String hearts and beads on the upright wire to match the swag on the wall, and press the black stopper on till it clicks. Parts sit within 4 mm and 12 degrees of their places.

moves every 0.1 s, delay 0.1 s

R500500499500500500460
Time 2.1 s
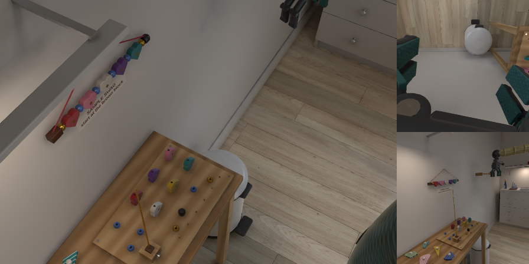C555 R570714499500600500425500434112e686652470

R496500495500501500460
R491500488499502499463
R483503478498503498500
R475506469497505497500e474490496
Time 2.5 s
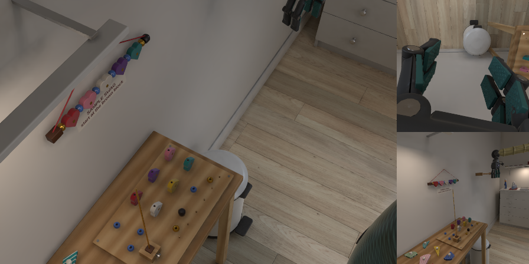C555 R567715496501600499424500435070e685650469

R471510462496507497500e468490496
R469515460495508497500e465490495
R469517460495509496500e463492495
R470519461494511496500e462495496
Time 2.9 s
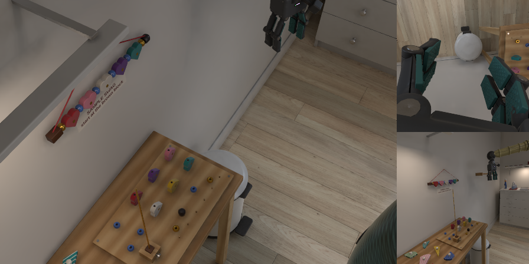C555 R554720480505600493417500444070e671645467

R470522462493511496500e463497497
R470523462492511497500e463500498
R470524462491512497500e464503499
R471524462491513497500e465505501
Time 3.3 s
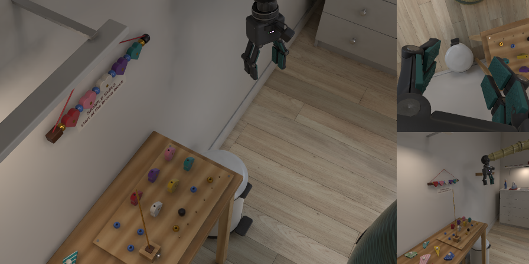C555 R540730463509598481409500459070e654644465

R471525463491513497500e467507502
R471527464491514498500e468510503
R471527465490514499500
R471527464490514499500
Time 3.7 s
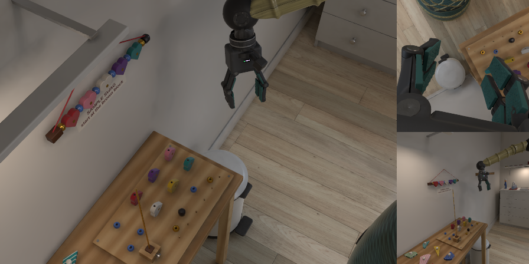C555 R527741447508594466402501478070e638646466

R472528464490514499500e472515505
R472528464490513500500e474518508
R472529465490513501500e475519507
R472529466491514501500e475519506
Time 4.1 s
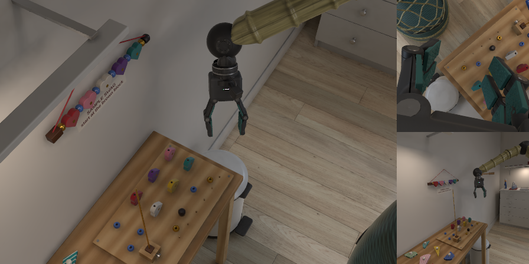C555 R515754431502588452400501498070e625652467

R472529465491513501500
R472529465491512502500
R473530465491512502500
R473529465492512502500e475526506
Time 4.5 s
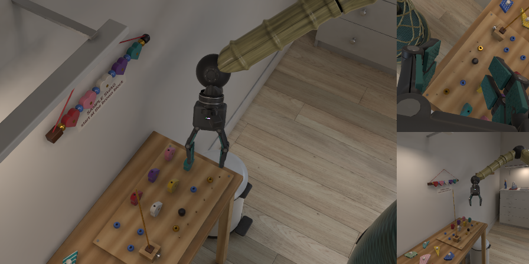C555 R502767415491581441401501517070e612661469

R473529465493510503500
R473529466494509503500
R476527468495508503500
R479522471496507502500
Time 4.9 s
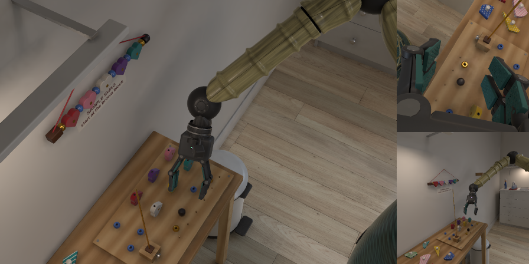C555 R490780400480574436405501531070e600672470

R485516478497505502500
R490510485498503502500
R494505492
hold
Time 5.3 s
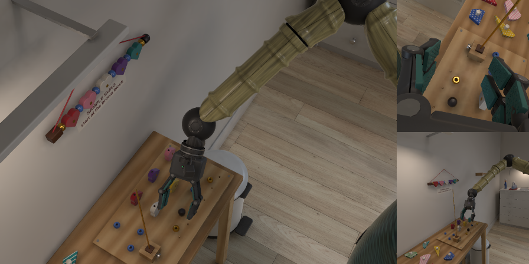C555 R484787391475571434407500536070e591678468

hold
R500501500500500500465
R498508498
R496517496e492515503
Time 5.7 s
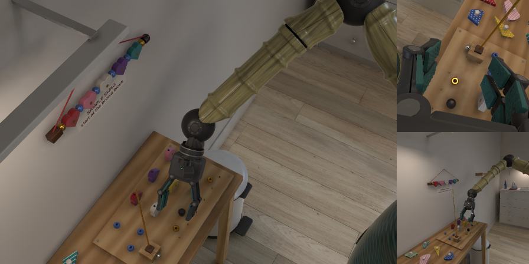C555 R484787391474571434407500537063e591679468

R495530495e487525505
R495540497499501500500e484530504
R496541498e485529503
R498536498e488527503
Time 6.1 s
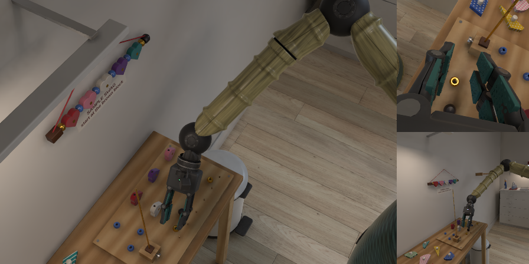C555 R482802389474571434407501537035e585688469

R499526498
R500516500
R500507500
hold
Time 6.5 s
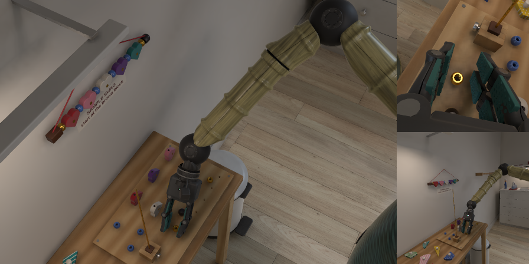C555 R481812389474570434407500537035e581698470

hold
hold
R500500500500500500479
hold
hold
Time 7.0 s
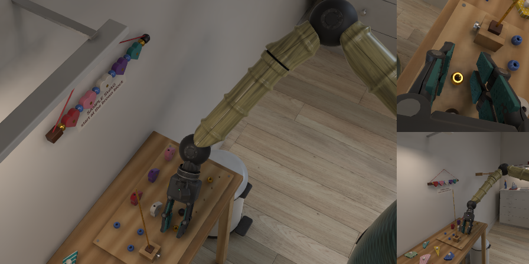C555 R481812389474571434407500537031e581698470

hold
R500495500
R500486500
R500472500
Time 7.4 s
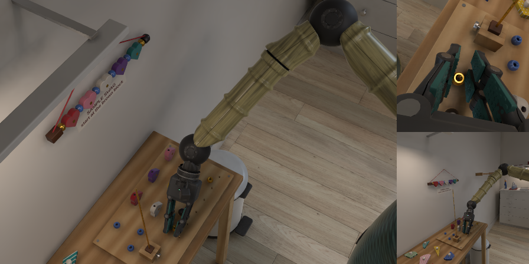C555 R481811389474571434407500537019e581697470

R500459500
R500451499501501500500
R499448498500502500500e516464492
R498446497500502500500e517467492
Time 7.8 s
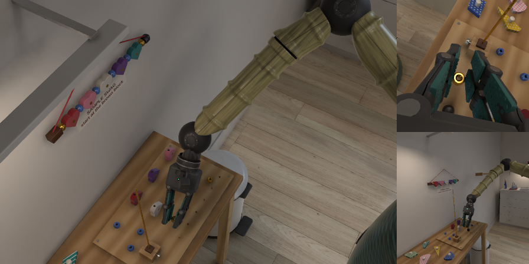C555 R481795389473571435408500538019e586684468

R497446497500502500500
R496446496500503500500
R495446494500504500500
R494447494500504500500e514469485
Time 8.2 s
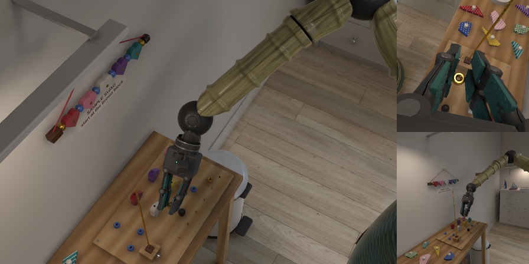C555 R479768387470571436410500543019e595664460

R493447494499503500500
R492447493499503500500
R492447492500504500500
R491447490500504500500e511474479
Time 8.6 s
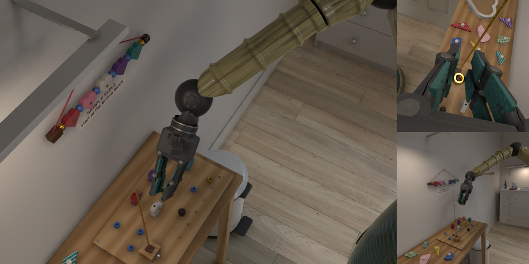C555 R476744385466571438412500548019e601651452

R490448489500503500500e509478480
R489453489500502500500e505481480
R489460487500502500500
R490471486
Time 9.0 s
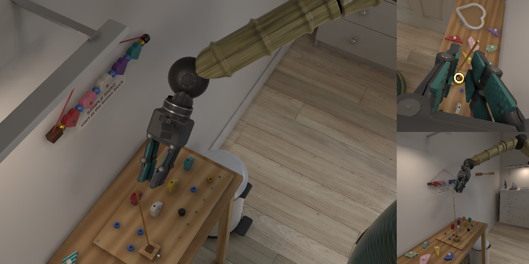C555 R472722380464571440414500551019e603642443

R492483488
R494492493
hold
hold
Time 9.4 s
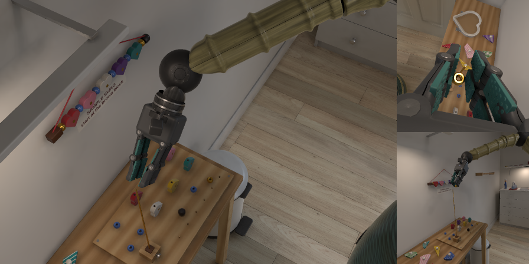C555 R469715376463571440415500552019e602640439

R500500500500501500500
R500500500
hold
R498500498
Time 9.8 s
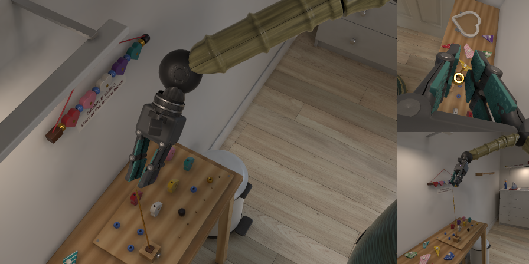C555 R469715376463571440415500553019e602640439

R494500495
R491501492
R490502490
R491502492
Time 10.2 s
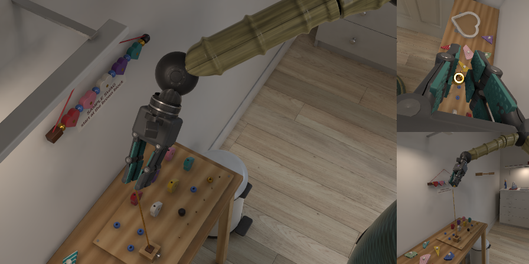C555 R466715374463571440415500553019e600641437

R494502495
R497504498
R499508499
R500513500
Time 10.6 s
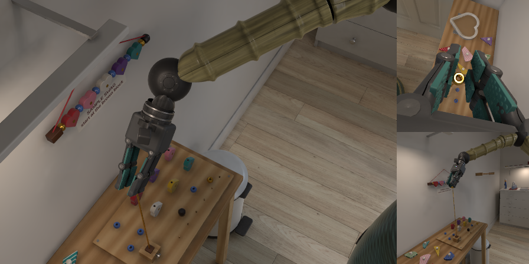C555 R463717371463571440415500553019e596642435

R500518500e495509508
R500527500
R500539500
R500547499
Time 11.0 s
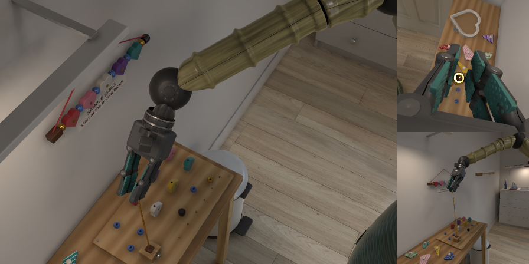C555 R463725371463571440415500553019e594645438

R500550500
R500551500
R500551500e483527514
R500552500e482529515
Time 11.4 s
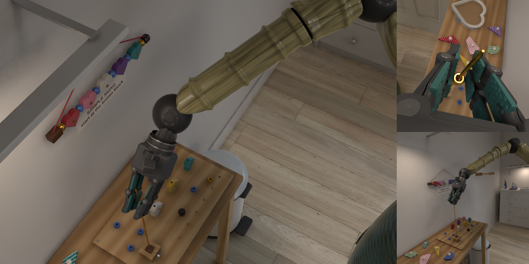C555 R463750371463571440415500553019e585657444

R500551501e482528512
R500551500500500501500e482529509
R500552499e482531509
R500552500
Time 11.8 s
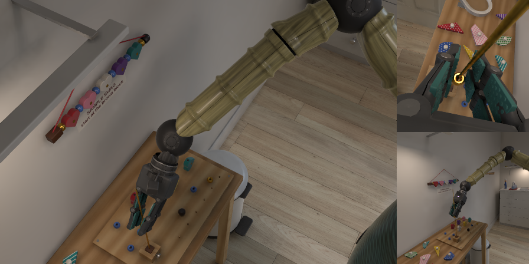C555 R463773371463571440415500552019e577671449

R500551501
R500547500
R500540500
R500530500
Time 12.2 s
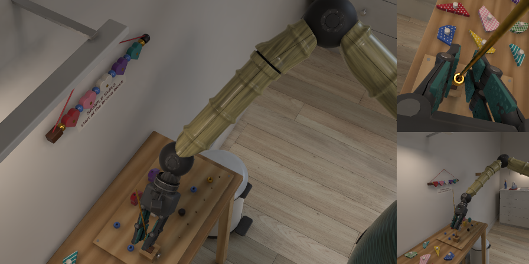C555 R463793371463571440415500552019e571682452

R500520500
R500511500
R500505500
hold
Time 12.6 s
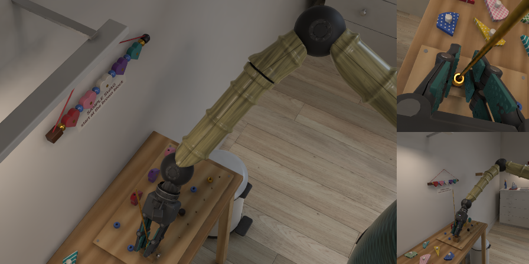C555 R463803371463571440415500552019e568689453

hold
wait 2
R500499500500500500517
hold
hold
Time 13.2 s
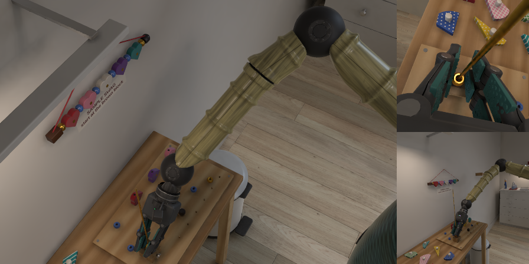C555 R463803371463571440415500552019e568689453

hold
R502498504
R506494511
R512488521
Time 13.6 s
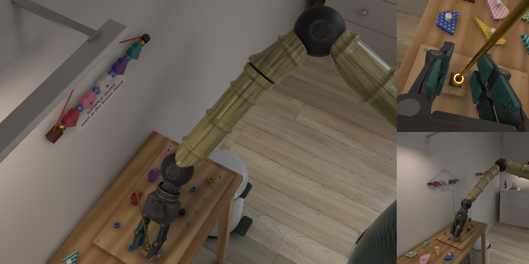C555 R464803372463571440415499553036e569688453

R517483531e526491523
R517479538499500500500e532491527
R514476543e533491525
R507478543499500500500e528493521
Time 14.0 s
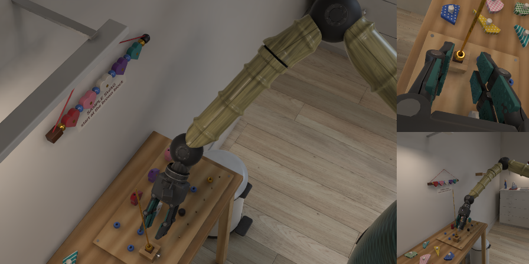C555 R470796385462570440415499553036e579684462

R497482540
R485489535499499500500
R475498528499499501500
R467509523499500501500
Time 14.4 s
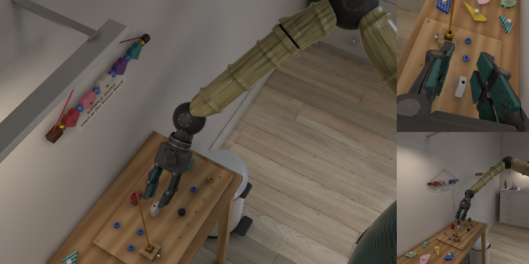C555 R470788402462569439415500553036e588683469

R462521518
R466528512499500500500
R476530505e481536499
R487529501500501501500e489530502
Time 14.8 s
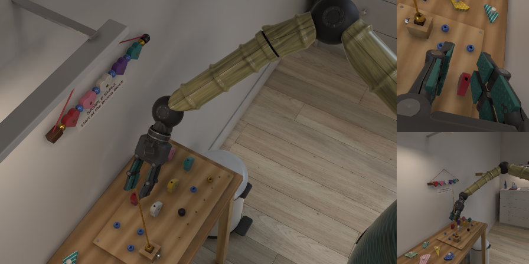C555 R455796411462568437415501552036e579696468

R494526499e493521501
R498522499e495516501
R500517499e497511501
R501512500e498508501
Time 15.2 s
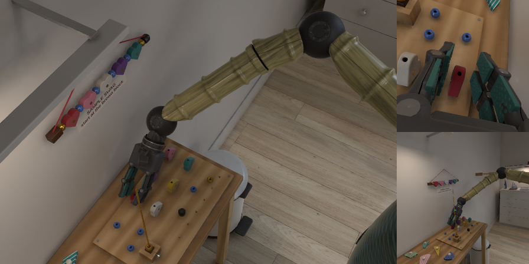C555 R451807411462568437415500552036e575707468

Re499503500
hold
hold
hold
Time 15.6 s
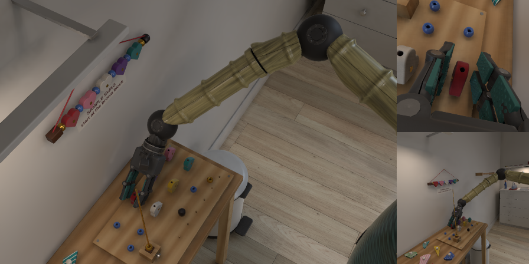C555 R451810411461568438415500553036e575709469

R500500500500500500476
hold
hold
hold
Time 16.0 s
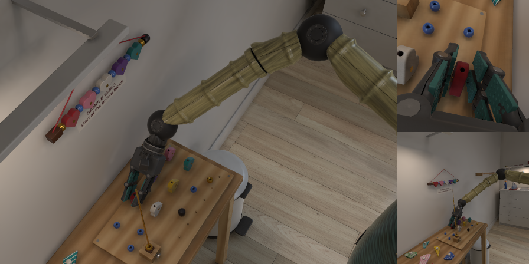C555 R452810411462568437415500552014e575709469

hold
hold
R499495500
R499487500
R500474499
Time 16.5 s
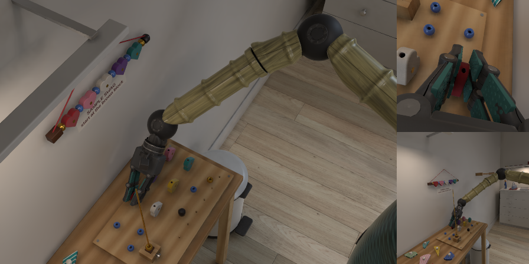C555 R451809411462568437415500553014e575708468

R502462498
R506455495
R509452492
R510451490
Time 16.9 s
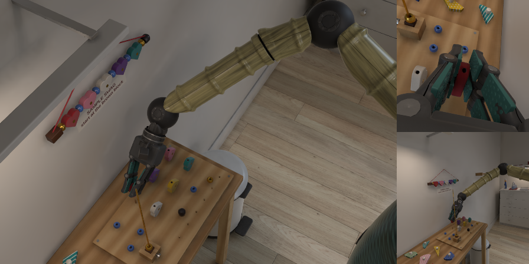C555 R453792410461568438415500553014e578697467

R510450488e515463493
R511451487501500499500e515464492
R511452486
R511452485
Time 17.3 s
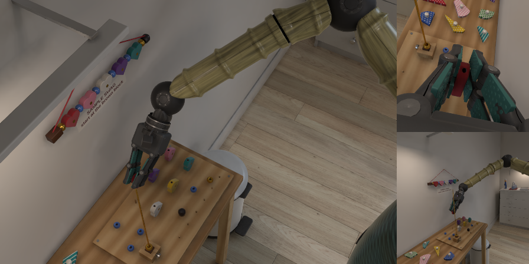C555 R458767404461569439415500553014e587675463

R510452484
R510452484501499499500
R509453482
R508453481e514472485
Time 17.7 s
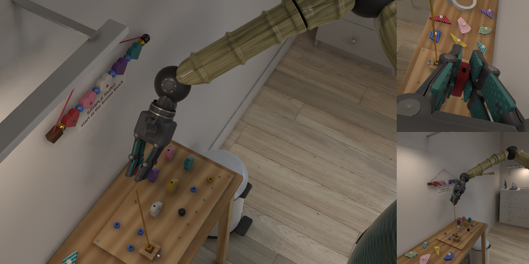C555 R462748397462570439415500553014e592663457

R508454480500500499500e515474485
R507454479e513474481
R506455475e511475479
R504458473501500500500e509477478
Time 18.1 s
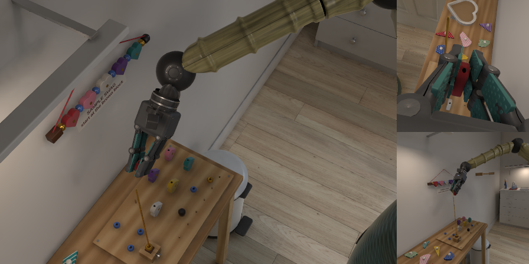C555 R465728388462570439415500553014e598651449

R501463473
R498472473
R496484475
R495496483
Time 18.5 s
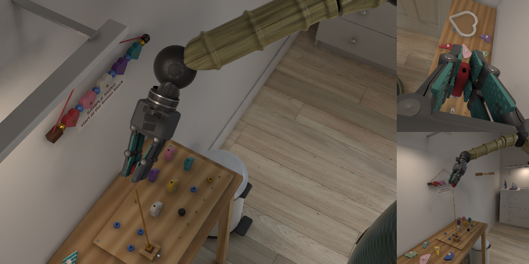C555 R465713376462571440415500553014e600642439

R496504490
R498506496
hold
hold
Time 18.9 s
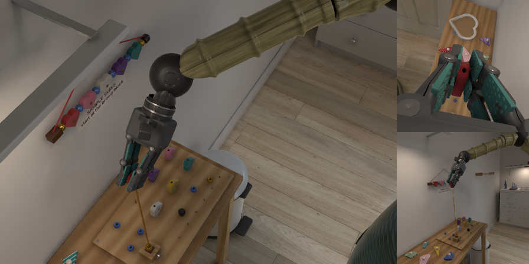C555 R464714372462570440415500553014e598641436

hold
R500501499
R500503499
R500505499
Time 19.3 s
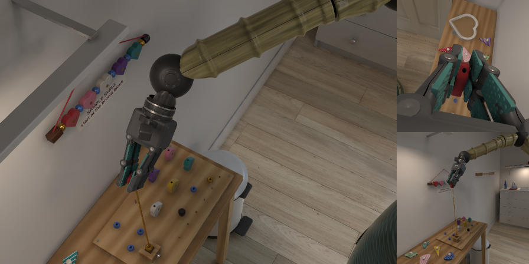C555 R464715372462570440415500553014e598641436

R500505499
R500505500
R500505500
R500504500
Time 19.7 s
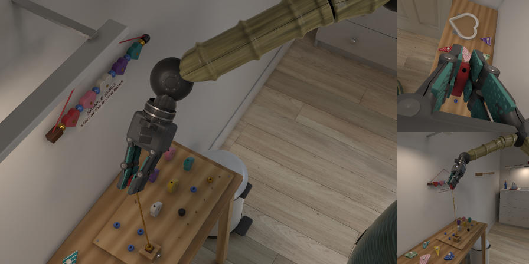C555 R464717372462570440415500553014e597642437

hold
hold
hold
R500510499
R500521499
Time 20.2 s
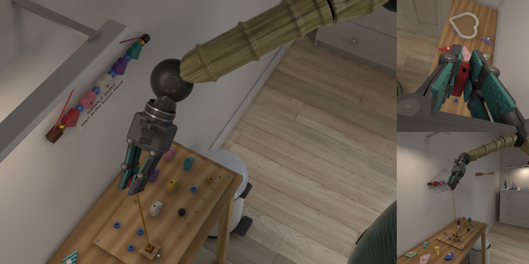C555 R464718372462570440415500553014e597642437

R500533500e490513509
R500542500e487517512
R500547500e484519511
R500549500e483521511
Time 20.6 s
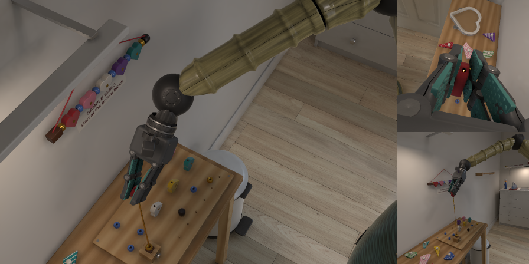C555 R464734372462570440415500553014e591650442

R500549499e483523511
R501550500e483524510
R500550500e483526510
R500549500e482527510
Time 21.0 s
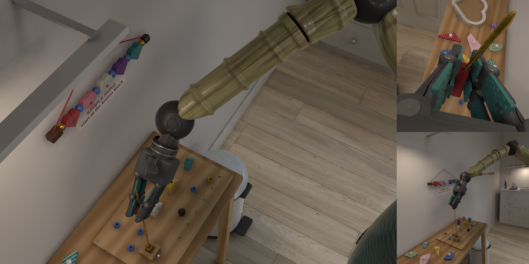C555 R464756372462570440415500553014e584661447

R500549500e482528509
R500549500e483529509
R500549500e483531508
R500547500e484530507
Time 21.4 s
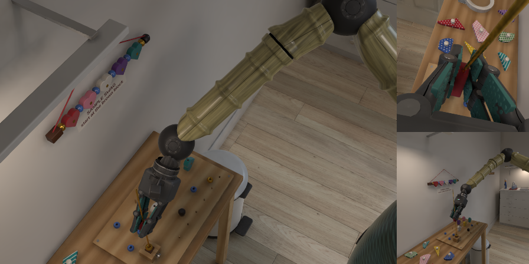C555 R464778372462570440415500553014e576674451

R501541500e486528506
R500534500e489523505
R500524500e492517503
R500514500
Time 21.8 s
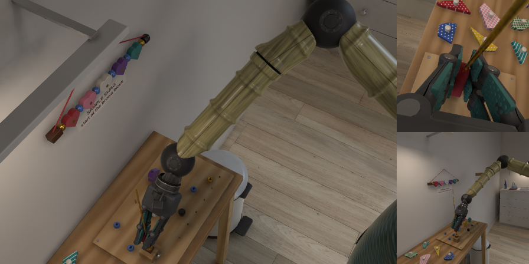C555 R464796372462570440415500553014e571685453

R501506500
hold
hold
hold
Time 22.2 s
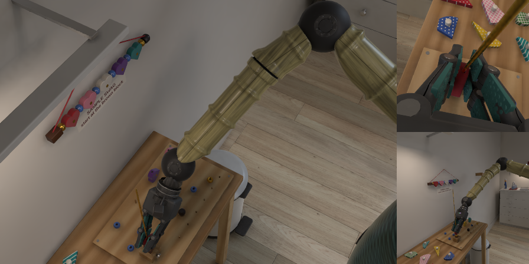C555 R464798372462571440415500553014e570686454

R500500500500500500522
hold
hold
hold
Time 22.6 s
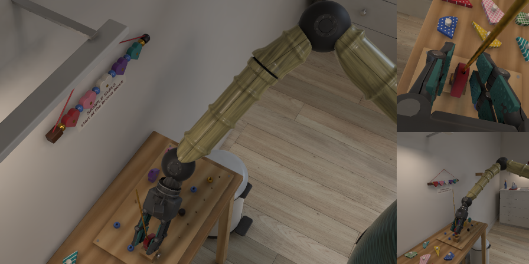C555 R464798372462571440415500553036e570686454

R501500501
R504499507
R508497514
R513492524
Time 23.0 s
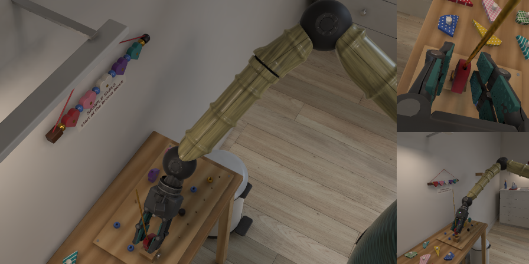C555 R466798375462571440415500553036e573685456

R514488530
R509487527
R500489521
R489495513
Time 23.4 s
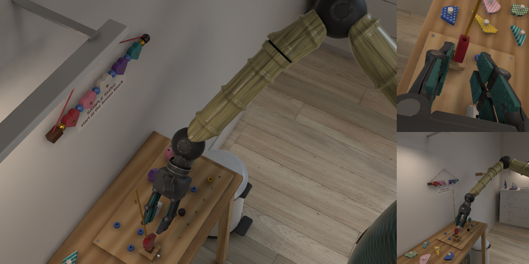C555 R470793387462570440415500553036e581682462

R480501506
R474508499e482515492
R472512495e479518490
R478511495e483514490
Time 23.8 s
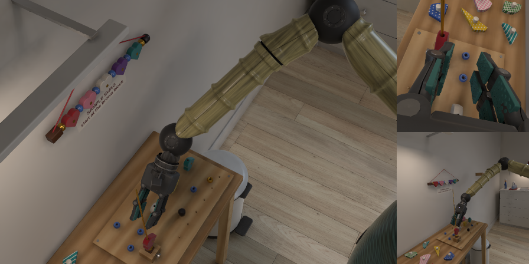C555 R461795388463571440415500553036e576685460

R487507496500500500500e489509493
R494502498e495504497
Re499500499
hold
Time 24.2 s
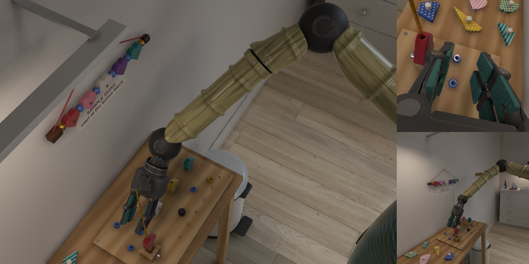C555 R456797387463571440415500553036e571690457

hold
R500509500
R501518499
R501527499
R500530500
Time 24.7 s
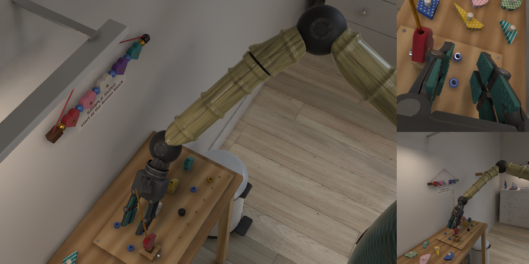C555 R456803386463571440415500553036e569695457

R500525500e495520504
R500516500e497513503
R501507500e499505501
Re500501500
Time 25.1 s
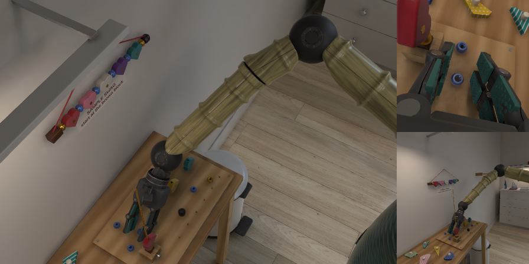C555 R456812386463571440415500553036e568701459

R500500500
hold
R500500500500500500479
hold
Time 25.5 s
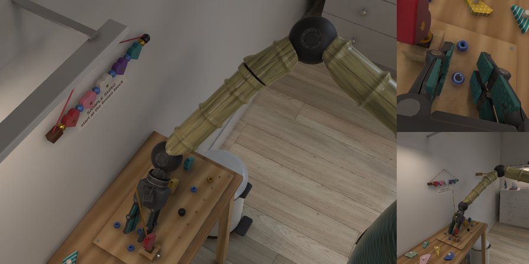C555 R456812386463571440415500553036e568701459

hold
hold
R500498500
R500490500
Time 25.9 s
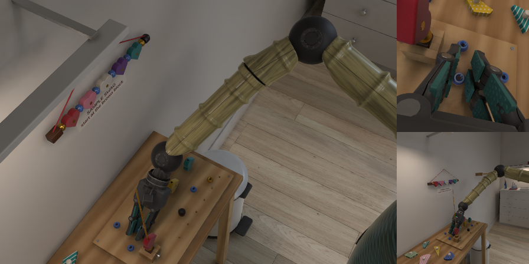C555 R456812386463571440415500553018e568701459

R500479500
R501466500
R503455500
R506448500e517462497
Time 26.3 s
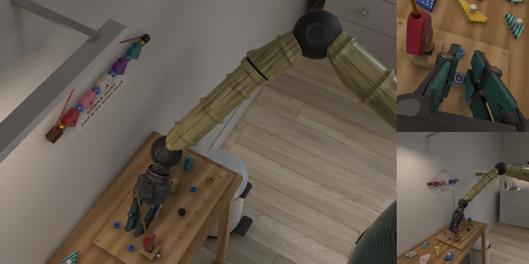C555 R456804387462571440415500553018e570694458

R510446500e520462498
R512447501e522462497
R512447501e524463496
R512446500e524465495
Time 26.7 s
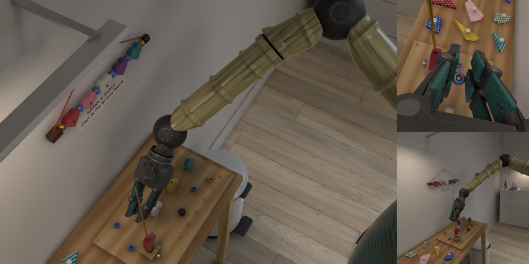C555 R460777387462571440415500553018e581673456

R513446499e525466494
R513447498e525467493
R512448497e524469492
R511447496e523471490
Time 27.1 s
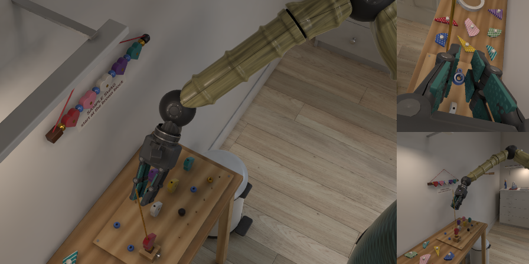C555 R466756387462570440415500553018e590661453

R510446493500500499500e523472488
R508447491e520474486
R505449488e517476485
R501456485e510480484
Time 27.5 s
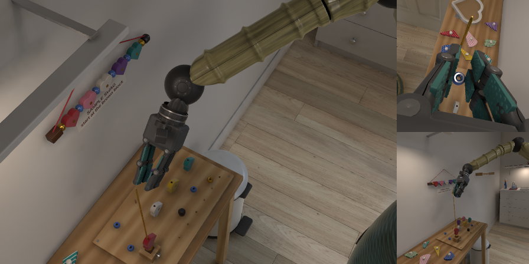C555 R470732384463571440415500553018e600648448

R497466483e504486484
R494478484
R494488488
R497495494
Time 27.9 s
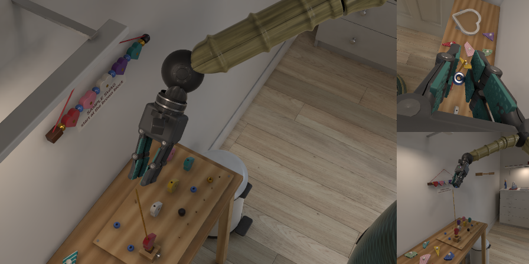C555 R469717377463571440415501553018e602641440

hold
R500500500
hold
R499500499
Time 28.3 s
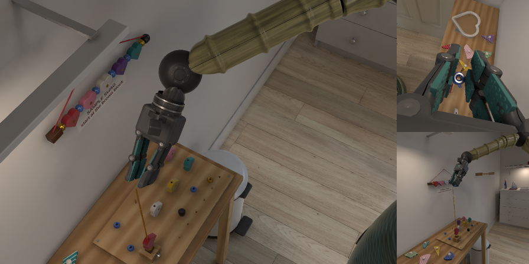C555 R468715375463571440415501553018e602641439

R496500497
R493501494
R491502492
R490502491
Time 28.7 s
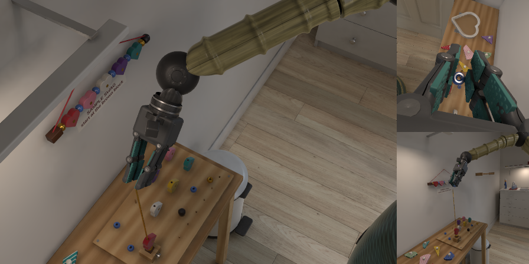C555 R467715374463571440415501553018e600641438

R493503493
R496503497
R499506499
R500509500
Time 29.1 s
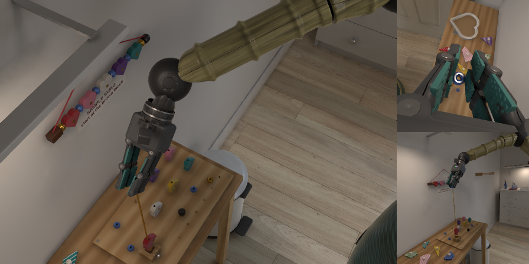C555 R463717371463571440415501553018e596642436

R500514500
R500520500
R500531499e491512509
R500540499e488517511
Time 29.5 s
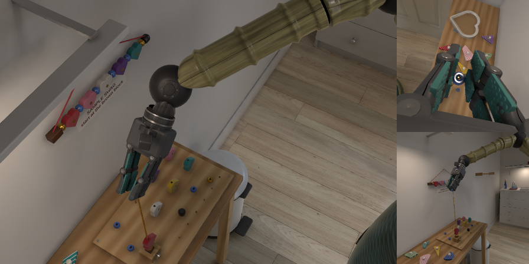C555 R463723371463571440415500553018e595644437

R500546500e486519511
R500549500e484521511
R500549500e483522511
R500550500e483524510
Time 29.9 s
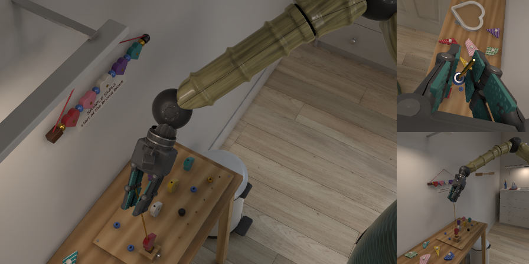C555 R463743371463571440415501553018e588653442

R500550501e483525510
R500550501e483527510
R500549500e483528509
R500548500e484528508
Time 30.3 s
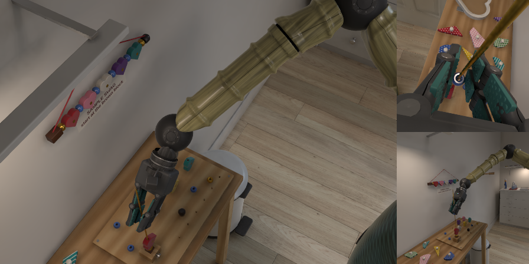C555 R463765371463571440415501553018e581664447

R500542500e486526508
R500534500
R500523500
R500515500
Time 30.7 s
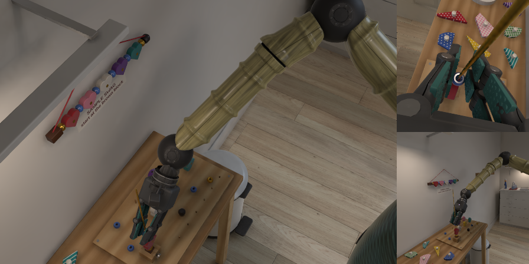C555 R463784371463571440415500553018e574676451

R500507500
hold
hold
R500499500500500501518
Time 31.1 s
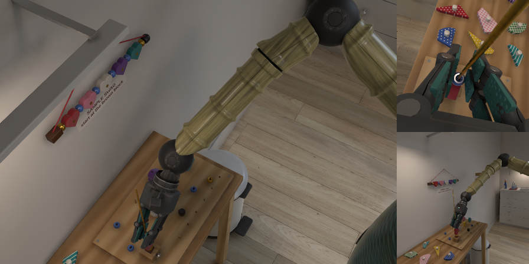C555 R463788371463571440415501553018e573678451

hold
R500500500500500500500
hold
R503500504
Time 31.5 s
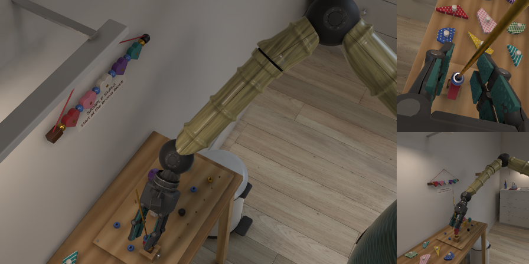C555 R463788371462571440415500553036e573678451

R508500513
R514499525
R519498536
R522498543
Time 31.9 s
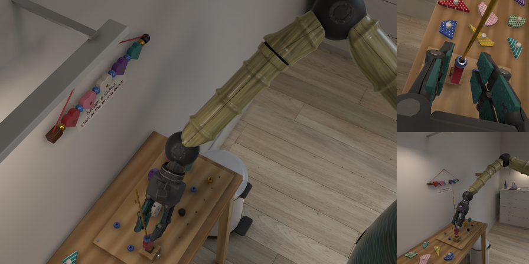C555 R468788379462571440415500553036e577678455

R522498548e533504533
R520499550499499500500e534508533
R517499552e532508529
R514499552499500500500
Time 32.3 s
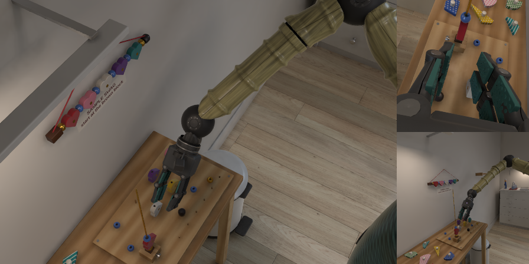C555 R478787404462570439415500553036e595680472

R511499553
R507502554499500501500
R502503554
R497507553
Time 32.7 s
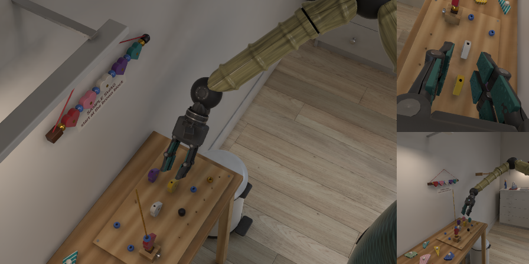C555 R482788425461569438415500553036e604684480

R491512550500500500500e504524513
R486520543
R484527533499500501500
R486531520
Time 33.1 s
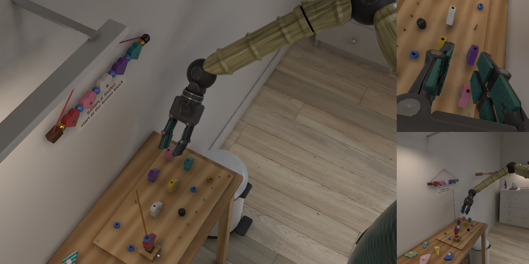C555 R477796447461568437415500553036e605698486

R492534508
R496530502
R499522500
R500512499
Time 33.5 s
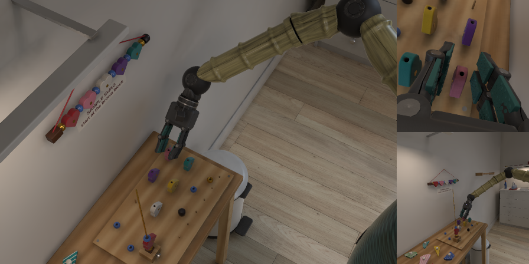C555 R475808450461567437415500553036e601706487

R500505499
R500501499
hold
hold
hold
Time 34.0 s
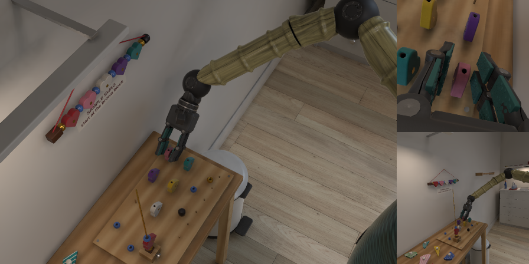C555 R475810450461568438415500553036e600708487

R500499500500500500476
hold
hold
hold
R500499499
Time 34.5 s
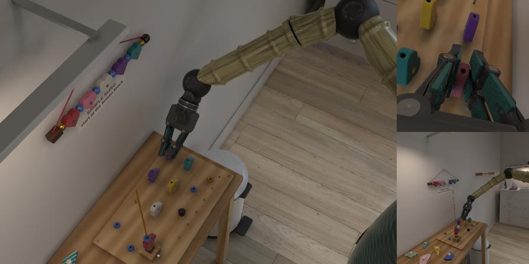C555 R475810450461567438415500553014e601708487

R500491499
R500480499e506489500
R501467496e507480498
R502459491e507472495
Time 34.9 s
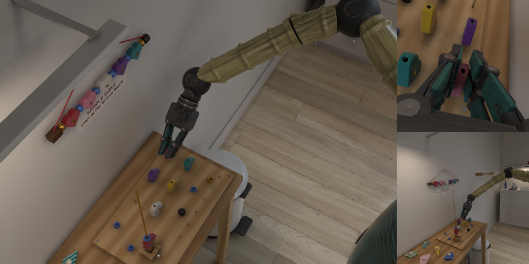C555 R475806449461567438415500553014e602705487

R502453484e508465492
R502452479501500499500e507463489
R502452476
R502452474
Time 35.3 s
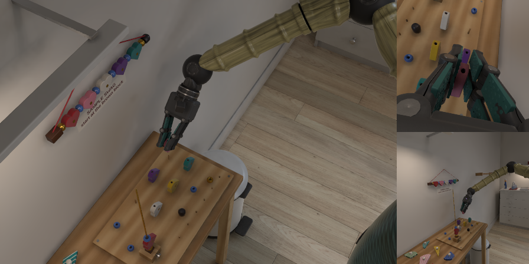C555 R476784442461568438415500553014e606687482

R501453472
R500454470
R499455469501499499500e504469483
R500456470e503471482
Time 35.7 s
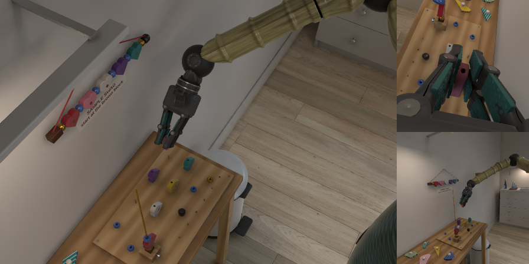C555 R476765431461568438415500553014e607675476

R499456469e503471480
R498457466e502472478
R497459465e500473477
R497459465501500499500e500474477
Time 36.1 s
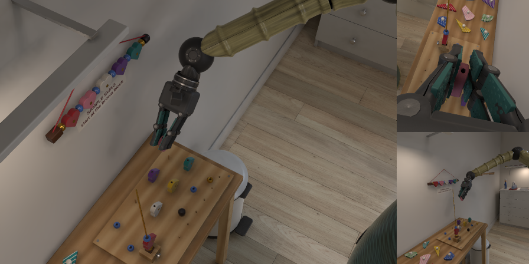C555 R475746417462569439415500553014e609661467

R496460464e498475475
R494462463
R492464460
R491466460500500500500
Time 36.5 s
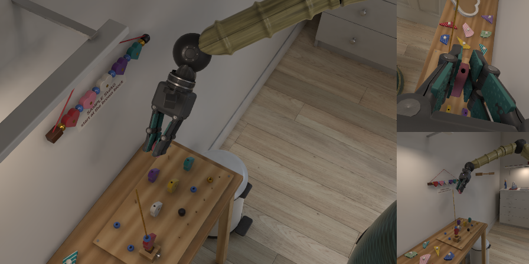C555 R473726399462570440415500553014e607648453

R490469458
R488474457
R486483461500500500500e485492475
R487493467e485497481
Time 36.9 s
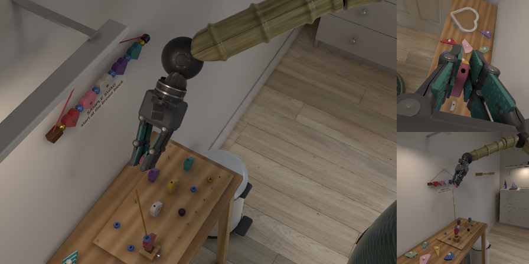C555 R468713380463571440415500553014e602641440

R491501478500500500500e488500488
R495506489
R498505496
hold
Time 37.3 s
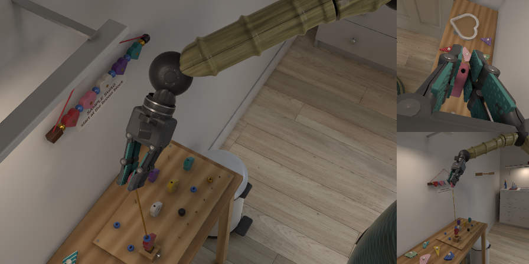C555 R464713372463571440415500553014e598641436

hold
hold
R500501500
R499503500
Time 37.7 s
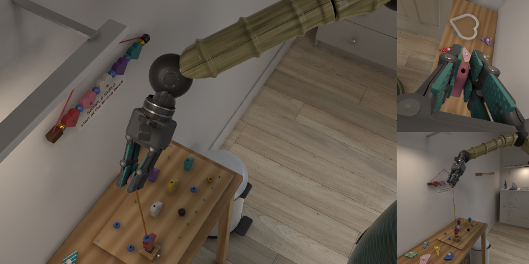C555 R464714372463571440415500553014e598641436

R500504500
R500505500
R500505500
R500505500
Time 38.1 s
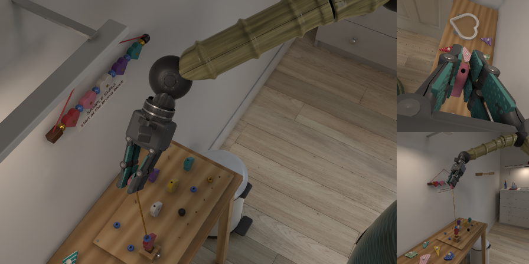C555 R464716372463571440415500553014e597642437

R500504500
hold
hold
R500511500
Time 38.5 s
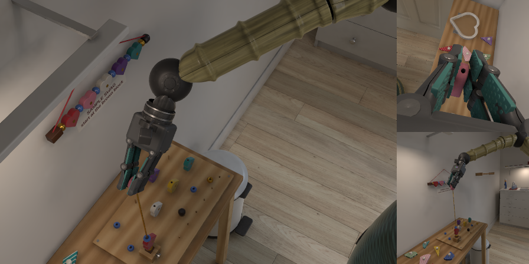C555 R464717372463571440415500553014e597642437

R500523500
R499537500
R500547500e486519513
R500552500e483523515
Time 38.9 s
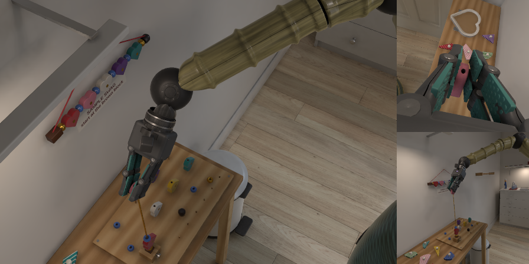C555 R464727372463571440415500553014e594646439

R500553500e483524513
R500554500
R500554500
R500553501
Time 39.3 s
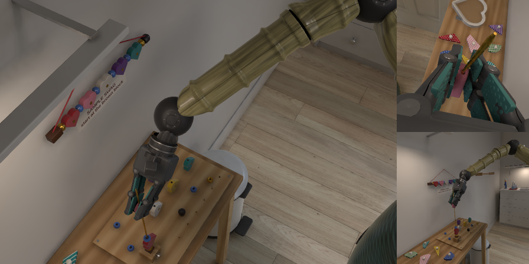C555 R464751372463571440415500553014e586656445

R500552500
R500547500
R500539500e487525509
R500527500
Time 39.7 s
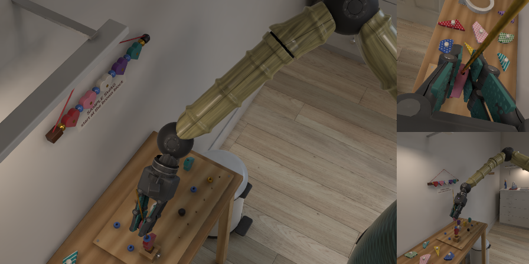C555 R464775372463571440415500552014e577671450

R500517500
R500508500
hold
hold
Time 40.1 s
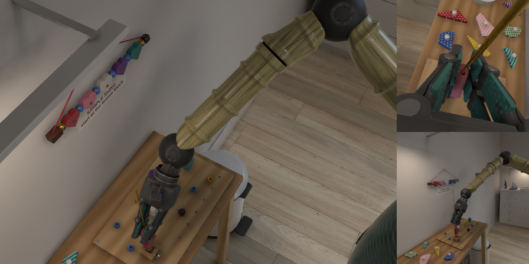C555 R464782372463571440415500553014e575675451

hold
hold
R500500500500500500522
hold
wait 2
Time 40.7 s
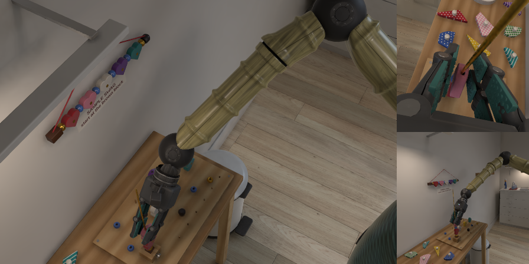C555 R464782372463571440415500553036e575675451

R502496503
R505490508
R511485517
R517483526500499500500
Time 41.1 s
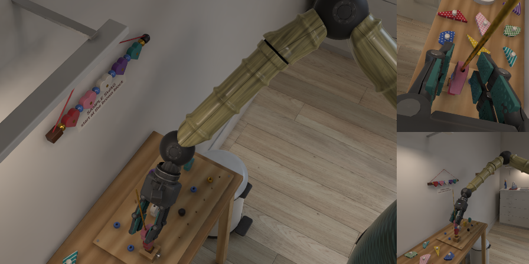C555 R465779375463571440415500553036e580672453

R518489532500498500500
R515499535500497500500
R508510532500497500500
R499518527500497500500e503522519
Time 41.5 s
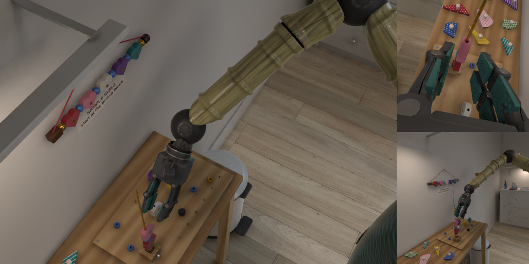C555 R473777389464571439414500550036e588672462

R488522519500497500500
R476523510500496500500
R466521498500496500500
R459518487500496500500
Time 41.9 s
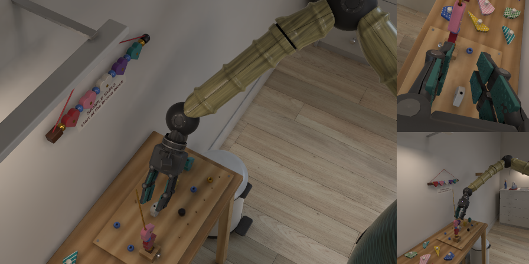C555 R468785396467571437411500546036e584682465

R459515476500496500500
R464511468500496500500
R475510465501497500500e472516476
R489511466501498501500e481511483
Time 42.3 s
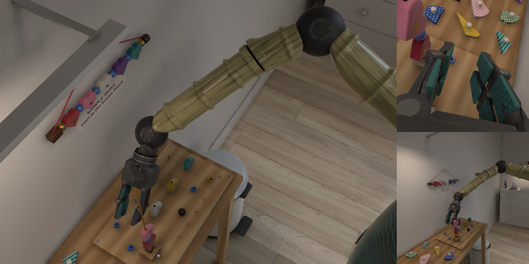C555 R450792387472571435408501540036e568693455

R500511473500499501500
R504509483
R505506491
R503502496
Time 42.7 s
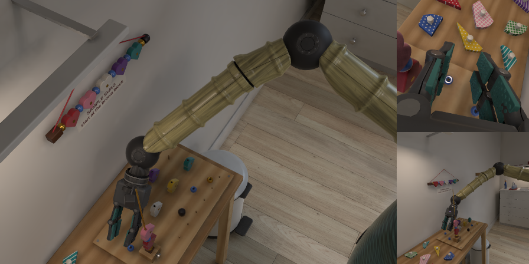C555 R448797376473571435407500538036e562696449

R501500499500499500500
hold
hold
R501503500500498500488
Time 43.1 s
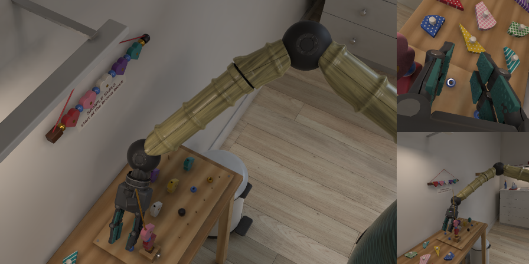C555 R449797375474571434407500537036e562696449

R503508499500495500500
R503514499500491500500
R503518499500488500500
R502522499500491500500
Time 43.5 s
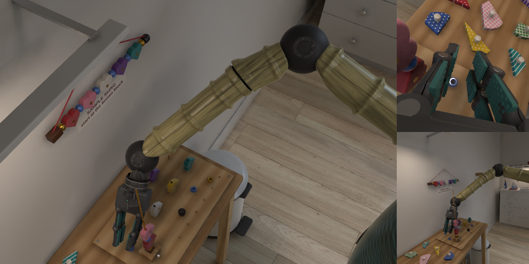C555 R450801374479571433404500530024e560701449

R501524499500495500500
R500520500
R500514500
R500507500
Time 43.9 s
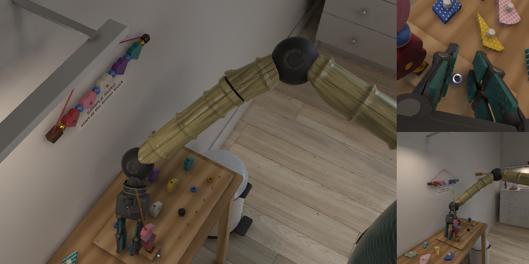C555 R450810374486571431402500520024e557709449

hold
hold
hold
R500500500500500500491
hold
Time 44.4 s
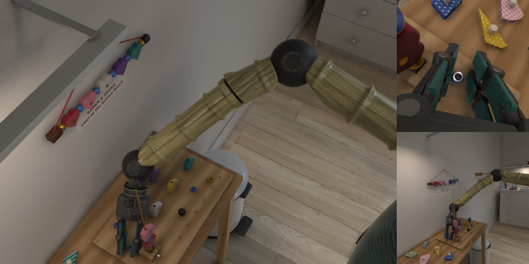C555 R450812374485571431402500520024e557710449

hold
hold
R501495500
R501486500
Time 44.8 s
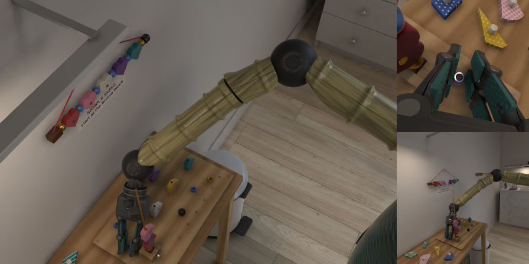C555 R450812374486571431402500520018e557710449

R500473500e506485502
R499461501500501500500
R499453503500502500500
R500449504500503500500
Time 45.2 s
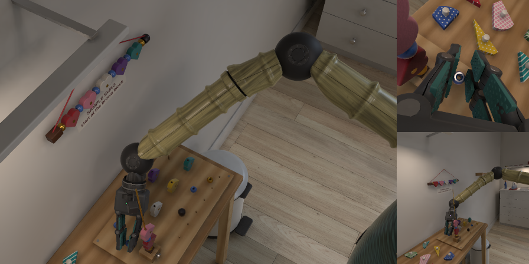C555 R450801375485571431402500521018e559703449

R501448506500503500500
R502448508500504500500e518467503
R505448510500505500500
R508449513499506500500
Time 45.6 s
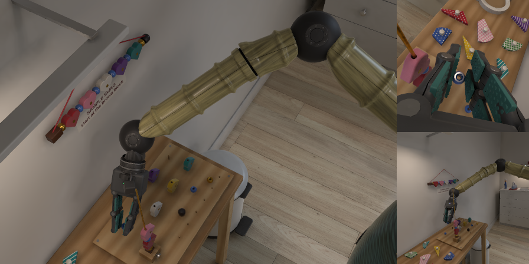C555 R451776378480571433404500528018e569683450

R512451515499506500500
R515454519500507500500
R519455520500507499500e534467508
R522455518500506499500e536469508
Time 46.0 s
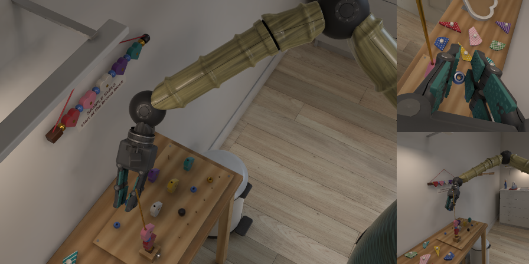C555 R455757384474571434407499537018e579671451

R522455513500506500500
R519453503500506500500
R515452493500505499500
R511453484500505499500e522468483
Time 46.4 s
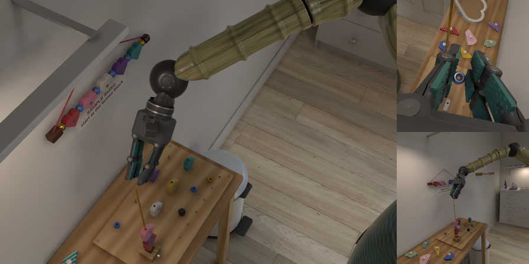C555 R465736389467570437411499546018e594656452

R508459478500504500500e517473482
R505467475500503500500e511478481
R502478477500502500500e505485484
R500490483500501500500
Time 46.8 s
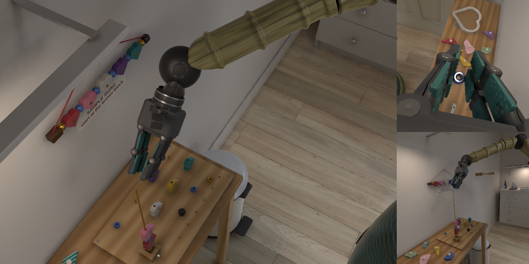C555 R469718381464571440414500552018e602644444

R500498490
R500499495
hold
hold
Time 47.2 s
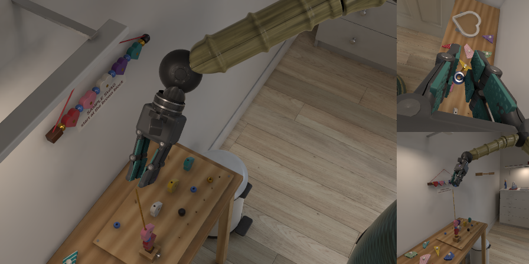C555 R469715375463571440415500552018e602641440

R500500500500501500500
hold
hold
R496501497
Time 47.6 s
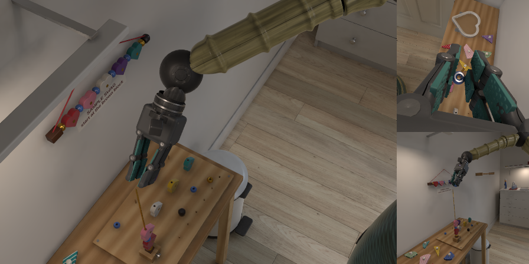C555 R469715375462571440415500553018e602641440

R492501494
R490501492
R490502492
R493503494
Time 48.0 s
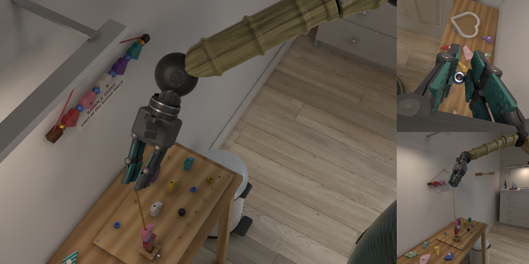C555 R465715373463571440415500553018e598642437

R496504497
R498506499
R500510500
R500517500
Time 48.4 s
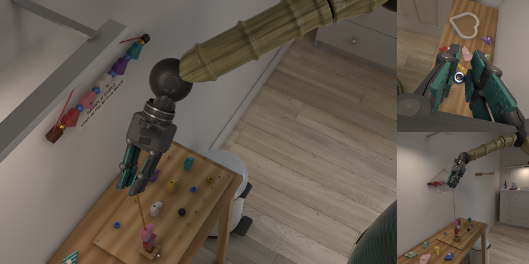C555 R464717372463571440415500553018e597642437

R500524500
R500536500e489516511
R500547500
R500553500
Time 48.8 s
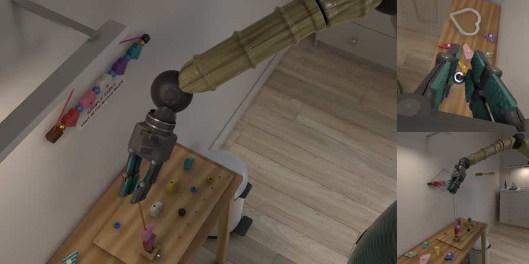C555 R464728371463571440415500553018e593647440

R500554500
R500553499
R500553500e482528512
R500547501
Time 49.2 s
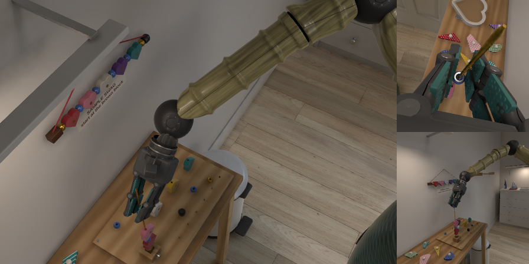C555 R464755371463571440415500553018e583661446

R501539500
R501528499
R500518499
R500508501
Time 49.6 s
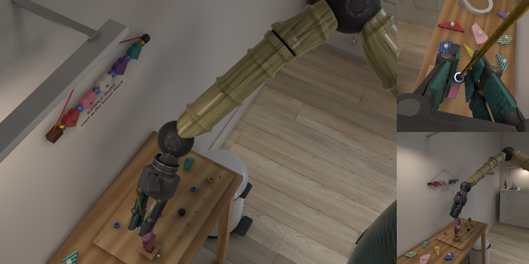C555 R464770371463571440415500553018e579667449

hold
hold
hold
R500500499500500500518
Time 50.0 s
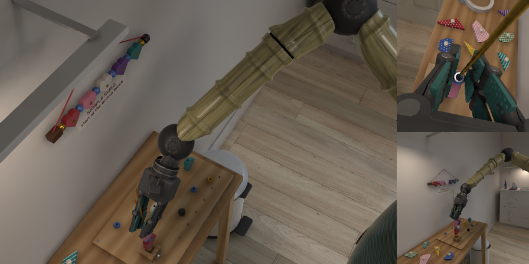C555 R464772372462571440415500553018e579668449

hold
hold
hold
R500500502
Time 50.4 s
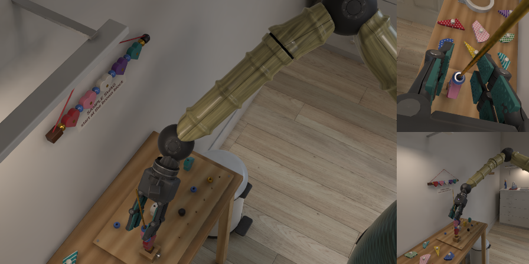C555 R464772371462571440415500553036e579668449

R504500508
R509501516
R515504527
R519509536499500500500
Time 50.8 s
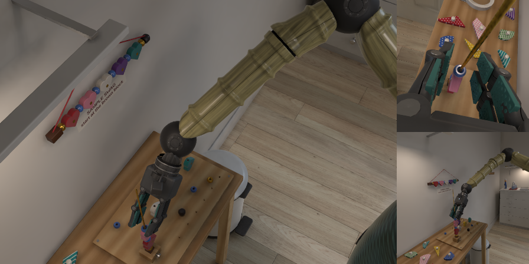C555 R466773377462571440415500553036e583668454

R516518538498499501500e519520534
R509526537e512528532
R499534532499500500500e502534526
R490539527499500501500e494539520
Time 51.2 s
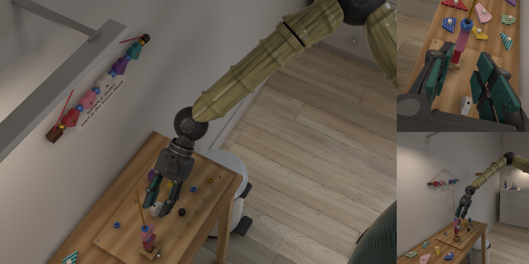C555 R472780391462569439415500553036e589676465

R485543521499500501500e488541514
R485543515
R490538508499501500500
R496533503
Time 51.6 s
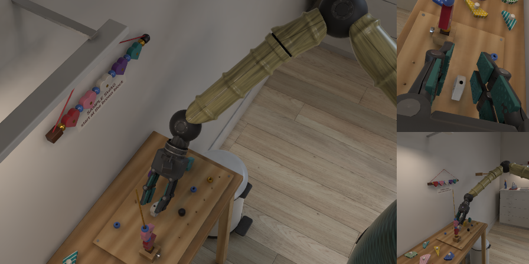C555 R467798401462568438415500552036e584693471

R499524501500500501500
R499516500
R500507499
hold
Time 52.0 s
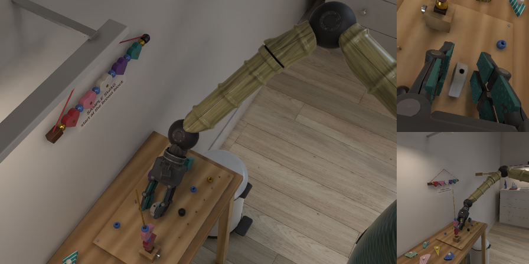C555 R466810402461567437415500552036e582703473

hold
hold
R500500500500500500476
hold
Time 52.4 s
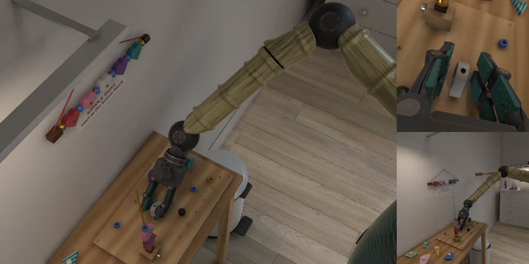C555 R466810402461567437415500552036e582703473

hold
hold
R499498500
R499490500
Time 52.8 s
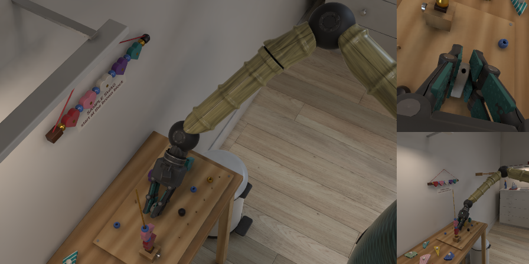C555 R466810402461567437415500552014e581703473

R500479500
R501465499e509475497
R502454497e511467494
R503448495501500499500e513461491
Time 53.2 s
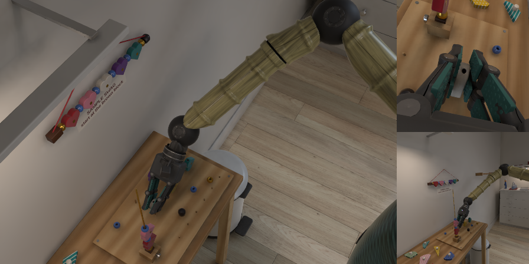C555 R466802402461567437415500553014e584697472

R503446493
R504446492
R504446491
R503446489501500500500
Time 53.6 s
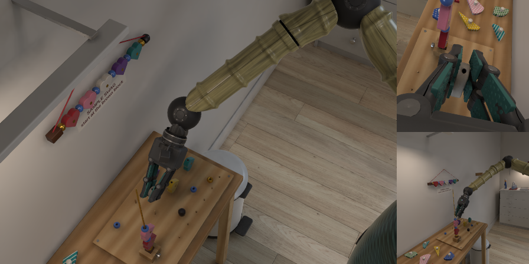C555 R468775399461568438415500553014e591675466

R502447488e513465484
R502448487501499499500e513469484
R502448487e512469482
R501448485500500499500e511470481
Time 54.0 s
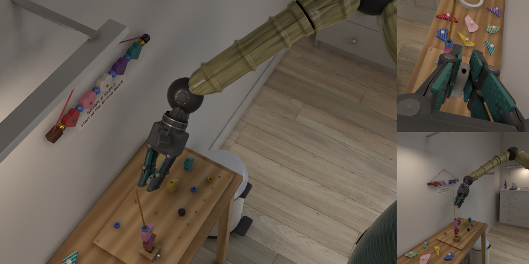C555 R469754394462569439415500553014e596663460

R499447483e511472480
R498449482501500500500e509474478
R497451480e507476477
R495454476e503479475
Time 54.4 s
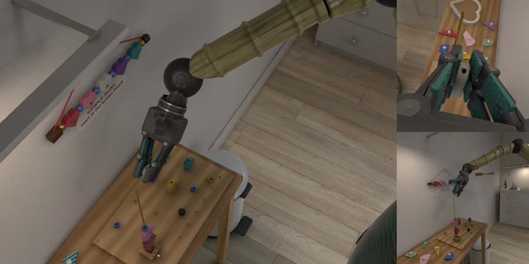C555 R469731387462570440415500553014e600650450

R493460474500500499500e499483475
R491473475e495489479
R491486479e492494484
R493499486e492499492
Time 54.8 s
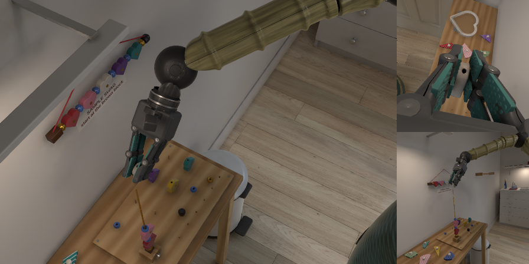C555 R466714376463571440415500553014e600642439

R496506492e494502498
R499505496e497503500
R500502499e499501501
Re500500501
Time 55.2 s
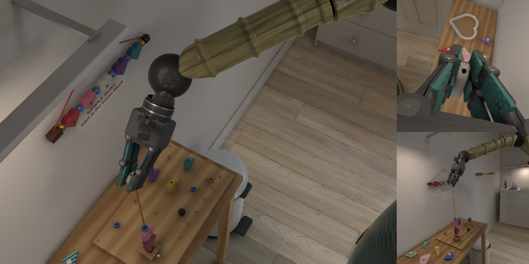C555 R464714372463571440415500553014e597642437

hold
hold
R500502500
R501504500
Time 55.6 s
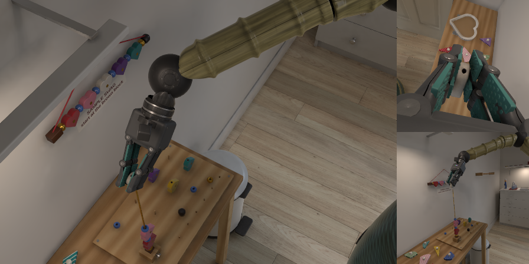C555 R464715372463571440415500553014e597642437

R501505500
R500505500
R500505500
R500505500
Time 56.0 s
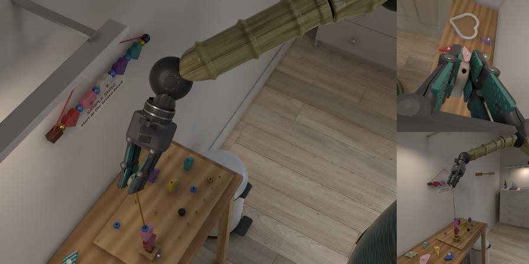C555 R464717372463571440415500553014e597643438

R500503500
hold
hold
R500510499
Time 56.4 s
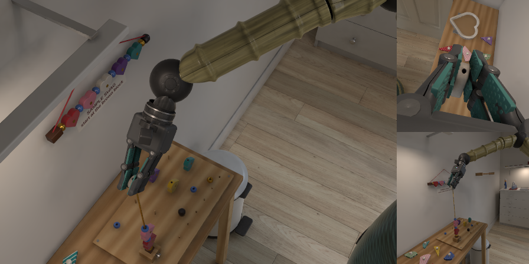C555 R464718372463570440415500553014e597643438

R500522499
R500535499
R500543500e487518511
R500549500e484522513
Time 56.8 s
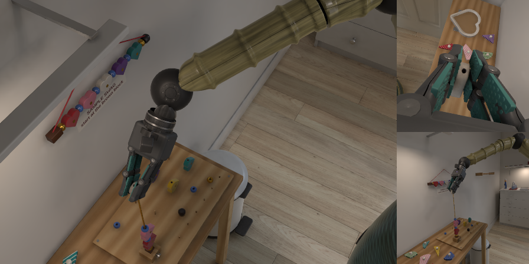C555 R464730372463571440415500553014e592648441

R500551500e483522511
R500550500e483523510
R500549500e483524510
R500544500e485522508
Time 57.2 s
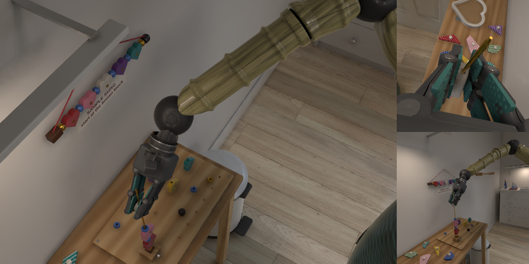C555 R464749372463571440415500553014e587656445

R501536500e488519507
R501524500e492514505
R500515500
R500507500
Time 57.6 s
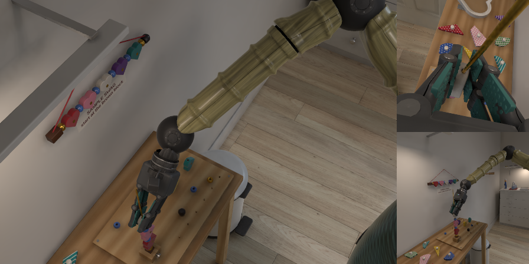C555 R464765372463571440415500553014e581665448

hold
hold
hold
R500500499500500500522
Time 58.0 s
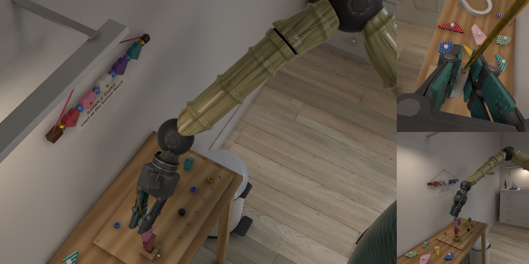C555 R464767372463571440415500553014e581666449

hold
hold
hold
R500499501
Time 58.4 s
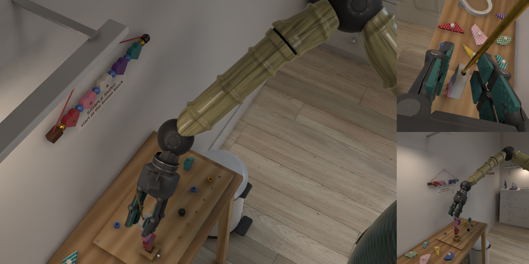C555 R464767372463571440415500553036e581666449

R503494505
R507488510
R513484519
R518483528
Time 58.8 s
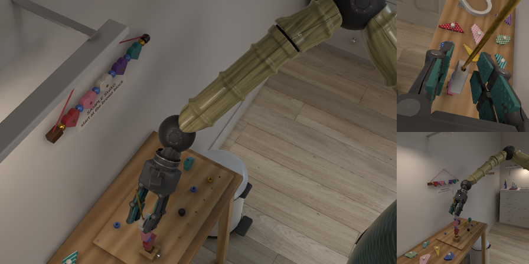C555 R465765374463571440415500553036e583664450

R517491533
R513502533e518505521
R502516532e507516521
R492528531e495525518
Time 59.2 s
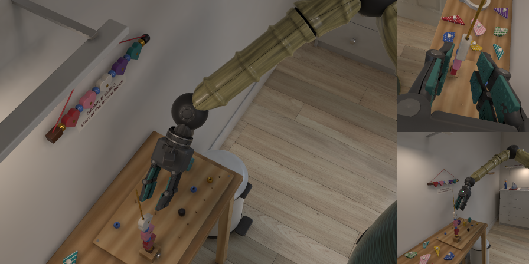C555 R472761387462570440415500553036e593662458

R482536527e485530512
R474539521e477535507
R468540513e471537501
R464539507e468538496
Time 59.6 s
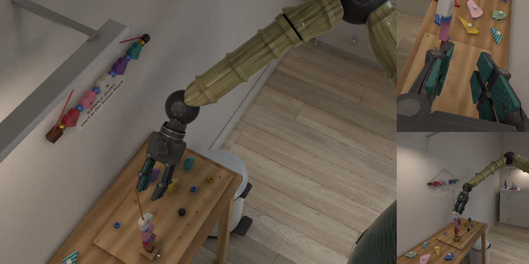C555 R466776399463570439415501553036e588676464

R462538501
R461537495
R463535486
R467534479
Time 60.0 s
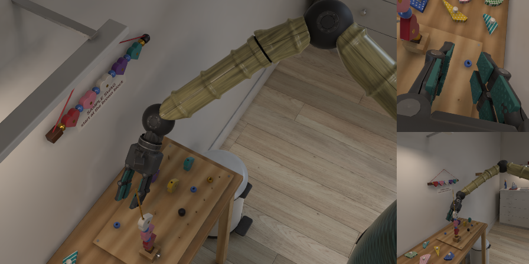C555 R449793401464571439415501552036e573693460

R477531478
R488529483
R495523490
R499517496
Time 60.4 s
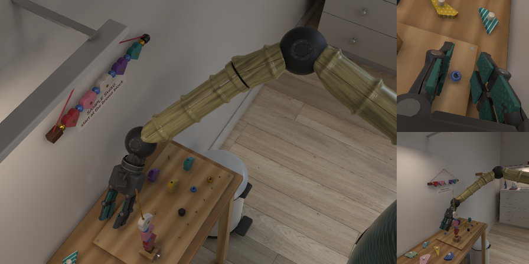C555 R439807393463571440415501552036e561705453

R500509499e499508502
Re501504503
hold
hold
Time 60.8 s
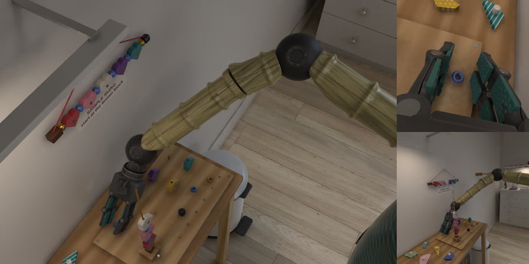C555 R439812392463571440415500553036e560709453

hold
hold
R500500500500500500479
hold
hold
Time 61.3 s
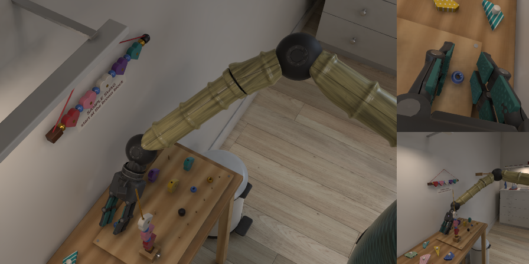C555 R439812392463571440415500553026e560709453

hold
R500496500
R500488500
R501477499
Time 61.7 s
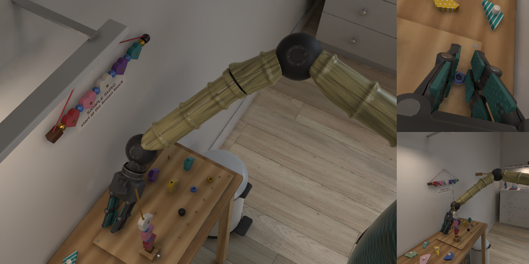C555 R439812392463571440415500553018e560709453

R503464499
R506455499
R510450500
R513449499e519463502
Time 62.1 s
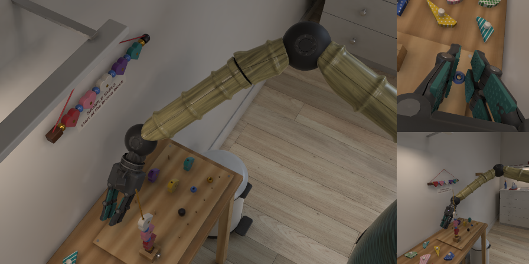C555 R440797392462571440415500553018e563697452

R515449499500499500500e521464502
R517451498e522464501
R518451497e523464500
R520451497e524465499
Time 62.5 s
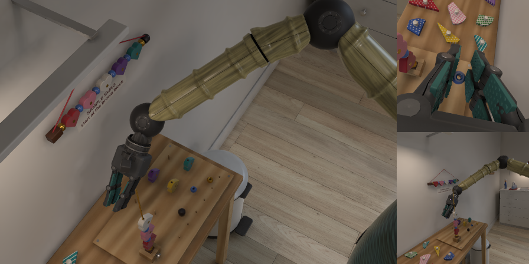C555 R446774391462571440415499553018e573680452

R521451497e526466498
R521452496e526467497
R521452495e526468496
R522452493e527469495
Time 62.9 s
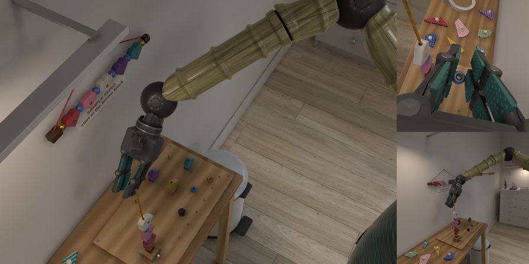C555 R456750389462571440415499553018e587661451

R522453492e527471494
R521454490e526472492
R519454488e525473490
R516458484e520476488
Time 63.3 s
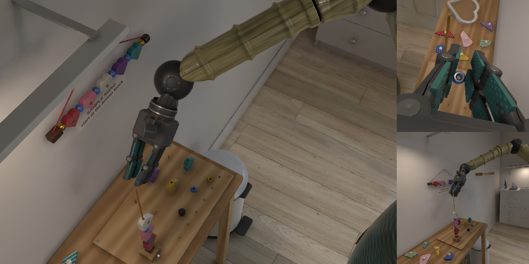C555 R466729385462571440415500553018e600648447

R511466481e513482487
R504476480e505488487
R498488484e498494489
R496496489e495498493
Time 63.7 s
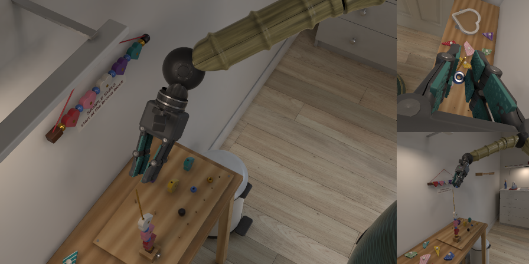C555 R470716378463571440415500553018e603642442

R497499494500500500500e496500498
hold
hold
hold
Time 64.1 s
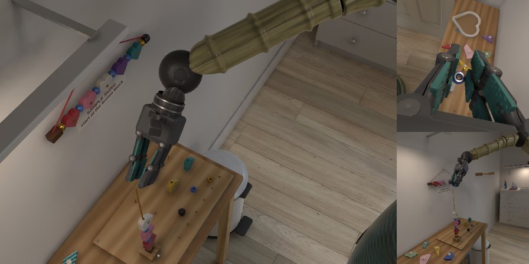C555 R469715375463571440415500553018e602641441

R496500497
R492500494
R490501493
R491502493
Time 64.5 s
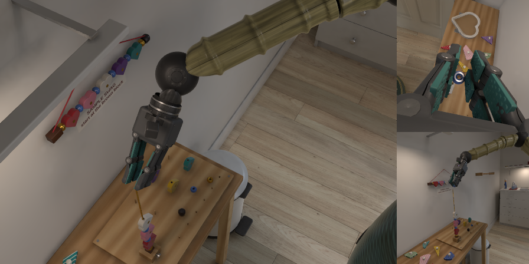C555 R466715373463571440415500552018e599642439

R494503495
R496504497
R498506499
R499510500
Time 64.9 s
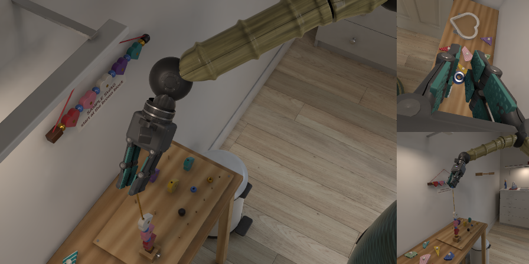C555 R464717372463571440415500552018e597643438

R500515500
R500521500
R500533500
R500543500e487518511
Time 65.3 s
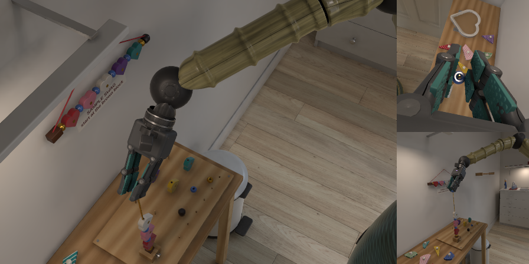C555 R464725372463571440415500552018e595645439

R500549500e485522513
R501549500e484522511
R501544500
R500537500
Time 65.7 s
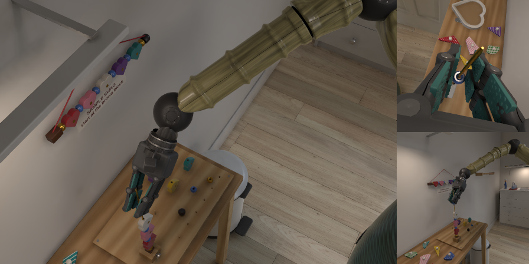C555 R464746372463571440415500552018e589654444

R500526500
R500515500
R501507500
hold
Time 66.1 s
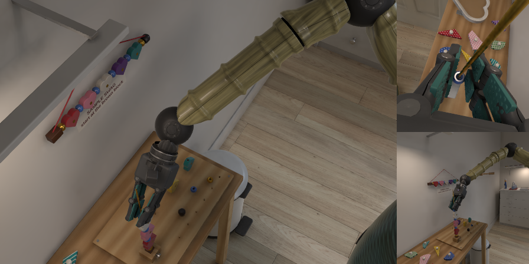C555 R464757372463571440415500553018e584660446

hold
hold
hold
R500499500500500500518
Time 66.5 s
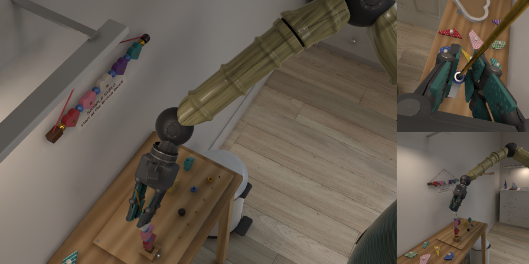C555 R464757372463571440415500553018e584660446

hold
hold
hold
R502500503
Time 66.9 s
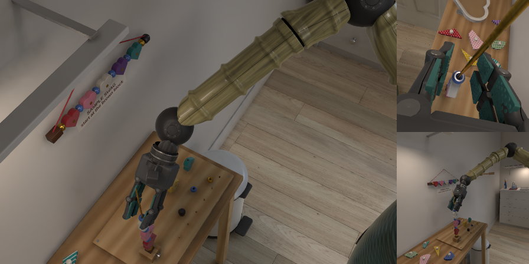C555 R464756372463571440415500553036e584660446

R506501510
R512501521
R517502532
R519504541e525508531
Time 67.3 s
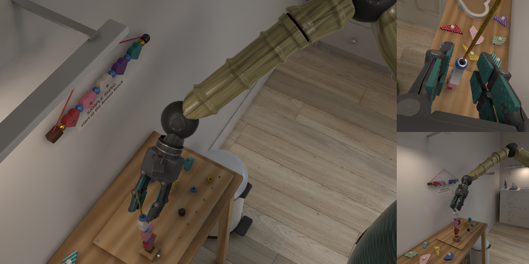C555 R468757378463571440415500553036e588659449

R520509545499500500500e525513534
R517514547e523515531
R512518546499500500500
R506523545
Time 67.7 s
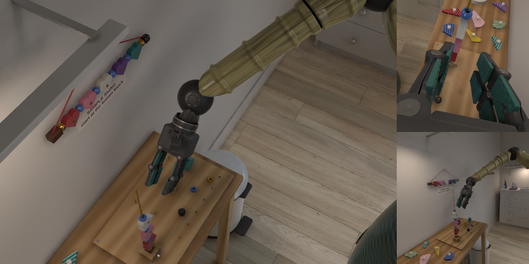C555 R476762399462570439415500553036e598664463

R500528543
R493532539499500501500
R488536535499500501500
R484539531
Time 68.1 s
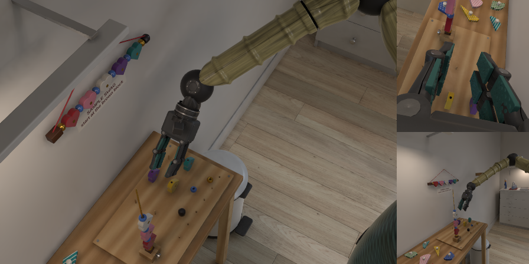C555 R475775417462569438415500553036e601676474

R479540525500500500500e482540510
R478541520499500501500e481542508
R479542517e481539504
R484540512e483535502
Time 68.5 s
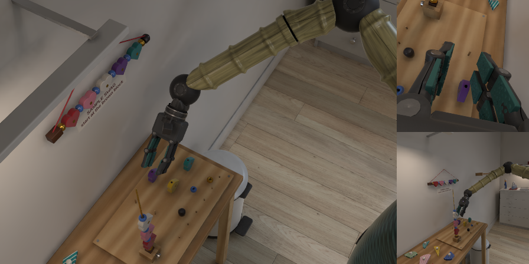C555 R467793428462568437415500552036e594693478

R491536505e488529502
R497529501
R499521500
R500512499
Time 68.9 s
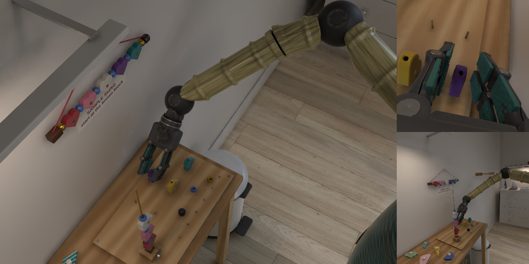C555 R463808431462568437415500552036e589707479

R500505499
hold
hold
hold
R500500500500500500476
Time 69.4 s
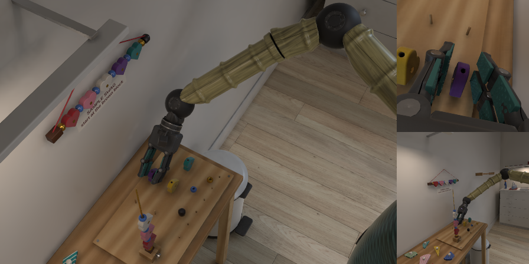C555 R463810430461568437415500552036e588709479

hold
hold
hold
R500498500
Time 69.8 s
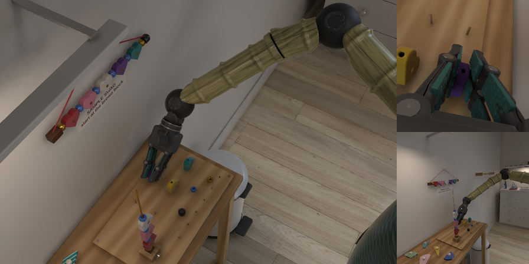C555 R463810430461568437415500552014e588709479

R500491500
R500481500
R501468497
R502458492e509470496
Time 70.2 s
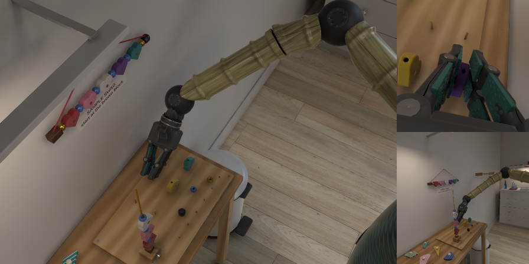C555 R463804430461568437415500552014e589706479

R504452487e510465494
R505449482e510462491
R505449479501500499500e509462488
R505450477
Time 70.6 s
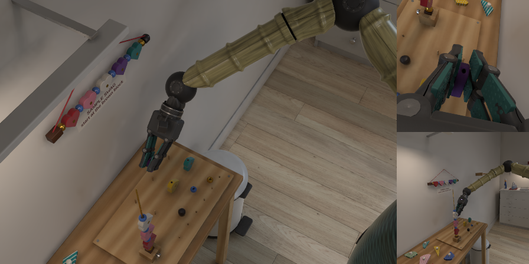C555 R465783424461568438415500553014e593691476

R505452476
R505452476
R504452475500499499500
R503452474501499499500e507468481
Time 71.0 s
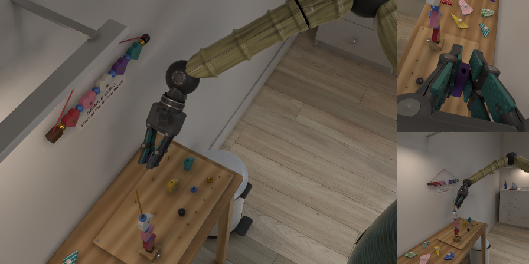C555 R467761414462569438415500553014e597674469

R503454472
R503454472
R502454471500500500500
R501455469501500499500
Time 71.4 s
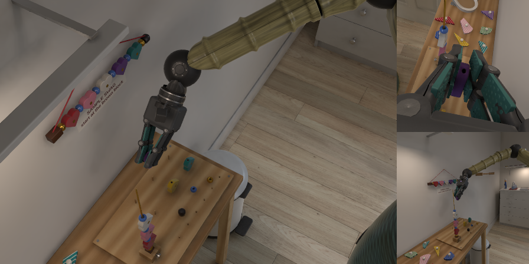C555 R468740402462570439415500552014e600660460

R500457468e504475476
R499458466e503478477
R497461466500500500500e501480475
R495465465e498482474
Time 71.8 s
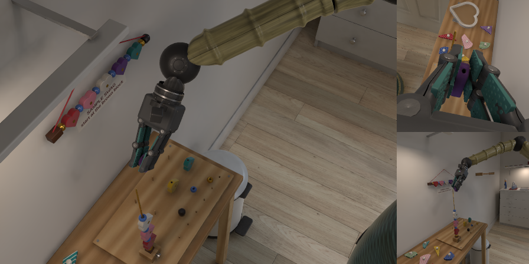C555 R468721387463571440415500553014e602648449

R493476466e494488477
R492487472500500500500e492493482
R494499482
R497506491
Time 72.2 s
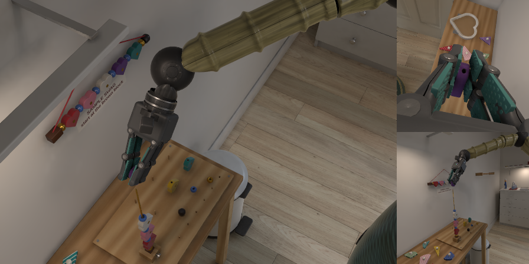C555 R464712374463571440415500553014e599642438

R499506496
hold
R500500500
hold
hold
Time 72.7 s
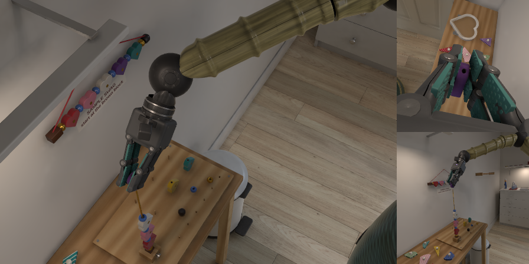C555 R464714372463571440415500553014e598642437

R500502500
R500505500
R500506500
R500505500
R500505500
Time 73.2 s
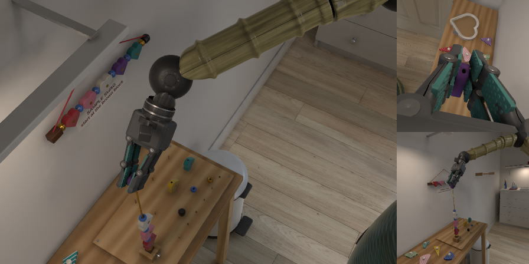C555 R464716372463571440415500553014e597643438

R500505500
R500504500
hold
hold
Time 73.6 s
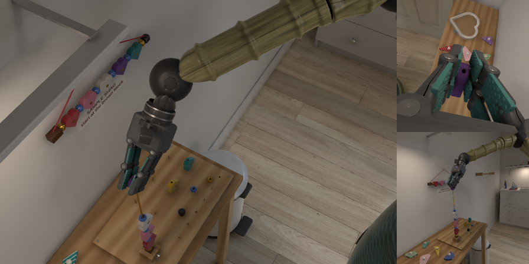C555 R464718372463571440415500553014e597643438

R500508499
R500519499
R500531499
R500538500e488515510
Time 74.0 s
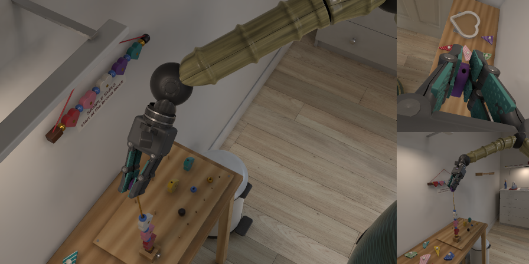C555 R464722372463571440415500553014e595645439

R500543500e487519512
R500544500e486519510
R501539500e487517508
R501531499e490514506
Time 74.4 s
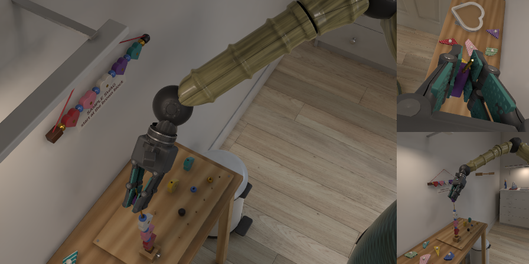C555 R464740372463571440415500553014e590652443

R501522499e492510504
R500513500
R500505500
R500502500
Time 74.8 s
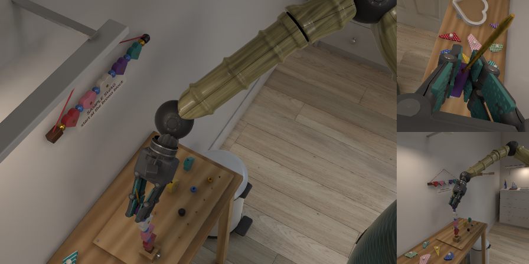C555 R464751372463571440415500553014e586657446

hold
hold
R500499500500500500522
hold
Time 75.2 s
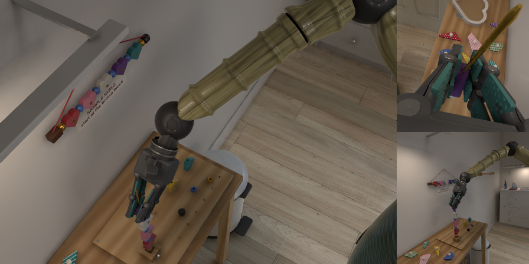C555 R464751372463571440415500553018e586657446

hold
hold
R501501501
R505503507
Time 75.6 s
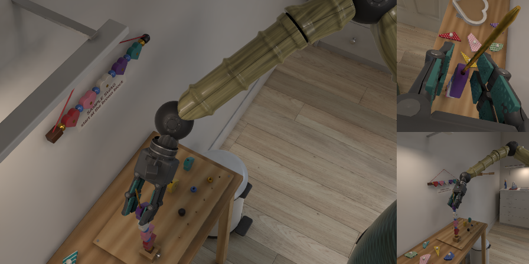C555 R464751372463571440415500553036e586657446

R509506515
R515514525
R520523533
R521529535
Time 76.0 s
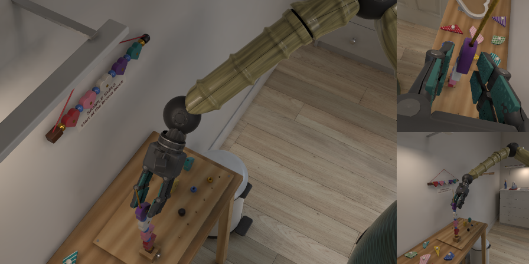C555 R470758382463571440415500553036e592660454

R521532535e515520531
R521534534
R520536535
R520537534
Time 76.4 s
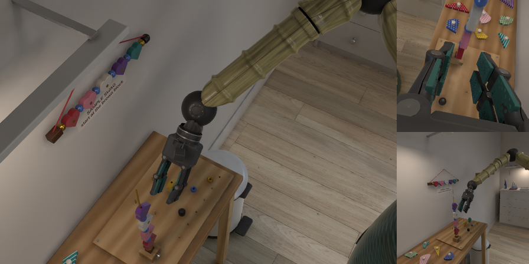C555 R480773398463571440415500553036e598669467

R519537533
R519538532
R519539531e513528524
R517540528
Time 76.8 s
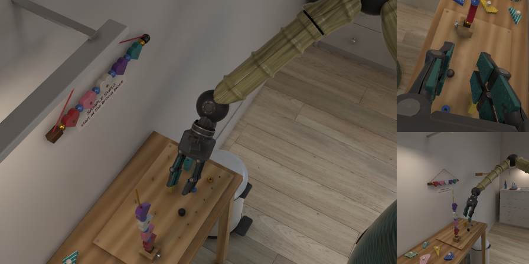C555 R488788410463571440415500553036e603677475

R515541526
R510539518
R505535509
R502527503
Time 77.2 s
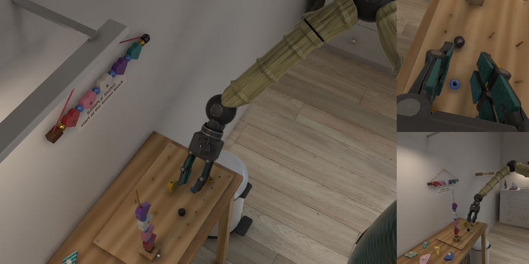C555 R494805420463571440415500552036e606690484

R500517500
R500507500
hold
hold
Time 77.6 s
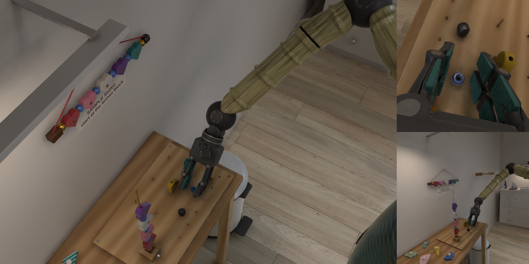C555 R494812421463571440415500552036e604696485

hold
R499501499
hold
R500501500
R500500500500500500479
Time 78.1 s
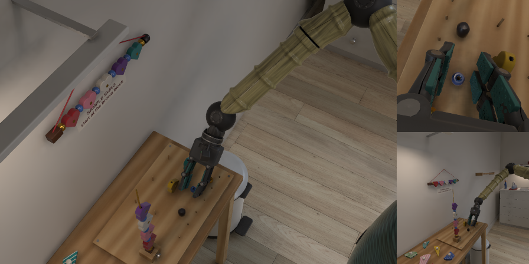C555 R494812420463571440415500553036e604696485

R500500500
hold
hold
R500498500
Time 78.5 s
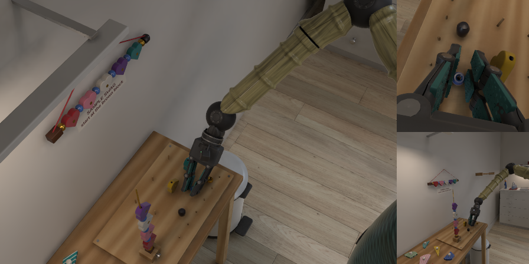C555 R494812421463571440415500553018e604696485

R500490500
R500480499e508489500
R500466499e511479497
R500455498
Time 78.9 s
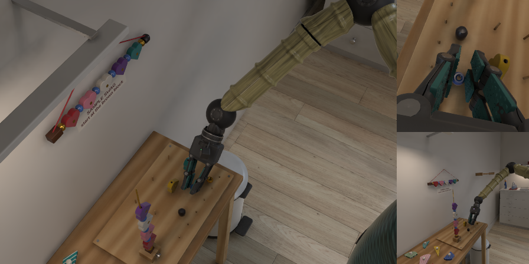C555 R494806420463571440415500553018e607691485

R498449494
R495447490
R492448486e506468485
R491449482
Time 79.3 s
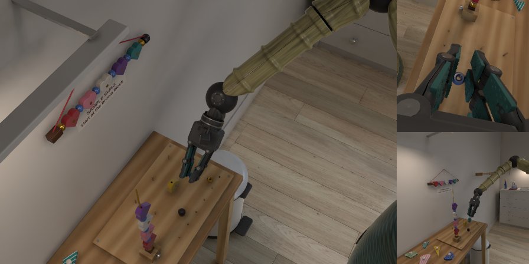C555 R493786418463571440415500553018e610678480

R489451480
R488451477
R487453475
R486454474e497477479
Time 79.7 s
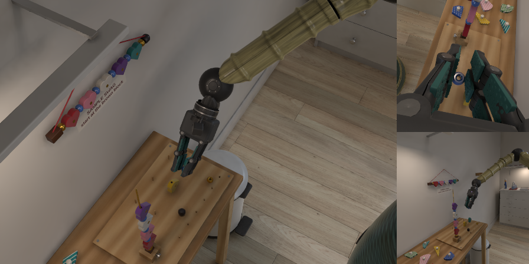C555 R488764410463571440415500553018e611664471

R485456472e495480479
R484457471e494479477
R484457469e493479475
R483457469e493480474
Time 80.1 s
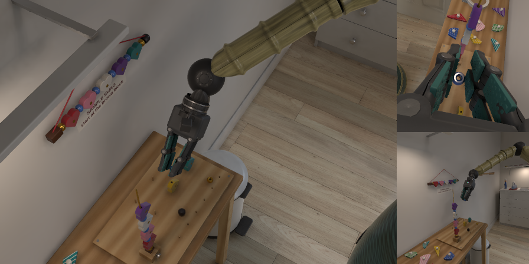C555 R481744398463571440415500553018e609654460

R483459469e492482473
R483461469e491484473
R485465471e492487476
R487471475
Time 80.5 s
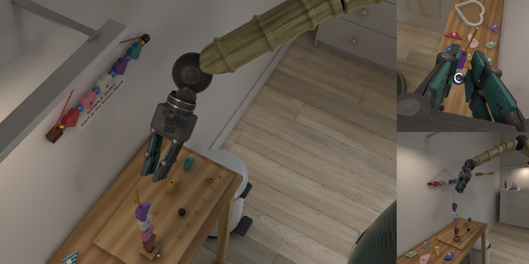C555 R473723382463571440415500553018e604644445

R490479483
R493488490
R497494495
R499498498
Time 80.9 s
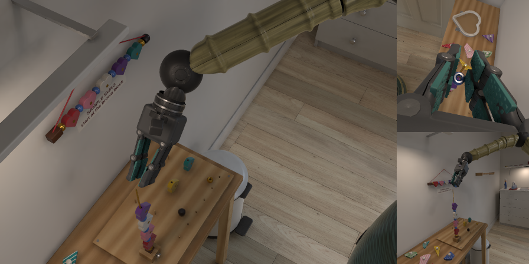C555 R469715375463571440415500553018e602641440

hold
hold
R497500497
R493501494
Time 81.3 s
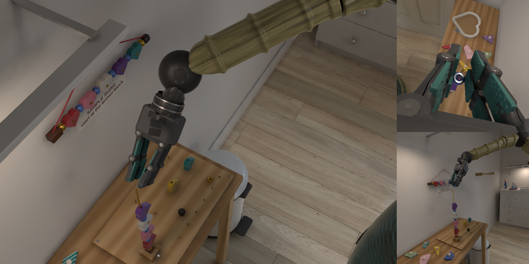C555 R468715375463571440415500553018e602642440

R490502492
R490502491
R493502493
R496503497
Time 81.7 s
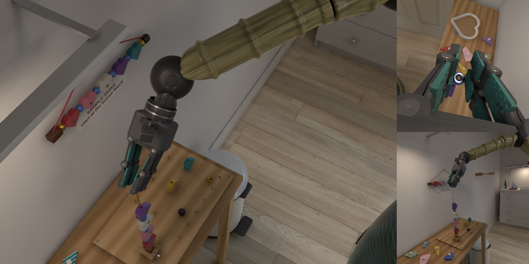C555 R464716372463571440415500552018e598642438

R498506499
R500509500
R500513500
R500518500
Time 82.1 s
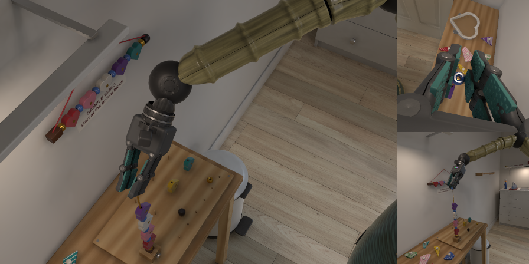C555 R464719371463571440415500553018e596643437

R500528500e492511508
R500535500e489515510
R500536500e489515509
R500531500e490512507
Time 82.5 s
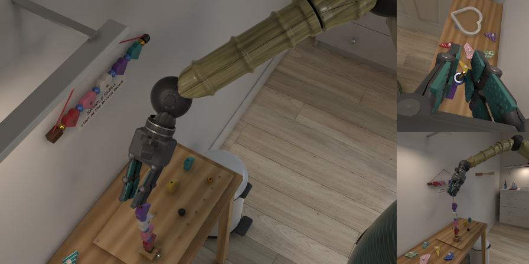C555 R463734371463570439415500553018e591650441

R501523499e493509505
R501514500
R500506500
R500501500
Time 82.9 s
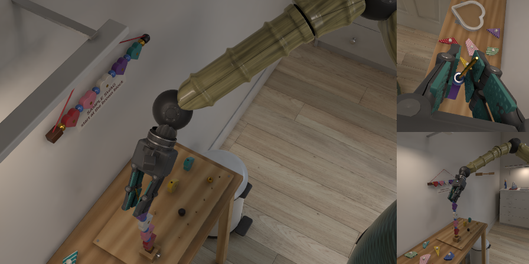C555 R464741371463571440415500553018e589652443

hold
hold
R500500499500500500518
hold
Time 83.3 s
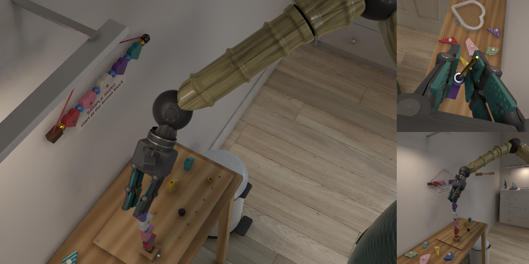C555 R464741371463571440415500553023e589652443

hold
R500500500
R503501504
R507503512
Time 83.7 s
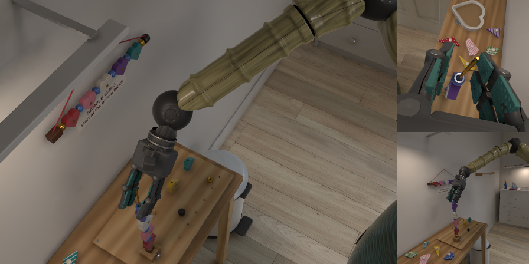C555 R464741371463571440415500553036e589652443

R512507521
R517514531
R520520538
R521524540e519516533
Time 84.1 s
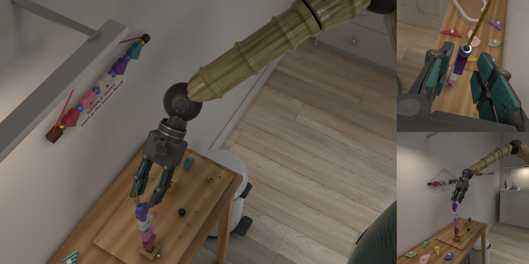C555 R471747384463571440415500553036e596655453

R521527540499500500500e519520534
R520529540e518520532
R519529539
R517529539500500501500
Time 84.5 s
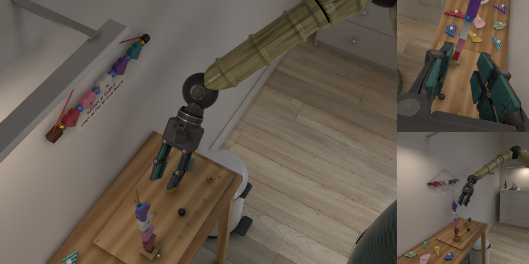C555 R480760402462570439415500553036e605664467

R516531538
R515532538499500500500
R514533538
R512534538e513530524
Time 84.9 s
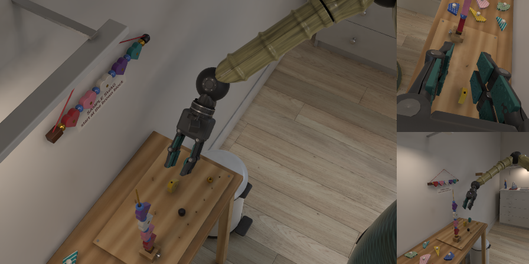C555 R487772417462569438415500553036e610672476

R510536537500500501500e511532523
R507538536e507531519
R503539533499500500500
R499541527
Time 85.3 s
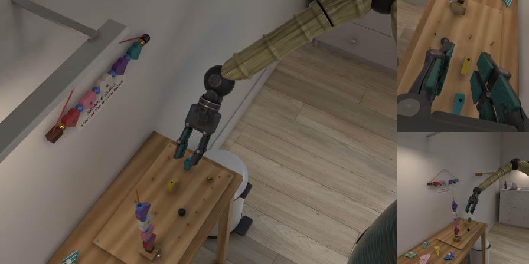C555 R491789434461568438415500553036e615686486

R497540519
R497537509
R498529502
R499520500e497516504
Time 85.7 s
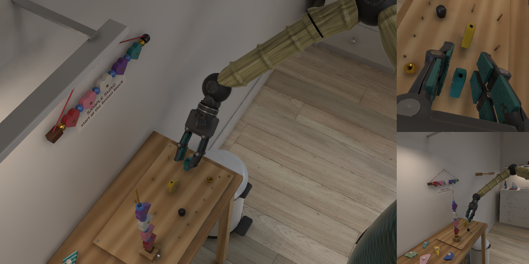C555 R490807441462568437415501552036e611701490

R500512500e499511503
hold
hold
hold
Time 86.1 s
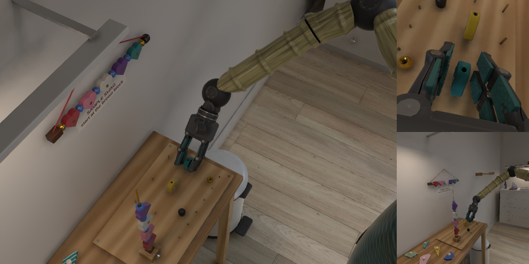C555 R490811441461568437415500553036e611704491

hold
R500500500500500501476
hold
R500500499500500500500
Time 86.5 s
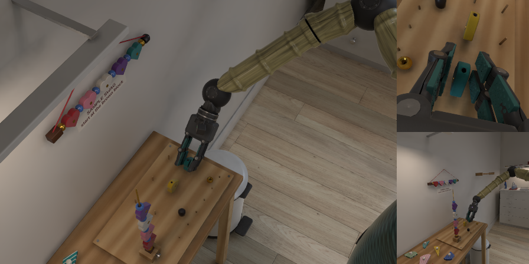C555 R490811441461567437415500553015e611704491

hold
R500498499
R500491500
R500481499
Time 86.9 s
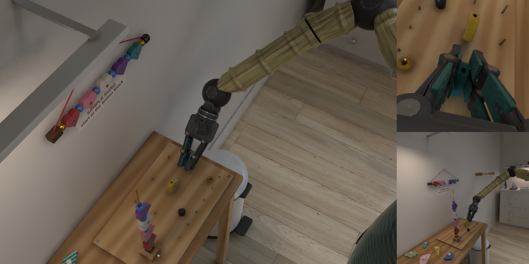C555 R490810441461568437415500553014e611704491

R499468496
R499458493
R497452487
R496451483e504466487
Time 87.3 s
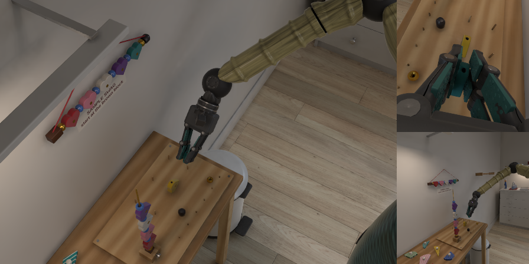C555 R489792438461568438415500553014e614690487

R495452479501500499500e503468486
R495452478e502467484
R494453476e500468482
R493454475e499470482
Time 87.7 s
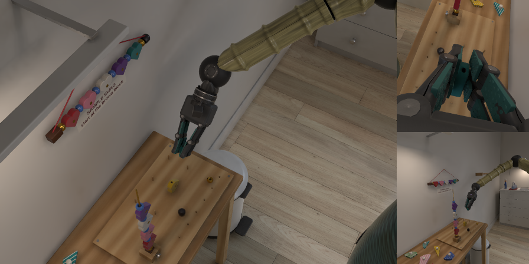C555 R487771428461568438415500553014e615675480

R492455474500499500500e499471481
R492455473e498471479
R492456472501500499500e497473478
R491456471
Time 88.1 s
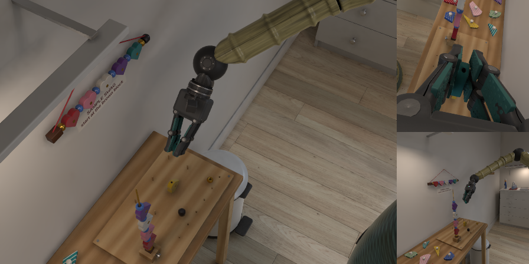C555 R483750416462569439415500553014e614662471

R490458470
R489459469
R488461467500500500500
R487461466501500500500
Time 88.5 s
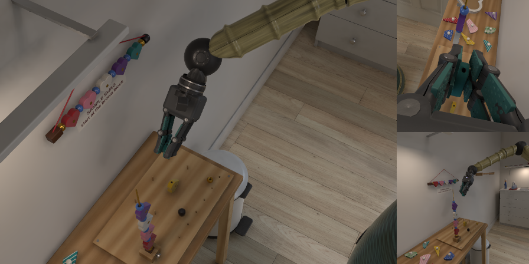C555 R479734404462570439415500553014e612654463

R486463464e490482473
R485466463e488486475
R483470463500500500500e485487473
R482475461e483488471
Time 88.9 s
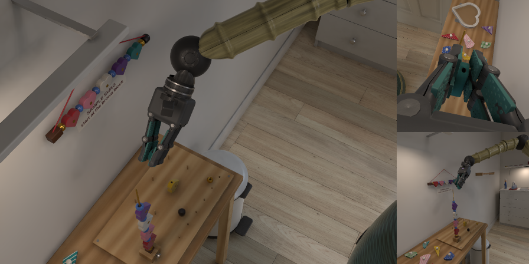C555 R471717386463571440415500553014e606643447

R483484462500500500500e482493474
R485493469
R490501481
R494505490
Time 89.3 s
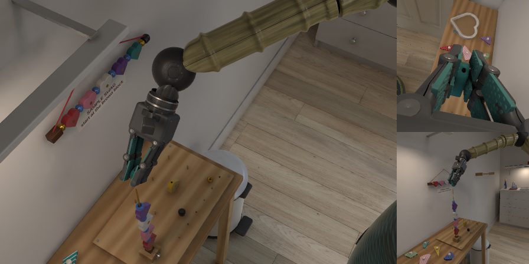C555 R465712374463571440415500552014e600641438

R498505496
hold
hold
hold
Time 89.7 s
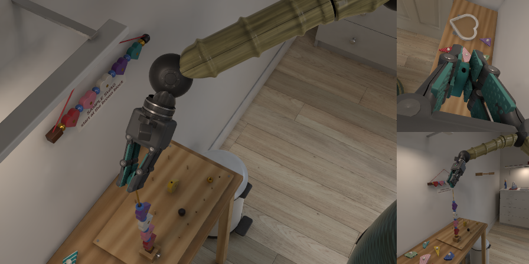C555 R464714372463571440415500553014e598642437

hold
R500503499
R500505499
R500506500
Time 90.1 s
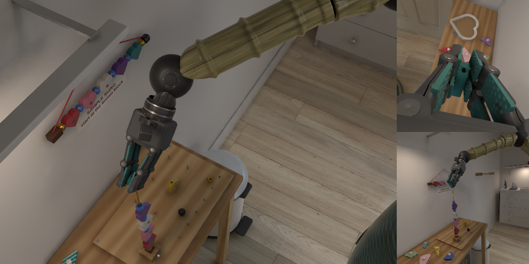C555 R464715372463571440415500553014e598642437

R500505500
R500505500
R500505500
hold
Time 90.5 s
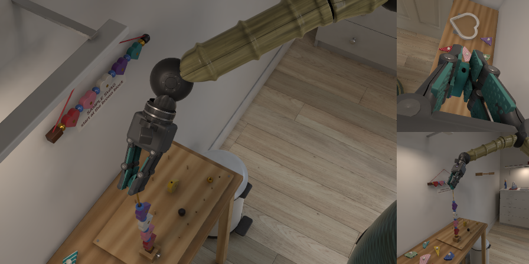C555 R464717372463571440415500553014e597643438

R500501500
hold
hold
R500507500
R500515500
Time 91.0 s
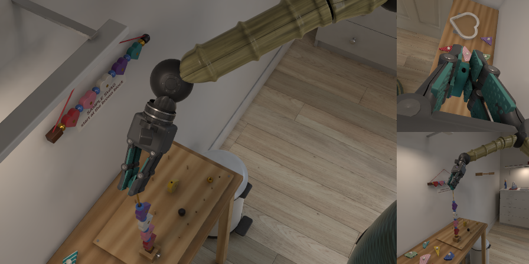C555 R464718372462570440415500553014e597643438

R499524500
R500529500e490512508
R500528500e491512508
R500524500e492510506
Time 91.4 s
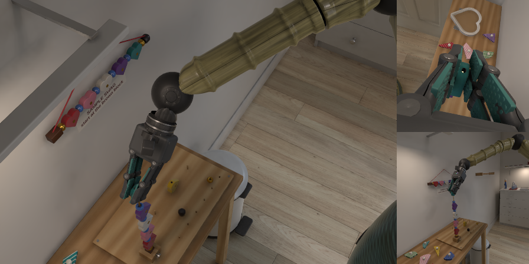C555 R464729372463571440415500552014e594647440

R500517500e494507503
R500511499e496505502
R500505500
hold
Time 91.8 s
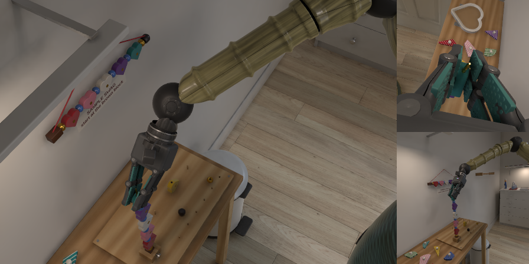C555 R464736372463571440415500553014e591650442

hold
R500501499500500500522
hold
R500500500
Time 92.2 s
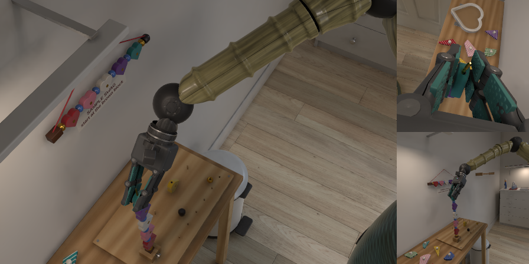C555 R464736372463570440415500553028e591650442

hold
R501500501
R505502507
R509506514
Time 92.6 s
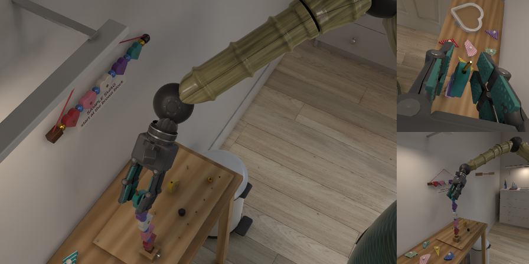C555 R464736372463571440415500553036e591650443

R516514523
R521523529
R522529532
R523532532e515516529
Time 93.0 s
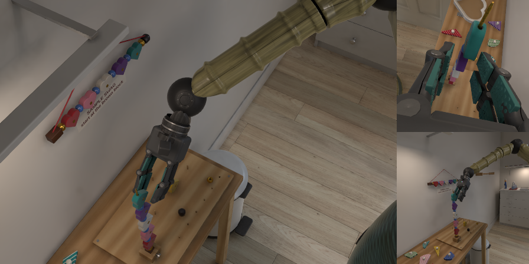C555 R472744383462570440415499553036e597652450

R523533532e515517529
R523535532e514518527
R523535531e514518526
R522536530e514520525
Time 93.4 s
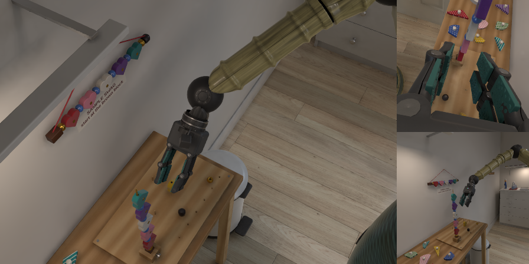C555 R482759397462570440415500553036e604660463

R522536529e514520524
R522537529e513521523
R522536529e514522523
R521537529e514523522
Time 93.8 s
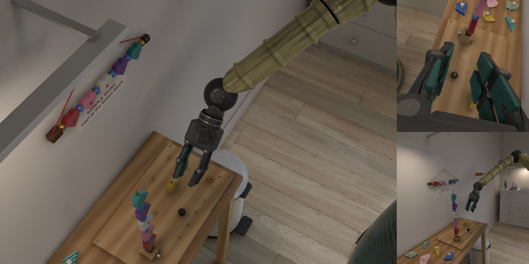C555 R492776411462570440415500553036e610669474

R521538527e513524520
R520539527e512525519
R519540526e512526519
R517541523e508527517
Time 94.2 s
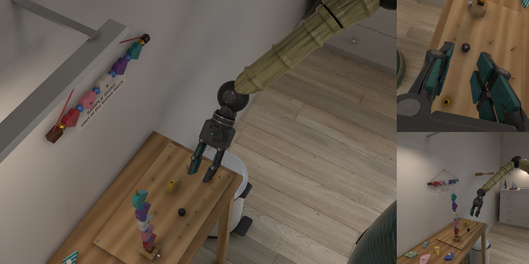C555 R503795424463571440415500553036e618684486

R512538515e503526513
R506533508
R502525503
R500516500
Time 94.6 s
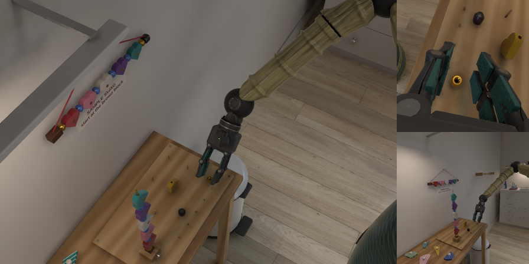C555 R507809429463571440415500552036e619693490

R500507499
hold
hold
hold
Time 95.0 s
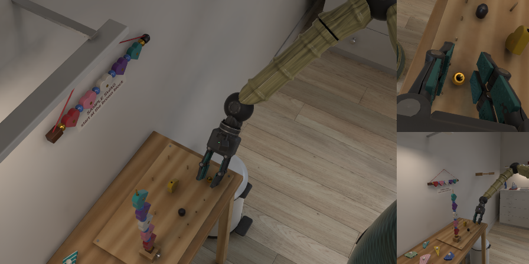C555 R507812429463571440415500553036e618695491

hold
R500500500500500500479
hold
hold
hold
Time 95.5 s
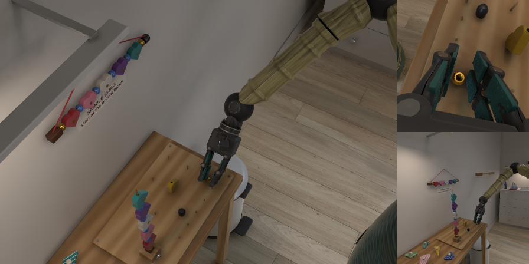C555 R507812429463571440415500553018e618695491

R500495499
R500486499
R500473499
R499461499
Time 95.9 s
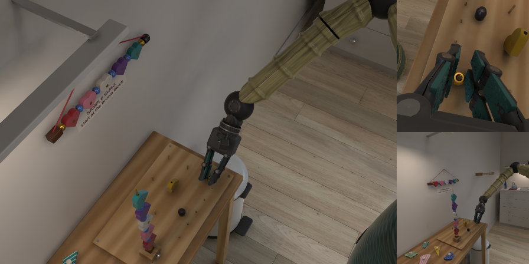C555 R507809429463571440415500553018e618693490

R497453497e511470490
R495450492e509469488
R491450487e504468485
R488451483e500470483
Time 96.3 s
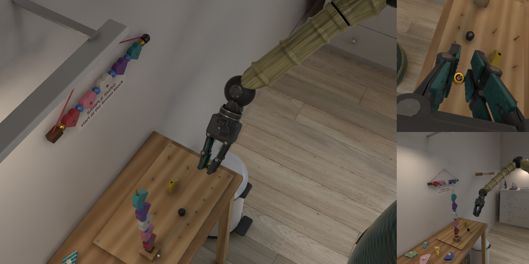C555 R505790427462571440415500553018e623680486

R486453479e497472481
R484455477e494474480
R482456475e492476479
R481457474e491477479
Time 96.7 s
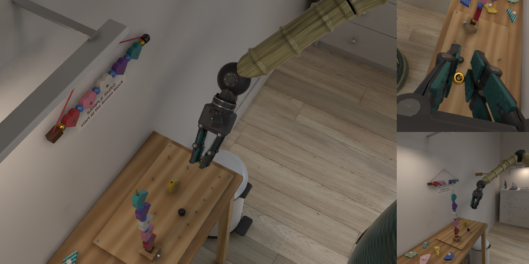C555 R499769418463571440415500553018e621666477

R481459472e489478478
R480461471500500500500e488479477
R479462470e487481476
R479462469e486482475
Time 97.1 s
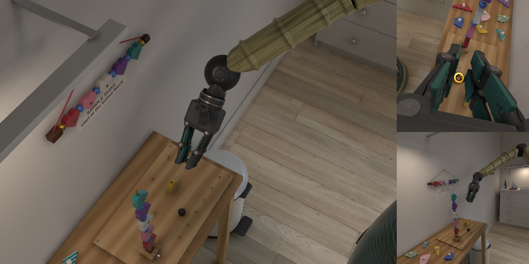C555 R490750407463571440415500553018e617656467

R478462468e486483475
R478464468
R477465467
R477465467
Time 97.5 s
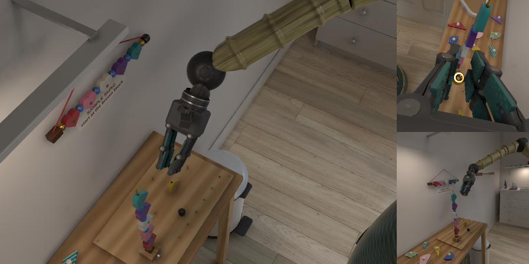C555 R481733393463571440415500552018e610648455

R479468469
R482472473
R486479480e490496485
R491485487
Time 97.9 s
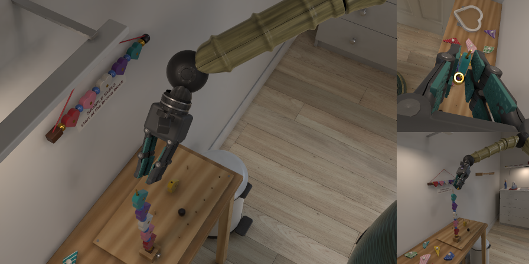C555 R470718378463571440415500552018e603641441

R495491493
hold
hold
hold
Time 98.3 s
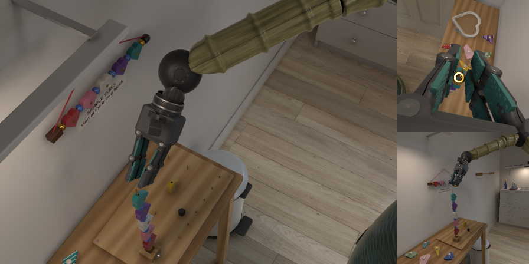C555 R468715375463571440415500552018e602641440

R497500497
R493500493
R490501492
R490502493
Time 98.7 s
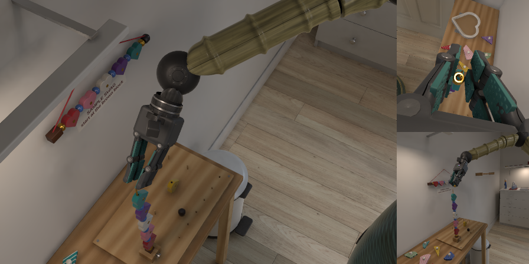C555 R467715374463571440415500552018e600641439

R494503494
R496503497
R498505499
R500509500
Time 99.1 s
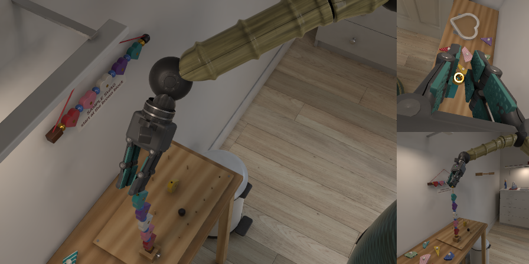C555 R464716372463571440415500552018e597642437

R500514500
R500517500
R500516499
R500513500
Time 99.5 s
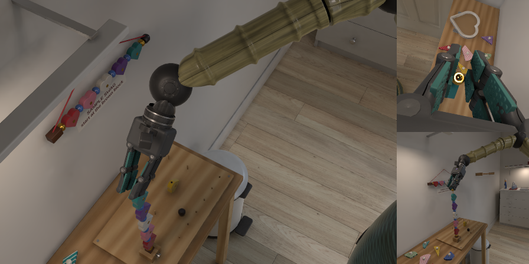C555 R464723372463571440415500552018e595645438

R501507500
hold
hold
hold
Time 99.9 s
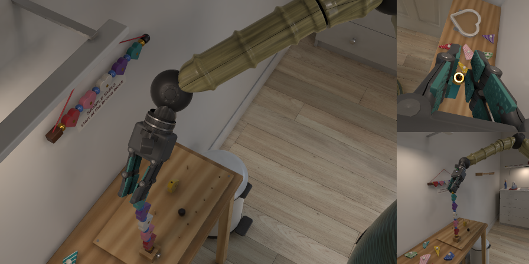C555 R464725371463571440415500552018e594645439

R500500500500500499518
hold
hold
hold
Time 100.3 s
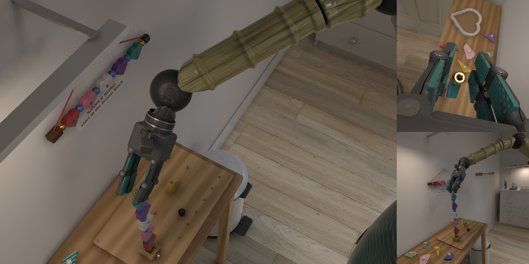C555 R464725372463571440415500552037e594645438

R502502503e501503507
R506506509e505505512
R510515516e507507516
R514527521e507511521
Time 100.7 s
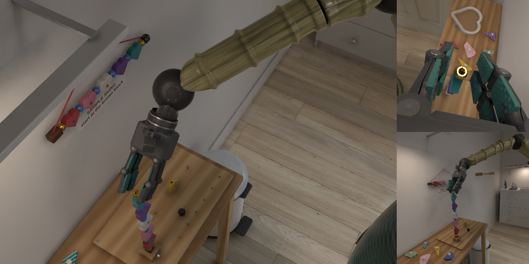C555 R465727374463571440415500553036e595646441

R515537522e505514524
R514543522
R514546520
R514547518
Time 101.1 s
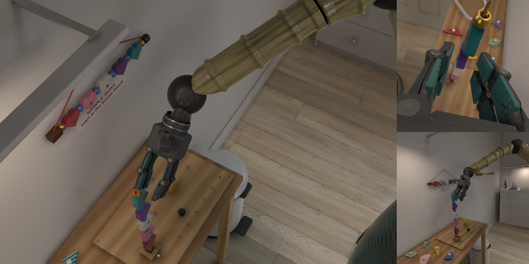C555 R473747385463571440415500553036e597654453

R513548517
R512548517
R511548516500500500500e497529523
R511548515
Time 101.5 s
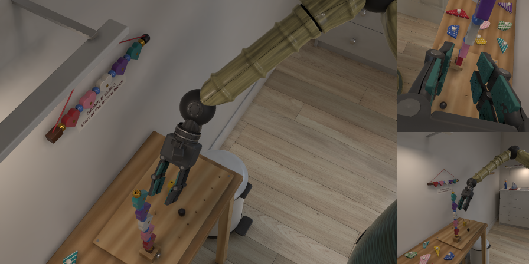C555 R478766392463571440415500553036e597662460

R511549515
R510548514
R510549512
R509549511
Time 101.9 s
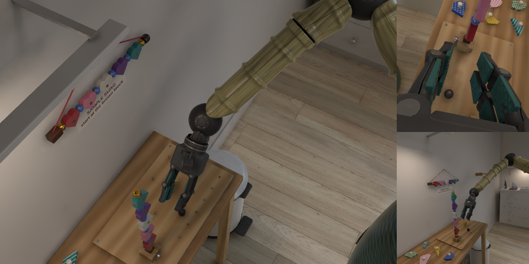C555 R483791398463571440415500552036e594679471

R507547509e494535515
R504540506e494532512
R502531503e494523507
R501521500e495515503
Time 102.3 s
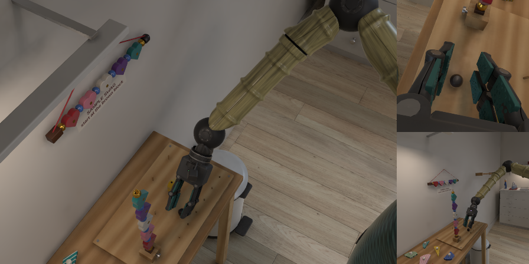C555 R485809401463571440415501552036e592693476

R500512499e496508501
R500504500e498503500
Re500500500
hold
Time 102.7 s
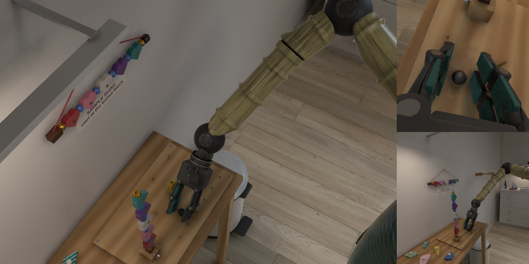C555 R485812401463571440415500552036e591695477

hold
R500500500500500500464
hold
hold
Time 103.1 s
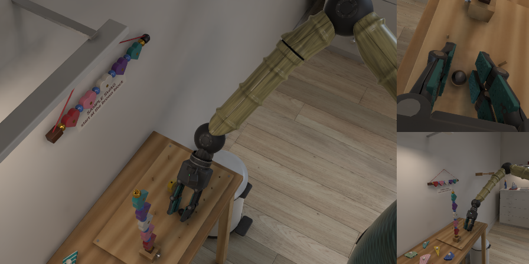C555 R485812401463571440415500552023e591695477

hold
R500495500
R500487500
R500475500
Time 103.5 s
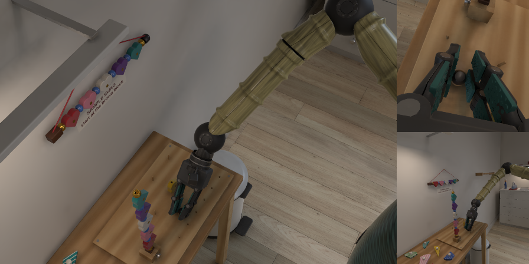C555 R485811401463571440415501552020e591695477

R500463499
R499455498
R497451496
R495450494
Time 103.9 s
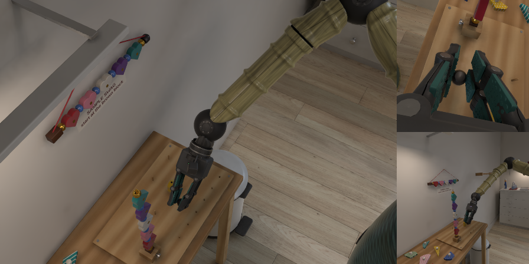C555 R485794401463571440415500553020e595683474

R494450492
R493451491
R492451491e509474486
R492451490e509476486
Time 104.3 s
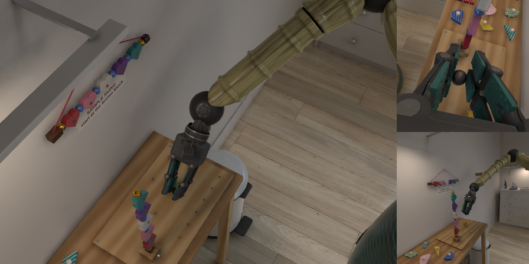C555 R482771398463571440415500553020e599668467

R492451489e508475484
R491451487e506476483
R490452486
R489454485
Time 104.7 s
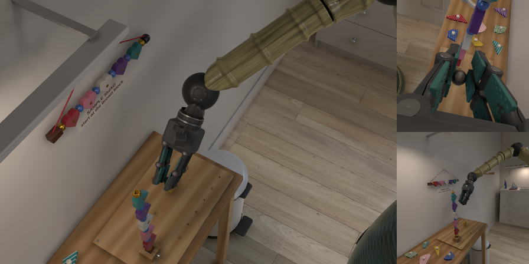C555 R478747392463571440415500552020e603654457

R488453484
R487454482e501483480
R486455480e498485480
R485459479
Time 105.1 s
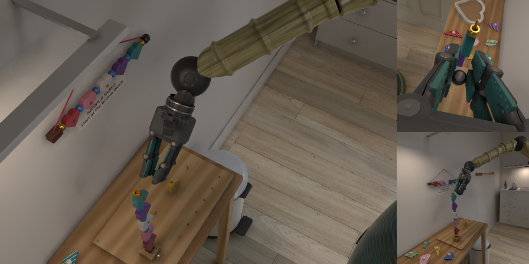C555 R473729385463571440415500552020e604647450

R484463477
R484473475
R486485478
R489497484
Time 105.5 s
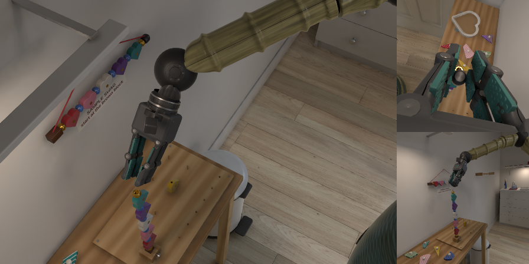C555 R465714374464571440415501552020e599641437

R494505491
R498506496
R500503499
R500501499
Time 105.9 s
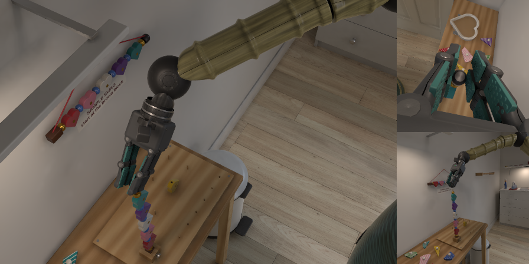C555 R463715372463571440415500552020e597642436

hold
hold
R501501500
R501503500
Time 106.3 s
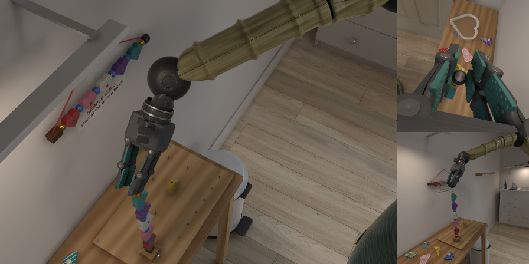C555 R463716371463571440415500552020e597642436

R501505500
R500506500
R500506500
R500505500
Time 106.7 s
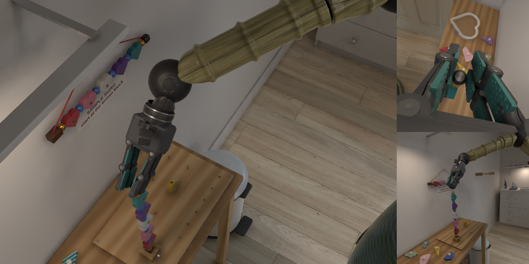C555 R464718371463571440415500552020e596642437

R500504500
hold
hold
hold
R500502500e499503503
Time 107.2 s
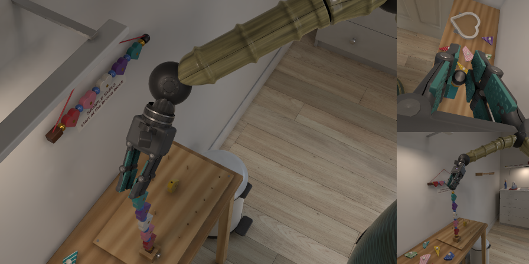C555 R464719371463571440415500552020e596643437

R500504500
R500505500
R500505500
R500508499
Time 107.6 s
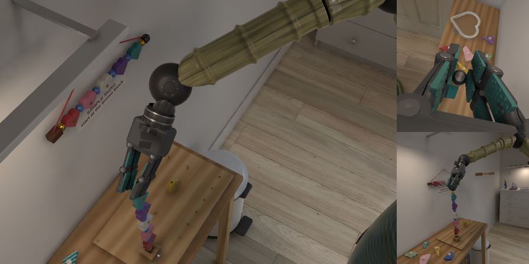C555 R464720371463570440415500553020e595644438

R500510499
R499512499
R499514499
R499515499
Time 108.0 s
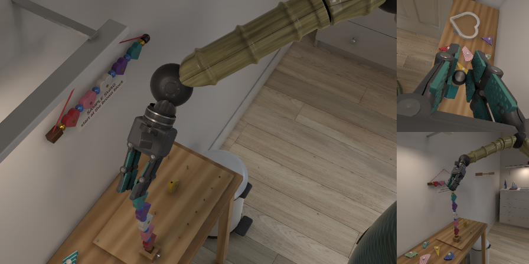C555 R464721371462570439415500553020e595644438

R499515500
hold
hold
R499513499
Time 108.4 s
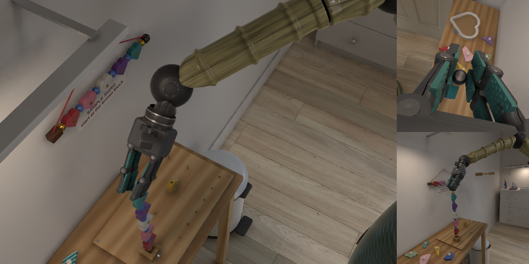C555 R464721371462570439415500552020e595645439

hold
R499512499
R499507500
R500501500
R500499500
hold
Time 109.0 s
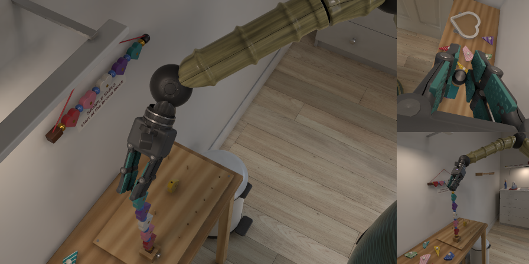C555 R464721371463570439415500552020e595644438

hold
R500499500500500500540
R500499501
R504496507
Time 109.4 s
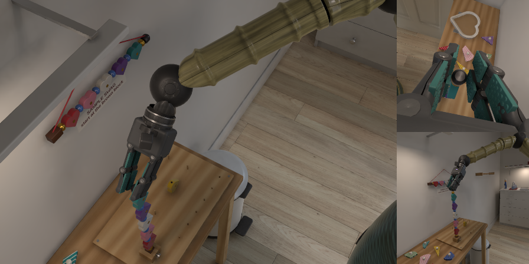C555 R464721372463570439415500552043e596644438

R509492514
R518485522e522494513
R524480528e530492516
R526479527e531492514
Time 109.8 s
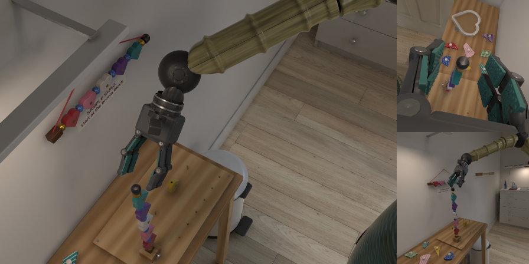C555 R469716379463570440415500552060e601642441

R524482522e529492511
R518487514e521494507
R512492507e513496504
R505497503e505499502
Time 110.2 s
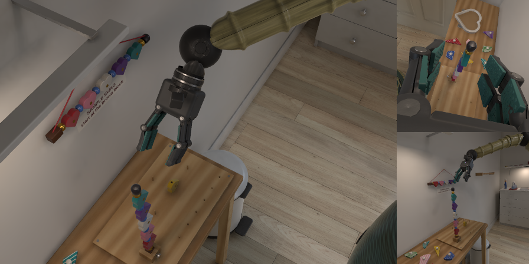C555 R479709388463570439415500552060e615639447

Re501500500
hold
hold
hold
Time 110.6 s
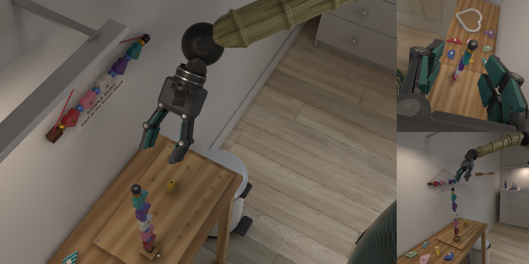C555 R480709388463570439415500552060e615639447

hold
hold
hold
hold
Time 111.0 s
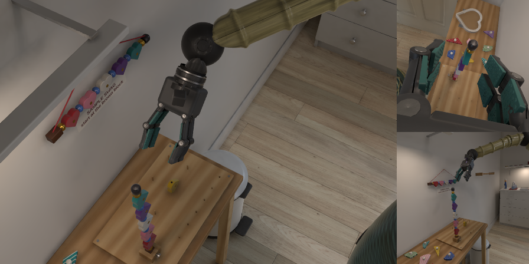C555 R480709388463570439415500552060e615639447

hold
hold
hold
hold
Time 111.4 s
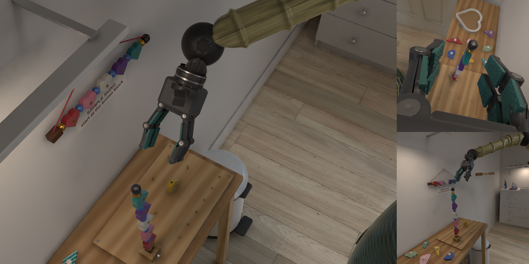C555 R480709388463570439415500552060e615639447

done
